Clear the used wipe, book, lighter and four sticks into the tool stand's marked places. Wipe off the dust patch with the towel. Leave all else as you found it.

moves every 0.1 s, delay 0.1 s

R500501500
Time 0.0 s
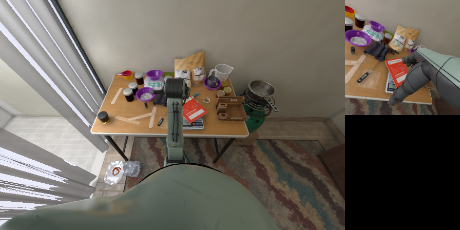C554 R507645373500600500530500595115t519487648i527625649m505626650r484626645e504658292 E518554

R497513508498497497500t500503501i500496501m500496500r500496500
R491532521495492491500t500507501i500493501m500493500r500493500
R488542528493488488500t500510501i500490501m500490500r500490500
R488541528493487488500t500511500i500490500m500489500r500490500
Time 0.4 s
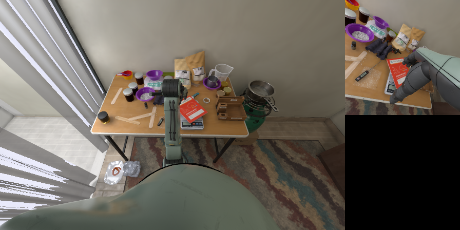C554 R504655380511599493520504598105t520494649i527617650m505619650r484619645e501658291 E518554

R490532522494486489500t500511500i500490500m500489500r500489500
R494522515494485490500t500511500i500490500m500489500r500489500
R496514510494484492500t500511500i500490500m500489500r500489500
R497509507493484493500t500511500i500490500m500489500r500489500
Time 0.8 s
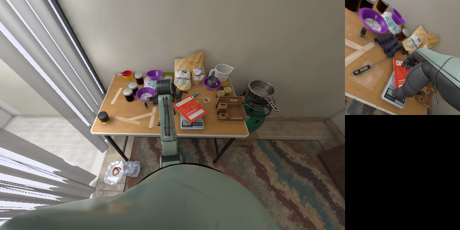C554 R502666387528595488499513599078t520508649i527604650m505605650r484605645e499656294 E518554

R498508505493484493500t500511500i500490500m500489500r500489500
R498507505493483494500t500510500i500490500m500489500r500489500
R498506505493483494500t500509500i500490500m500490500r500494500
R499506504493484494500t500507500i500495500m500495500r500495500
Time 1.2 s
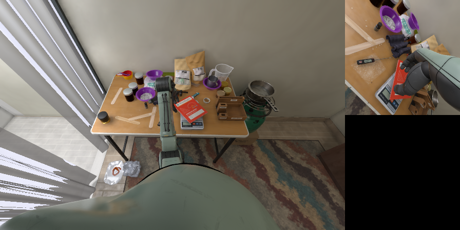C554 R502668389541590486476526594052t520520649i527592650m505591650r484592645e498653298 E518554

R498507504493484494500t500502500i500496500m500497500r500496500
R498507505493484494500t500498500m500499500
R498507504493484493500t500503499i500495499m500497499
R498507504493484493500t500501500i500499500m500499500
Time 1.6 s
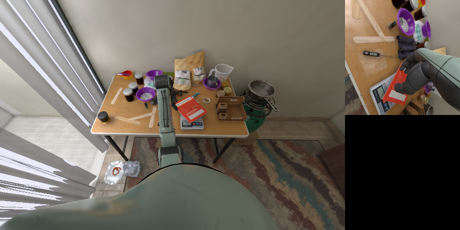C554 R501671391554583488458539582046t520522649i527587650m505588650r484589645e497651301 E518554

R498506504493484494500t500503500i500498500
R498506504493484494500i500502500
R499507504493484494500t500501500
R499507504493484494500
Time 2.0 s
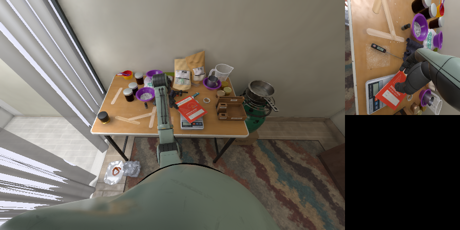C554 R501672393563577493445551567043t520525649i527587650m505588650r484589645e496649304 E518554

R499506503493484493500
R499507503493483493500
R498507503493483494500
R498507503493484494500
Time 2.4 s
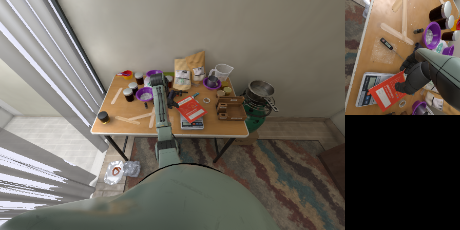C554 R501675395572569503436564543044t520525649i527588650m505588650r484589645e494647306 E518554

R499506503493484493500
R499506503493484493500
R499507503493484494500
R499507503492484494500
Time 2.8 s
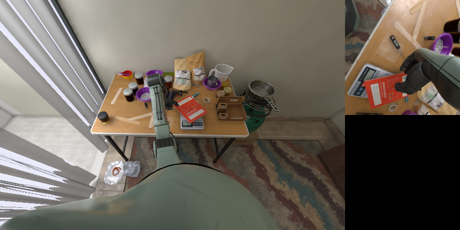C554 R501677397577562515436574519044t520525649i527588650m505588650r484589645e492646308 E518554

R499507503492484493500
R500506503493484493500
R500506503493484494500
R500507503493484494500
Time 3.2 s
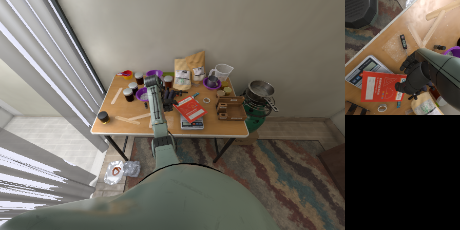C554 R501679399578557526442581498044t520525649i527588650m505588650r484589645e491645309 E518554

R501511504493485494500
R504517505494486494500
R507523507496490496500
R510529507
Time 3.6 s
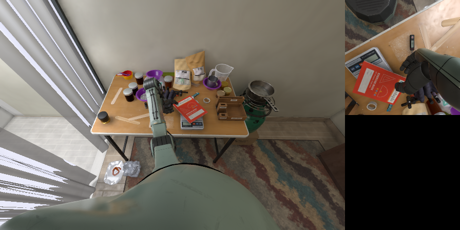C554 R502686402576553538453585477044t520525649i527588650m505588650r484589645e490644309 E518554

R508523506
R504511502
hold
hold
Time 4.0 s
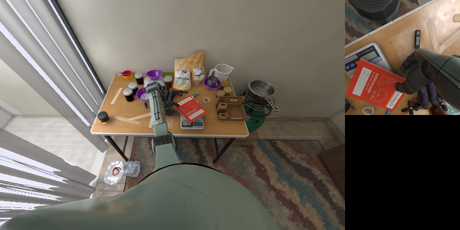C554 R504692403576553538453585476044t520525649i527588650m505588650r484589645e491644309 E518554

R500501500
hold
hold
hold
R505502504
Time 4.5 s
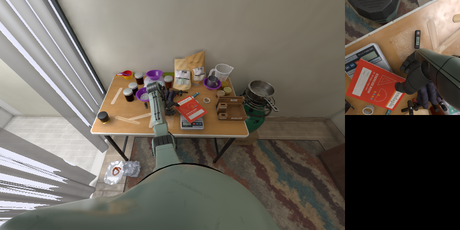C554 R504692403576553538453585476044t520525649i527588650m505588650r484589645e491644309 E518554

R510503509
R513503510
R513502510
R512501509
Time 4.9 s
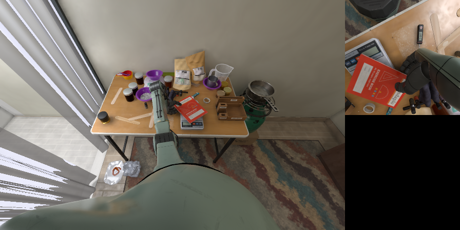C554 R509693407576553538453585476044t520525649i527588650m505588650r484589645e493641313 E518554

R511501508
R507501505
hold
hold
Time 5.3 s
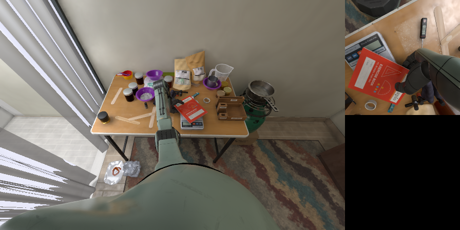C554 R512693409576553538453585476044t520525649i527588650m505588650r484589645e494640315 E518554

hold
hold
hold
R500502500
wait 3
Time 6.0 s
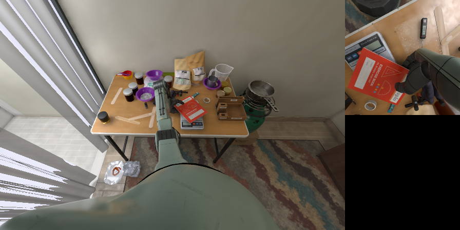C554 R512693409576553538453585476044t520525649i527588650m505588650r484589645e494640314 E518554

R500501500500500499500t500503500i500497500m500497500r500496500
R500501500501500498500t500505500i500495500m500495500r500495500
R499501500501500498500m500495500r500495500
R499501500501500497500t500504500i500495500m500495500r500495500
R498500500502500496500t500504500i500495500m500495500r500499500
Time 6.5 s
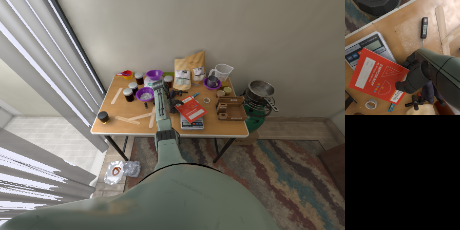C554 R512693409577551539455586477035t520529649i527583650m505583650r484584646e493640314 E518554

R498501499502500496500t500504500i500495500m500495500r500501500
R499500499503500495500t500504500i500495500m500495500
R499500499503500495500t500504500i500495500m500501500
Rt500504500i500495500m500502500
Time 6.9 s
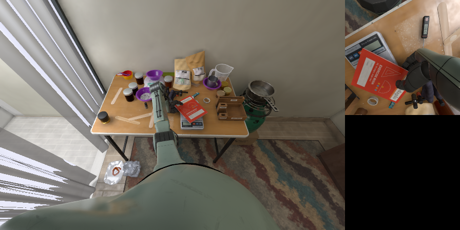C554 R512692409580544540461590481025t520534649i527578650m505577650r484584646e491642312 E518554

Rt499504500i500494500
Rt499504500i500500499
Rt500504500i500502500
Rt500504500
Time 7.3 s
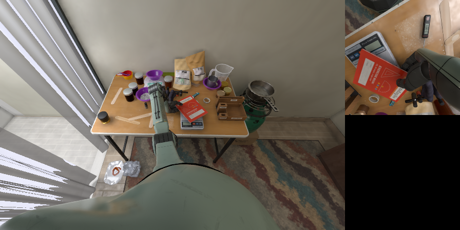C554 R511692409581542541462591481019t519539649i527574650m505580650r484584646e491642312 E518554

Rt500504500
Rt500504500
Rt500504500
Rt500504500
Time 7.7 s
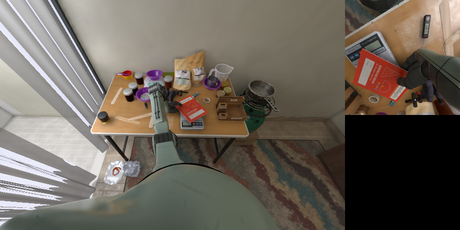C554 R512692409581542541462591481016t520543649i527577650m505580650r484584646e491642312 E518554

Rt500504500
Rt500504500
Rt500504500
Rt500501499i500497499m500499499r500499500
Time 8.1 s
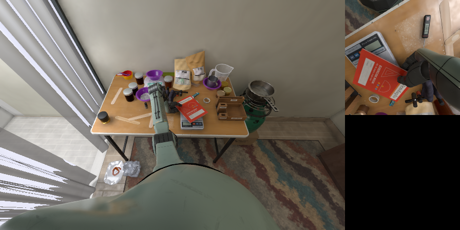C554 R512692409581542541462591481012t520547649i527577650m505580650r484584646e491642312 E518554

Rt501507497i500493498m500497499r500498499
Rt502516493i500487496m500494498r500497499
Rt503525488i500484494m500492497r500496499
R500496500i499484494
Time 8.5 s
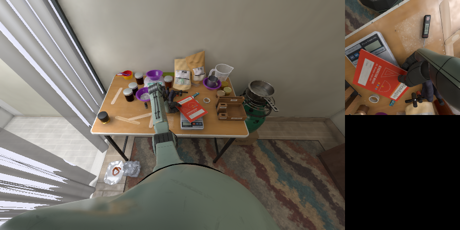C554 R512692409581542541462591481004t520552647i527574649m505577649r484582645e491642312 E518554

R500482500r500497500
R505470501501502500500t502520490
R515465502504505500500r500498500
R527465503508509500500r500498500
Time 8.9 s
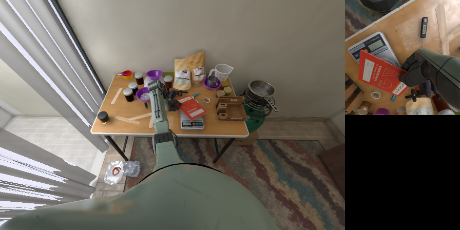C554 R512685409581542540462591482001t520554646i527573649m505575648r484579645e492642312 E518554

R537468503510512499500
R542470504512514499500r500498500
R543470504513514499500
R543471504513514499500r500498500
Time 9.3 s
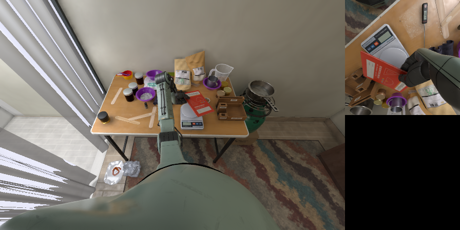C554 R527670410587537532460592502001t520554646i526573649m505575648r484577645e497642313 E518554

R542472504513514499500
R539474505514512499500
R536477505515511499500r500497499
R533481505516510499500
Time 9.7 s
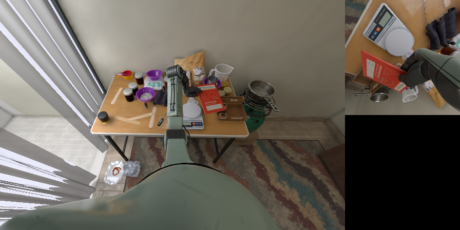C554 R548656412593532520463587532001t520554646i526573649m505574648r484575645e506640315 E518554

R530484506517508498500
R527487505517506498500
R525488505518505498500
R524489506518505498500
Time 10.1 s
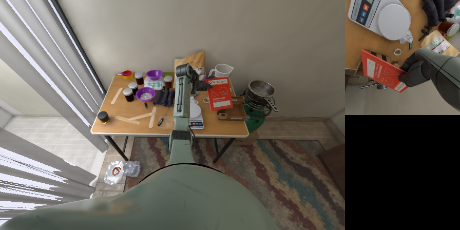C554 R561648415595526516470576557001t520554646i526573649m505574648r484574644e511642313 E518554

R524490506518505498500
R524489506518505497500
R525489506518505497500
R524489506518505498500
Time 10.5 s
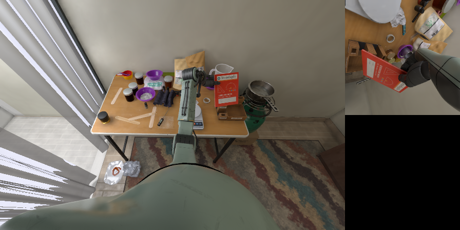C554 R571643417597521514476560576001t520554646i526573649m505574648r484574644e513644311 E518554

R524490506518505498500
R524490506518505498500
R524490506517505498500
R522495506515505498500
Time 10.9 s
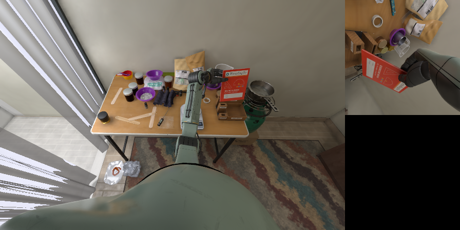C554 R581638420598516510484537591001t520554646i526573649m505574648r484574644e517645309 E518554

R514509504510503498500
R506519502505501499500
R501514500t503520491i500484495m500497500
hold
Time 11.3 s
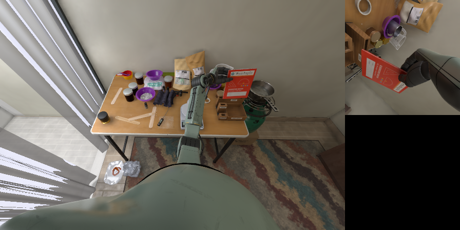C554 R588641421599513507490522597001t520554646i526573649m505574648r484574644e518646308 E518554

hold
hold
Rt503522490i500484494
hold
hold
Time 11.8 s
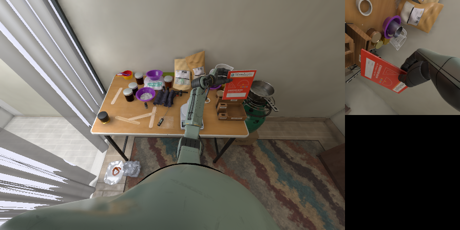C554 R588641421599513508490522597001t520553646i527572649m505574649r484574644e518646308 E518554

R501502500507500501500
R502503501513500502500
R503504500515501502500
R503503501515501502500
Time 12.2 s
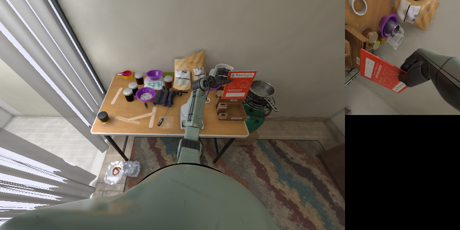C554 R589641422599514509490510599001t520553647i527572649m505574649r484574644e518648305 E518554

R501503501509500501500
R500502500
hold
R500501500500500500500
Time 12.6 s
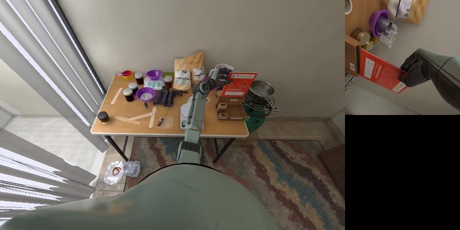C554 R589642422598515510490498599001t520553647i527572649m505574649r484574644e518649304 E518554

R500501500
hold
hold
R500502499501500499500
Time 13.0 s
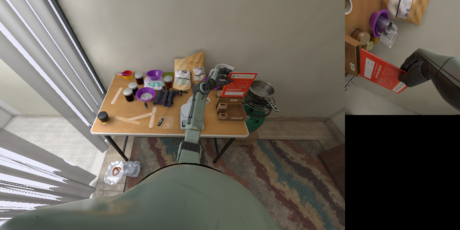C554 R589642422598515510490498599001t520553647i527572649m505574649r484574644e519649304 E518554

R501504499501499499500
R501511500t502521490m500496498
R500519500
R500530500
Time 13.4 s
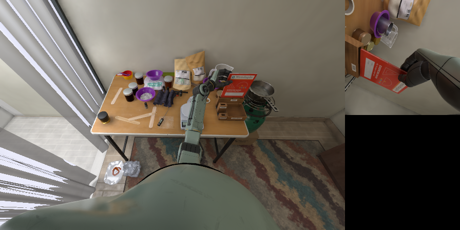C554 R590647422598515511489498599001t520553647i527572649m505574648r484574644e518650303 E518554

R500538500
R500543500
R500540500
R499525500
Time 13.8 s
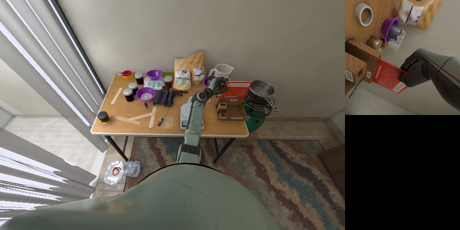C554 R590663422598514511489498599001t520553647i527572649m505574648r484574644e518650301 E518554

hold
hold
hold
Rt501516493i499488496m501497499
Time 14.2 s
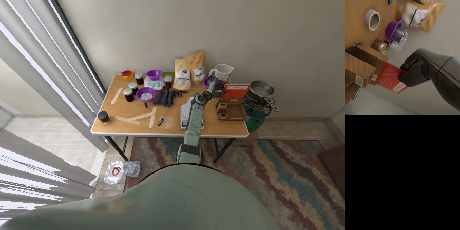C554 R589665422598515511489498599001t520553647i527572649m505574648r484574644e518650301 E518554

Rt500505498i500496499m500499500r500499500
Rt500499500i500501500m500501500r500501500
hold
Ri500501500m500501500r500502500
Rt500500499i500501500m500501500
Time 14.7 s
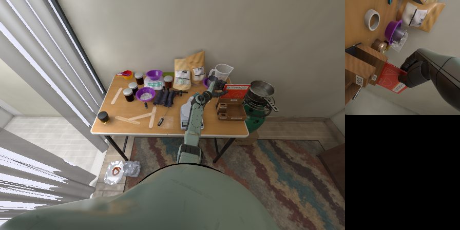C554 R589665422598514511489498599005t520551647i527574649m505575649r484576644e518650301 E518554

Rt500498500i500503500m500503500r500503500
Rt500489501i500508500m500507501r500507500
Rt499480502i500511500m500511501r500511501
Rt499479502i500512501m500513501r500512501
Rt500483501i500510501m500511501r500511501
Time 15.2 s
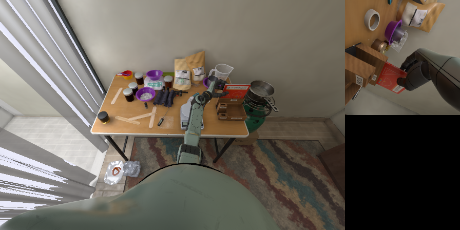C554 R589665422598514511489498599033t519534648i527585650m505586650r484587645e518650301 E518554

Rt500491500i500505500m500506500r500506500
Ri500501500m500502500r500502500
Rt500498500i500499500m500499500r500499500
Ri500498500m500498500r500497500
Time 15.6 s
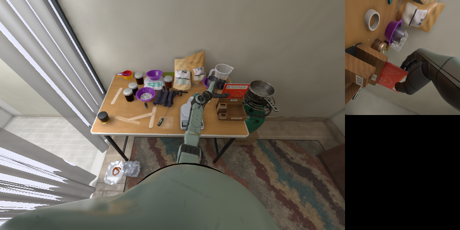C554 R589665422598514511489498599047t519525649i527589650m505591650r484592646e518651301 E518554

Rm500497500r500497500
hold
Rm500498500
R497502500
R481501500500500501500
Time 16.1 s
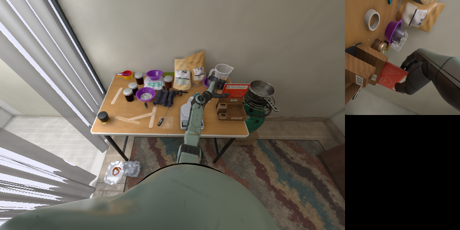C554 R589665422598514511489498599045t519524649i527588650m505588650r484589646e518651301 E518554

R466500500499500503500
R470499498498499507500
R483498495497497512500
R491497494496496514500
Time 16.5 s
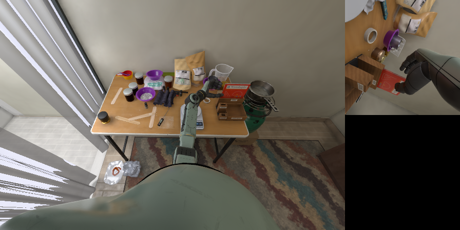C554 R578665421597522512488499599045t519524649i527588650m505588650r484589646e515652299 E518554

R494496494495496516500
R493497493494497517500
R492497493495496517500
R492496493495496518500
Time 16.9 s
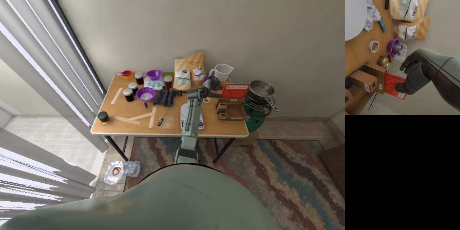C554 R574664418588546515482503598045t519524649i527588650m505588650r484589646e515653298 E518554

R494496493494496519500
R494496493494496518500
R493497493494496518500
R493497493494496519500
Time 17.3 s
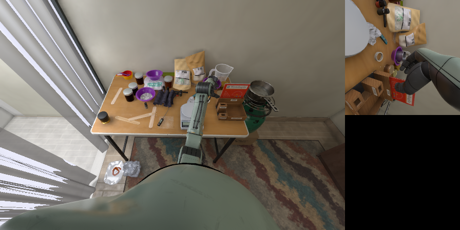C554 R570664415572568516473506596045t519524649i527588650m505588650r484589646e519652300 E518554

R495496493495497519500
R495497493495497518500
R495497494494496518500
R495498494494496519500
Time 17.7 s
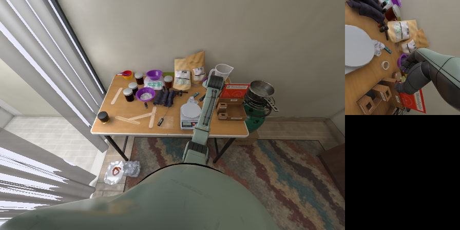C554 R565663412550586513466505594045t519524649i527588650m505588650r484589646e525648303 E518554

R495498493494496519500
R495499493494496518500
R495498493494497518500
R495498494494497519500
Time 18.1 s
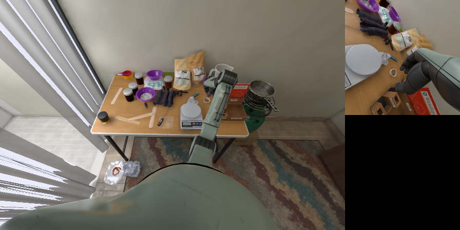C554 R561662408521597507458503591045t519524649i527588650m505588650r484589646e534641308 E518554

R495499494494496519500
R496500495495497515500
R499500497497499508500
R500501499499500503500
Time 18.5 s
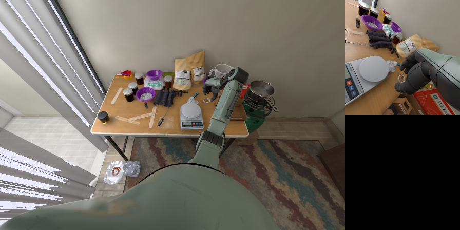C554 R558661406501600500453500588045t519524649i527588650m505588650r484589646e539637310 E518554

hold
hold
B500500501
B502500505
B506500513
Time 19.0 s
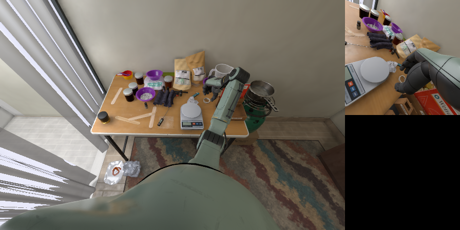C554 R558661406500600500453500588045t519524649i527588650m505588650r484589646e540636311 E518554

B509500521
R499502502 B512500527
B515500534
R499501500 B518501541
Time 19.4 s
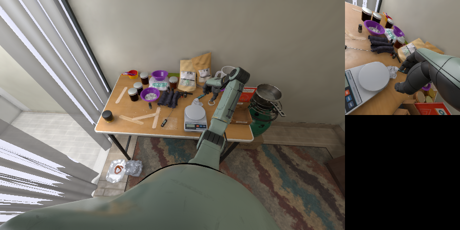C554 R558661406500600500453500588045t519524649i527588650m505588650r484589646e539636312 E518554

B520501547
B522501551
B524501555
R499501500 B526501560
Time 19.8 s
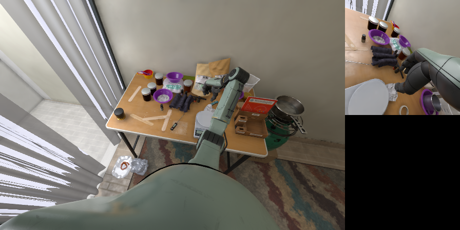C554 R558661406500600500453500588045t519524649i527588650m505588650r484589646e538636312 E518554

B527502563
B528502565
R499501501 B529502565
B530502566
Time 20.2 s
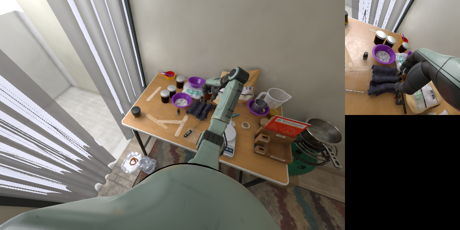C554 R558661406500600500453500588045t519524649i527588650m505588650r484589646e538636313 E518554

R500501500500499500500 B530502567
B529502565
B527502563
B526502561
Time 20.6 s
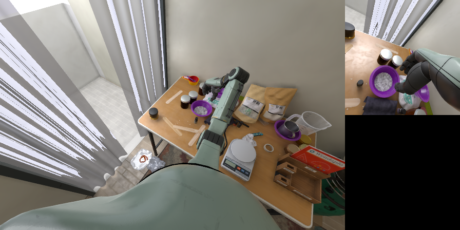C554 R558661406500600500452500588045t519524649i527588650m505588650r484589646e538636312 E518554

B525502558
B524502553
B522501548
B519501542
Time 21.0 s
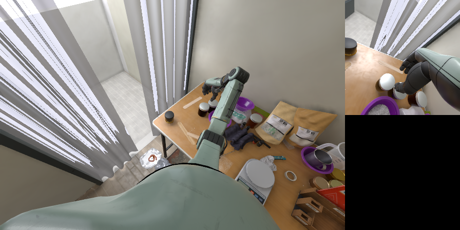C554 R558661406500600500452500588045t519524649i527588650m505588650r484589646e539636312 E518554

R501500499 B516501537
B513501532
B511501525
B508501517
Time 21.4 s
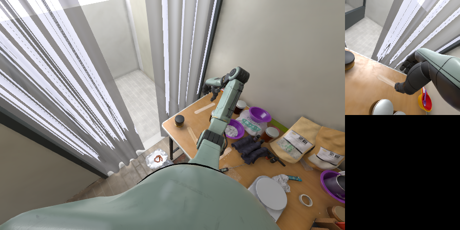C554 R558661406500600500452500588045t519524649i527588650m505588650r484589646e539636311 E518554

R502501499500501500500 B504501509
hold
hold
hold
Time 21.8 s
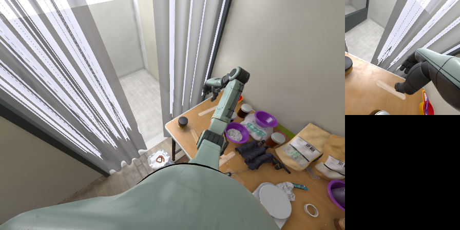C554 R558661406500600500453500588045t519524649i527588650m505588650r484589646e540636310 E518554

hold
hold
hold
hold
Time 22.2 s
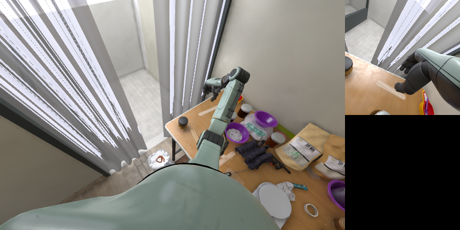C554 R558661406500600500453500588045t519524649i527588650m505588650r484589646e540636310 E518554

E495500
E477500
E448501
E414502
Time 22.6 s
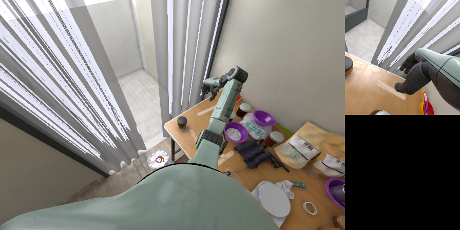C554 R549661408500600500449500586045t519524649i527588650m505588650r484589646e536636312 E515554

E385502
E366503
E359503
E365503
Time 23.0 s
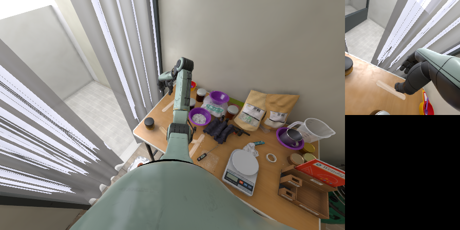C555 R474661413500600500418500558045t519524649i527588650m505588650r484589646e500636319 E491554

E383502
E411501
E447501
hold
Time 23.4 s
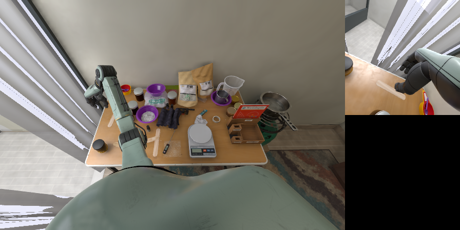C555 R385661373500600500400500508045t519524649i527588650m505588650r484589646e456636307 E461555

hold
hold
hold
hold
hold
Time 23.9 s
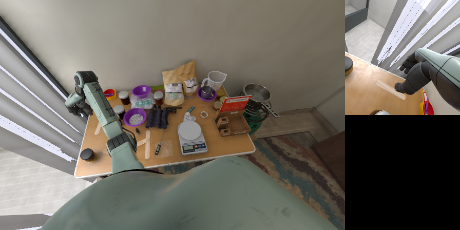C555 R373661363500600500400500499045t519524649i527588650m505588650r484589646e449636302 E456555

hold
Rt500496501i499505501m500495498r500498499
Rt500485502i497517502m501480485r501483492
Rt500476501i494527500m502466461r502465472
Rt500469498i493527498m502472450r502463450
Rt500477497m502486458r503478446
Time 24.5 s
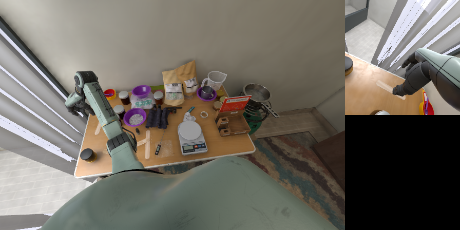C555 R373661363500600500400500500065t519501650i522614651m507555613r485554617e449636302 E456555

Rt500486497i498511497r502493468
Rm501500491r500499488
Ri500503499m500500497r500500494
hold
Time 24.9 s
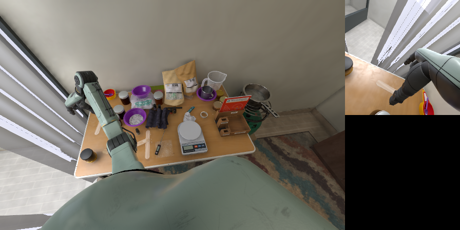C555 R373661363500600500400500500082t519487647i520625648m508553590r487548584e449636302 E456555

R500513500t500508501i500490502
R501533500t500512502i500486502
R501548500t500514501i500485501
R501552500t500512500i500488500
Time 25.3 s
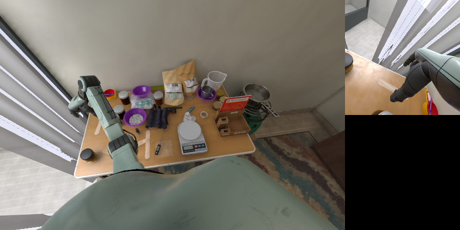C555 R373673363500600500400500499065t519498649i520612650m508553590r487548579e451639300 E456555

R501550500t500510500i500489499
R502549500t500509499i500489493
R501545500t500509495i500490488
R501541500t501511487i502491484
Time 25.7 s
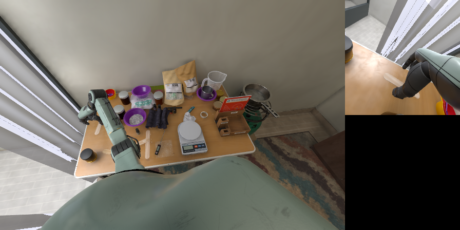C555 R374693363501600499400501499044t520511648i520596643m508553590r487548579e453642298 E456555

R500529500t502511483i502491487
R500513500t502508485i502491493
Rt501506491i501497497
R500501499t500505497i500497500
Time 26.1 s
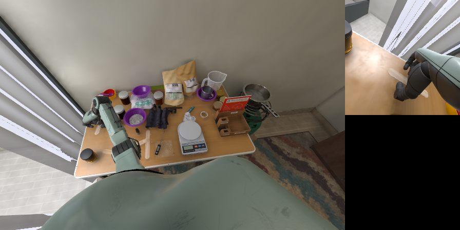C555 R374701363500600500400500499027t522523630i522586631m508553590r487548579e453642298 E456555

Rt500503499i500499500
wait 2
Ri500499500
Rt501503500i501496499m500500498r500501498
R500500501t500501500i500499500m500499500r500501500
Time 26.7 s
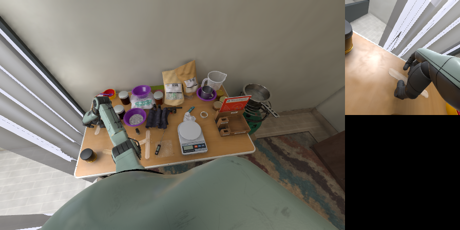C555 R374701363500600500400500499023t522526629i522585631m508553590r487548579e453642297 E456555

Rt500501500i500501500m500500501r500500501
R499501501m500500501
hold
hold
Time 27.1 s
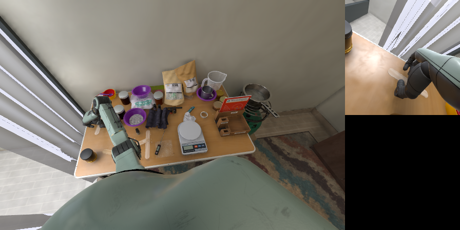C555 R374701363500600500400500500021t522528629i523584631m508552590r487548580e453642298 E456555

hold
R499509500
R499517501
R499516501
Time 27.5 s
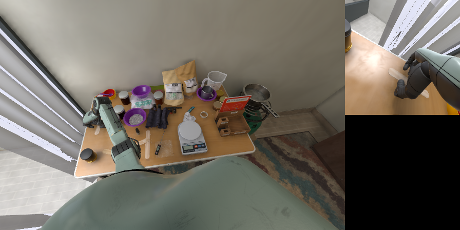C555 R373704363500600500400500499022t522528629i523585631m508553590r487548580e452641298 E456555

R499510501
R500506500
hold
hold
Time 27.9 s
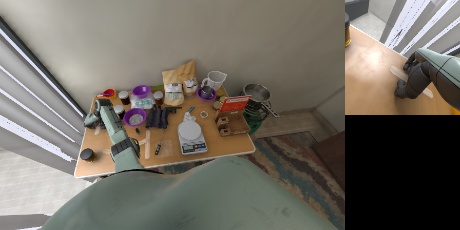C555 R373706363500600500400500499022t522528629i523585630m508553590r487548580e452641299 E456555

R500501500t500503500i500497500
Rt500505500i500495500
hold
Rt500503500i501495500
Ri501495500
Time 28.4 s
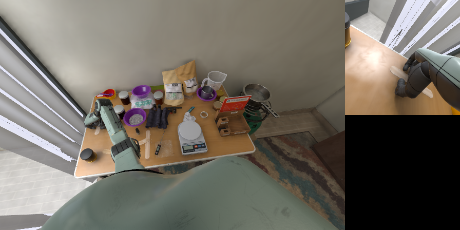C555 R373706363500600500400500500016t522532629i523580630m508552589r487548580e452641298 E456555

Rt500501500i501495500
Rt500502500i500495500
Rt500503500i500495500
Rt500502500i500498500
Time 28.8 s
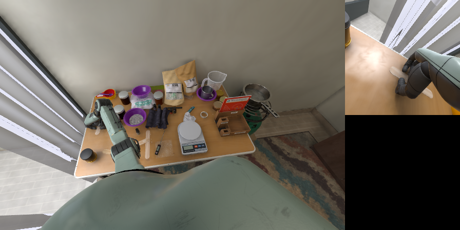C555 R373706363500600500400500499011t522534629i524575630m508552589r487548580e452641298 E456555

Rt500502499i500498499m500500499r500500499
Rt501504498i501496498m500500496r500500496
hold
Rt500505498i501494498m500500496r500500496
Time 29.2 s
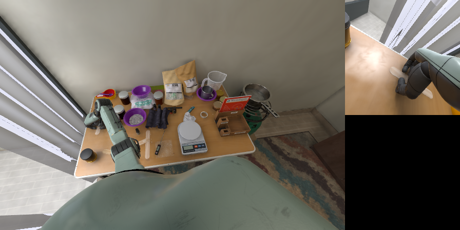C555 R373706363500600500400500499010t523534629i524575631m508553586r487548577e452641298 E456555

Rm500500496r500500497
Rm500500496r500500497
Ri501494497m500500496r500500497
Rm500500496r500501497
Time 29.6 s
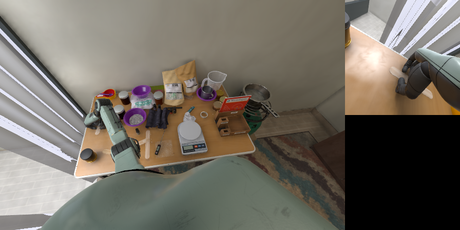C555 R373706363500600500400500499010t522534629i524575631m508553581r487548573e452641298 E456555

R500503500
Rm500500497r500501497
Rm500501497r500501497
hold
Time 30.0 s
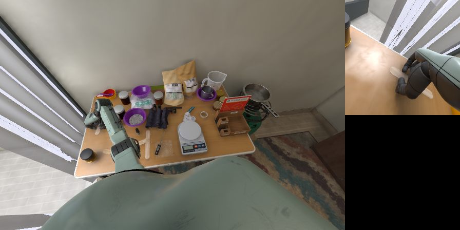C555 R373706363500600500400500500010t522535629i524575631m508553577r486550569e452641298 E456555

hold
R500498500r500502499
R500491500
R501476501500500501500
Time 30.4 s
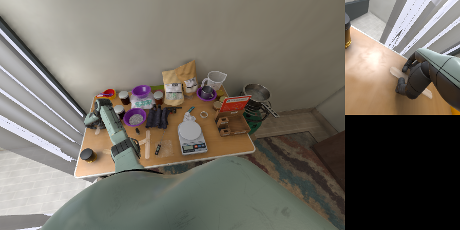C555 R373705363500600500400500500011t522534629i524575631m508554576r486551568e452641298 E456555

R504463500500501502500
R512463499502503504500
R520470498503505506500
R525474497503506508500
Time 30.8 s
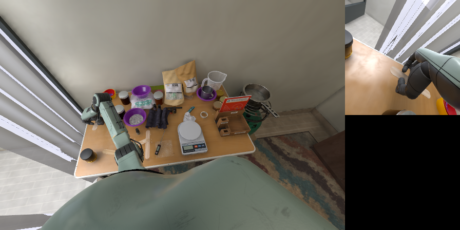C555 R378689363494600503400494504011t522534629i524575631m508554576r486552568e458647294 E456555

R529473498504508510500
R533471497504509511500
R537469496504509512500
R539467496505510513500
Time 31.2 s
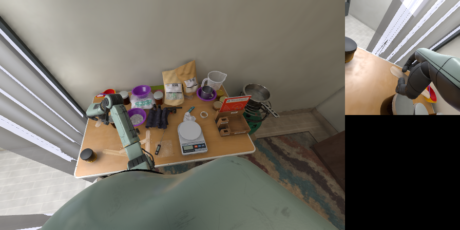C555 R392675362478597512404477516011t522534629i524575631m508554576r486552568e471657284 E456555

R541465496506511514500
R541465496506511514500
R541465496506511514500
R541465496506511514500
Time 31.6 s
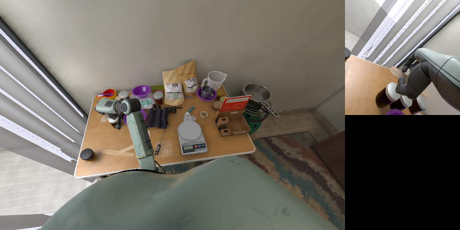C555 R409659361461589526415455528011t522534629i524575631m508554576r486552568e482664271 E456555

R541465496506511514500
R541465496506512514500
R540466496506512514500
R540466497506511514500
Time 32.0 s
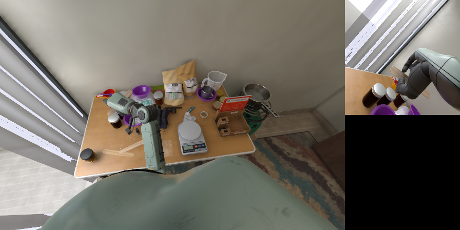C555 R426643360450576541433436536011t522534629i524575631m508554576r486552568e489667259 E456555

R540466497506511515500
R540465496507511515500
R540465496507512514500
R540466496506512514500
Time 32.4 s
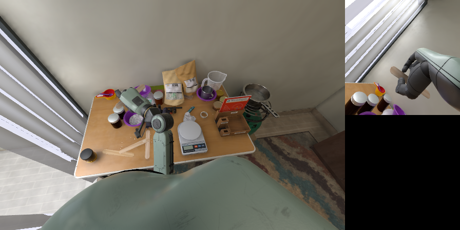C555 R444626359443559557455420539011t522534629i524575631m508554576r486552568e492669250 E456555

R540467497506512515500
R540468498507512515500
R541473498505512515500
R542480498503511515500
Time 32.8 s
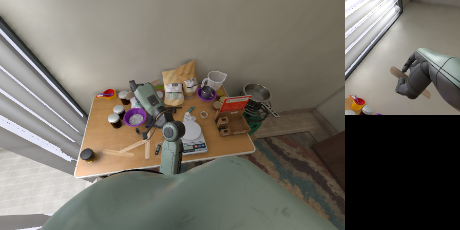C555 R461611359443542571481409538011t522534629i524575631m508554576r486552568e493669243 E456555

R543490500502511516500
R544498502500511517500
R545507503498511517500
R546513504497510517500
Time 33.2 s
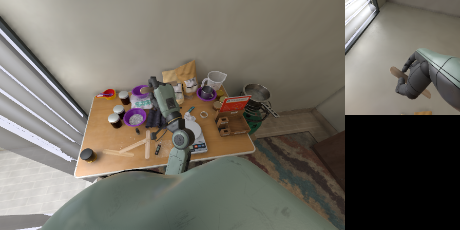C555 R480608360446529579509408539011t522534629i524575631m508554576r486552568e491669236 E456555

R545517505496510516500
R545518505495510517500
R545518504495510517500
R546518504496510517500
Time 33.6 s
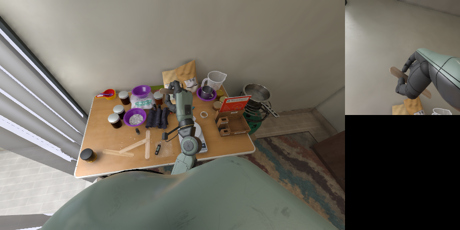C555 R498614361450522584533416542011t522534629i524575631m508554576r486552568e489669233 E456555

R546518504496510517500
R545519505495510516500
R545519505495510516500
R545518504495510517500
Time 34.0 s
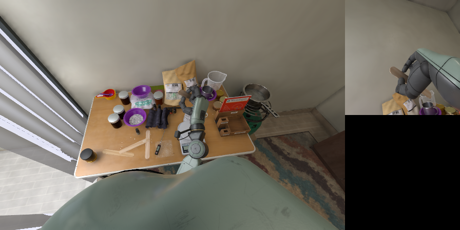C555 R517621364457517589558430541011t522534629i524575631m508554576r486552568e488669232 E456555

R545518504495510517500
R545517504495510517500
R546517504495510517500
R546518504495510516500
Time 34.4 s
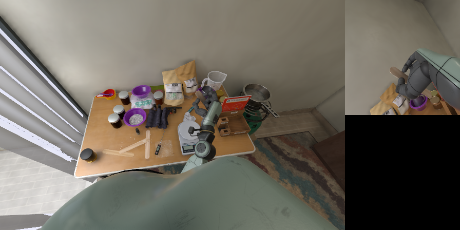C555 R539628366466513593581453536011t522534629i524575631m508554576r486552568e490669236 E456555

R546517504495510516500
R545517504495510517500
R545517504495510517500
R546518504495510516500
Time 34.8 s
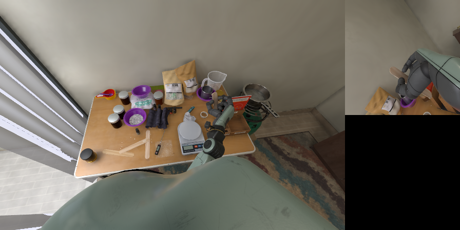C555 R559635368475513596594478527011t522535629i524575631m508554576r486552568e494669243 E456555

R546517504495510516500
R544518504495509515500
R538519504496507510500
R531520503498504505500
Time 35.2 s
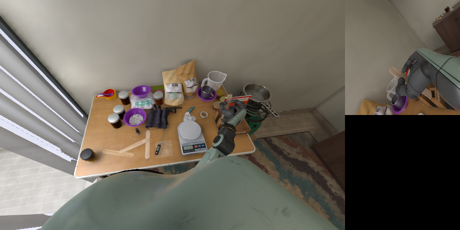C555 R578642370484514598599499517011t522535629i524575631m508554576r486552568e501668250 E456555

R520515502
R509507501
hold
hold
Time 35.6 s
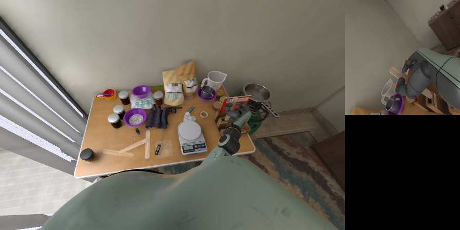C555 R583646371484515598599500516011t522535629i524575631m508554576r486552568e504668252 E456555

hold
hold
R500503501502498501500
R500504502505496502500
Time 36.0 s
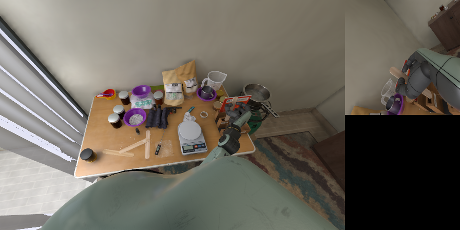C555 R583646371483514598599501517011t522535629i524575631m508554576r486552568e504668252 E456555

R500504502506496502500
R501504502505496502500
R501505501
R501507500
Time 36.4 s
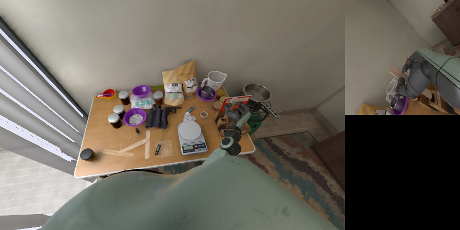C555 R583647372478507597598502522011t522535629i524575631m508554576r486552568e505668252 E456555

R500514500
R500520500
R500526500
R499530501
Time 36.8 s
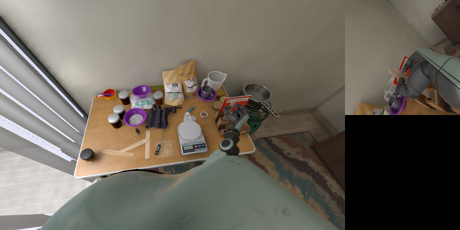C555 R583655372478507597598502522011t522535629i524575631m508554576r486552568e504668251 E456555

R500532501499500500500
R500531500
R500520500499500500500
hold
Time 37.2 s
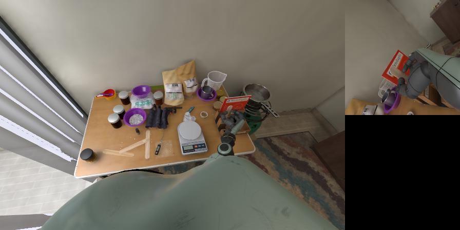C555 R582666372478508597598502522011t522535629i524575631m508554576r486552568e503668251 E456555

hold
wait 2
Rt500504498i501495498
Rt500501499i500498499
Rt500499500i500501500
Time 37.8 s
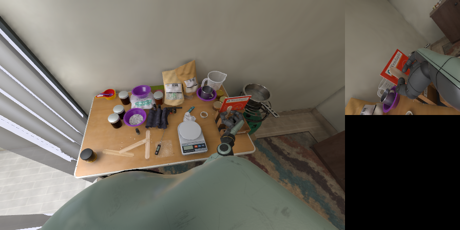C555 R583666373478508597598502522011t522535629i524575631m508554576r486552568e503668251 E456555

hold
Rt500498500i500501500
Rt500497500i499505500m500499504r500498503
Rt500494501i499507500m500499508r500497507
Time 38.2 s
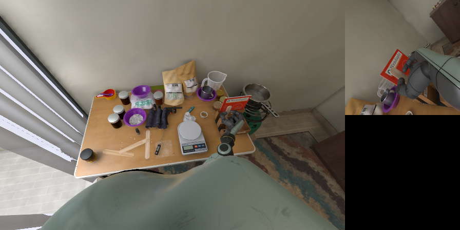C555 R583666373478508597598502522013t522533629i524576631m508554576r486552568e503668251 E456555

Rt500494500i499508499m500498509r500497508
Rt500497499m500500507r500498507
Rm500500505r500500505
Rm500501504
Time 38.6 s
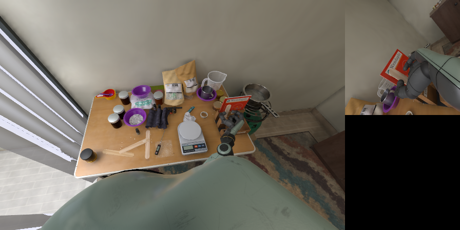C555 R583666373478508597598502522022t522527629i523584630m508552586r487548577e503668251 E456555

Rr500500502
hold
hold
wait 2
R500501496
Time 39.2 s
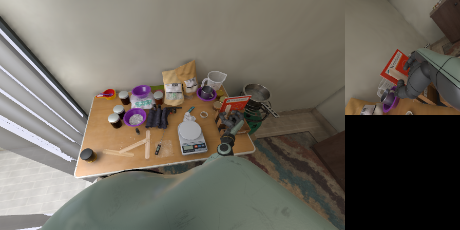C555 R583666373478508597598502522022t522528629i523585630m508553589r487548579e503668251 E456555

R502498481
R502494465
R495488459
R489484463
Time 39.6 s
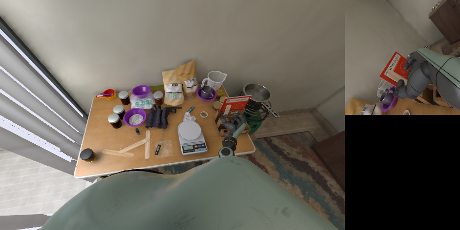C555 R583665364478508597598502522022t522528629i523585630m508553589r487548579e500669247 E456555

R492489479
R497497494
hold
hold
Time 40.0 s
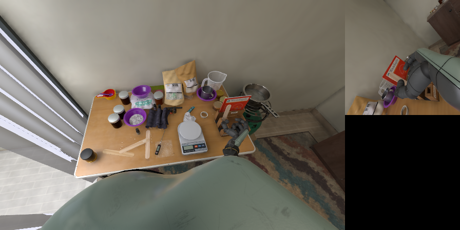C555 R580660354478508597598502522022t522528629i523585630m508553589r487548579e494669242 E456555

R500501500
Rt501498504i499504507m500500505r500500502
Rt501488515i500517517m499503524r500498515
Rt501475520i501531519m498527549r498512545
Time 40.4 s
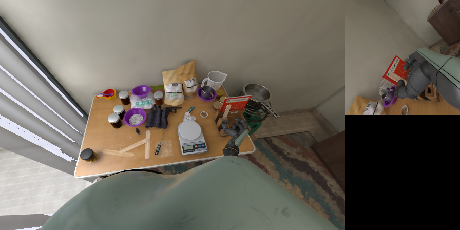C555 R580660355478508597598502522024t522526631i522587635m508552592r487548581e494669242 E456555

Rt498466514i503534510m497564552r497555563
Rt498471505i505521502m499561535r496575549
Rt497484499m500542511r500556521
Rt498494499i503502500m500519501r501525501
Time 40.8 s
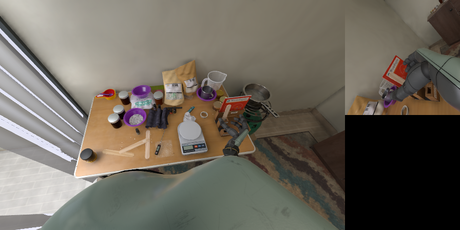C555 R580660355478508597598502522102t521493649i524623649m505606649r483593646e494669242 E456555

Rm500510500r501513498
Rt499499500m500506500
R492500498497499498500t500507501i500497500m500495499r500499499
R474498494492498493500t500511501i500494500m500490499r500491499
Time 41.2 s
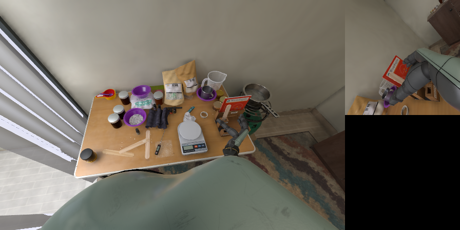C555 R580660354478509597598502522115t519487648i527623650m505625650r484625646e493669241 E456555

R461497492487497489500t500513501i500492500m500489500r500489499
R459498495486496489500i500492499m500490500r500491500
R465501501486496489500t500506500i500492499m500490500r500491500
R472505509486495489500i500491500m500489500r500490500
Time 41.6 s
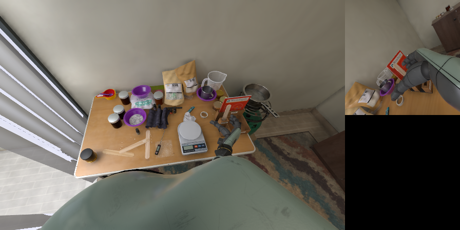C555 R565659352477530593596492527091t519502651i527612650m505611650r484612645e486669234 E456555

R478508516485494489500t500501498i500490500m500489500r500489500
R482510522485493490500t500505499i500490500m500489500r500489500
R485511526486493490500t500508500i500489500m500489500r500489500
R486511527486494490500t500510500i500490500m500495500r500495500
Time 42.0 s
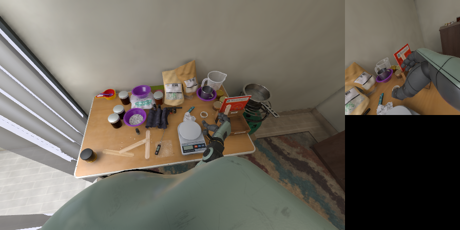C555 R556663357476551583592484536077t519504649i527602650m505599650r484600645e488669236 E456555

R486512526485494490500t500511500i500495500m500496500r500496500
R485512526485494490500t500502500i500499500m500499500
R485512527486493490500t500510499i500494499m500495499
R485513527486493490500t500501500i500499500m500499500
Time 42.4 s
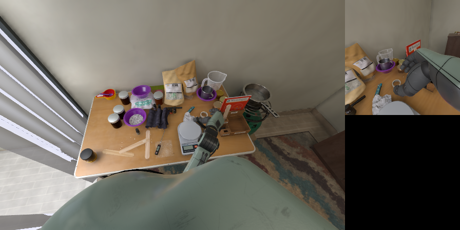C555 R548670370480573565584479550059t519515649i527593650m505592650r484593645e496669247 E456555

R485513527485494490500t500504500
R485512527485494490500t500501500
R485512527485494490500t500502500
R485513527486494490500
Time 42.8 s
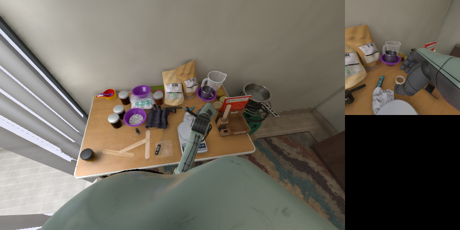C555 R543675379486587548576478561053t519519648i527592650m505591650r484593645e499668257 E456555

R484513527486494490500
R484513527486494490500
R484514527486494490500
R485517527486494490500
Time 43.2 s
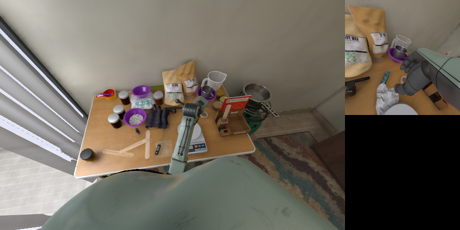C555 R535682392499597524566482573052t519520648i527592650m505591650r484593645e500662276 E456555

R487523522488495491500
R493531512493497495500
R498530504
R500516500
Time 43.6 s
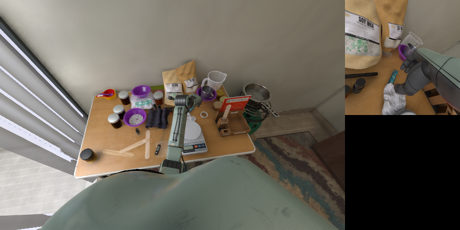C555 R532691399508599510560487579052t519520648i527592650m505591650r484593645e499659283 E456555

R500505499
hold
hold
hold
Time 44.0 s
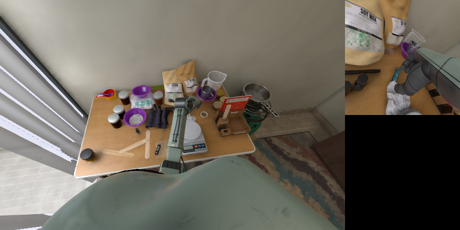C555 R531695399508599510560487579052t519520648i527592650m505591650r484593645e499660283 E456555

hold
hold
R500500500
hold
R500500500
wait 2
R498509499500504500500
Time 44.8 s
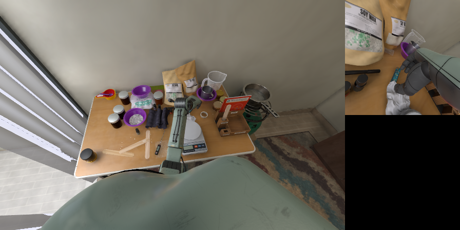C555 R531695399508599511560487579052t519520648i527592650m505591650r484593645e499660283 E456555

R497516498500507500500
R497515498500505500500
R499510499
R500508500
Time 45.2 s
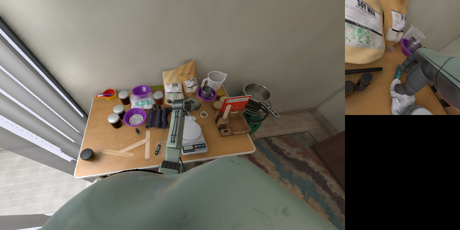C555 R531700398508599510565487575052t519520648i527592650m505591650r484593645e498660282 E456555

R500508500500499499500
R500508498500495499500
R502508496500489500500
R503508495500487500500
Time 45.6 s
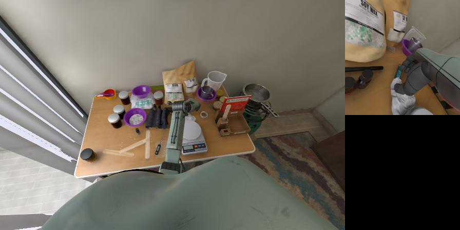C555 R531700398508599512559485579051t522522648i527593650m505591650r484593645e499661280 E456555

R504508494500486500500t497499501
R504508494500486499500i500498500
R504507494500486499500t496496501
R504508494500486499500t495494501
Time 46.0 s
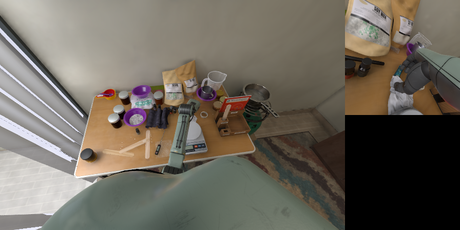C555 R532700397506599514542485590048t523525649i527592650m505591650r484593645e501662277 E456555

R504508494500486499500t494493500
R505508495500486499500t493492500
R505508496500486500500t493491500
R505508497499486500500t493491500
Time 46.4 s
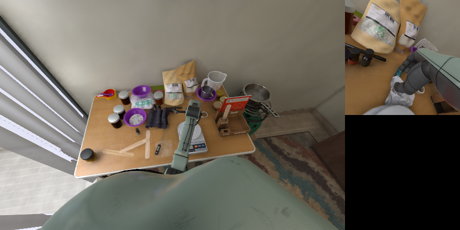C555 R533700395503599515522484596049t521524648i527591650m505591650r484593645e504663276 E456555

R505508497499486500500t493491501
R505508497500486500500t494492501
R505508497500486499500t494492501i500501500
R506508498500486499500t494492500
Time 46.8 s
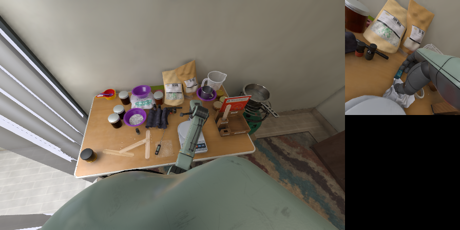C555 R534700395500599515505485599051t520521649i527591650m505591650r484593645e506662277 E456555

R506509498500485500500
R506509499500485500500
R506509499500486500500
R506509500500486499500
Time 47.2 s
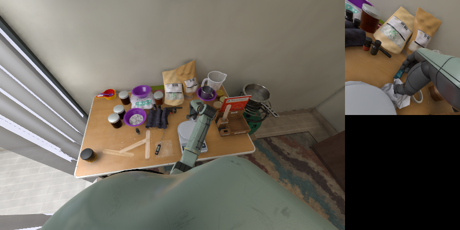C555 R536700395497599514482486597054t519519649i527592650m505591650r484593645e512659282 E456555

R505509501499486499500m500501500
R505509501499486500500t495496500
R505509501499486500500i500499500
R505509501499486500500t497498500i501499500m499502501
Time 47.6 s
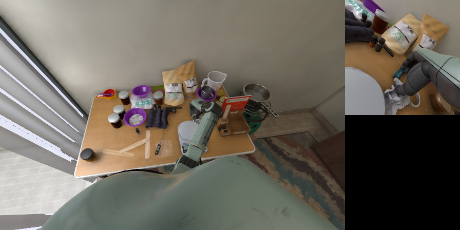C555 R538700396495599512462487592056t517517649i527593650m506591649r484593645e517655287 E456555

R504509501499486500500t498499500
R503509500499491500500t498500500i501498500
Rt499500500
Rt499501500i500498500m500503502
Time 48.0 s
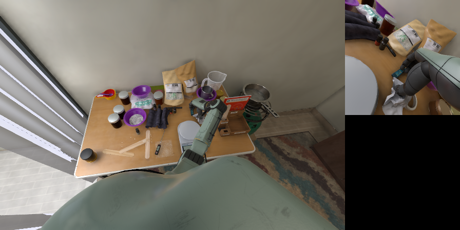C555 R539700396494599511451487586055t517518649i528593650m505591649r484593645e520652291 E456555

Rt500501500
Ri500497500
Rt501502500
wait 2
Rt501502500m500503502
R500509497t501498500i499502500m500507502r500503500
R501509494497499499500t502494500i499506500m500512502r500506500
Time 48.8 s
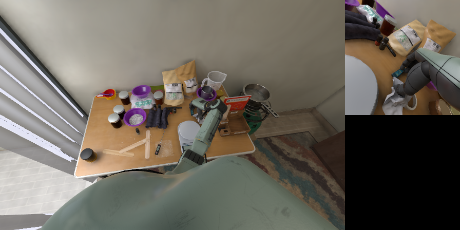C555 R539700396494599512451487586053t518519649i528592650m505591650r484593645e521652291 E456555

R502509491t502488499i499512500m500516501r500510500
R502509491497499499500t501483499i500515499m500519500r500511500
R501509491497499499500t500480499i500516499m501521500r500511500
R502509490497499499500t500477499i500511500m501521499r500511500
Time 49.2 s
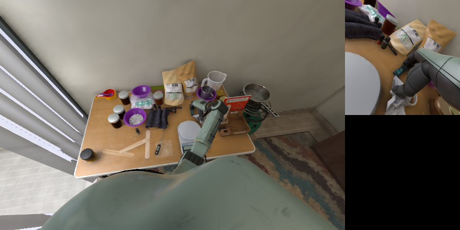C555 R540700393495599510450489586077t520511648i527606650m505609650r484604645e520653289 E456555

R503508490t501477498m501515498r500509500
R503508489499499500500t501481498
R503507491t501489498m500502500
R502506493499499500500t500497499m499492501
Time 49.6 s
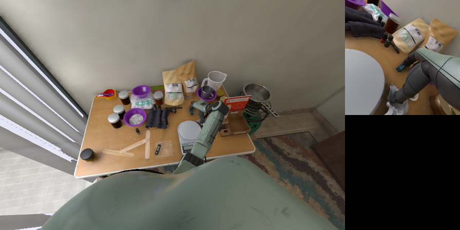C555 R542701389496600508449491586115t520487647i526617649m506627648r484615645e520654287 E456555

R502506495t500502500i501496501m499488502
R502506496t500505501i501495501m499486502
R502506496t500509502m500487502
R502507496497499499500t500509502i501497500m500487501
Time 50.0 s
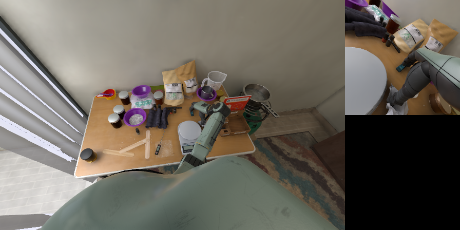C555 R542700388495600509449490585109t520489647i527614650m505621649r484615645e520654286 E456555

R502507496t500509502m500488501
R502508496t500506501m500489501
Ri500501500m500490501
R501508497t499502500i499502500
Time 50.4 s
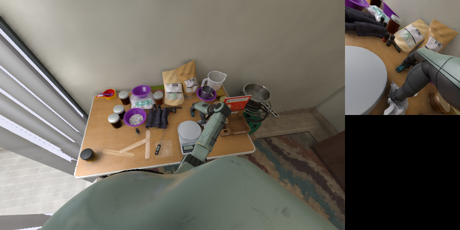C555 R543700387496600508448491585096t520498649i528612650m505614649r484615645e521654286 E456555

hold
hold
Rm501496501
Rm501497502
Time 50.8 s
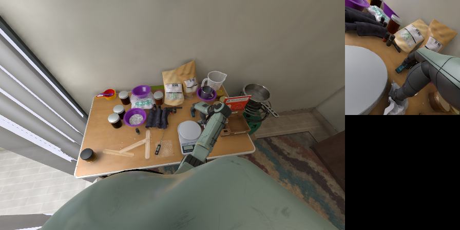C555 R543700387496600508448491585094t519499649i527614650m505610649r484615645e521654286 E456555

Rm501498502
R500507498t500501500i500499500m500495501r500499500
R499498498t500504500i500496500m500494500r500495500
R499487499t500508500i500492500m500491500r500492500
R502478498498504499500t500510500i500490500m500490500r500490500
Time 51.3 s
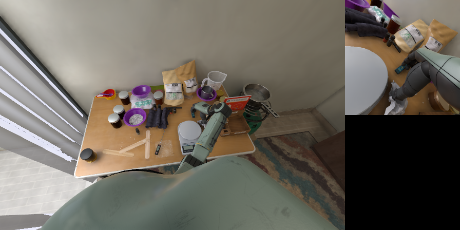C555 R543697386496600507448492585085t519503649i527609650m506604650r484610645e521654286 E456555

R506478494499509499500t500511500i500489500m500490500r500489500
R508486490499512500500t500511500i500489500m500489500r500489500
R509493489498515500500t500510500i500489500m500495500r500489500
R510496489498517500500t500509500i500495500m500496500r500495500
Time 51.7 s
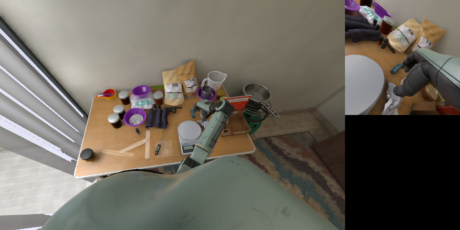C555 R547690382498600505464494593059t520516649i527596650m506592650r484597645e519657282 E456555

R510496488499517500500t500502500i500495500r500495500
R510496488499517500500t500502500
R510496488499517500500
R510496488499517499500t500507499i500495499m500497499
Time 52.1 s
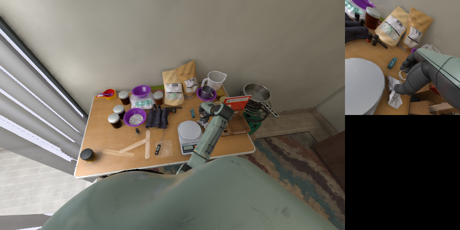C555 R551688377499600505490495599052t520520649i527591650m506591650r484592645e516660276 E456555

R510497488498517499500t500502500i500499500m499500500
R510499489499516499500i500501500
R509503489499515500500t500498500m500501500
R506516492499511500500
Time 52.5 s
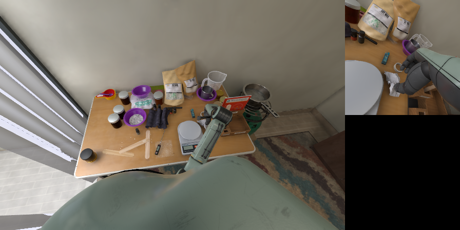C555 R556687372500600503515497599049t519522649i527590650m505591650r484592646e513662272 E456555

R502528497
R500523500
R500509500
hold
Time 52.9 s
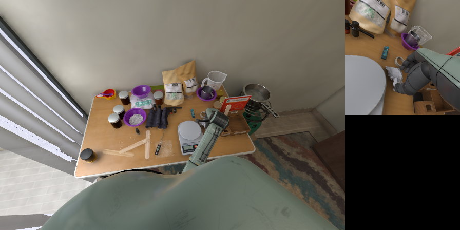C555 R556695371500600503519497598050t519522648i527591650m505590649r484592645e511663269 E456555

hold
hold
hold
R501511501
R502519502
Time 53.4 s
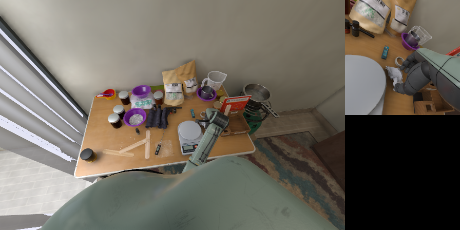C555 R557695371500600503519497598050t519522648i527591650m505590649r484592645e511663269 E456555

R502518502
R501512501
R500507500
hold
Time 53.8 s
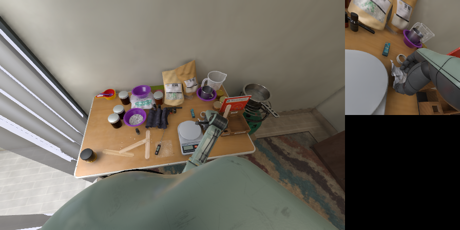C555 R557701372500600503519497598050t519522648i527591650m505590649r484592645e511664269 E456555

hold
hold
Rt500503500i500497500m500497500r500496500
Rt500504500i500495500m500496500r500495500
Rm500496500r500495500
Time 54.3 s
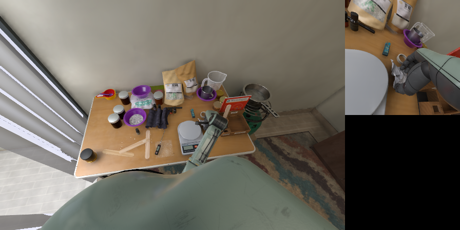C555 R557701372500600502519498598048t519522648i527589650m505589649r484590646e511664269 E456555

Rt500504500i500495500m500496500r500495500
Rt500504500i500495500m500496500r500495500
Rt500505500i500495500m500496500r500495500
Ri500495500m500496500r500495500
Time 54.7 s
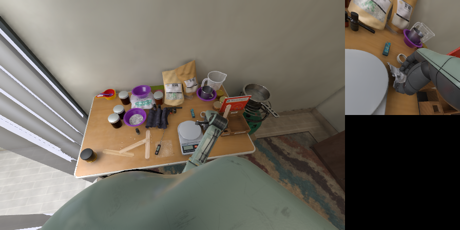C555 R557701372500600502519498598042t519523649i527584650m505585649r484584645e511664269 E456555

Rt500505500i500495500m500496500r500495500
Rt500506500i500495500m500496500r500495500
Ri500495500m500496500r500495500
Rt500507500i500495500m500496501r500495500
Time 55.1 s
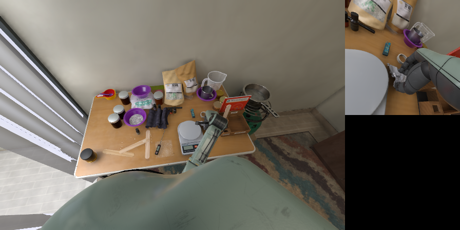C555 R557701372500600502519498598035t519525649i527578650m505580649r484578645e511664269 E456555

Rt500507500i500495500m500496501r500495500
Rt500508500i500495500m500495500r500495500
Rt500508500i500495500m500494500r500495500
Rt500509500i500494500m500494500r500495500
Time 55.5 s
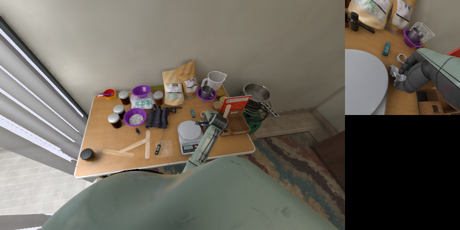C555 R557701372500600502519498598025t519529649i527572650m505575650r484572646e511664269 E456555

Rt500509499i500494500m500495500r500495500
Rt500510499i500494500m500494500r500495500
Rt500510499i500494500m500494500r500495500
Ri500494499m500494499r500495500
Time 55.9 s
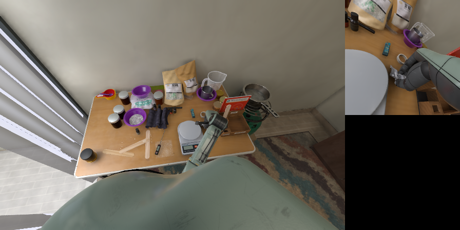C555 R557701372500600502519498598009t519537649i527564651m505567650r484565646e511664269 E456555

Rt500508499i500494498m500494499r500495500
Rt500508500i500496499m500494500r500496500
Rt500508499
Rt501509499
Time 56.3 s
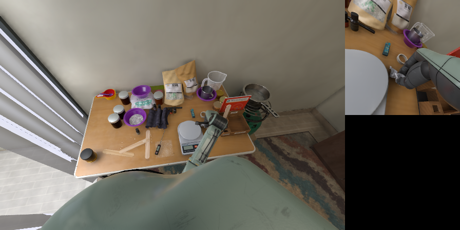C555 R557701372500600502519498598000t519542650i527559650m505560650r484560646e511664269 E456555

Rt501511498
hold
Rt502516495i500492497m500497498
Rt503527490i499485494m500493496
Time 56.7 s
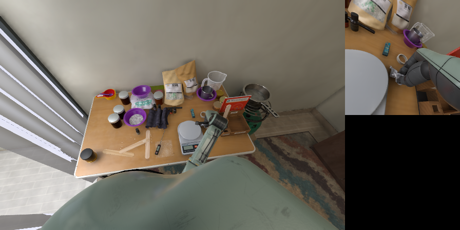C555 R557701372500600502519498598000t519545650i528561650m505558650r484559646e511664269 E456555

Rt504536484i498479491m501491495
hold
hold
hold
R500488490
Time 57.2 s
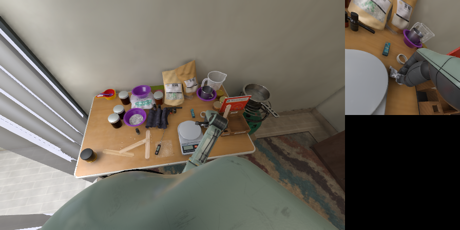C555 R557701372500600503519497598000t519545650i528560650m506557650r484559646e511664269 E456555

R501472480
R502463476500501500500
R504465472498500500500
R511474466496500500500
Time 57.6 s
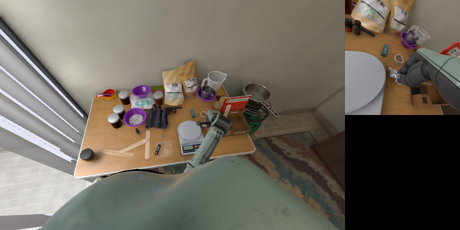C555 R558689363501600503519497598000t519545650i528560650m506557650r484559646e510665265 E456555

R519483461494500500500
R524491457492499500500
R527495454490499500500
R528496454490499500500
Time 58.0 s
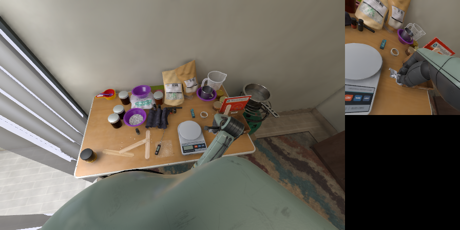C555 R566682345501600494518506598000t519545650i528560650m506557650r484559646e514664263 E456555

R530496457491499500500
R535496468492500500500
R540495483494501500500
R537495510499502500500
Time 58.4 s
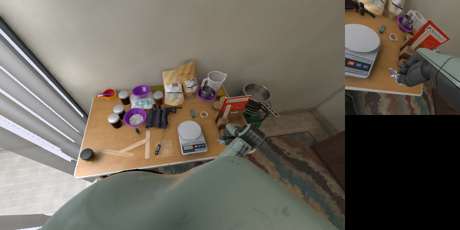C555 R581680330502598483518517597000t519545650i528560650m506557650r484559646e523662264 E456555

R531496534503503500500
R525497546505503500500
R522497549507503499500
R522497549508503499500
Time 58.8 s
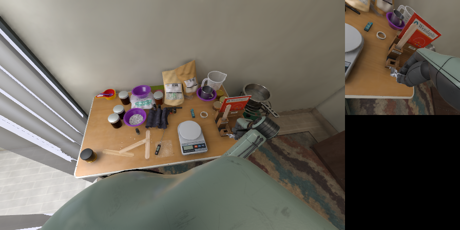C555 R592678341500599486521514597000t519545650i528560650m506557650r484559646e531657271 E456555

R521499548508503499500
R519507544508503499500
R516517538507502499500
R510530524505501499500
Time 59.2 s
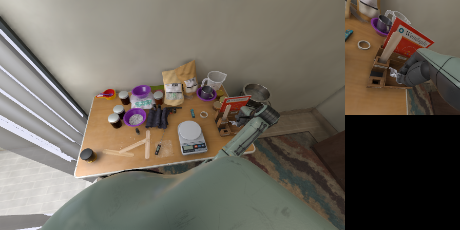C555 R601678362499600495525505597000t519545650i528560650m506557650r484559646e538649281 E456555

R504539510
R500538501
R499530500
R499518500
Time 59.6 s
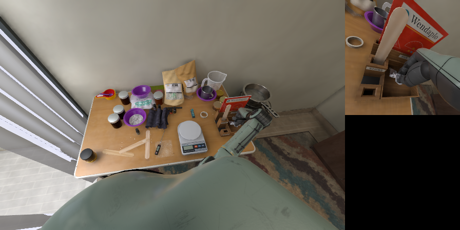C555 R604694369499600499526501597000t519545650i528560650m506557650r484559646e538649281 E456555

hold
hold
R500501499
hold
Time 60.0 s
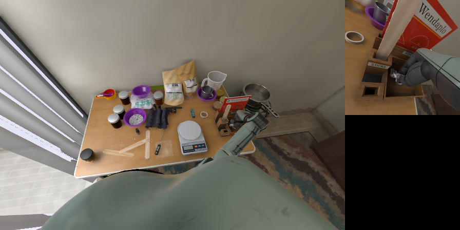C555 R604697369500600500526500597000t519545650i528560650m506557650r484559646e538649281 E456555

hold
hold
Rt503531487i498484493m500495496r499502500
Rt502513494i499501500m499507499r499508500
Rt500492498i499516500m499518500r499524502
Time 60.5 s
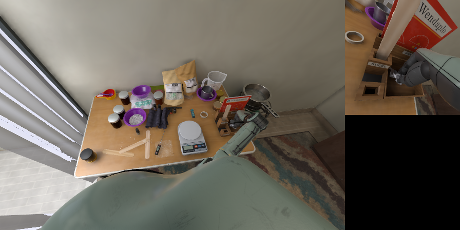C555 R604697369500600500526500597000t519546649i531560650m505559649r484561646e538649281 E456555

Rt500484500i498517500m500522501r500519501
Rt501478501i498521499m500518501r501511499
Rt500487500i499513499m500510500r501506498
Rt500496500i499506500
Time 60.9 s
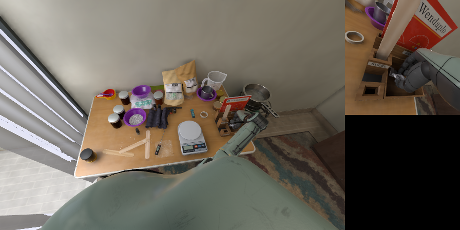C555 R604697369500600500526500597034t519529649i527582650m505582650r484580645e537649281 E456555

hold
hold
Rt500501500
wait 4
R500492499
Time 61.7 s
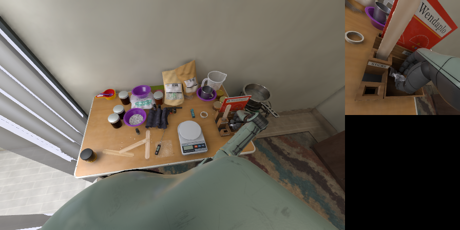C555 R604697369500600500526500597034t519530649i527583650m505583650r484583645e537649281 E456555

R501475497
R500465491
R497465482
R494472473
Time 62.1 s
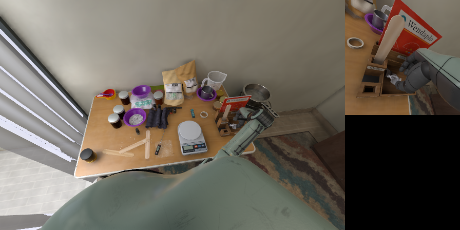C555 R604684364500600500526500597034t519530649i527583650m505583650r484584645e538650279 E456555

R492481465
R491487460
R490488458
R492491468
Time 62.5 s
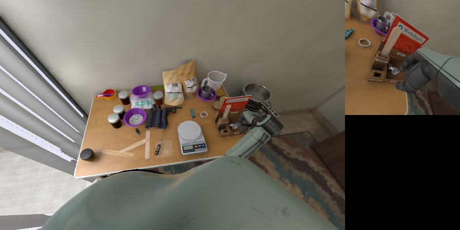C555 R600676348501600501526499596034t519530649i527583650m505583650r484584645e534656271 E456555

R496497485
R499501497
R500502500
hold
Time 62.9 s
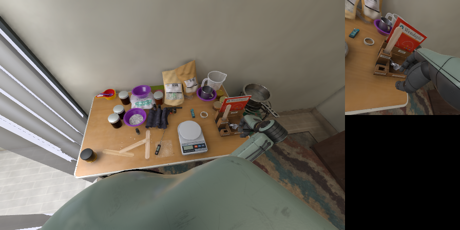C555 R599675344500600500526500597034t519530649i527583650m505583650r484584645e533656269 E456555

hold
hold
Rt500495501i499506501m500495498r500499500
Rt499483503i497520503m501480484r500487494
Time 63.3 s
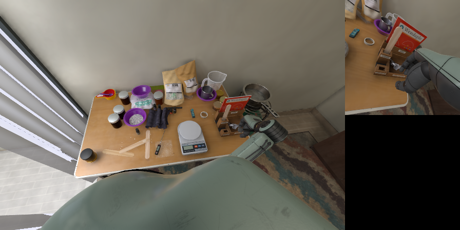C555 R599675344500600500526500597035t519529649i527584650m505582649r484583645e533656269 E456555

Rt500468501i495534500m502473464r501469472
Rt501465498i494533497m502477451r502466447
Rt501474496i495522496m502489459r501479448
Ri497511497m501498478r500495467
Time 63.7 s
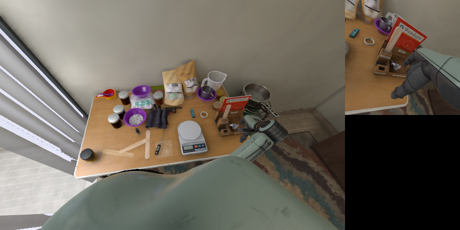C555 R599675344500600500526500597076t520492649i521622649m507553599r485547595e533656269 E456555

Rm501500491r501502486
Rr501501494
Rt500499500r501501496
R495503501502503498500t500508501i500497501
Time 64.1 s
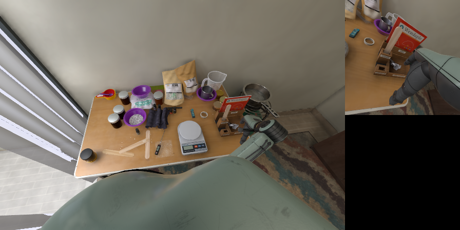C555 R599675344500600500526500597081t520487647i520623649m508553590r487548581e533656269 E456555

R484507502507508495500t500512501i500493501r500500499
R474510503510512493500t500514501i500491501
R471510503511514492500t500511500i500490500
R471510503511514492500t500511500i500490499
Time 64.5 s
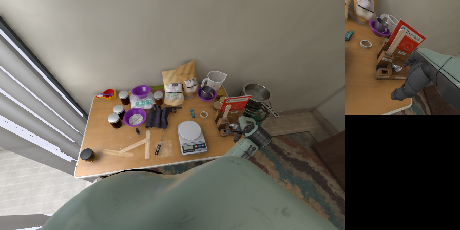C555 R592677345508599510539488591064t520500649i520614651m508553590r487549580e522662263 E456555

R472511503511514493500t500510499i500490500
R472511503511514493500t500510493i500490496
R472511504511514492500t501511485i500490490
R473511504511513492500t502510483i501490485
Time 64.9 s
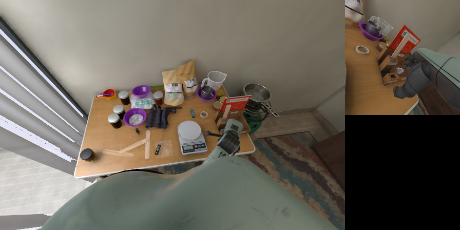C555 R579682347524594524556466576040t520516642i520598646m508553590r487548580e498669247 E456555

R475510505510512493500i502491484
R477509506508511494500t501506493i502491490
R478509511505511496500t501507497i501497495
R477508516502511499500t500504498i500497499
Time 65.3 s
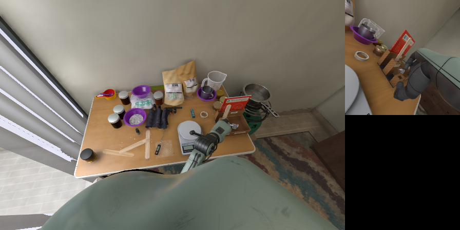C555 R569685351537588529565453560026t522525629i522587630m508553590r487548580e491669239 E456555

R476507521501512501500i500497500
R477506528498513503500
R477505536493514507500t500502500
R477504540491514509500i500498499m500500499
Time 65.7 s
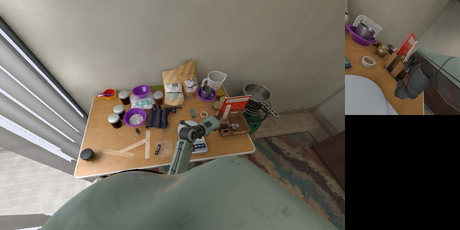C555 R558687362538591519578458547022t522527628i523584630m508553590r487548580e495669252 E456555

R478503540490512510500t501500500i500499500
R480503539490511511500
R481502538490512510500t500501500
R482502536491511509500i500501500
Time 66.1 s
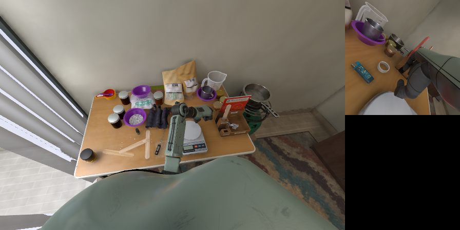C555 R549689378526597499590476536021t523528628i523583630m508553589r487548580e497661280 E456555

R483502534492510509500
R484502531492509509500
R486503527493508508500
R489504523495507506500
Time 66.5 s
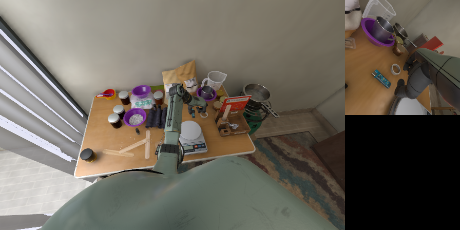C555 R541690391513598484597491524020t522529628i523584630m508553589r487548580e498647303 E456555

R490504521495506506500
R490507519496506505500
R493521513497504504500
R497530506
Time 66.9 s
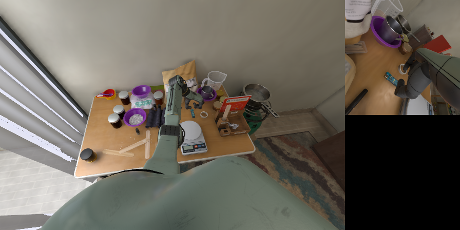C555 R537693398505597477599499516020t522529628i523584630m508553589r487548580e498637315 E456555

R499521502
R499507501501500500500
hold
hold
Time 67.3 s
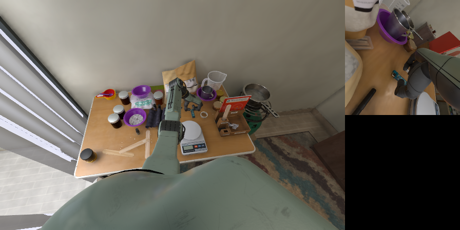C555 R536699399504597476599500515020t522529628i523584630m508553589r487548580e498633318 E456555

hold
hold
R500503500
R500510501500499500500
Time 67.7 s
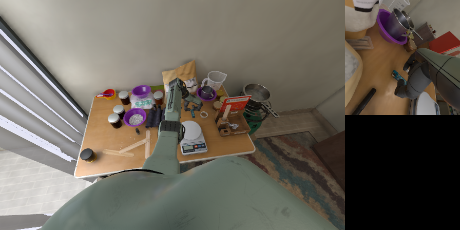C555 R536700399504597476599500515020t522529628i523584630m508553589r487548580e498633318 E456555

R499518502
R498517501500499500500
R499511501
R500505501
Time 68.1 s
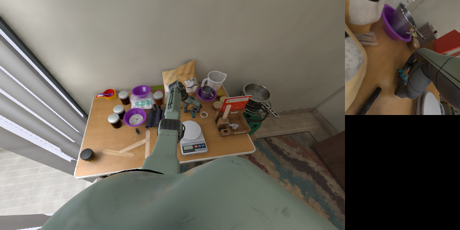C555 R535706399504597476599500517020t522529628i523584630m508553589r487548580e498632319 E456555

R500502500
hold
hold
Rt500503500i500497500
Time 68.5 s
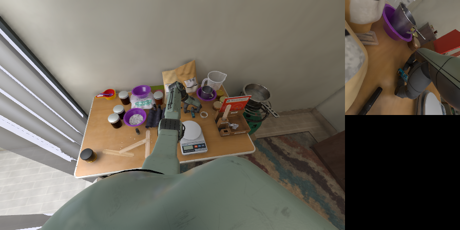C555 R536706399504597477599500517020t522529628i523584630m508553589r487548580e498632319 E456555

R500501500t500505500i500495500
hold
Ri500496500
Ri500496500
Rt500501500i500496500
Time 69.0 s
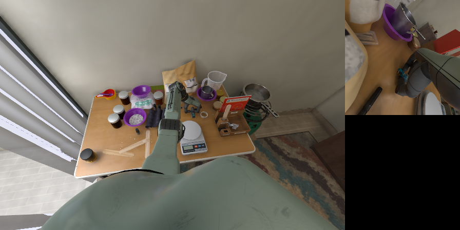C555 R536706399504597477599500517013t522534629i523579630m508553589r487548580e498632319 E456555

Rt500502500i500496500
Rt500503500i500496500
Rt500504500i500496500
Rt500500499i500499500
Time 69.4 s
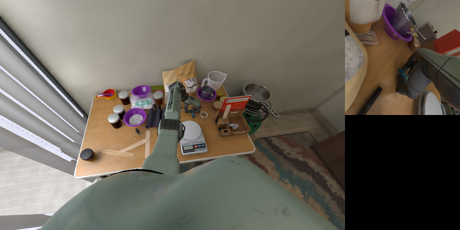C555 R536706399504597477599500517008t522536629i524574631m508553589r487548580e498632319 E456555

Rt500502499i500498499m500500498r500500498
Rt501503498i501497498m500499496r500500496
hold
Rt501504499i501496499m500500496r500500496
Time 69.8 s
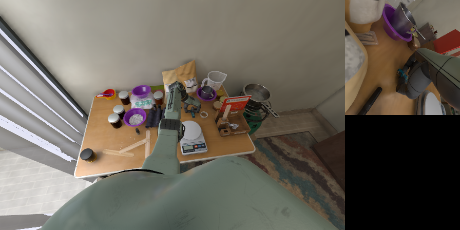C555 R536706399504597477599500517008t522536628i524574630m508552587r487549577e498632319 E456555

R500500501t500505498i500495498m500500496r500500497
R500497501t500508497i501492497m500500496r500500497
R500491500m500500496r500501497
R500477499501500500500t501509497i502491496m500500496r500501497
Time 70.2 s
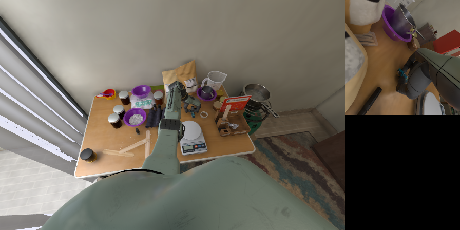C555 R536704399504597477599500517007t522537628i524573630m508552581r487549572e498632319 E456555

R501466498502500501500m500500496r500501497
R503472494504499502500r500501497
R506485489507499502500m500501498
R508493486509499503500
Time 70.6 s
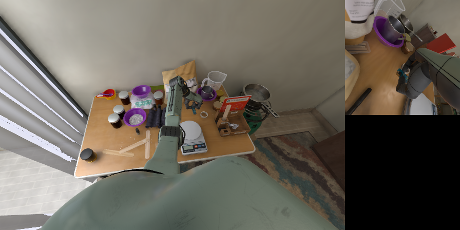C555 R537692397502599484598501518007t522537628i525573630m508553577r487550569e499641311 E456555

R508495485511499504500m500502498r500502499
R509496483513499504500
R510497481514499504500
R511497478516498505500
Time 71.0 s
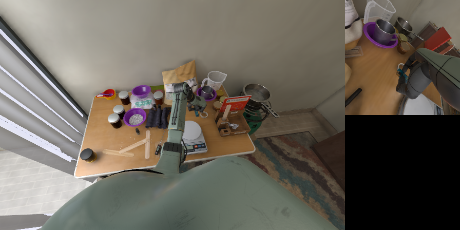C555 R540690390496600503598503520008t522537628i525573630m508554575r487552568e501653296 E456555

R513497477518498505500
R513497476518498505500
R512497476518498506500
R512497477518498506500
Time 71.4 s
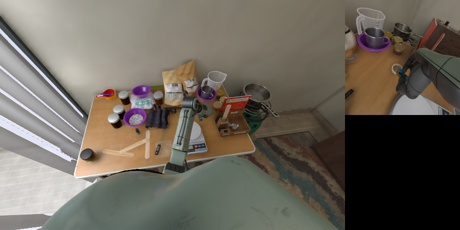C555 R545688383488596526597505524008t522537628i525573630m508554575r487552568e502661280 E456555

R512497477518499505500
R512497477518499505500
R512498476518498506500
R513498477518498506500
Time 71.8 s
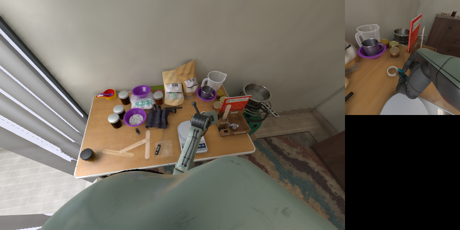C555 R550685372478582553595507529008t522537628i525573630m508554575r487552568e500668256 E456555

R513498477519498505500
R514498477519499505500
R516498477518500505500
R522496478518502504500
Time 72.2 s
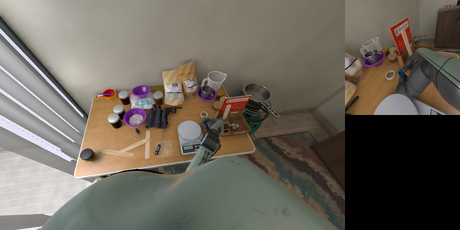C555 R557682363471563572594506533008t522537628i525573630m508554575r487552568e494669243 E456555

R529494478519504503500
R536492478518506503500
R540491479517509502500
R543490482516510501500
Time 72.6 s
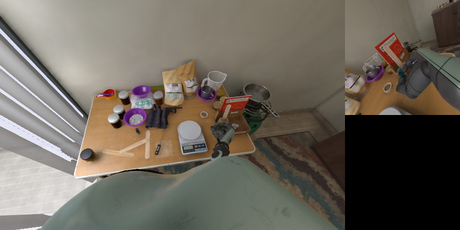C555 R570678355474542587596503528008t522537628i525573630m508554575r487552568e492669240 E456555

R542492485515510501500
R528501499511507501500
R510512514505504501500
R501511515
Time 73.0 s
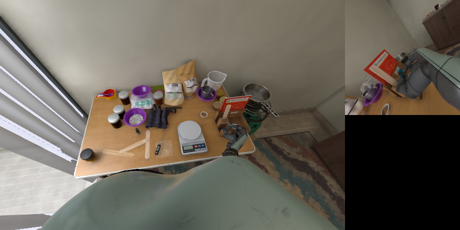C555 R585676354484524596599500516008t522537628i525573630m508554575r487552568e495669242 E456555

hold
hold
hold
R500502500
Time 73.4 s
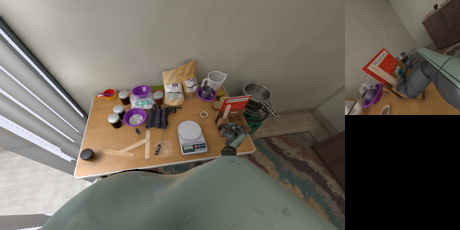C555 R585677356485524596599500515008t522537628i525573630m508554575r487552568e495669243 E456555

hold
hold
hold
R500505502499499500500
R501509504497497499500
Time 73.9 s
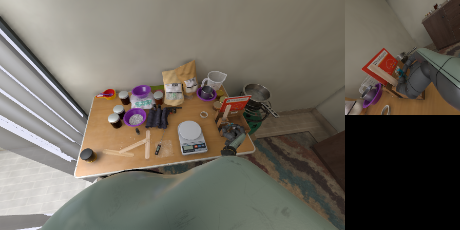C555 R585678356485524596599500516008t522537628i525573630m508554575r487552568e496669243 E456555

R502509503
R501508501
R500509499
R500511499
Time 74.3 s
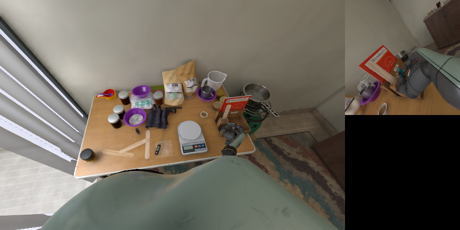C555 R585681357483527595598500518008t522537628i525573630m508554575r487552568e497669244 E456555

R500514500
R500516500
R500517500t502508497
R500516500
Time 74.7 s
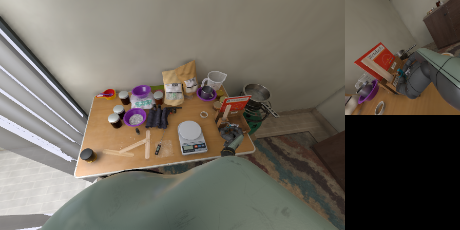C555 R585687356483527595598500518008t522537628i525573630m508554575r487552568e497669244 E456555

R500510500
hold
hold
Rt501506498i501494497
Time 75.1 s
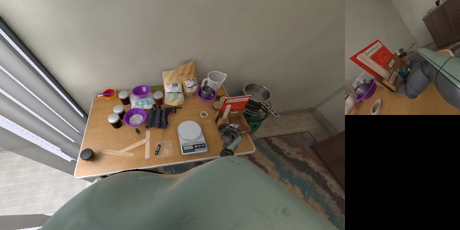C555 R585690357483527595598500518008t523537628i525573630m508554575r487552568e497669244 E456555

Rt500502499i500498499
Rt500499500i500501500
hold
Rt500499500i500501500
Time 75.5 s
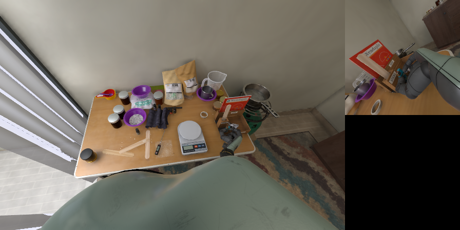C555 R585690357483527595598500518009t523536629i524574631m508554575r487552568e497669244 E456555

Rt500499500
Rt500496501i500503500
Rt500492501i499508499m500499504r500498503
Rt499492500i498510500m500499507r500497507
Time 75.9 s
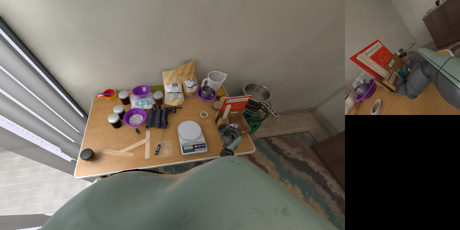C555 R585690357483527595598500518013t523533629i524576631m508554575r487552568e497669244 E456555

Rt499496499i498507500r500497508
Rm500500507r500498508
Rm500500507
Rt500501500m500499506r500500503
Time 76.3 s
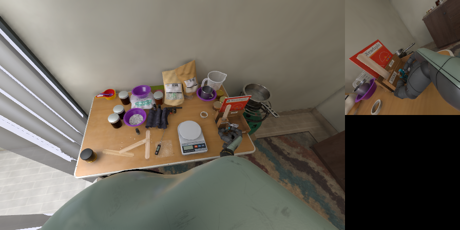C555 R585690357483527595598500518022t522527629i522585630m508553584r487548577e497669244 E456555

Rm500499504
Rr500500501
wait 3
R500501498
R502496489
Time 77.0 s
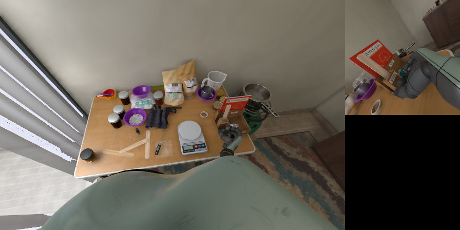C555 R585690356483527595598500518021t522528629i522585630m508552589r487548579e497669244 E456555

R503490479
R503487475
R503488477
R502493486
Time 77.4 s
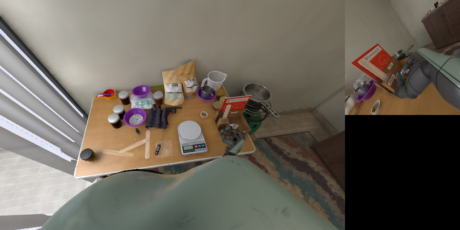C555 R586685348483527595598500518021t522528629i522585630m508552589r487548580e493669241 E456555

hold
hold
hold
B500500500
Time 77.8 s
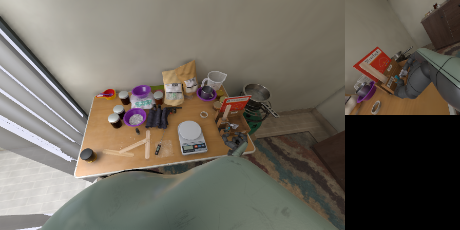C555 R587684345483527595598500518021t522528629i522585630m508552589r487548580e493669241 E456555

B494500500
B484500500
B472500505
B462499511
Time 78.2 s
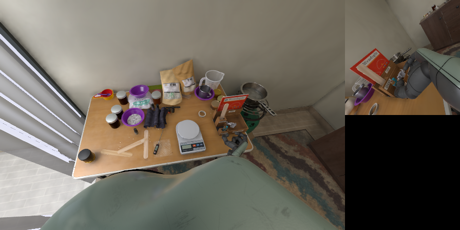C556 R587684345483527595598500518021t522528629i522585630m508552589r487548580e495669239 E456555

B454499512
R501501499 B448498510
B445498510
B445498508
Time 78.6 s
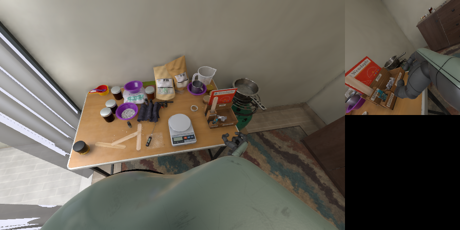C555 R587684345483527595598500518021t522528629i522585630m508552589r487548580e496669238 E456555

B447498506
B451498504
B458498503
B467498502
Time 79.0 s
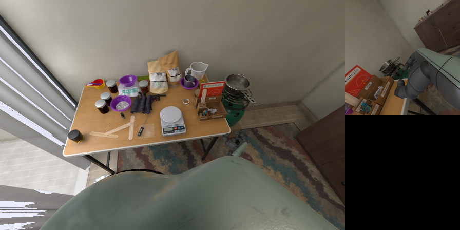C555 R587684346483527595598500518021t522528629i522585630m508552589r487548580e494669240 E456555

B478498500
B490498498
hold
hold
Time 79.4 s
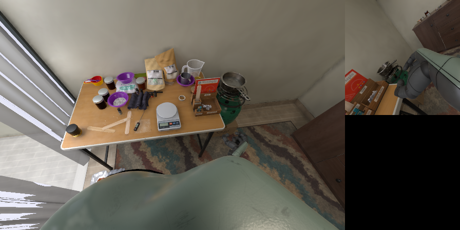C555 R587684346482527595598500518021t522528629i522585630m508552589r487548580e493669242 E456555

hold
hold
hold
hold
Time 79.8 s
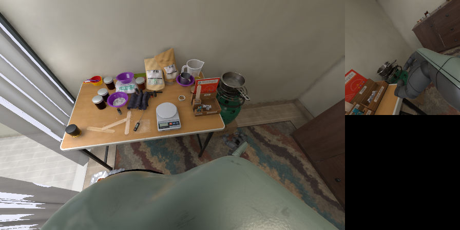C555 R587684346483527595598500518021t522528629i522585630m508552589r487548580e493669241 E456555

hold
R478502504494495499500 B500500500
R456502508488490497500
R447502509486489496500
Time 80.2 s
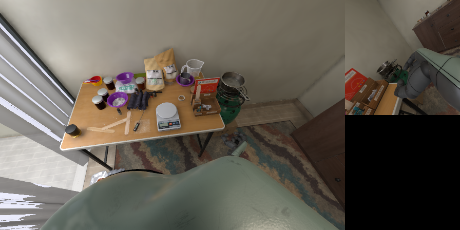C555 R580684346478533592597500523021t522528629i522585630m508552589r487548580e489669239 E456555

R446502509485489496500
R447502510485488497500
R448503510486488497500
R448503510486488497500
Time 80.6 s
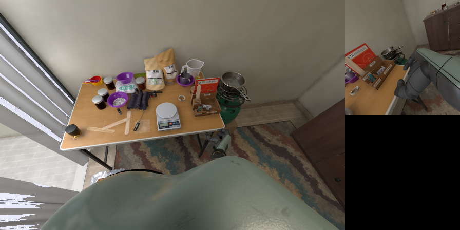C555 R556686350467554578592501539021t522528629i522585630m508552589r487548580e485669233 E456555

R447502510486488497500
R446502511486488497500
R446503512485487497500
R447503512485487497500
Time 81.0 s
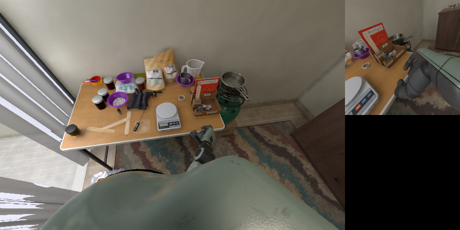C555 R535687353460568561586505551021t522528629i522585630m508552589r487548580e486669231 E456555

R447503512486488497500
R446503511487487497500
R445502511488486496500
R445502511491485495500
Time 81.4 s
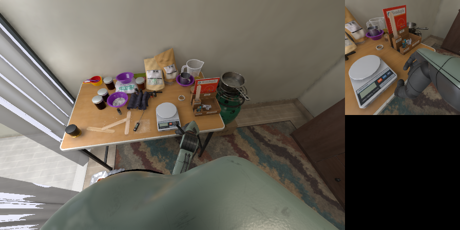C555 R509689357455583534575513565021t522528629i522585630m508552589r487548580e492669237 E456555

R445502511494483494500
R447502509497482493500
R449502508499482493500
R450501508500482494500
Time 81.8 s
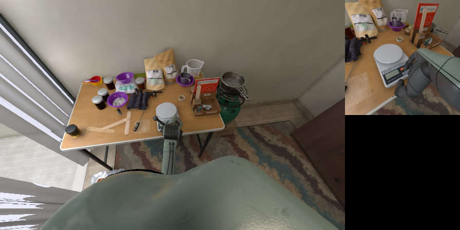C555 R486690359459590517558511580021t522528629i522585630m508552589r487548580e492669243 E456555

R451501508501482494500
R451501508502482494500
R451501508502482493500
R451502507501482493500
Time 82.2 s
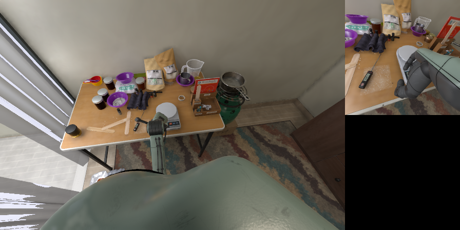C555 R464690362466594509536505593021t522528629i522585630m508552589r487548580e491669249 E456555

R451501507501482494500
R452501507502482494500
R451501507502482493500
R451501507501482493500
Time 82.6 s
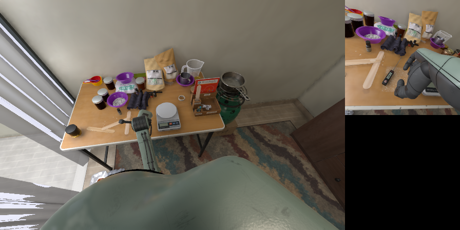C555 R444690364475597503510500599021t522528629i522585630m508552589r487548580e486668258 E456555

R451501507501482494500
R451502507501482494500
R451501506502482493500
R451501506502482493500
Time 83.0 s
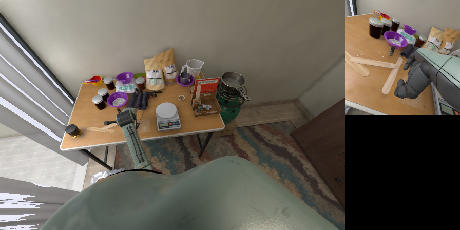C555 R423691367486599499483499599021t522528629i522585630m508552589r487548580e477664268 E456555

R451502507502483494500
R451503507502483494500
R455508506501484494500
R470520504501489496500
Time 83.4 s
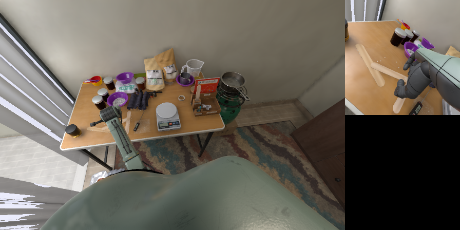C555 R402692369498600499459500591021t522528629i522585630m508552589r487548580e466659277 E456555

R487530502501495499500
R497523500
hold
hold
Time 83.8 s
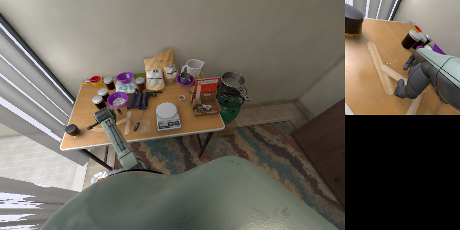C555 R396700370501600500452500588021t522528629i522585630m508552589r487548580e465658277 E456555

hold
hold
R500509500
R499517501
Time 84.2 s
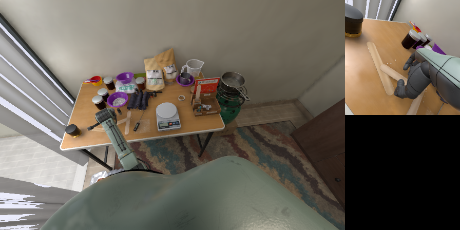C555 R396702370500600500452500588021t522528629i522585630m508552589r487548580e465659277 E456555

R499516501
R499510500
R500506500
hold
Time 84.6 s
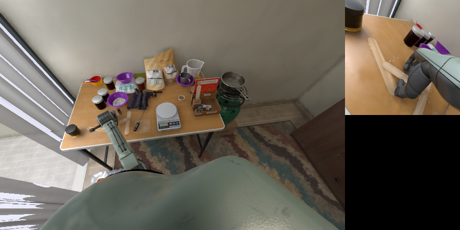C555 R396706370500600500452500588021t522528629i522585630m508552589r487548580e466659277 E456555

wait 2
Rt500503500i500497500
Rt500505500i501495500
hold
Ri501495500
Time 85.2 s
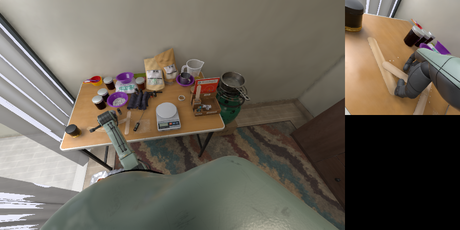C555 R396706370500600500452500588016t522531629i523581630m508552589r487548580e466659277 E456555

Ri500495500
Rt500501500i500495500
Rt500502500i500495500
Rt500503500i501495500
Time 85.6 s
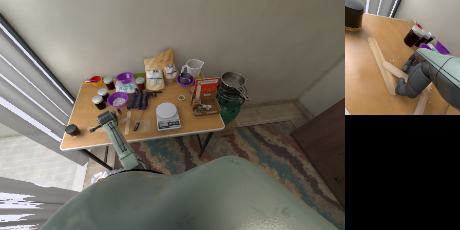C555 R396706370500600500452500588012t522533629i523576630m508552589r487548580e466659277 E456555

Rt500500499i500499499
Rt500502498i500498498m500500497r500500497
Rm500499496r500500496
Rt500504499i500496499
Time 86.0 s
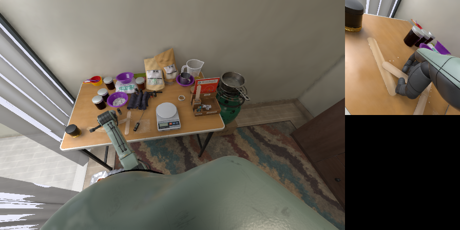C555 R396706370500600500452500588010t522534628i524575630m508552588r487548578e466659277 E456555

Ri501496499m500500496r500500496
Rm500500496
Rm500500496r500500497
Rm500500497r500501498
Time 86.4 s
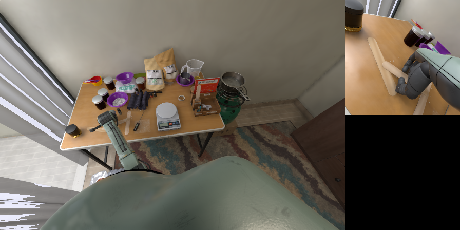C555 R396706370500600500452500588009t523535629i524575631m508552583r487548573e465659277 E456555

hold
R500502499m500501498r500501498
hold
hold
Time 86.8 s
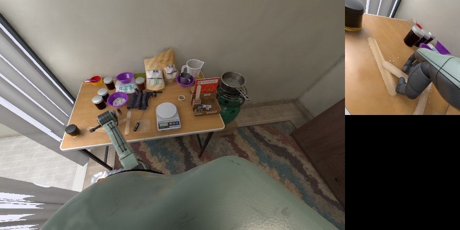C555 R396706370500600500452500588009t523535629i524575631m508552580r487549571e466659277 E456555

hold
hold
hold
hold
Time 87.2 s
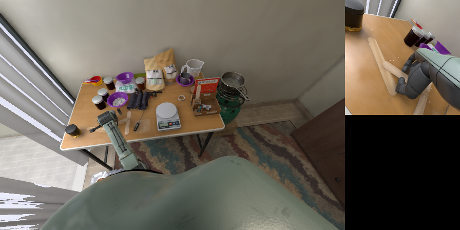C555 R396706370500600500452500588009t523535629i524575631m508553579r487550571e466659277 E456555

hold
hold
hold
hold
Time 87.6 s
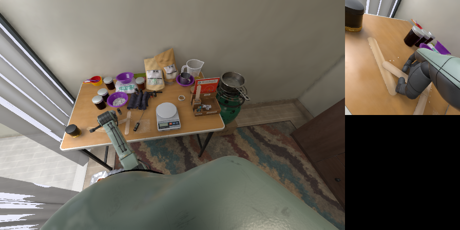C555 R396706370500600500452500588009t523535629i524575631m508553579r487550571e466659277 E456555

hold
hold
hold
hold
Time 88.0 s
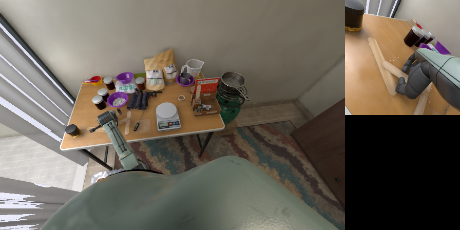C555 R396706370500600500452500588009t523535629i524575631m508553579r487550571e466659277 E456555

hold
hold
hold
hold
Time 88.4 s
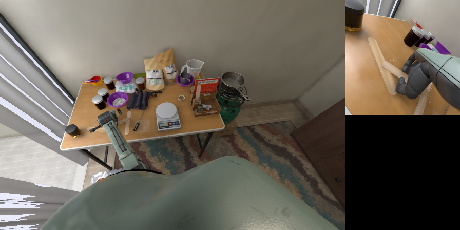C555 R396706370500600500452500588009t523535629i524575631m508553579r487550571e466659277 E456555

hold
hold
hold
hold
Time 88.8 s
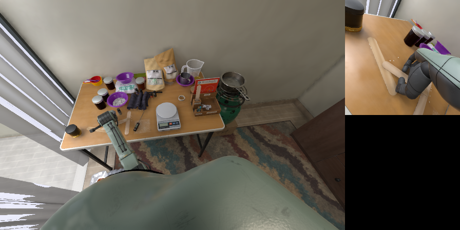C555 R396706370500600500452500588009t523535629i524575631m508553579r487550571e466659277 E456555

hold
hold
hold
hold
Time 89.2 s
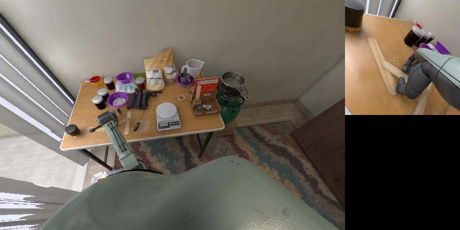C555 R396706370500600500452500588009t523535629i524575631m508553579r487550571e466659277 E456555

hold
hold
R499498500
R500491500
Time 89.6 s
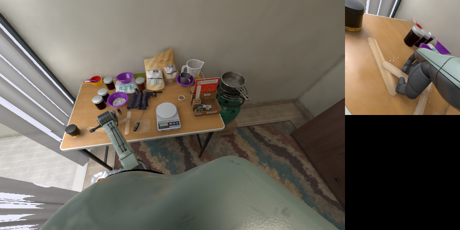C555 R396706370500600500452500588009t523535629i524575631m508553579r487550571e466659277 E456555

R502475501
R507463502501501502500
R524465505503505505500
R542475507504509508500
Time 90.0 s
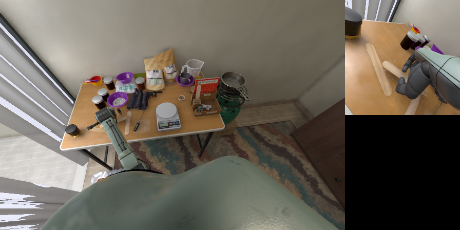C555 R399694371497600502454497589009t523535629i524575631m508553579r487550570e468660276 E456555

R551482508505511510500
R554485509506512511500
R555487509507512510500
R554487509507512510500
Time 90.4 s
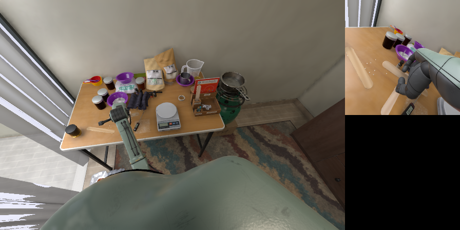C555 R420685375483598512470484594009t523535629i524575631m508553579r487550570e480665267 E456555

R554487509507513511500
R555487510507513511500
R554487509507512510500
R554487509507512510500
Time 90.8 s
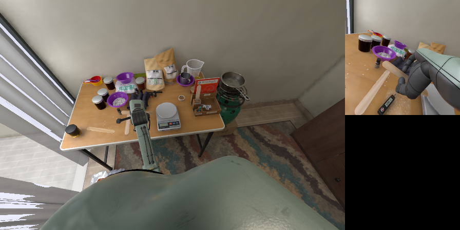C555 R443679380471592525492471595009t523535629i524575631m508553579r487550570e488668258 E456555

R554487509507512511500
R553487509507513511500
R553487508507513510500
R552488508507513511500
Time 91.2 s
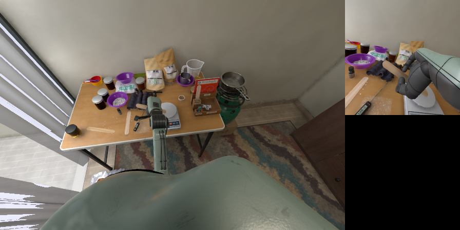C555 R466672385462583541515462591009t523535629i524575631m508553579r487550570e492669253 E456555

R550489508507513512500
R546489507507513512500t500502499i500495497r500501500
R542490506506513512500
R538491504506513512500
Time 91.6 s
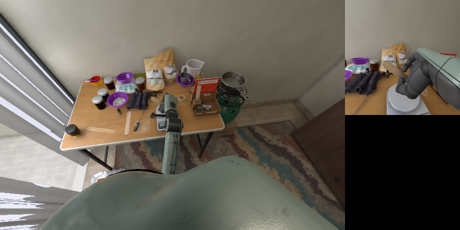C555 R485666388457572554536459584009t523535629i524575631m508553579r487550570e493669251 E456555

R534492504506514512500
R531493503506514512500
R531494503506513513500
R531493503506513513500
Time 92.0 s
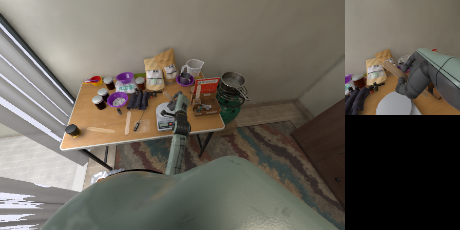C555 R502661391457557570562462569009t523535629i524575630m508553579r487550570e494669249 E456555

R531493504506513513500
R530493504506513513500
R530493504506513512500
R530492504506513512500
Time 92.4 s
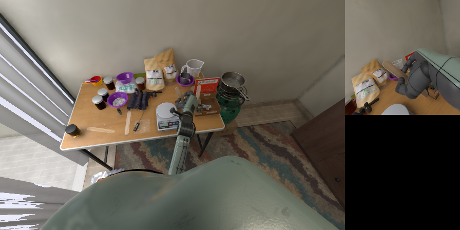C555 R516656393461541582580471552009t523535629i524575630m508553579r487550570e495669249 E456555

R530492503506513513500
R530493503506514513500
R530493504506514513500
R530492506506513513500
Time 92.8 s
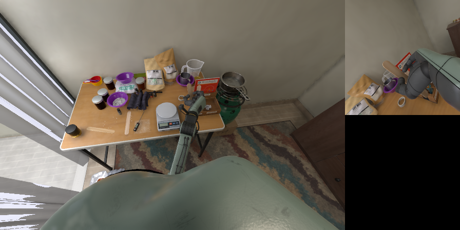C555 R530652395471527592593485533009t523535629i524575630m508553579r487550570e496669252 E456555

R529495512506512512500
R526499519505511510500
R516503529503507506500
R506507533
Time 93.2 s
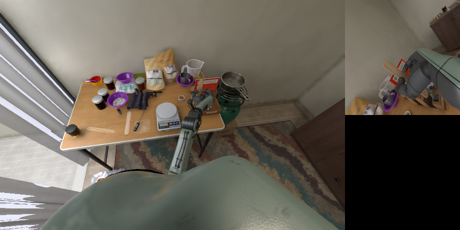C555 R542649400482516597598498518009t523535629i524575630m508553579r487550570e498667259 E456555

R501506523
hold
hold
hold
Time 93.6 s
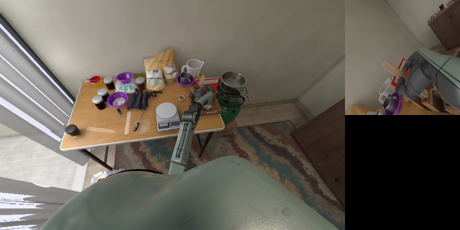C555 R544651410484514598599500516009t523535629i524575630m508553579r487550570e500665267 E456555

hold
hold
hold
R500502503502498500500
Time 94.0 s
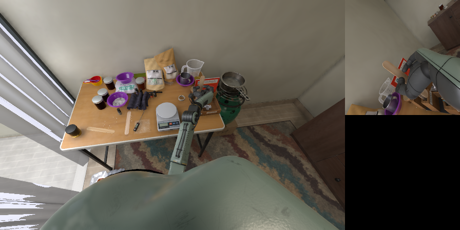C555 R543651410484515598599500516009t523535629i524575630m508553579r487550570e500665267 E456555

R500504506505496499500
R500506507506495499500
R500506506505495499500
R500506503503497499500
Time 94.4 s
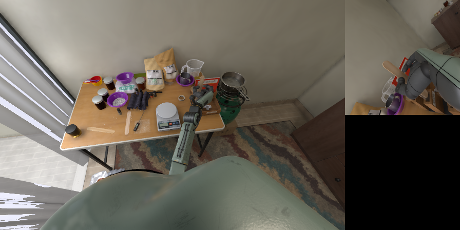C555 R543652412478508597598497522009t523535629i524575630m508553579r487550570e501665268 E456555

R500508500
R500513500
R500520500
R500526501
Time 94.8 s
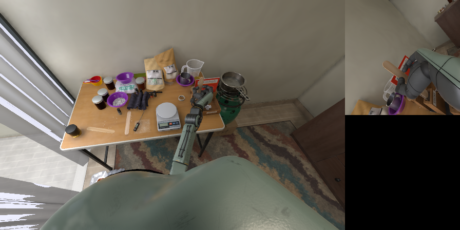C555 R543655413477507597597496523009t523535629i524575630m508553579r487550570e501665268 E456555

R499530501
R499527501499500500500
R499522501
R500520501499500500500
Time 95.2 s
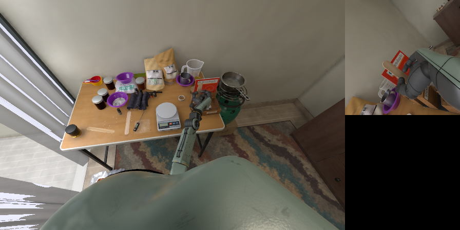C555 R543667413477508597597496524009t523535629i524575630m508553579r487550570e501665268 E456555

R499516501
R499509501
hold
hold
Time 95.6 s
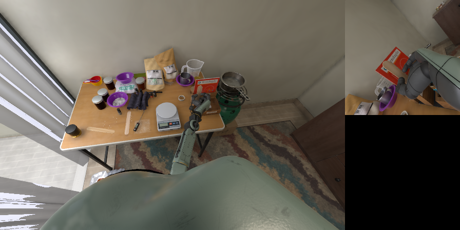C555 R543672413477508597597497524009t523535629i524575630m508553579r487550570e501665268 E456555

hold
hold
hold
R499504501
hold
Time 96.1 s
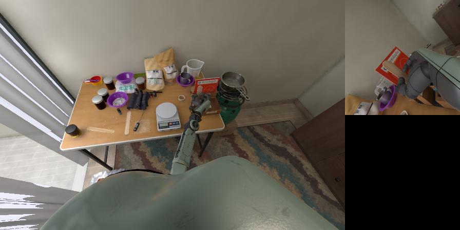C555 R543672413477508597597497524009t523535629i524575630m508553579r487550570e501665269 E456555

Rt499502498i501496499
hold
hold
hold
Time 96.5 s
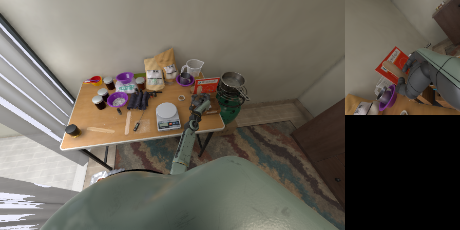C555 R543672413477508597597497524009t523535629i524575631m508553579r487550570e501665269 E456555

Rt499502499
Rt499501499i500498499
Rt500499500i500501500
hold
hold
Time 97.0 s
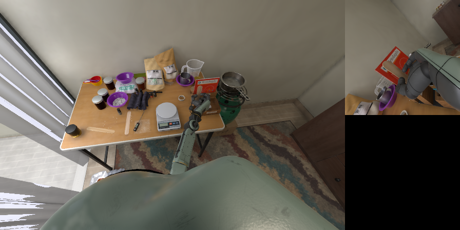C555 R543672413477508597597497524010t523535629i524575631m508553579r487550570e501665269 E456555

Rt500498500i500502500m500500501
Rt500495500i499506500m500500505r500499504
Rt500492502i499509500m500500507r500499506
Rt500495500i499507500m500500507r500499506
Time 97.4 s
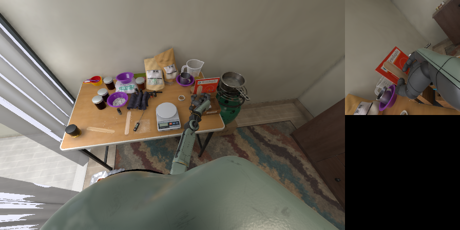C555 R543672413477508597597497524018t523530629i523581631m508552584r487549574e501665269 E456555

Rt500498500m499500505r500499505
hold
Rm500500502r500499502
Rr500500501
Rr500500501
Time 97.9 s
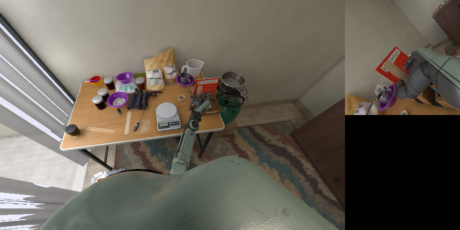C555 R543672413477508597597497524022t522528629i523584631m508552589r487548580e501665269 E456555

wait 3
R500500496
R500497489
R499495484
R499494483
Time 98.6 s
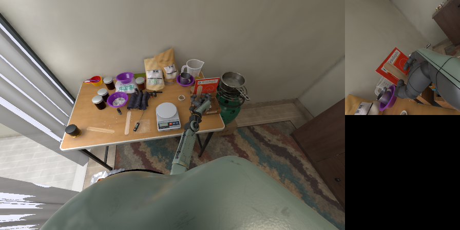C555 R543671410477508597597497524022t522528629i523584631m508552589r487548580e500666264 E456555

R499493484
R495494484500499499500
R481497483497497497500
R468499482494495494500
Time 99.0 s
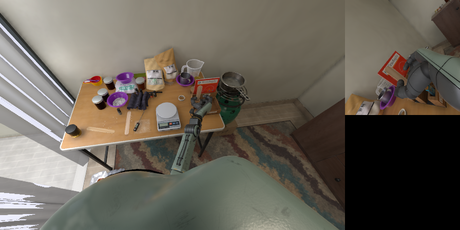C555 R542668403476509597597496524022t522528629i523584631m508552589r487548580e499667259 E456555

R457503484493493492500
R450506488492492491500
R446508491491492490500
R446508491491491490500
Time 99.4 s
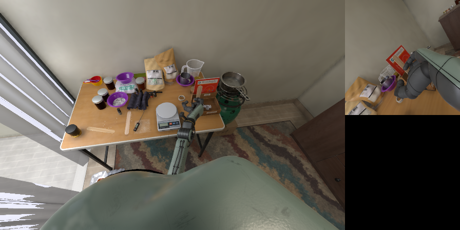C555 R522669395469524592593488535022t522528629i523585631m508552589r487548580e494669247 E456555

R446507490491491490500
R445507490490491490500
R445508491490491490500
R445507491491490490500
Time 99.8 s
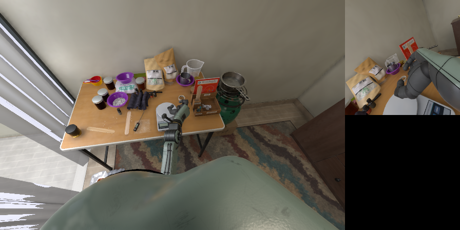C555 R498672390463542583585480548022t523528629i523585631m508552589r487548580e492669241 E456555

R446508491490490490500
R446508491490491490500
R445507491491491490500
R445508491490491490500
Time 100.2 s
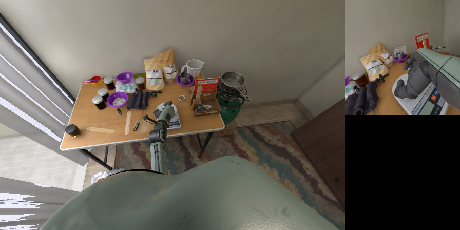C555 R478675386461557572576476560022t523528629i523585631m508552589r487548580e492669241 E456555

R445507491490491490500
R445507492490490490500
R445508492490490490500
R445507492490491491500
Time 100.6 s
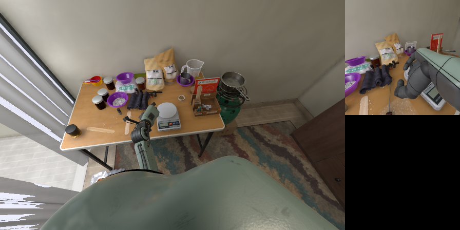C555 R451680380463574556561474575022t523528629i523585631m508552589r487548580e489669248 E456555

R445507491490491491500
R445507491490491490500
R445507492490491490500
R445508492490491490500
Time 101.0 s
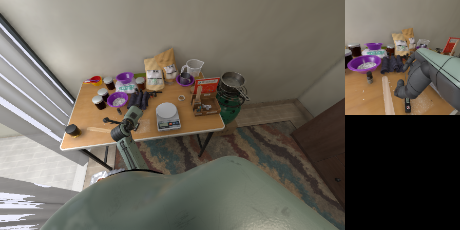C555 R430683375468585542549477584022t523528629i523585631m508552589r487548580e483668255 E456555

R445508491490491491500
R445507491490492491500
R445507491490492490500
R444508491490491490500
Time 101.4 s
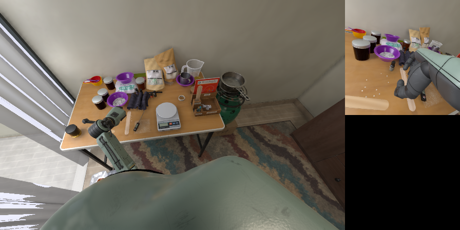C555 R403686370479595524534484593022t523528629i523585631m508552589r487548580e465661268 E456555

R444508491490491491500
R445508491490491491500
R450509491491492491500
R455510492492493492500
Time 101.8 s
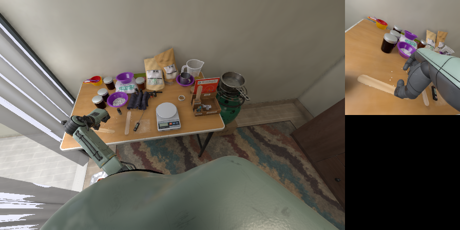C555 R380690364492599508519494598022t523528629i523585631m508552589r487548580e446651277 E456555

R464516494494495494500
R479527497497497497500
R493529499
R499517500
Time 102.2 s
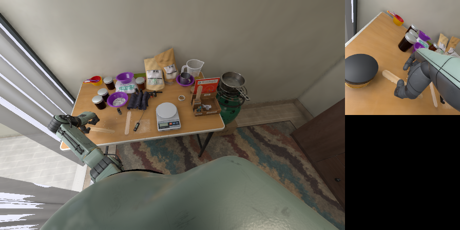C555 R368697362501600500513500599022t523528629i523585631m508552589r487548580e437643280 E456555

R500505501500500501500
R501501500
hold
hold
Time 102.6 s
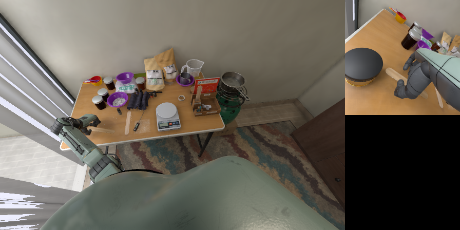C555 R367701362500600500513500599022t523528629i523585631m508552589r487548580e437643280 E456555

hold
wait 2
R500500500
hold
hold
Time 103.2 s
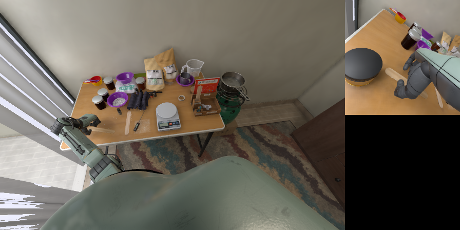C555 R367701362500600500513500599022t523528629i523585631m508552589r487548580e437643280 E456555

hold
R499509500
R499517499
R499516499
R499510500
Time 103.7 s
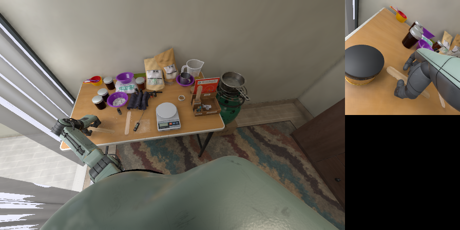C555 R367705361501600500513500599022t523528629i523585631m508552589r487548580e437643280 E456555

R500505501
hold
R500503500
Ri499501501
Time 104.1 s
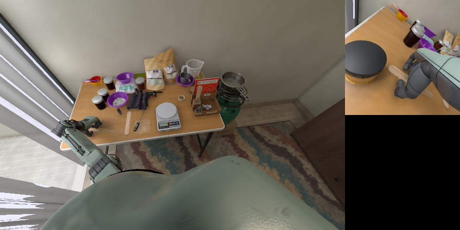C555 R367707362500600500513500599021t523528629i523584630m508552589r487548580e437643281 E456555

Rt500502500i500499501
Rt500505500i500496501
hold
Rt500504500i501495501
Ri501495500
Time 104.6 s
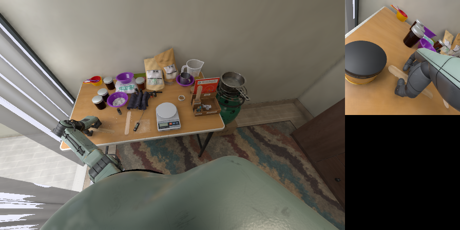C555 R367706362500600500513500599015t523532629i523580630m508552589r487548580e437643281 E456555

Ri501495500
Rt499502499i500495500
R500502500t500503500i500496501
Rt500504500i500496501
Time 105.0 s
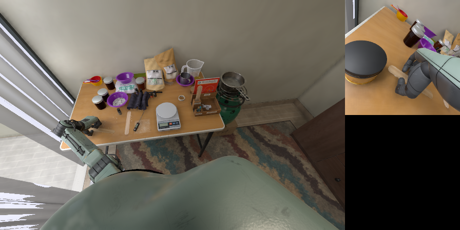C555 R367707362500600500513500599011t522534629i524575630m508552589r487548580e437643281 E456555

Rt500501499i500499499
Rt500503498i500497498m500500497r500500497
Rm500500496r500500496
Rt501505498i501495499
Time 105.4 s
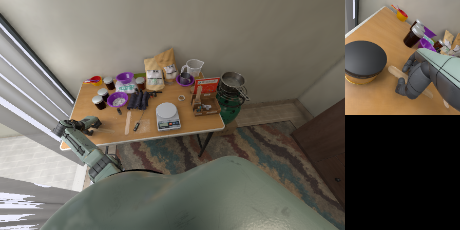C555 R367707362500600500513500599010t522534629i524575630m508552587r487548577e437643281 E456555

Rm500500496r500500496
Rm500500496
Rt500504498m500500496r500500497
Rm500500496r500501497
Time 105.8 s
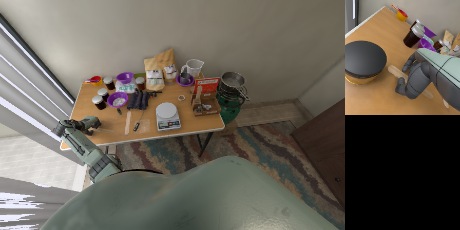C555 R367706362500600500513500599010t523534629i524575631m508553583r487549574e437643281 E456555

hold
Rm500500496r500501497
hold
Rm500501497r500501497
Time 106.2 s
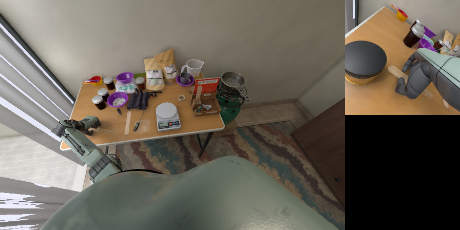C555 R367706362500600500513500599010t523534629i524575631m508553578r487550570e437643281 E456555

hold
hold
R500498500m500501499r500501499
R501491500
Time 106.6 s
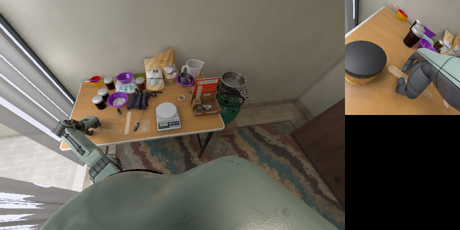C555 R367706361500600500513500599011t523535629i524575631m508554576r487551568e437643280 E456555

R502476500
R506464501501501501500
R520467504502504503500
R534477507503506505500
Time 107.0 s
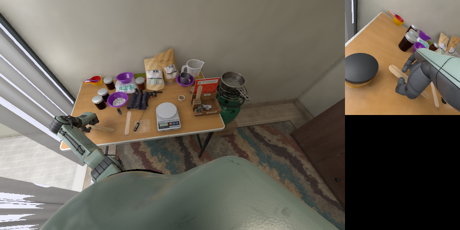C555 R371693362498600502515498599011t523535629i524575631m508554575r487551567e441646279 E456555

R544483509504507507500
R550485510504508508500
R554486510505509508500
R554486511505509507500
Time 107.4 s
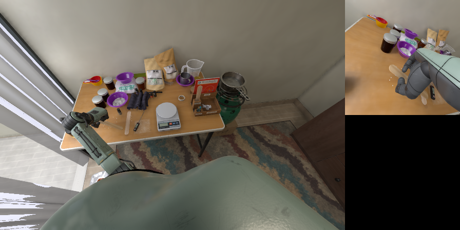C555 R391685367486599509527495596011t523535629i524575631m508554575r487551567e455656275 E456555

R553486511505509507500
R552486511505509508500
R553486510505509508500
R553485510505509507500
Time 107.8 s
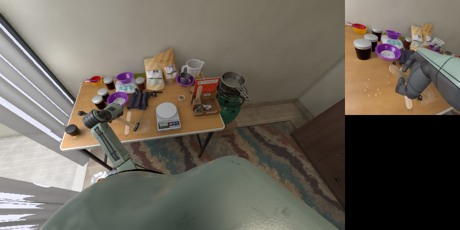C555 R414678372476595519540492591011t523535629i524575631m508554575r487551567e469662270 E456555

R552486510505509507500
R552487510506509507500
R552487510506509508500
R552486510505509508500
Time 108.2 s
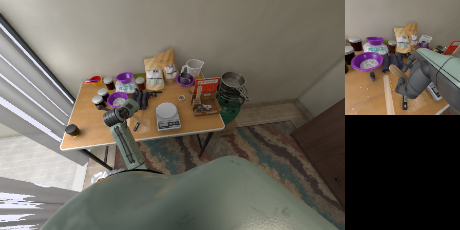C555 R436671377468590530553491584011t523535629i524575631m508554575r487551567e479665265 E456555

R551486510505509507500
R551486510506509507500
R551487510507509508500
R551487509507509508500i501494497
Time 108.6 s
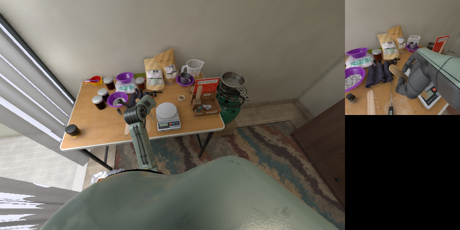C555 R456665382463584540563491577011t523535629i524575631m508554575r487551567e484666263 E456555

R552487508509510508500
R552489508510511508500
R551489508511511508500
R550490507512512507500
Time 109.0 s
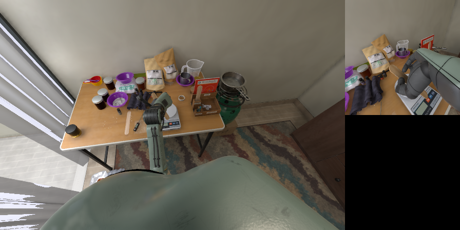C555 R481658387459570558576491564011t523535629i524575631m508554575r487551567e491668258 E456555

R549491507513512507500
R548491506514512508500
R549491506514512508500
R549491507513513508500
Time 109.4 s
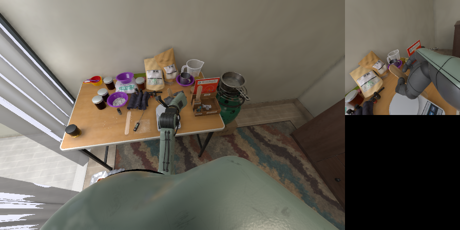C555 R503652391463552577587490548011t523535629i524575631m508554575r487551567e493668254 E456555

R548492508513513508500
R547492508513512507500
R548491508513512507500
R548491508513512508500
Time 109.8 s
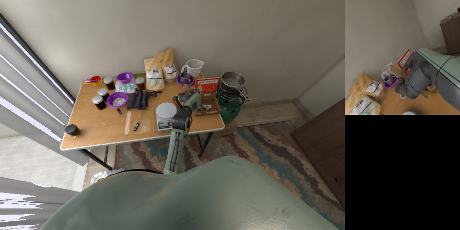C555 R525647395473532591595494530011t523535629i524575631m508554575r487551567e496668255 E456555

R545493513512511507500
R539497520511510506500
R527502529507507504500
R512507535
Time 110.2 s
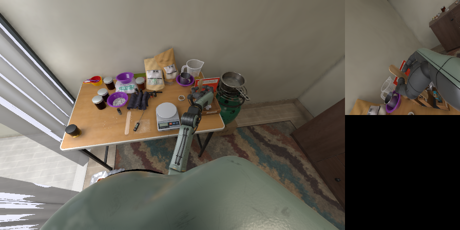C555 R542644404483515597598500517011t523535629i524575631m508554575r487551567e499666264 E456555

R503506527
R499503512500501500500
hold
hold
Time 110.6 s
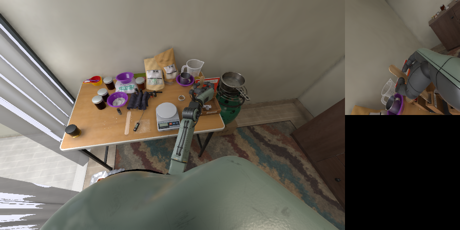C555 R543646411484515598599500516011t523535629i524575631m508554575r487551567e500665269 E456555

hold
hold
hold
R499503502499499500500
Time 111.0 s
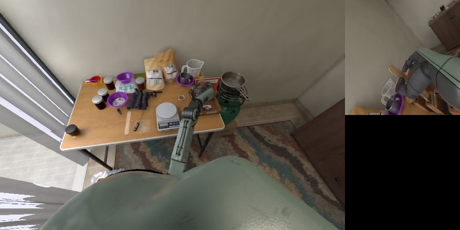C555 R543646411484515598599500516011t523535629i524575631m508554575r487551567e500665269 E456555

R500506504
R500508503499499500500
R500509501t499503499
R500514499
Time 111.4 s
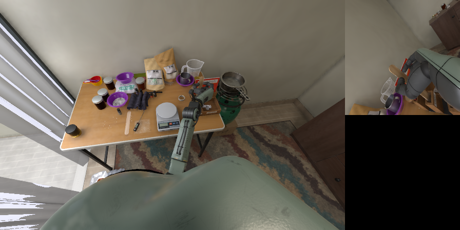C555 R543648412483516597598500518011t523535629i524575631m508554575r487551567e501665270 E456555

R500519499
R500526500
R500531501499500500500
R500533501
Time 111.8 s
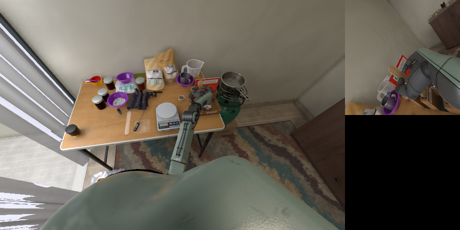C555 R543659412483517597598500518011t522534630i524574631m508554575r487551567e500665268 E456555

R500530500
R500519500
R500507500
hold
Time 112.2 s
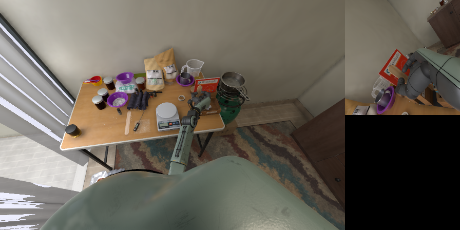C555 R543667412483517597598500518011t522534630i524574631m508554575r487551567e500665268 E456555

hold
Rt500502499i501497499
Rt501500500i500499500
Rt500499500i500501500
hold
Rt500498500i500502500
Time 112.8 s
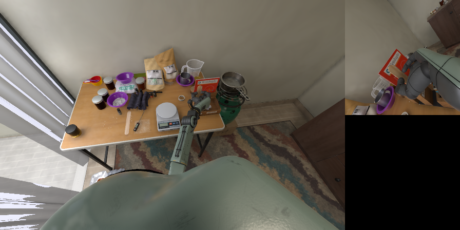C555 R543667412483517597598500518012t523534630i524574631m508554575r487551567e500665268 E456555

Rt500496500i499506500m500499506r500498505
Rt500494500i499509500m500499507r500499506
Rm500500507r500500508
Rt499499499i499504500m500500507r500499507
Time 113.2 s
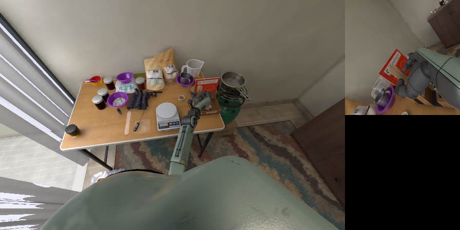C555 R543667412483517597598500518020t523528630i523582631m508553581r487550572e500665268 E456555

Rm500500506
Rm500499505r500498504
Rm500499503
hold
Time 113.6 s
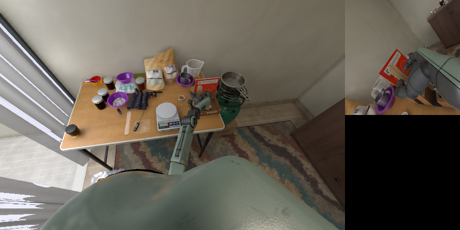C555 R543667412483517597598500518021t522528629i522584631m508553588r487549578e500665268 E456555

hold
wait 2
R501500489
R504498469
R502499462500498498500
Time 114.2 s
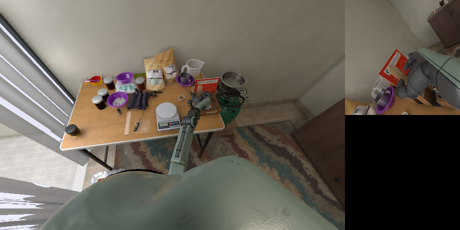C555 R544666408483517597598500518021t522528629i522584631m508552589r487548580e499667262 E456555

R494500471500494495500
R489502482500492493500
R488504491500492493500
R489504496500492494500
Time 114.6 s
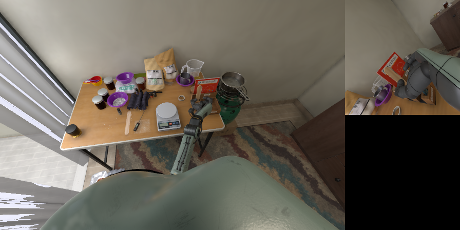C555 R541666397476520595596493526021t522528629i522584631m508552589r487548580e497668253 E456555

R488503497500492494500
R488504496500492494500
R489504497500493494500
R489504498500493493500
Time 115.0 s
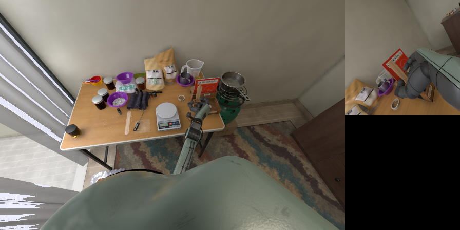C555 R536667395468522592592486536021t522528629i522584631m508552589r487548580e496669251 E456555

R488504498499492493500
R488504497499492494500
R487503496500491493500
R485504496500490492500
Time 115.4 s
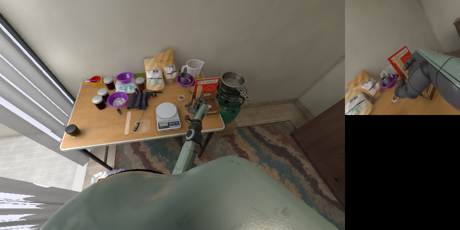C555 R530669394459527587585476547021t522528629i522584631m508552589r487548580e496669249 E456555

R484505496500490491500
R481506496500488490500
R478506495500486489500
R477505495499486488500
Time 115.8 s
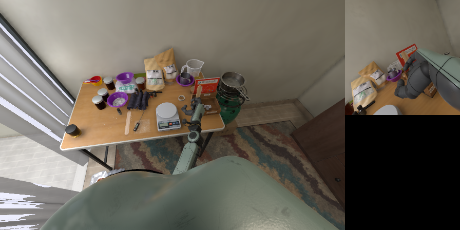C555 R523671392451532581574466558021t522528629i522584631m508552589r487548580e496669249 E456555

R477506495499486488500
R478506495499485488500
R478506495499485488500
R477506496499485488500
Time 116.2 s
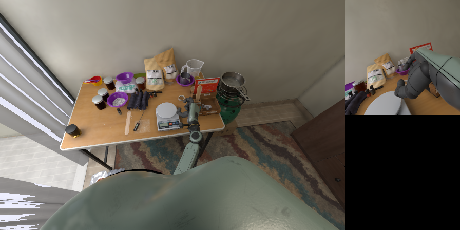C555 R512673389442543569553455572021t522528629i522584631m508552589r487548580e497669250 E456555

R477506496499486488500
R477506495499486488500
R476506495499485488500
R476505496499485488500
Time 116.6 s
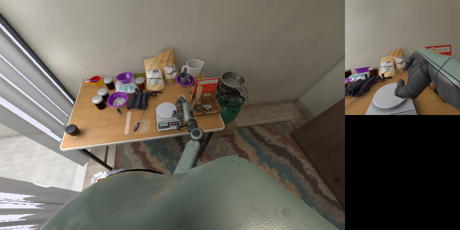C555 R501676386437556554524448582021t522528629i522584631m508552589r487548580e498668253 E456555

R476505496499486488500
R476505495499486488500
R476506495499486489500
R476506496499486489500
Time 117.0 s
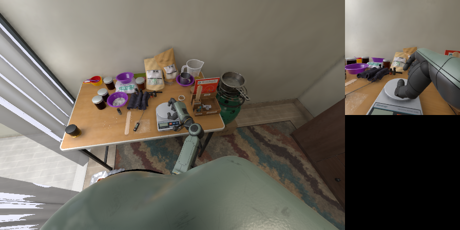C555 R490678383439568540496447584021t522528629i522584631m508552589r487548580e499668257 E456555

R476505496499485488500
R476505495500485488500
R475505495500486488500
R475505495499486488500
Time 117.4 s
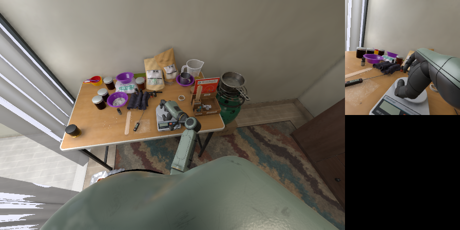C555 R481681381444578529472449581021t522528629i522584631m508552589r487548580e499667261 E456555

R475506495499486488500
R475506496499486489500
R474506495499486489500
R474505495499486488500
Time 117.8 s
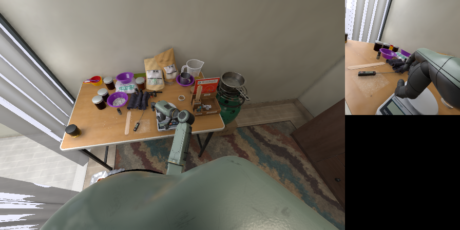C555 R469684377456588516444459572021t522528629i522584631m508552589r487548580e498665268 E456555

R474505495499486488500
R474505495499486488500
R474506494499486488500
R474506494499486488500
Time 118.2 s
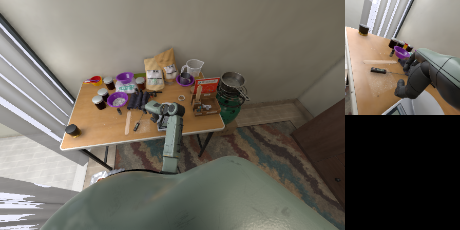C555 R458686375471595507423472558021t522528629i522584631m508552589r487548580e494663275 E456555

R474506494499486489500
R474506495499486489500
R474507494499486488500
R474508494500486488500
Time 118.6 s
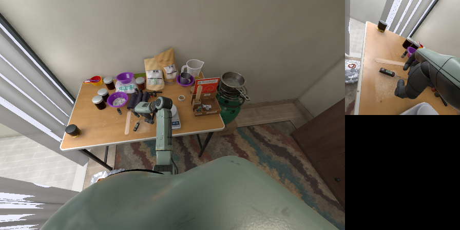C555 R448689372485599502410486542021t522528629i522584631m508552589r487548580e490661280 E456555

R477514495500488490500
R486525497500493494500
R495531498500497498500
R500520500
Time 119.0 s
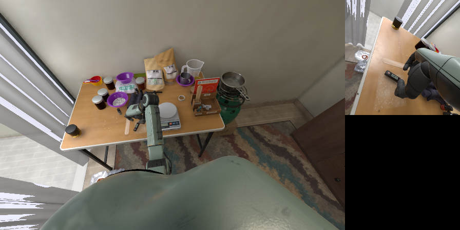C555 R440697370500600500403500526021t522528629i522584631m508552589r487548580e485659284 E456555

hold
hold
R500501499500500500500
hold
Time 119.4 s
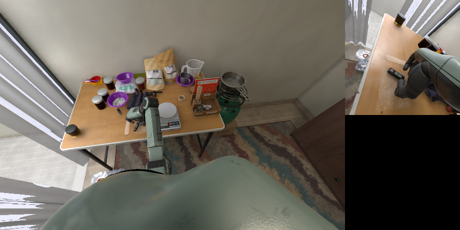C555 R440700370500600500403500526021t522528629i522584631m508552589r487548580e485660283 E456555

R500501500
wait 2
R500511500
R500520500
R500519500
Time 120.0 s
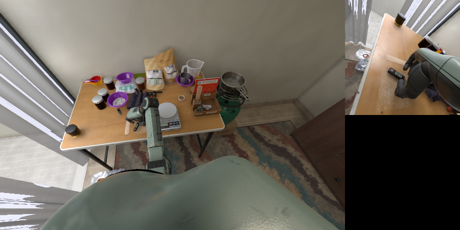C555 R440703370500600500403500525021t522528629i522584631m508552589r487548580e485660283 E456555

R500511500
R500505500
hold
R500503500
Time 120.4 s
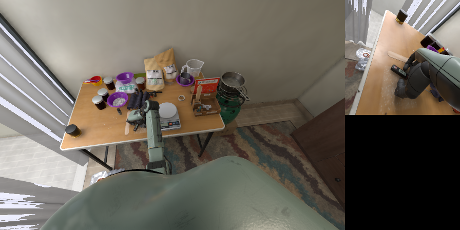C555 R440706370500600500403500526020t522528629i523584630m508552589r487548580e485660283 E456555

hold
Rt500502500i500499501
Rt500505500i500496501
R501502500
Ri500495500
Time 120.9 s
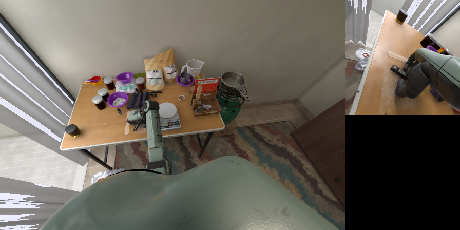C555 R440706370500600500403500526015t522532629i523581630m508552589r487548580e485660283 E456555

Rt500502500i500495500
Ri500495500
Rt500502500i500495501
Rt500503500i500495501
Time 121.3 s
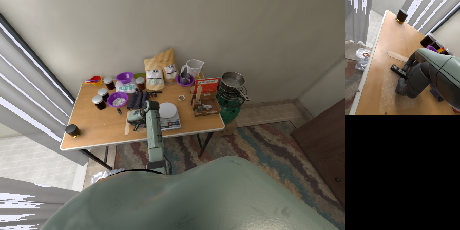C555 R440707370500600500403500526010t522535629i524575630m508552589r487548580e485660283 E456555

Rt500503500i500495501
Rt500503500i500495500
Rt500499499i500499499
Rt500501498i500498498m500500499r500500499
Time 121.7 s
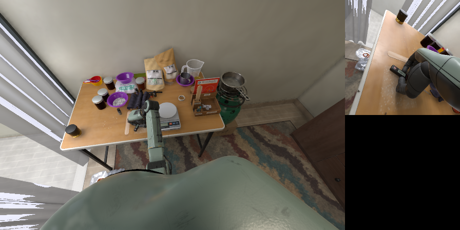C555 R440706370500600500403500526006t522537629i524572631m508552589r487548580e485660283 E456555

Rt501504497i501496497m500500496r500500496
Rt501506498
Ri501495499m500500496r500500496
Rm500500496r500500497
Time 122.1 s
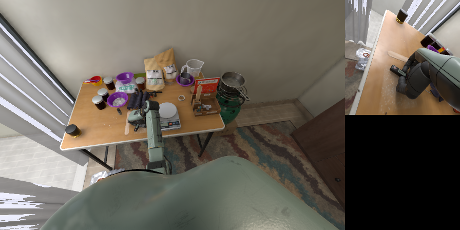C555 R440707370500600500403500526005t522537628i524571630m508552585r487548576e485660283 E456555

Rm500500496r500500497
Rt501505498i501494498m500500496r500500497
Rm500500496r500501497
hold
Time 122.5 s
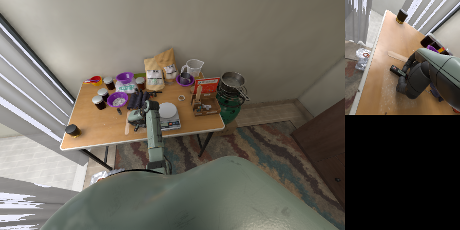C555 R440707370500600500403500526005t523537628i525571630m508552580r487548572e485660283 E456555

Rm500500497r500501497
hold
Rm500501498r500501498
hold
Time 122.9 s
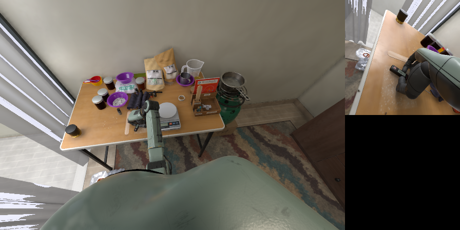C555 R440707370500600500403500526006t523537628i525571630m508554576r487551568e485660283 E456555

Rm500502499r500502499
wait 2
R500497500
R498492498
R488485491
R476482483500501500500
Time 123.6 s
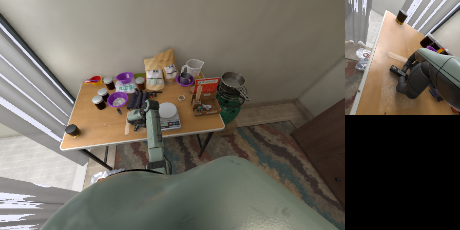C555 R439704369500600500403500526006t523537628i525571631m508555576r487551568e484660281 E456555

R463487483500503500500
R455495487500505500500
R451500490499505500500
R450501492500506500500
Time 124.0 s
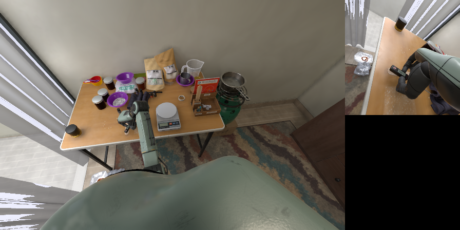C555 R422699362501600500405501531006t523537628i525571631m508555576r487551568e479661278 E456555

R451501493500506501500
R451501492500506501500
R451502492501506501500
R452504493501506501500
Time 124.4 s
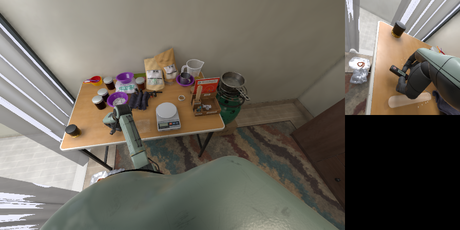C555 R403699359501600499408501538006t523537628i525571631m508555576r487551568e472660278 E456555

R460510494
R470516495
R482517497500501501500
R491515499
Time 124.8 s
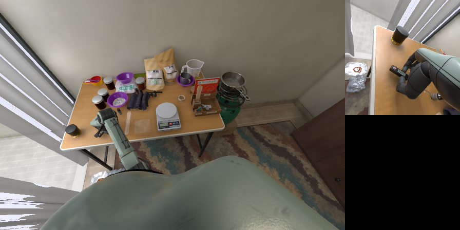C555 R386703356501600500410501543006t523537628i525571631m508555576r487551568e465658278 E456555

R497509501
hold
hold
hold
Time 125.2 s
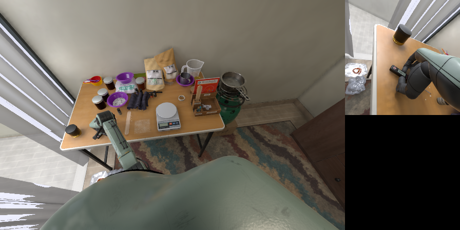C555 R383707355500600500410500544006t523537628i525571630m508555576r487551568e464658278 E456555

hold
Rt500503500i500497499
Rt500499500i500499500
Ri500501500
hold
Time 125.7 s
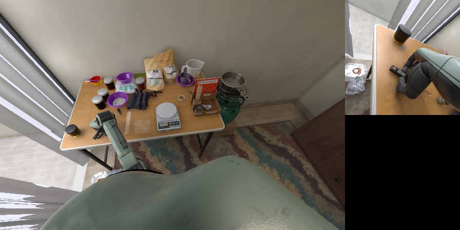C555 R383707355500600500410500544008t523536629i524571630m508555576r487551568e464658278 E456555

Rt500499499i500502500
Ri500502500
Rt500495500i499506500m500500501r500500501
Rt500491501i498513500m500499506r500498505
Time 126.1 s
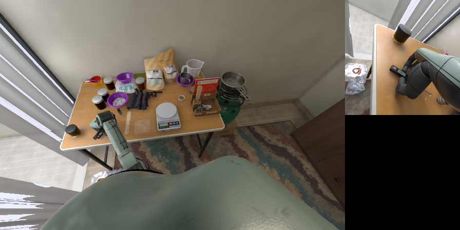C555 R383707355500600500410500544011t523534628i524573630m508555576r487552568e464658278 E456555

Rt500491502i498516500m500500507r500499506
Rt500496500i498514500m500500507r500499506
Rt500501500i498509500m500500506r500499506
R500502500i499503500m499498507r500498506
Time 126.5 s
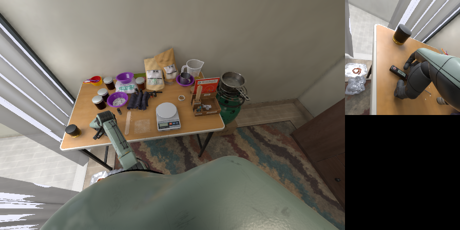C555 R383707355500600500410500544026t522527629i522590629m508554585r487550575e464658278 E456555

Ri500500501
Rt500503499i500496500m500499501r500500501
Rt500505498i501494499m500500496r500500496
Ri501494499r500500496
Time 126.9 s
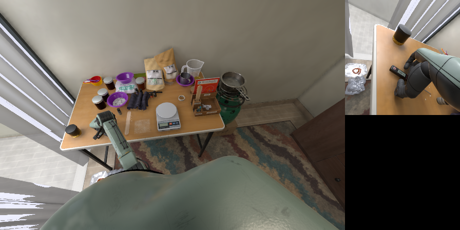C555 R383707355500600500410500544020t522530628i522587629m508552588r487549578e464658278 E456555

Rt500503499m500500496r500500496
Rt500502500i500497500m500500496r500500497
Rr500500497
Rt500495502i500501502m500500506r500500506
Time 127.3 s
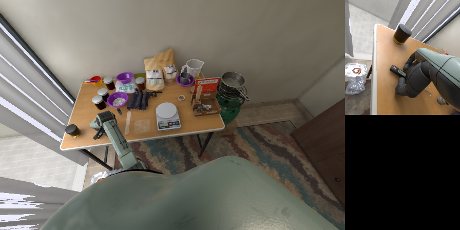C555 R383707355500600500410500544014t522534627i523582629m508552582r487548573e464658278 E456555

Rm500500507
Rt500495501r500500506
Ri499502501
Ri499502501
R500492500
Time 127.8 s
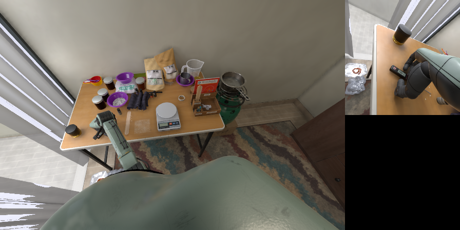C555 R383707355500600500410500544020t522529629i523583630m508552589r487548580e464658278 E456555

R501475500500499500500i499502501
R511470503500495500500
R528478507500489499500i500500499
R539488509500484500500
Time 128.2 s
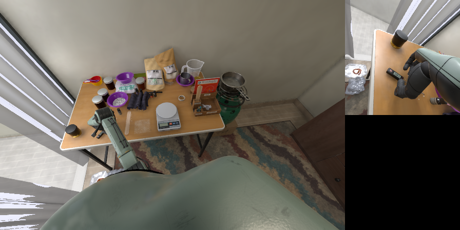C555 R385698356500600500409500541021t522528629i522585631m508552589r487548580e465657279 E456555

R543494511499483500500i500499500
R545496511499482500500
R545496511499482499500
R544498510499483499500
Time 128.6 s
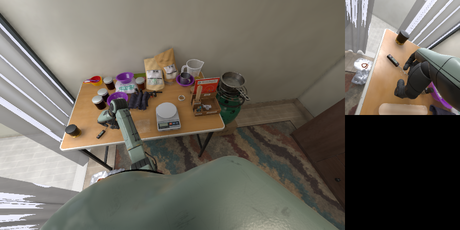C555 R406693361499600501401499514021t522528629i522584631m508552589r487548580e473656286 E456555

R543501510499483499500
R534510508499486500500
R518524504499492500500
R505526501
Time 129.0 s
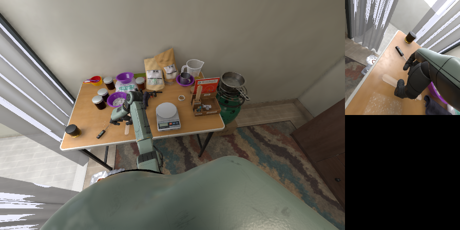C555 R421696365499600500400499492021t522528629i522584631m508552589r487548580e477654291 E456555

R501514501
hold
R500501500
hold
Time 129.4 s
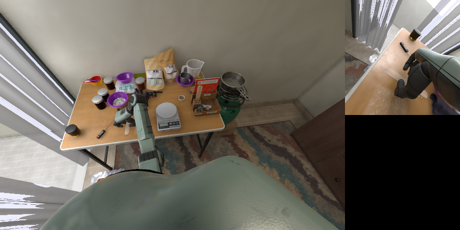C555 R422701365500600500400500491021t522528629i522584631m508552589r487548580e477654291 E456555

hold
R500501500
hold
hold
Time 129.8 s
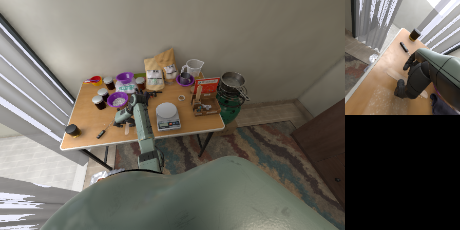C555 R422701365500600500400500491021t522528629i522584631m508552589r487548580e477654291 E456555

R500509500
R500517500
R501516500
R501510501
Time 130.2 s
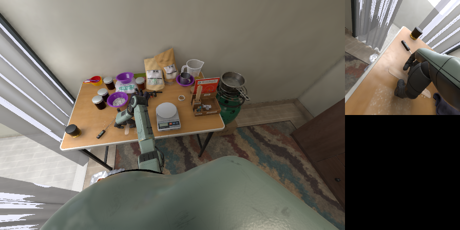C555 R422706365500600499400500491021t522528629i522584631m508552589r487548580e477655291 E456555

R500505500
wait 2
Rt500503500i500497500
Rt500505500i501495500
R500502500
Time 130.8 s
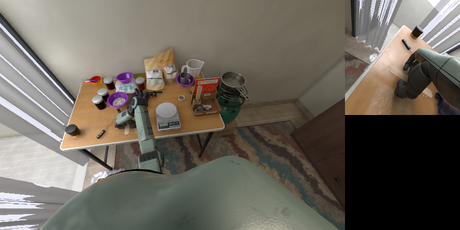C555 R422707365500600500400500491020t522529629i523584630m508552589r487548580e477655291 E456555

Rt500503500i501496501
Ri500496501
Rt500501500i500496501
Rt500502500i500495500
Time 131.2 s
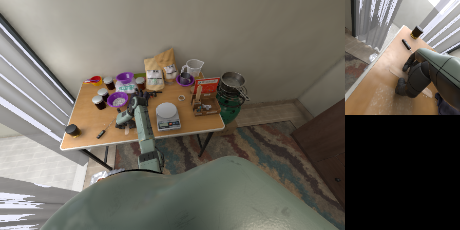C555 R422706365500600500400500491012t522534629i524577630m508552589r487548580e477655291 E456555

Rt500503500i501495500
Rt500502500i500498500
Rt500501499i500498499m500500499r500500499
Rt500504498i500496498m500500496r500500496
hold
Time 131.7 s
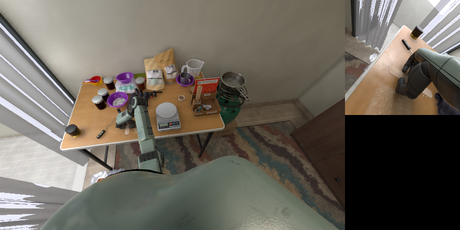C555 R422706365500600500400500491010t522534629i524575631m508552589r487548579e477655291 E456555

Rt500505498i501495498m500500496r500500496
Rm500500496r500500497
R500501500m500500496r500500497
R500498500m500500496r500500497
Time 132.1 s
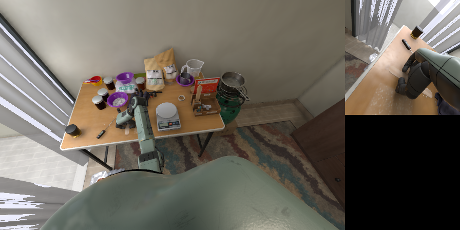C555 R422706365500600500400500491010t522535629i524575631m508553583r487548574e477655291 E456555

R501491499m500500496r500501497
R501477494
R503465489m500500497r500501497
R510463490499504503500m500501497r500501497
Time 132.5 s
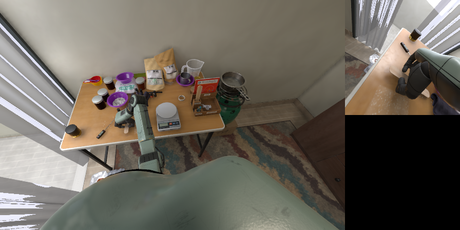C555 R423699363500600500400500491010t522535629i524575631m508553579r487549571e477655290 E456555

R517467495498509507500
R522477502497512509500
R526487507497514511500r499502499
R527492509497515512500
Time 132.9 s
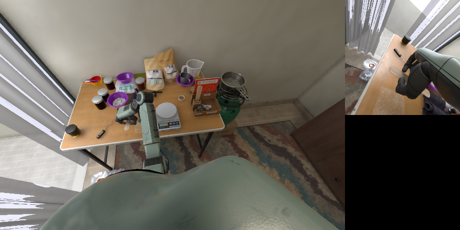C555 R431686363487599498401487508011t522535629i524575631m508554576r487551568e484659285 E456555

R527493509497514512500
R526492509497514511500
R526492509497515511500
R526492509497515511500
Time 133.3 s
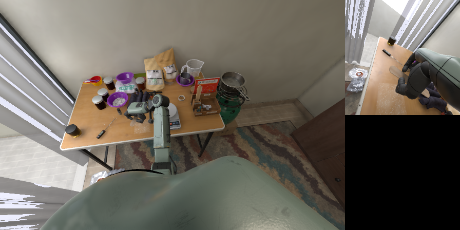C555 R442681367469595499409471530011t522535629i524575631m508554576r486552568e491661280 E456555

R526493508497515511500
R526492509497514511500
R526492508497514512500
R526493508497515512500
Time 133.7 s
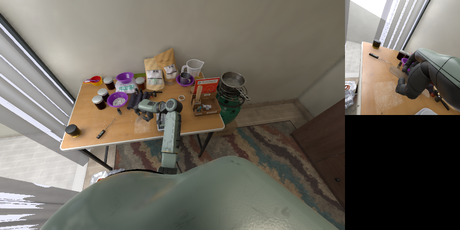C555 R453677371453588503425458551011t522535629i524575631m508554576r486552568e496663276 E456555

R525493508498515511500
R525493508498515511500
R525493508497515511500
R525493508497514511500
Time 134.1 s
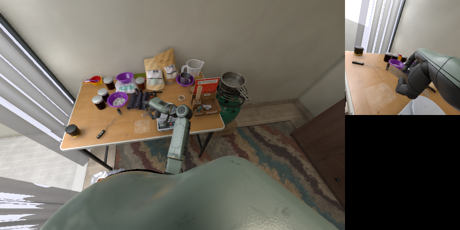C555 R464673375440579511447450568011t522535629i524575631m508554576r486552568e499665270 E456555

R525492508498514511500
R525493507498515511500
R524493507497515511500
R524492508497515511500
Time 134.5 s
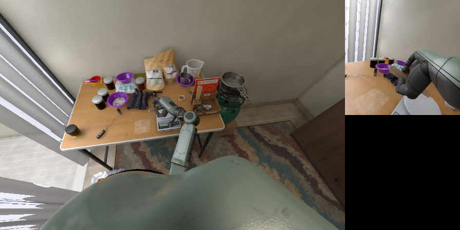C555 R474668379431569523472446579011t522535629i524575631m508554576r486552568e500666265 E456555

R524493508497515511500
R524493507498515511500
R524493506498515511500
R524494506498515511500
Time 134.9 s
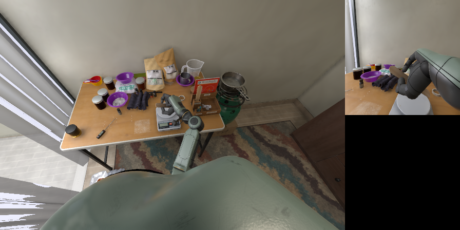C555 R485664383427558536500447585011t522535629i524575631m508554576r486552568e500667260 E456555

R525493506499515511500
R525493506500515511500
R525493505500516511500
R525493505500516511500
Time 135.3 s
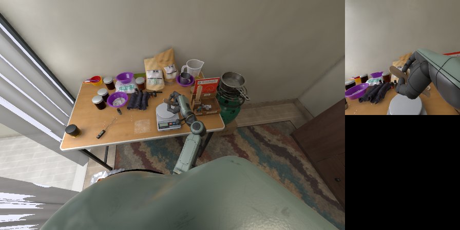C555 R496660386428546552528451582011t522535629i524575631m508554576r486552568e499668255 E456555

R525494505500516511500
R525493505500516511500
R525493505500515510500
R524493505500515510500
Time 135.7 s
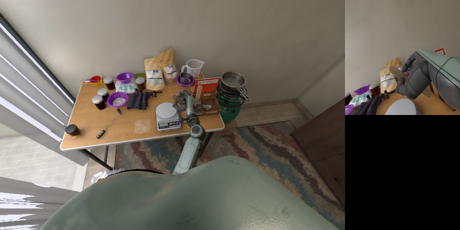C555 R508656389435535568554458573011t522535629i524575631m508554576r486552568e497669251 E456555

R524493506500516511500
R523494506499516511500
R522494506499515510500
R521493505500514509500
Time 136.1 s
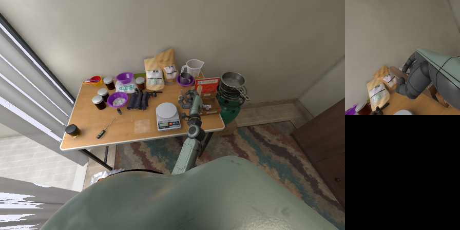C555 R519652392447526581575470559011t522535629i524575631m508554576r486552568e496669250 E456555

R519494505500513508500
R517495505500512508500
R517495505500511507500
R517495504499511507500
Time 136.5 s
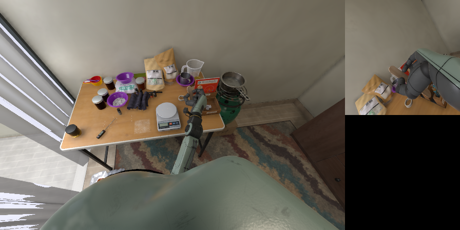C555 R527649395458520588586479546011t522535629i524575631m508554576r486552568e496669251 E456555

R517495504499512508500
R518494505500512508500
R519494506500512508500
R520496511500513509500
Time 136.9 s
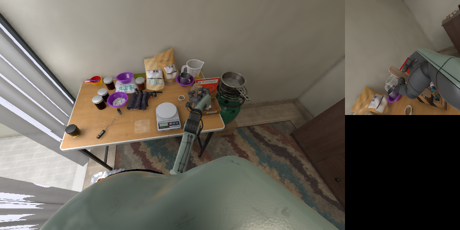C555 R536645397473516595596491528011t522535629i524575631m508554576r486552568e497668255 E456555

R520499519499513509500
R515502528499509506500
R508506534
R503507525500501500500
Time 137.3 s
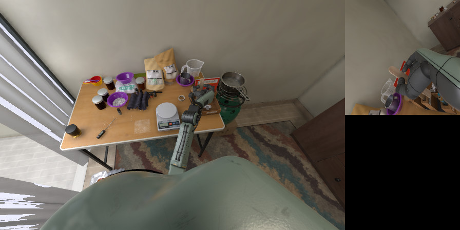C555 R543646409484515598599500516011t522535629i524575631m508554576r486552568e500665268 E456555

hold
hold
hold
hold
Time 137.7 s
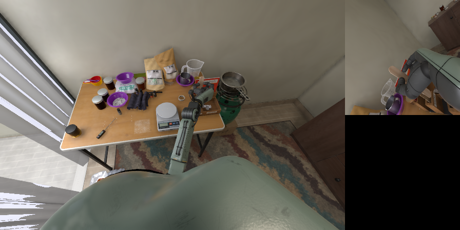C555 R543646411484515598599500516011t522535629i524575631m508554576r486552568e500665270 E456555

hold
hold
R500502501502499501500
R500503502505497502500
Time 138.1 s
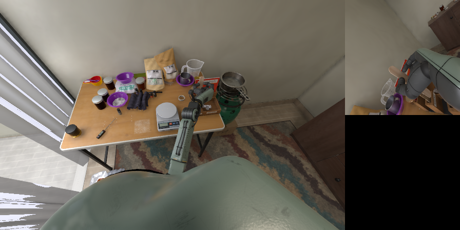C555 R543646411484515598599500516011t522535629i524575631m508554576r486552568e500665269 E456555

R500504502506497503500
R500505502505498503500
R500506501
R500508500501499500500
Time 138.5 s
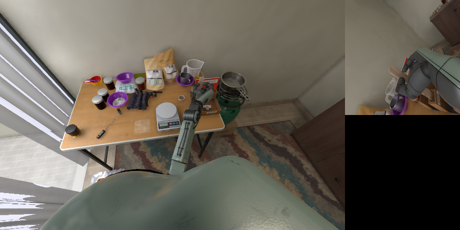C555 R543648412480507598598503520011t522535629i524575631m508554576r486552568e501665269 E456555

R500513500
R500520500
R500526500
R499531500
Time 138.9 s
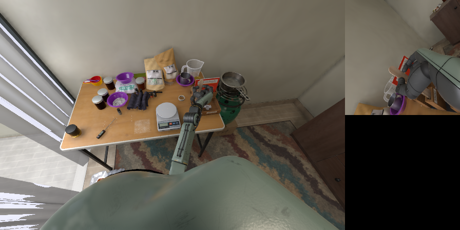C555 R543655412479506598598502520011t522535629i524575631m508554576r486552568e501665268 E456555

R499533500499500500500
R499531501
R500519501
hold
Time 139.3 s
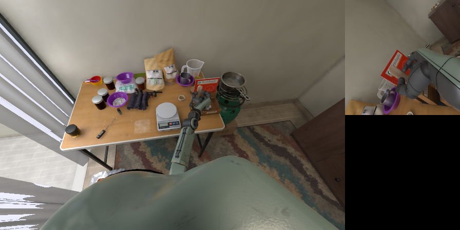C555 R543667412479507598598502521011t522535629i524575631m508554576r486552568e500665268 E456555

R499502500
hold
Rt501504498i500496499
Rt500501500i500499500
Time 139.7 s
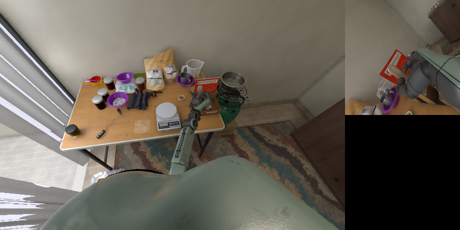C555 R543667412479507598598503520011t522535629i524575631m508554576r486552568e500665268 E456555

Rt500499500i500501500
hold
Rt500498500
Rt500496500i499505500m500499505r500498504
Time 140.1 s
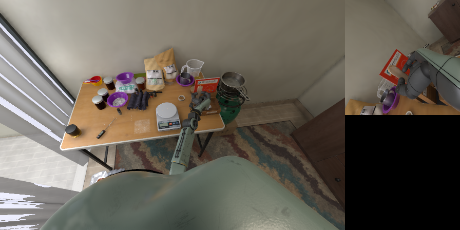C555 R543667412479507598598503520012t522534629i524576631m508554576r486552568e500665268 E456555

Rt500493501i499508500m500498508r501497507
Rt500495500m500498509r501497508
Rm500500507r500499507
Rt500500499m500501505r500500505
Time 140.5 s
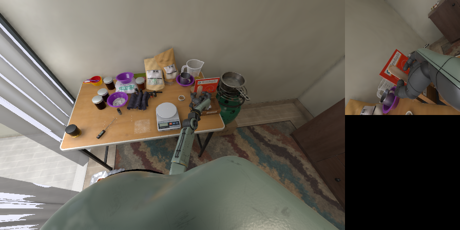C555 R543667412479507598598503520021t522528629i523584631m508551585r487549575e500665268 E456555

Rm500501504r500500503
hold
Rr500500501
Rr500500501
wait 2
R500501497
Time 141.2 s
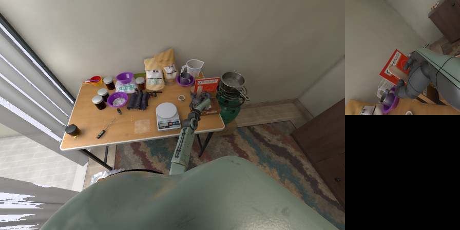C555 R543667412479507598598503520021t522528629i523584631m508552590r487549580e500665268 E456555

R501499482
R501495466
R495489459
R489486462
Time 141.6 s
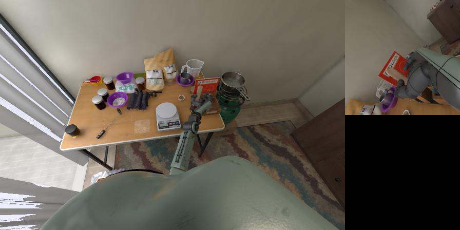C555 R543666404480507598598503520021t522528629i523584631m508552590r487549580e499667260 E456555

R490491478
hold
hold
hold
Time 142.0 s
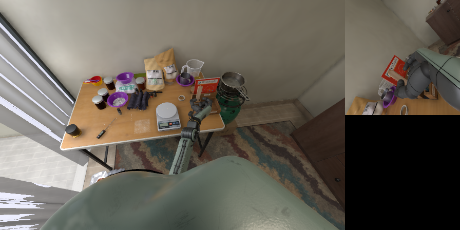C555 R540662394480507598598503520021t522528629i523584631m508552590r487549580e496669250 E456555

hold
Rt500498504i499505506m500500505r500499501
Rt500487515i500517516m499503523r500498515
Rt501475520i501532518m498528549r498509544
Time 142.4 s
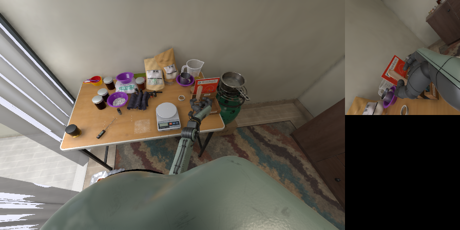C555 R540661394479507598598503520022t522528629i522585632m508552591r487548580e496669251 E456555

R500501500t498466514i503534510m497564552r497553563
Rt498473505i505521502m499561535r496572548
Rm500541511r498560521
Rt499493499i503502500m500520501r501528501
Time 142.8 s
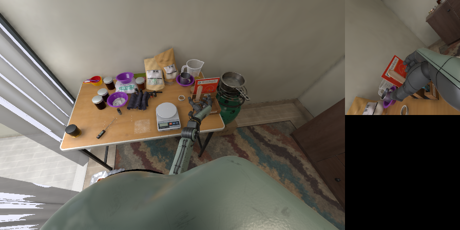C555 R540661394479507598598502520107t521491649i526624649m505612650r483604647e496669250 E456555

Rt499497499r501514498
Rr501509499
R490502498498500497500t499504501i500494501m500494500r500498499
R469505496494499490500t500508501i500490501m500490500r500490500
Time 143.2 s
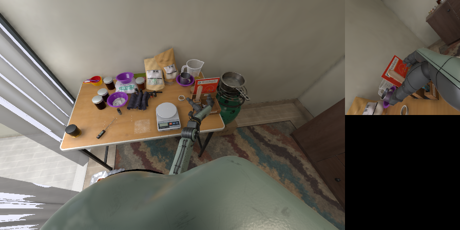C555 R540661394479507598598503520115t520487648i527625649m505625650r484624646e496669250 E456555

R453507493491499485500t500511501i500488501m500489500r500489500
R448506493491498484500t500511501i500490500m500490500r500490500
R448506493491498484500t500510500i500490500m500490500r500491500
R449507494491498484500t500511500i500490500m500489500r500489500
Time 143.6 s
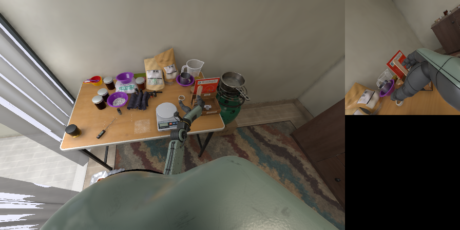C555 R521664391481524595596484523092t520500649i527610650m505611650r484611645e493669243 E456555

R449508495490497485500t500510500i500497500m500495500r500495500
R450507497490495485500t500503500i500497500m500495500r500495500
R453507500489494485500t500503500i500497500r500498500
R457507505488492487500
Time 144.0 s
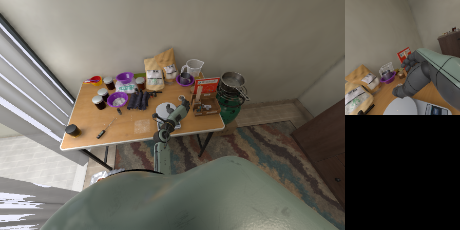C555 R499667388486542590589465530075t520509649i527604650m505603650r484603645e492669242 E456555

R461506510488490489500t500498500i500501500
R467506513488489490500t500504500i500498500m500497500
R470505515487488491500t500499500i500500499m500499500
R471504517487488491500t500501500i500501500
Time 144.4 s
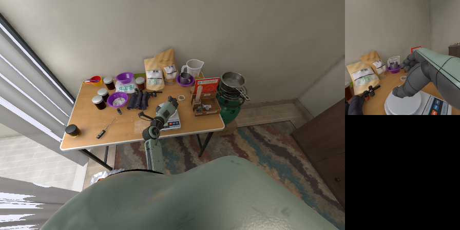C555 R483670392483559579576458549071t520511649i527601650m505600650r484602646e490669249 E456555

R472504518487488491500t500500499i500500499
R473505518487488492500t500501500i500499500
R473504518488488492500
R473504518488488492500
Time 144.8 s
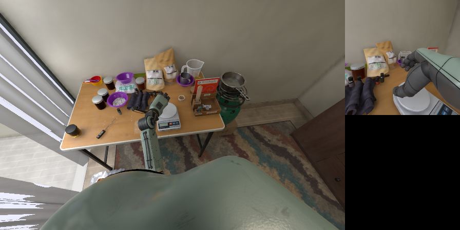C555 R470673399480576562560460569070t520511649i527601650m505600650r484602646e487667262 E456555

R472504518487488492500
R472504518487488492500
R472505518488489492500
R472505517488489492500
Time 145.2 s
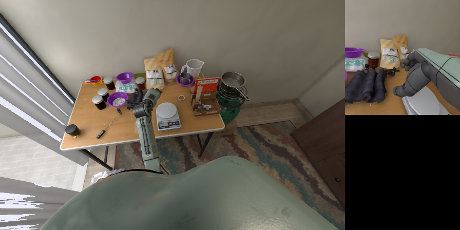C555 R458675406481588543542468585070t520512649i527600650m505600650r484602646e482662277 E456555

R472504517487488492500
R472504518487488492500
R472505519488489492500
R472505518488489491500
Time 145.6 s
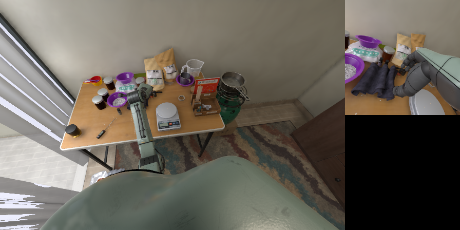C555 R445677413487597522522481596070t520512649i527600650m505600650r484602646e475653294 E456555

R472506517488489492500
R473507517489490493500
R477511514491491494500
R486522509495494496500
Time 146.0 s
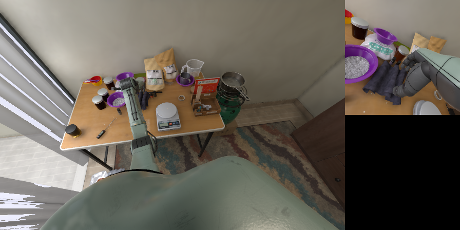C555 R435680418496600505507495600070t520512649i527600650m505600650r484602646e469642306 E456555

R494531504498498498500
R499522501
R500508500501500501500
hold
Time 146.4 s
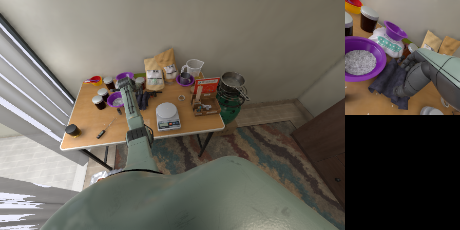C555 R431689421501600499501501600070t520512649i527600650m505600650r484602646e466636310 E456555

hold
R501501500
hold
hold
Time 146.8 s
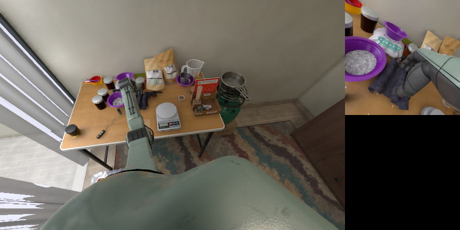C555 R431689420500600500501500600070t520512649i527600650m505600650r484602646e466637310 E456555

R500503500
R500511500
R500520500
R500525500
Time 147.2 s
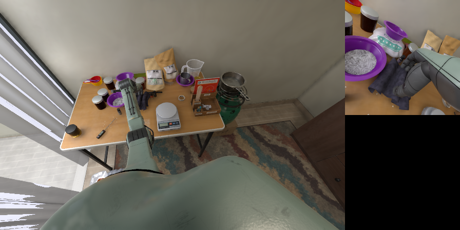C555 R431691421500600500501500600070t520512649i527600650m505600650r484602646e466637310 E456555

R500523500
R500514500
R500506500
Rm500501500
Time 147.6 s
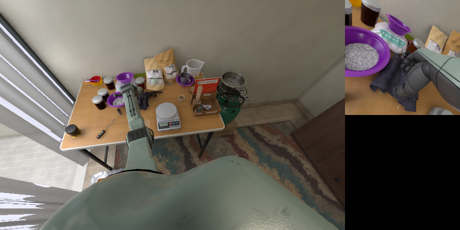C555 R431699421500600500501500600070t520512649i527600650m505600650r484602645e466637310 E456555

hold
Rt500499500m500500499
R500504499t500502500i500496500m500496500r500496500
Rt500504499i500495500m500495500r500495500
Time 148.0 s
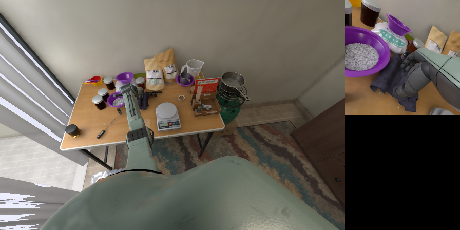C555 R431699421500600500501500600070t520511649i527600650m505600649r484602645e466637310 E456555

Rt500504500i500495500r500495500
Rt500504500i500495500m500495500r500495500
Rt500504500i500495500m500495500r500495500
Rt500504500i500495500r500495500
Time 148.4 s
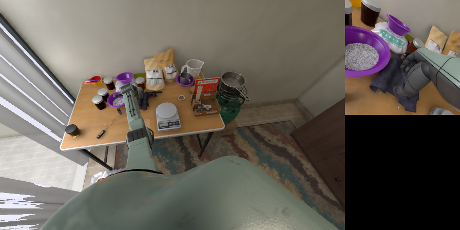C555 R431699421500600500501500600062t520515649i527596650m505596649r484596645e466637310 E456555

Rt500504500i500495500m500496500r500495500
Rt500504500i500495500m500496500r500495500
Rt500504500i500495500m500496500r500495500
Rt500505500i500495500m500496501r500495500
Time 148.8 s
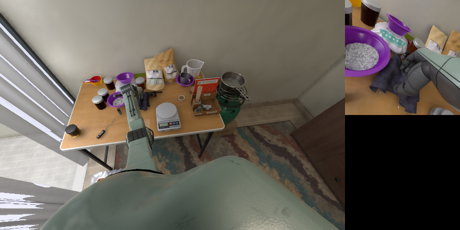C555 R431699421500600500501500600051t520520649i527590650m505590649r484589645e466637310 E456555

Rt500505500i500495500m500496501r500495500
Rt499505500i500495500m500496501r500495500
Rt499505500i500495500m500495500r500495500
Rt500505500i500494500m500495500r500495500
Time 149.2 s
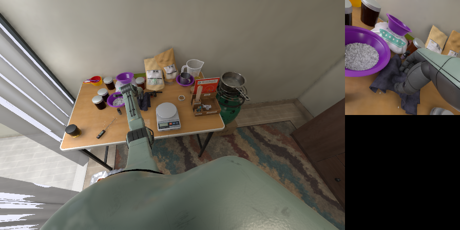C555 R431699421500600500501500600041t520525649i527584650m505585650r484584646e466637310 E456555

Rt500505500i500494500m500495500r500495500
Rt500506500i500494500m500495500r500495500
Rt500506500i500494500m500495500r500495500
Rt500506500i500493500m500495500r500494500
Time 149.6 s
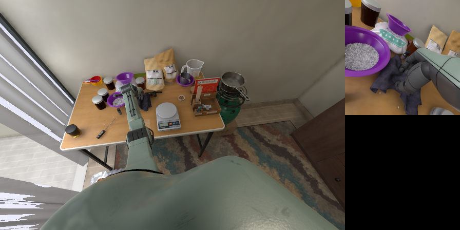C555 R431699421500600500501500600030t519530649i527578650m505579650r484578646e466637310 E456555

Rt500506500i500493500m500495500r500494500
Rt500507499i500492499m500495500r500494500
Rt500507499i500491499m500495500r500494500
Rt500507499i500491499m500495500r500494499
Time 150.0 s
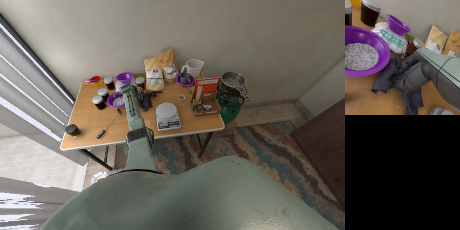C555 R431699421500600500501500600021t519534649i528573651m505575650r484572646e466637310 E456555

Rt500502500i499492499m500495500r500494499
Ri499497499m500494500r500494499
Rt500502499m500494499r500495500
Rm500494499r500495500
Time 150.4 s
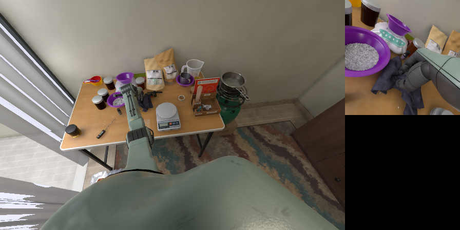C555 R431699421500600500501500600016t519534650i527569651m505569651r484565645e466637310 E456555

Rm500493499r500495500
Rr500495500
Rt501511498i500494498m500497499r500499500
Rt502523494i500487496m501495497r500499499
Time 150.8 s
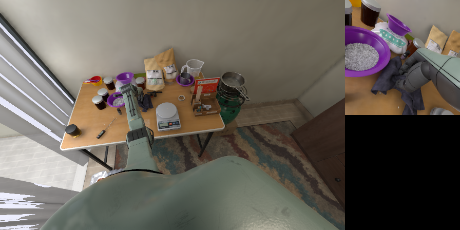C555 R431699421500600500501500600015t519533649i527569651m505565651r484560646e466637310 E456555

Rt503533489i499481493m501492495
Rt503534488i499481492m501491495
Ri499481492m501491495r500499500
Rm501490496
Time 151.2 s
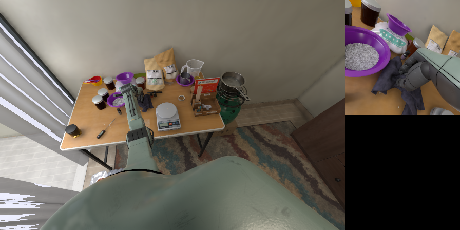C555 R431699421500600500501500600008t519538649i527567650m505565650r484560645e466637310 E456555

Rt504532488i499480492r500498500
hold
Rt503532488m500489495
Rt503533488i496480492
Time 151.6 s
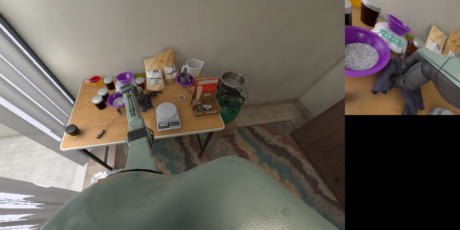C555 R431699421500600500501500600007t520539649i530566651m506565650r484559646e466637310 E456555

Ri496480492
Rt503533487m501489495
Rt504533487i500478491m501488495
hold
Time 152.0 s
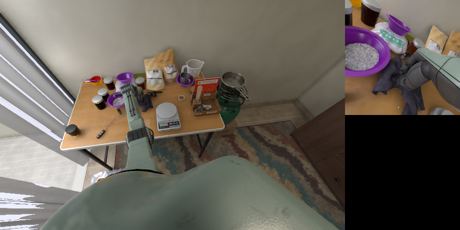C555 R431699421500600500501500600007t519539649i527566651m505565650r484559646e466637310 E456555

Ri499478491
Rt504534487
Rm502488495
Ri497478491
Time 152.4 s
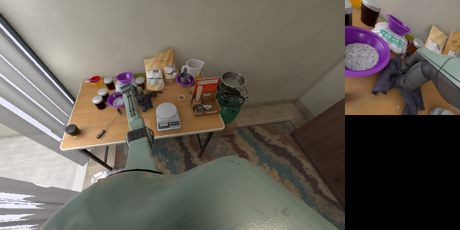C555 R431699421500600500501500600007t520539649i528566651m504564651r484559645e466637310 E456555

hold
Ri499477491
Rt504535486
Rm501488494
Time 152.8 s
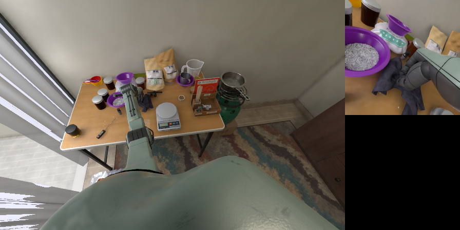C555 R431699421500600500501500600006t521539649i529564651m505563651r484559645e466637310 E456555

Rm501488494
Rt502536486i493481492
hold
hold
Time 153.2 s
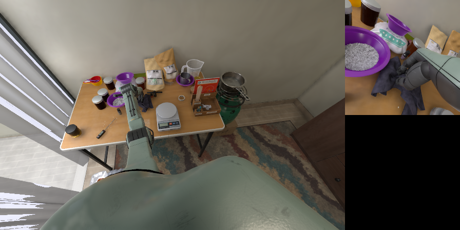C555 R431699421500600500501500600004t521539649i535561650m504562651r484558645e466637310 E456555

hold
Rm502488494
hold
hold
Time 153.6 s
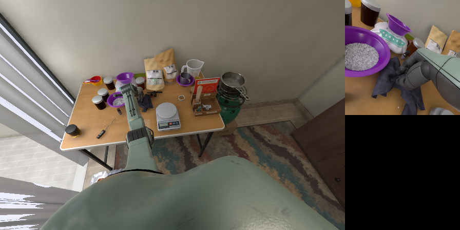C555 R431699421500600500501500600003t522539649i536561650m505562651r484559645e466637310 E456555

hold
hold
hold
hold
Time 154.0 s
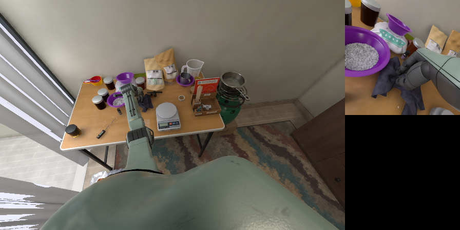C555 R431699421500600500501500600003t522539649i536561650m506562651r484559645e466637310 E456555

hold
hold
hold
hold
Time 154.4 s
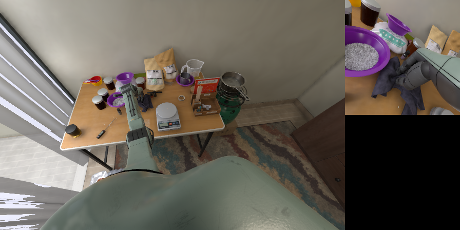C555 R431699421500600500501500600003t522539649i536561650m506562651r484559645e466637310 E456555

hold
hold
hold
hold
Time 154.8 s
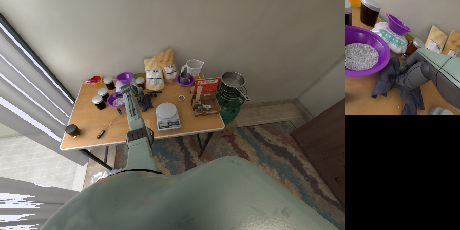C555 R431699421500600500501500600003t522539649i536561650m506562651r484559645e466637310 E456555

hold
hold
hold
hold
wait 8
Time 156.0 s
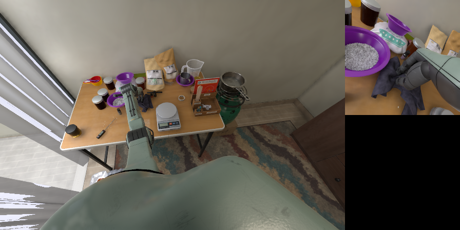C555 R431699421500600500501500600003t522539649i536561650m506562651r484559645e466637310 E456555

hold
R500486500
R500467500
R500458500
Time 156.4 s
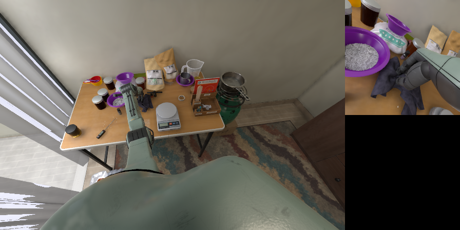C555 R431695421500600500501500600003t522539649i536561650m506563651r484559645e466637310 E456555

R500457499
R499457500
R499457501
R500457500
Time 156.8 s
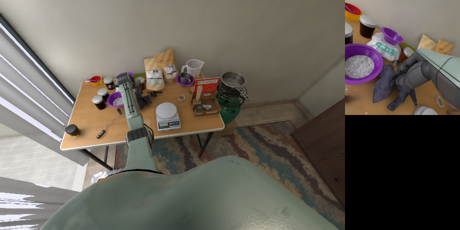C555 R431676420500600500501500600003t522539649i536561650m506563651r484559645e465636311 E456555

R502457497
R508461488500499500500
R514467477499497499500
R520481466499497499500
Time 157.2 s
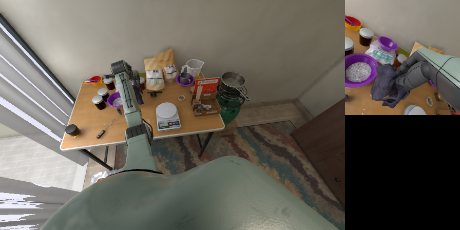C555 R434658417500600501500499600003t522539649i536561650m506563651r484559645e466636311 E456555

R525493459499496500500
R527501454499496500500
R528503453499496500500
R529504452498496500500
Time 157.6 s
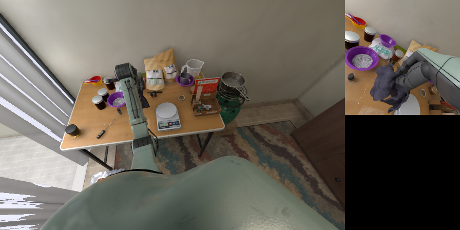C555 R443654401500600501496499600003t522539650i536561650m506562651r484558645e472646302 E456555

R528504452498495500500t501536486
R528504453498495499500
R528506453498496499500
R526514456499496500500
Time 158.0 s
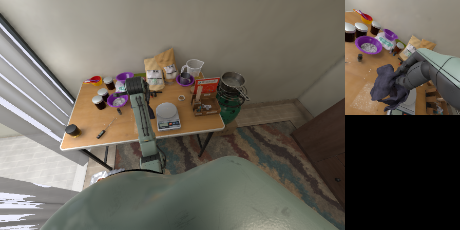C555 R457656379500600501489499599003t522539650i536561651m506562651r484558645e482659285 E456555

R522524461499496500500
R513536473
R505546485498498499500
R499550493
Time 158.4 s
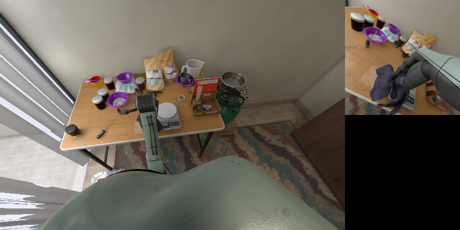C555 R465667365500600501485499599003t523539650i536561651m506562651r484558645e487666267 E456555

R496550497
R496550499
R495549499m500488494
R487540498
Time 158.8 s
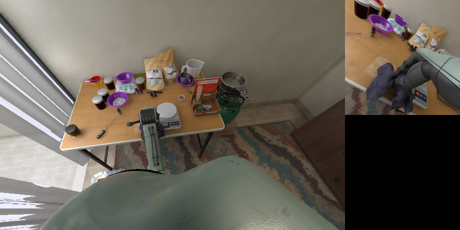C555 R464689363500600499484501599003t523539650i536561651m506562651r484558645e489668257 E456555

R477528497
R468517495
R461507494m501488494
R458502493
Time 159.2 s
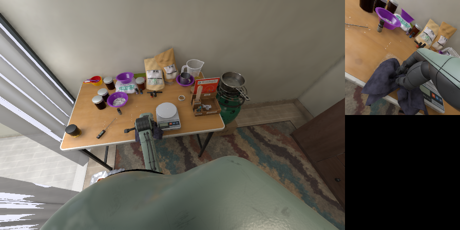C555 R452699361501600499484501599003t522539650i536561651m505562651r484558645e487668255 E456555

R458502495
R463502504
R472502514
R494502519500500501500
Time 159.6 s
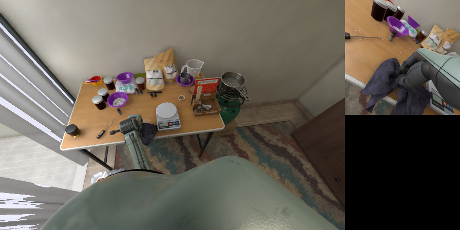C555 R436699362501600500484500599003t523539650i536561651m506562651r484558645e482667261 E456555

R517502519
R533502515
R541502509
R544502506
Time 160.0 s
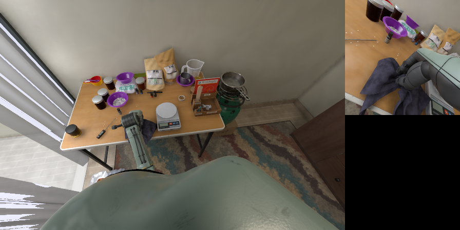C555 R444699369500600500484500599003t523539650i536561651m506562651r484558645e484667263 E456555

R543502507
R532502516
R518502524
R495502520
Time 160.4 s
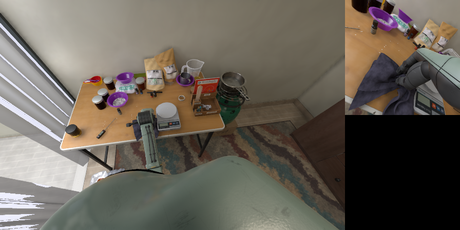C555 R458699373499600500484500599003t523539650i536561651m506562651r484558645e487667264 E456555

R474502509
R461502500
R457502495
R457502494
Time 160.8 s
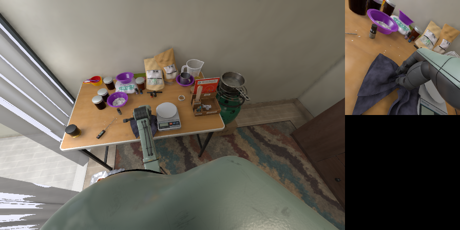C555 R447699377500600500485500599003t523539650i536561651m506562651r484558645e482664270 E456555

R461502494
R487502498
R514499502
R521482503
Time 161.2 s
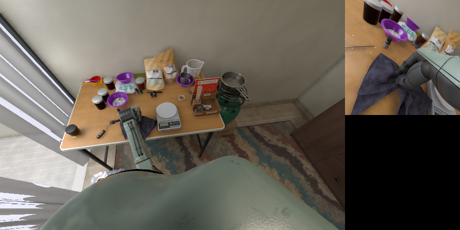C555 R437699376501600500485500599003t523539650i536561651m506562651r484558645e480664270 E456555

R514462502
R506449501
R501446501
R500445501
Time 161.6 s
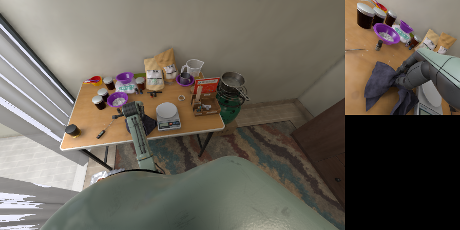C555 R442682376500600500485500599003t523539650i536561651m506562651r484558645e479662276 E456555

R500445502
R498449507499504500500
R496456514499509500500
R494472521500514500500
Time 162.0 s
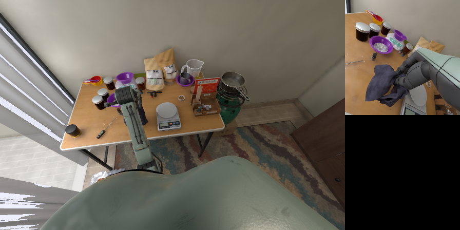C555 R441661377500600500487500599003t522539650i536561651m506562651r484558645e475658284 E456555

R493489526500517499500
R493498528500519499500
R493500529500519500500t502536486
R493500528501519500500
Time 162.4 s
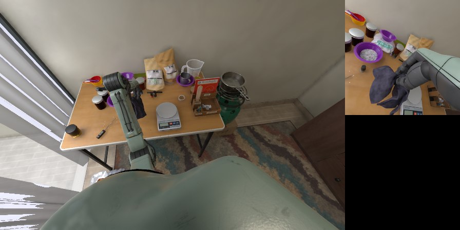C555 R438654389500600499516501599003t520540650i536560650m506563651r484558645e466648297 E456555

R492500528501519500500
R492501528501519500500m500486493
R493501527501518500500t504536486
R496500517501511500500
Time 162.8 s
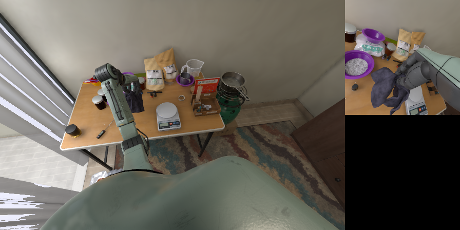C555 R435654401500600499543501590002t518540649i536560650m505563652r484559645e459638306 E456555

R499500506501504500500
Ri490483493
hold
hold
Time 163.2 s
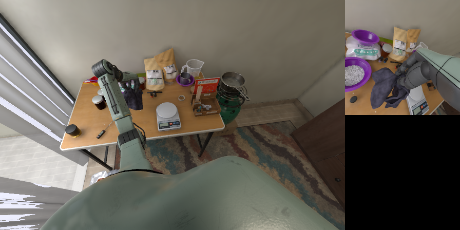C555 R434654404500600500549500587002t517541649i535559650m504564652r484559645e458636307 E456555

hold
hold
hold
hold
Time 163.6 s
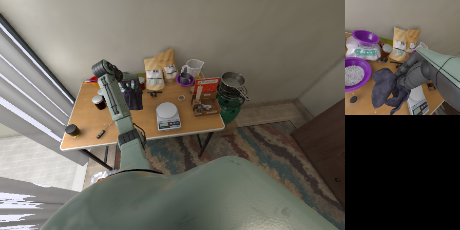C555 R434654404500600500549500587002t517540650i535559650m504564652r484559645e458636307 E456555

R499503508500493500500
R498505517500485500500
R499505520500482500500
R499505519500482500500
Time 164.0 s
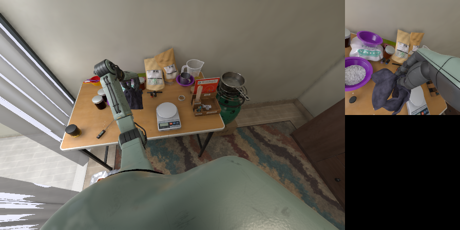C555 R433655409500600500536500593002t518540650i535559650m504563652r484559645e460635309 E456555

R499505518500482500500
R499507518501482501500
R499517516501484501500
R499527513500488501500
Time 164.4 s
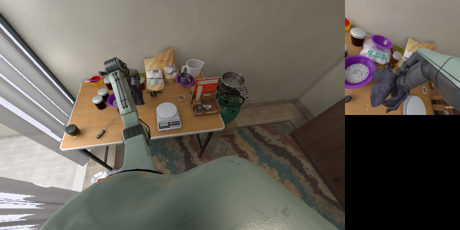C555 R433658417500600500510500600001t520540650i535559650m504562652r484559645e464634313 E456555

R500534507500493500500
R500536503
R500538501
R500538500
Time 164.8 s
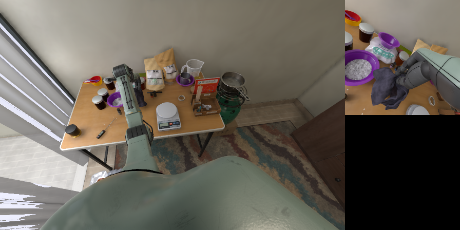C555 R432672420501600499501501600001t520540650i535559650m504562652r484559645e466636311 E456555

R500538500
R500537501
R500538501
R500535500
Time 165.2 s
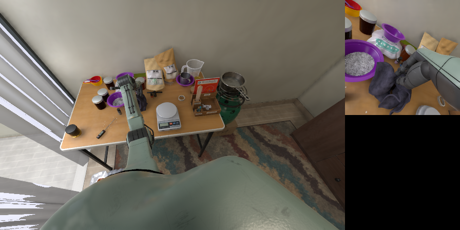C555 R432686420501600499501501600001t520540650i535559650m504562652r484559645e466637310 E456555

R500522499
R500508500
hold
hold
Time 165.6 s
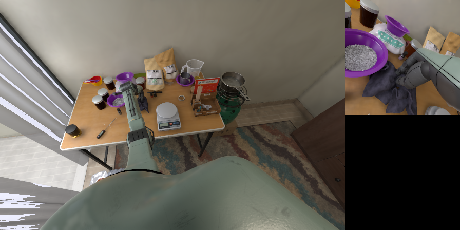C555 R432696420500600499502501600001t520540650i535559650m504562652r484558645e466638310 E456555

hold
Rt502524491i492491496m501497496r499508501
Rt500500498i492512501m501512500r499519501
Rt500483499i494529501m501523500r499532502
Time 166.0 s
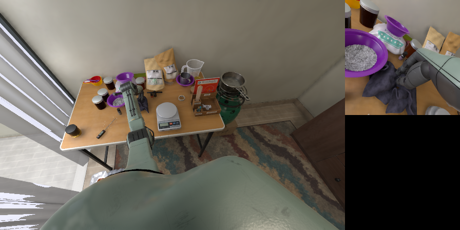C555 R432696420500600500502500600003t519541649i533562651m504564651r483562646e466638309 E456555

Rt502478500i496526499m502527500r501524500
Rt501478499i497522497m502520497r502512499
Rt500492499i497514496m501514496r501505498
Rt500499500i497509497
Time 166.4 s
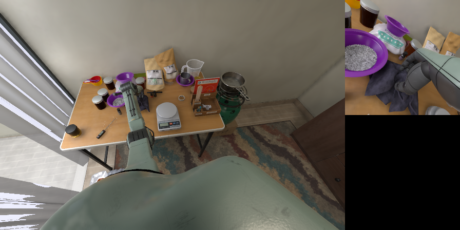C555 R432696420500600500501500600053t520520648i527591649m506592650r484588646e467638309 E456555

hold
Rt500508500i500500501m500501501
Rt501515499i501493502m500496502
Rt501524496i501486501m500492501
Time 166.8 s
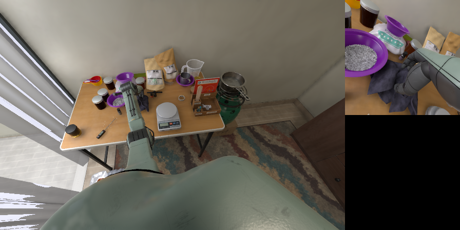C555 R432696420500600500501500600054t520524648i526597648m505598648r484591645e467638309 E456555

Rt502525493i500484499m501491499r500499500
Rt501515496m501493499r500497500
R500500500t500502500i500496500r500494500
R500493500t499493503i500500501m500498501r500494500
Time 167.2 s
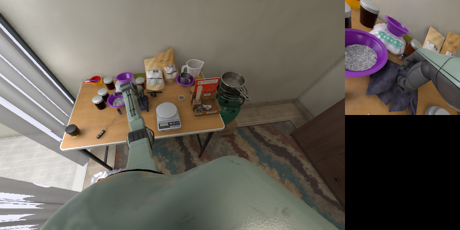C555 R432696420500600500501500600018t521548643i527582648m506588648r484589645e467638309 E456555

R500485500t499492503i500502501r500495500
R500479500t499493503r500496500
R500475500t499495502
R500469500t500496501i500502500
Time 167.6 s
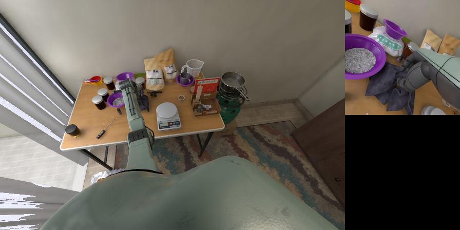C555 R432688420500600500501500600027t520539647i527583649m505587649r484583645e466638310 E456555

R500464500i500502501r500499500
R500461500
R500464500t500498501
R500478501t500491501m500498501r500504500
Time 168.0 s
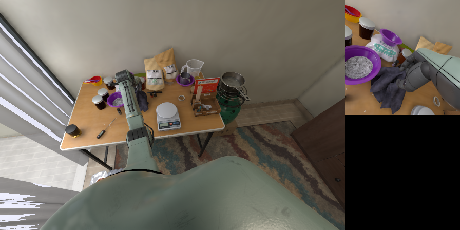C555 R432672420500600500501500600031t520536648i527585650m505587649r484582645e466635312 E456555

Rt500488501i500504500m500501501r500507500
R500501500t500488500i500507500m500505501r500509500
Ri500508500
Rm500505500
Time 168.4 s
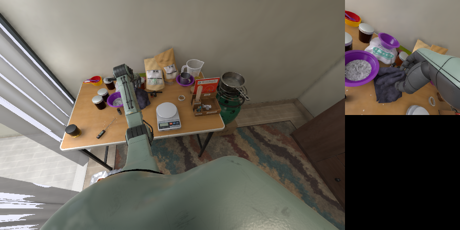C555 R432668420500600500501500600047t520524649i527590650m505590650r484589645e465634312 E456555

Ri500503500
Rm500501499
hold
Ri500499499m500499499
hold
Ri500498500m500498500
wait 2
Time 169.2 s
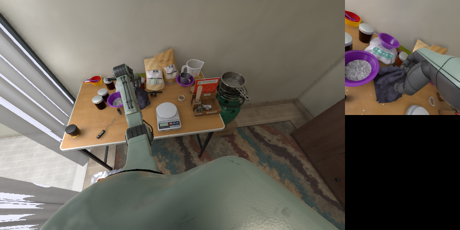C555 R432668420500600500501500600050t520522648i527591650m505591650r484591645e465634312 E456555

Ri500499500
Rm500499500
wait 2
R500503499i499499500
R500512496
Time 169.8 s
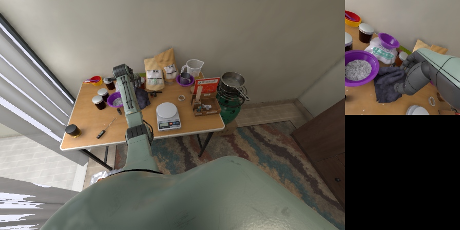C555 R432668420500600500501500600050t520522648i527591650m505590650r484591645e465634312 E456555

R501521492
R501526490
R500526492
R500526494m500501500
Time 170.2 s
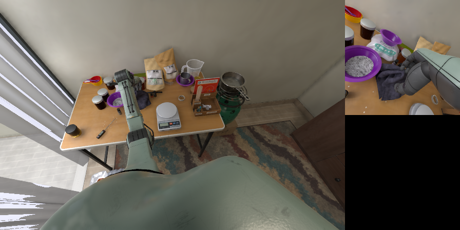C555 R433677417500600500501500600049t520522649i527590650m505590650r484591645e467639308 E456555

R500526495m500501501
R500526496i501500500
R500526496
R500526496
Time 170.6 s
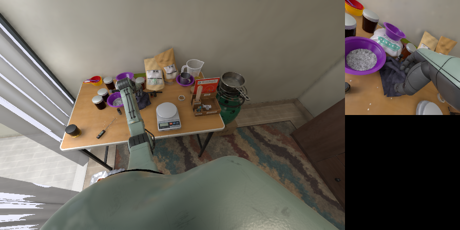C555 R433688415501600500501500600050t520522649i527590650m505591650r484591645e468642305 E456555

R500524497
R500515498
Rm500500499
hold
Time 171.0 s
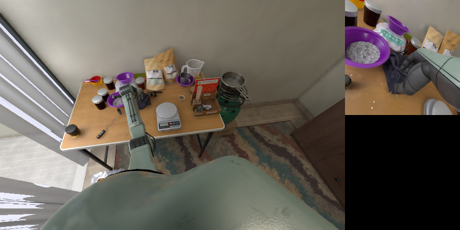C555 R433695414500600500501500600050t520522649i528590650m505591650r484591645e468644304 E456555

Ri499500500
Ri500502500m500499500
Ri500513500
Ri500513500
Ri500511500
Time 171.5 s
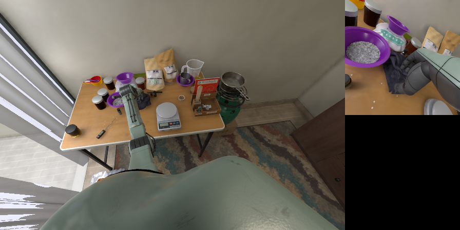C555 R433695414500600500501500600053t520522649i527597650m505591650r484591645e468644303 E456555

Ri500506500
Ri500504501
Ri500504501
Ri500504500
Ri500505500
Ri500505500
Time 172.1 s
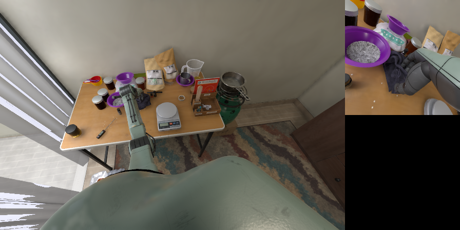C555 R433695414500600500501500600058t520522648i527606650m505591650r484591645e468644303 E456555

hold
Ri500504500
Ri500504500
Ri500504500
R500500500i500504500
R500492500i500504500
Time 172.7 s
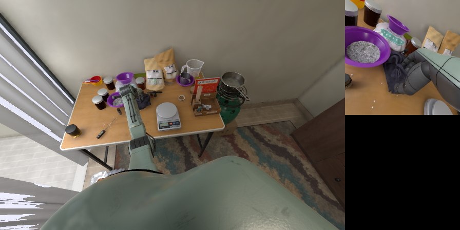C555 R433695414500600500501500600061t520522648i527613651m505591650r484591645e468644303 E456555

R500483500i500504500
R499474499i500505499
R499467498i500505499
R499463497i500505499
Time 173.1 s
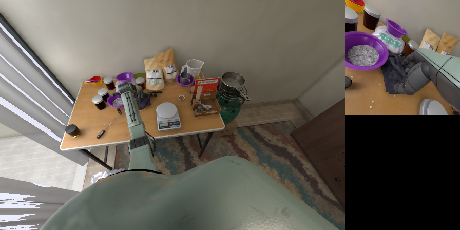C555 R433686413500600500501500600064t520522648i527619650m505591650r484591645e468643304 E456555

R499464497
R500477498i500503499
Ri500504499
R500501500
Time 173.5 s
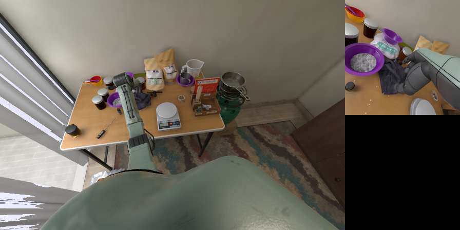C555 R433674412500600500501500600066t520522648i527624649m505590650r484591645e467642305 E456555

hold
Ri500502499
hold
hold
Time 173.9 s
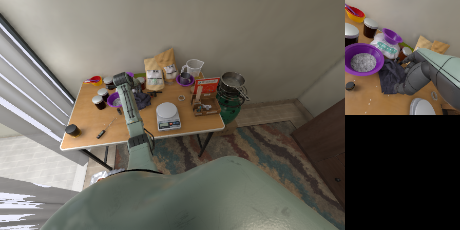C555 R433674412500600500501500600068t520522648i527626649m505590650r484591645e467642305 E456555

Rt500499501
Rt500492502i498503499m500488494r500493498
Rt500480502i495502499m501473476r501474485
Rt500473499i493500499m502465454r502461462
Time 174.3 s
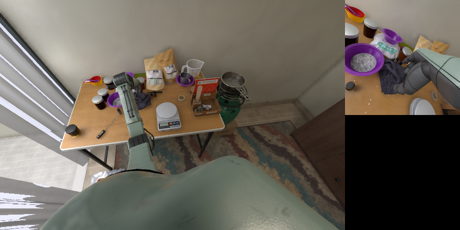C555 R433674412500600500501500600069t520513651i525626649m505577642r484581641e467642305 E456555

Rt500475497m503475449r502466445
Rt500483497i497499500m502489470r502485454
Rm501497489r501496474
Rm500500495r500500491
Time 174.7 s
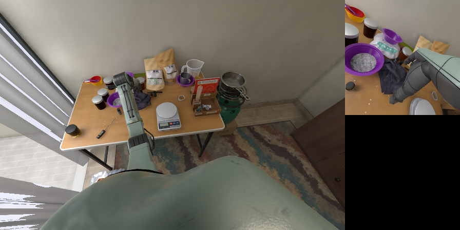C555 R433674412500600500501500600082t519487648i520625648m508552594r486549584e467642305 E456555

Rr500500496
R494503493500496500500t500503501i500492502r500500498
R482507480500488500500t500507501i500489501
R474510470500483500500t500510501i500489501
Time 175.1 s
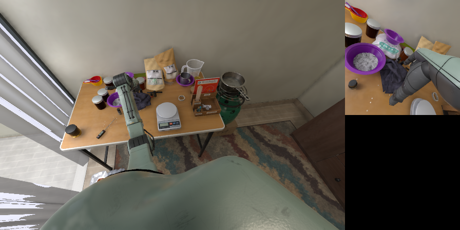C555 R431675410501600500496500600079t519488648i520621650m508552590r486548580e467643304 E456555

R472510468500482500500t500511501i500491500
R472510468500481501500t500510500i500492500
R472511468500481501500t500511500i500490500
R472511468499482500500t500510500i500489495
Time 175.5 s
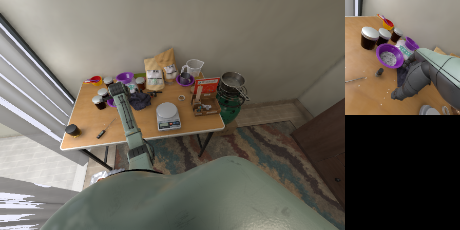C555 R419679396500600501469500595059t520502649i520608650m508552590r486548580e467649295 E456555

R472510468499482500500t500509497i500489489
R472510468499481501500t500510490i501490484
R473511469499481501500t501510485i502491485
R473511469500482500500t502509483i502491491
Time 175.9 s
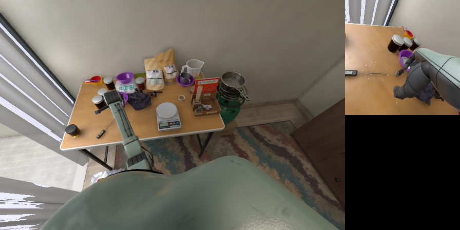C555 R405683380500600500441500580035t520517640i521591634m508552590r486548580e466654287 E456555

R472510468500482500500t502508489i501496497
R472510468499482501500t501506494i500497499
R472510469499482501500i500498500
R472512469499482500500
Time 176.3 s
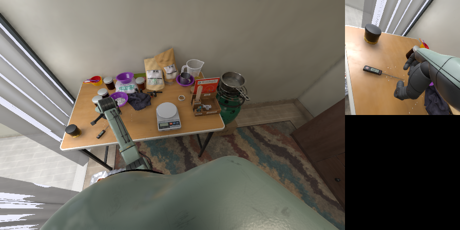C555 R393687365500600501421500561024t522525629i522585630m508552590r486548580e465656282 E456555

R473515470499482500500t500501500
R479522476499486501500t500503500
R490530487500493501500i500498499m500500499r500500499
R498528496t500501500i500499500r500501500
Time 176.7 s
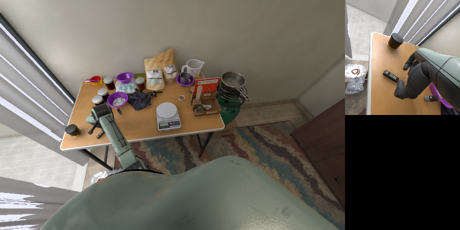C555 R384696355501600501410500544021t522528629i523584630m508552590r486548580e464657279 E456555

R500515500t500501500r500501500
Ri500501500r500500501
Rm500500501r500499500
hold
hold
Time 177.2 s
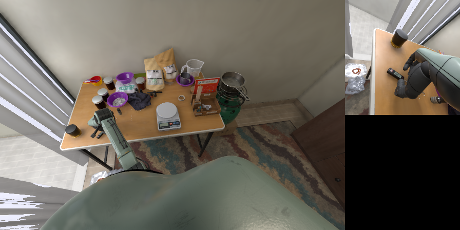C555 R384700355500600500410500544020t522529629i523584630m508552590r486548580e464658278 E456555

R500511500
R500520500
R500519500
R500511500500499500500
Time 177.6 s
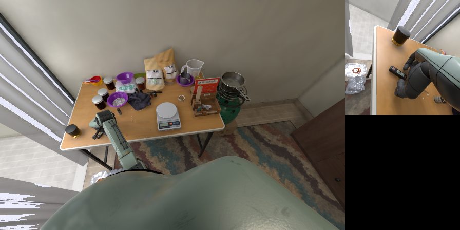C555 R384706355500600500410500544020t522529629i523584630m508552590r486548580e465658278 E456555

R500505500
R500503500500500500500
Ri500500501
R500502500
Rt500502500i500499501
Rt500505500i500496501
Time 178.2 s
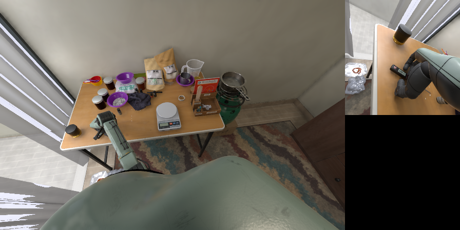C555 R384707355500600500410500543020t522529629i523584630m508552590r486548580e465658278 E456555

hold
Ri500495500
Ri500495500
Rt500501500i500495500
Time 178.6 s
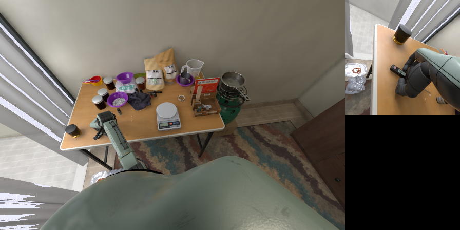C555 R384707355500600500410500544012t522534629i523578630m508552590r486548580e465658278 E456555

Rt500502500i500496501
Rt500503500i500496501
Rt500503500i500496501
Rt500503500i500495500
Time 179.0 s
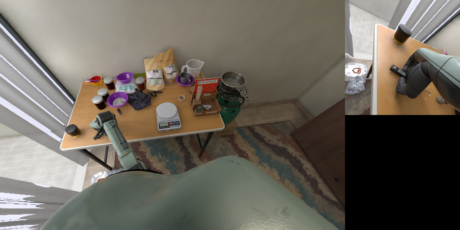C555 R384706355500600500410500544008t522536629i524574631m508552590r486548580e464658278 E456555

Rt500503500i500495500
Rt500500499i500499499m500500499
Rt501502498i501497498m500500497r500501498
Rt501505497i501496497m500499496r500500496
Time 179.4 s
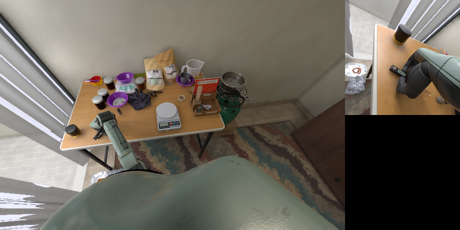C555 R384707355500600500410500544006t522537629i524572630m508552589r486548579e465658278 E456555

Rt501505498m500500496
Ri500495499m500500496r500500496
Rt500505499m500500496r500500497
Ri501495499m500500496r500500497
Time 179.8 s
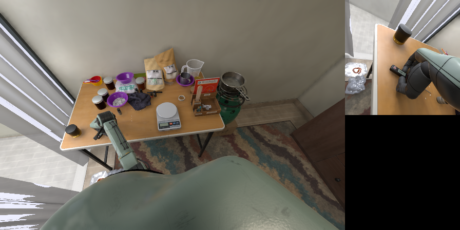C555 R384707355500600500410500544005t522538628i524571630m508552584r486548574e465658278 E456555

Rt500506498i501494498m500500496r500501497
hold
Rm500500496r500501497
hold
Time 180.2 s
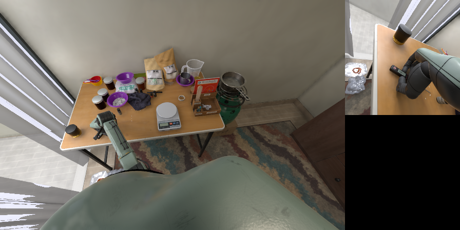C555 R384707355500600500410500544005t522538628i524571630m508552580r486549571e465658278 E456555

R501499500m500501497r500501497
R501495500
R505488500
R511482500m500501499r500502499
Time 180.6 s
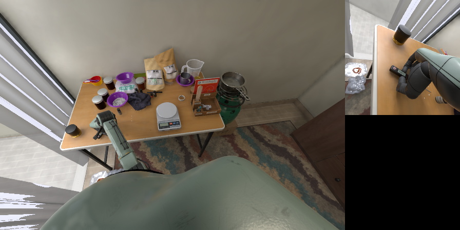C555 R385704355500600500410500544005t522538628i524571631m508553576r486550568e465658277 E456555

R522485502
R533493504
R539499506499499500500
R540501508499497500500
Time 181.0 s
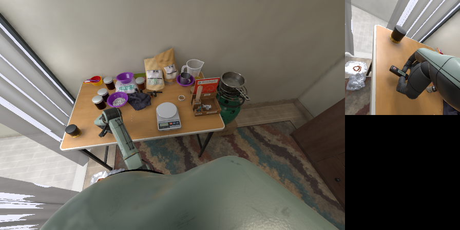C555 R398699357500600500410500543006t522538628i524571631m508554576r486552567e471661276 E456555

R539501510500496500500
R539501511500495499500
R539501511500495499500
R539501512500495500500
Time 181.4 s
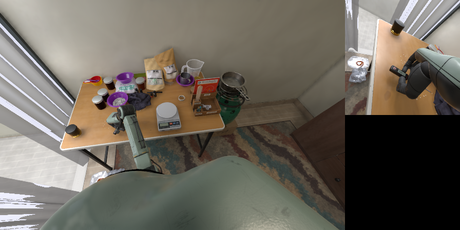C555 R415699361500600501407500537006t522538628i524571631m508554576r486552567e478661277 E456555

R539501512499495500500
R539501512499495499500
R538502511500495499500
R537504511500495499500
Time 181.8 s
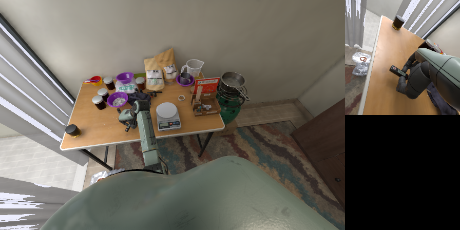C555 R432699366500600501404499529006t522538628i524571631m508554576r486552567e483661280 E456555

R526510508499496499500
R512518504
R503518501
R501513500
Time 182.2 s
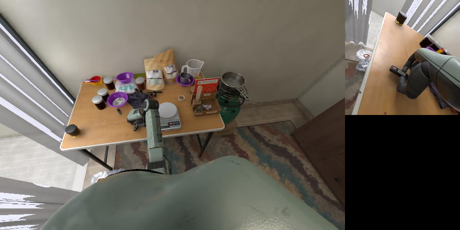C555 R440705369500600499403500526006t522538628i524571631m508554576r486552567e485660282 E456555

R500507500501500500500
hold
hold
hold
Rt502505498
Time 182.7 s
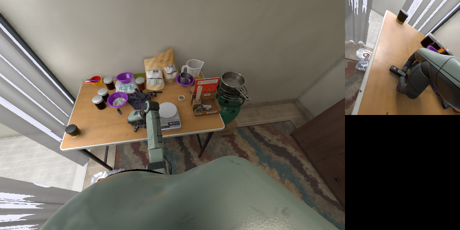C555 R440707369500600500403500526006t522538628i524571630m508554576r486552567e485660282 E456555

hold
hold
Rt501504499i501496498
Rt500501500i500499500
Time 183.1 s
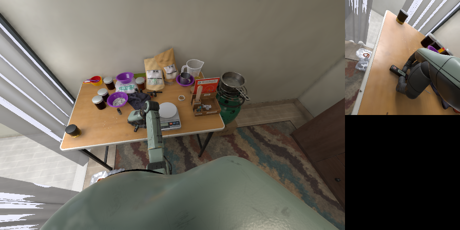C555 R440707369500600500403500526006t523538628i524571630m508554576r486552567e485660282 E456555

Rt499500500i500501500
Rt500499500
Ri500501500
Rt500498499i500501500
Rt499496499i499504500
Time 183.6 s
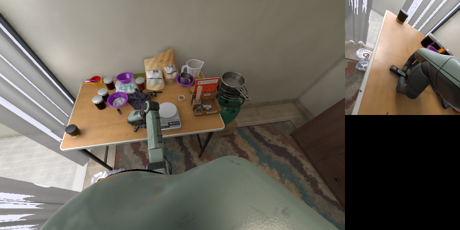C555 R440707369500600500403500526008t523536629i524572630m508554576r486552567e485660282 E456555

Rt499492500i498511500m500499505r500498504
Rt500490501i498516500m500499507r500497508
Rt500494501i498515500m500500507r500497508
Rt500499500i498511500m500500507r500499507
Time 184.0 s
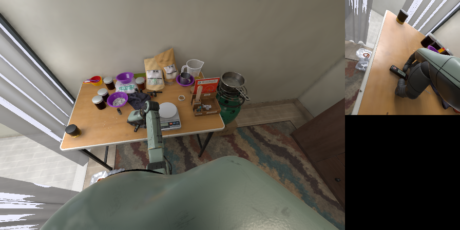C555 R440707369500600500403500526022t522527629i523584630m508553581r486549573e485660282 E456555

Rm500500507r500499505
hold
Ri500500501
Ri500498501m500500501
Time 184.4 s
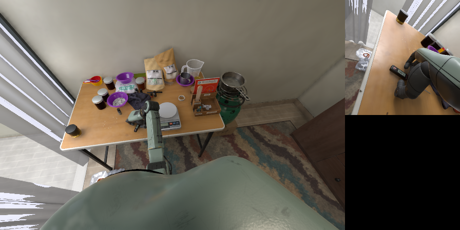C555 R440707369500600500403500526026t522527628i522591629m508553588r486548579e485660282 E456555

Ri500497501
Ri500496501
Ri500496501
Ri500496501
Ri500497501
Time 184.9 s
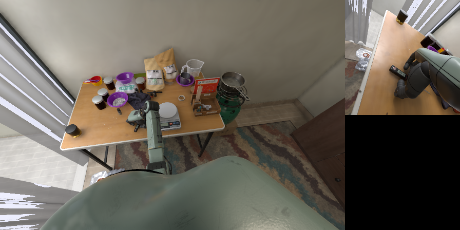C555 R440706369500600500403500526023t522528628i522586631m508553589r486548579e485660282 E456555

hold
Ri500498500
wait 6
R500501500
R500495500
R500486500
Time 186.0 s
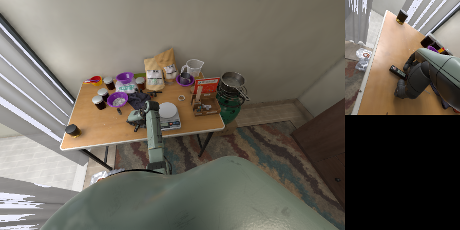C555 R440705369500600500403500526022t522528628i522584631m508553589r486548579e485660282 E456555

R500475500i500501500
R500468499
R500463496
R500462491
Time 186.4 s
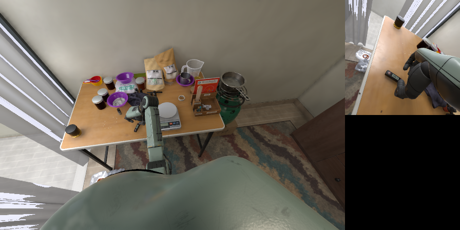C555 R440692368500600501403500526022t522528628i522585631m508553589r486548579e485659283 E456555

R500461484
R500460479
R500460476
R500460475
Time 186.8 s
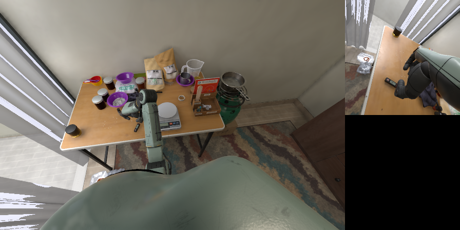C555 R440673360500600501403500526022t522528628i522585631m508553589r486548579e485660283 E456555

R499460475
R499465478
R500481488
R500496497
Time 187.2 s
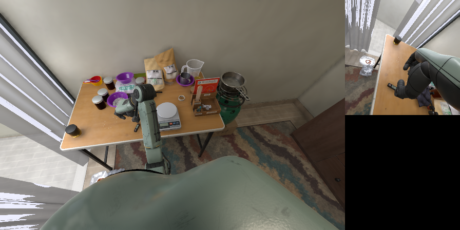C555 R440659351500600501403500526022t522528628i522585631m508553589r486548579e484659284 E456555

hold
hold
hold
hold
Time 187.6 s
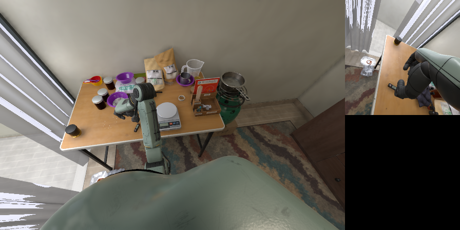C555 R440659351500600500403500526022t522528628i522585631m508553589r486548579e484659284 E456555

hold
hold
hold
hold
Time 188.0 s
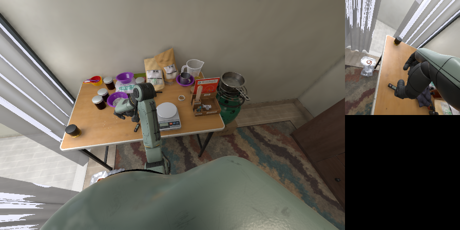C555 R440659351500600500403500526022t522528628i522585631m508553589r486548579e484659284 E456555

hold
hold
hold
hold
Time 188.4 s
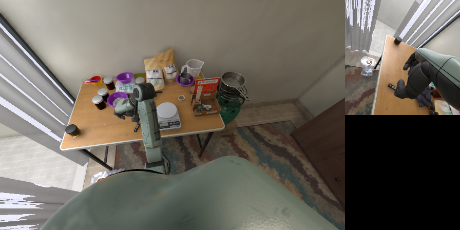C555 R440659351500600500403500526022t522528628i522585631m508553589r486548579e484659284 E456555

done
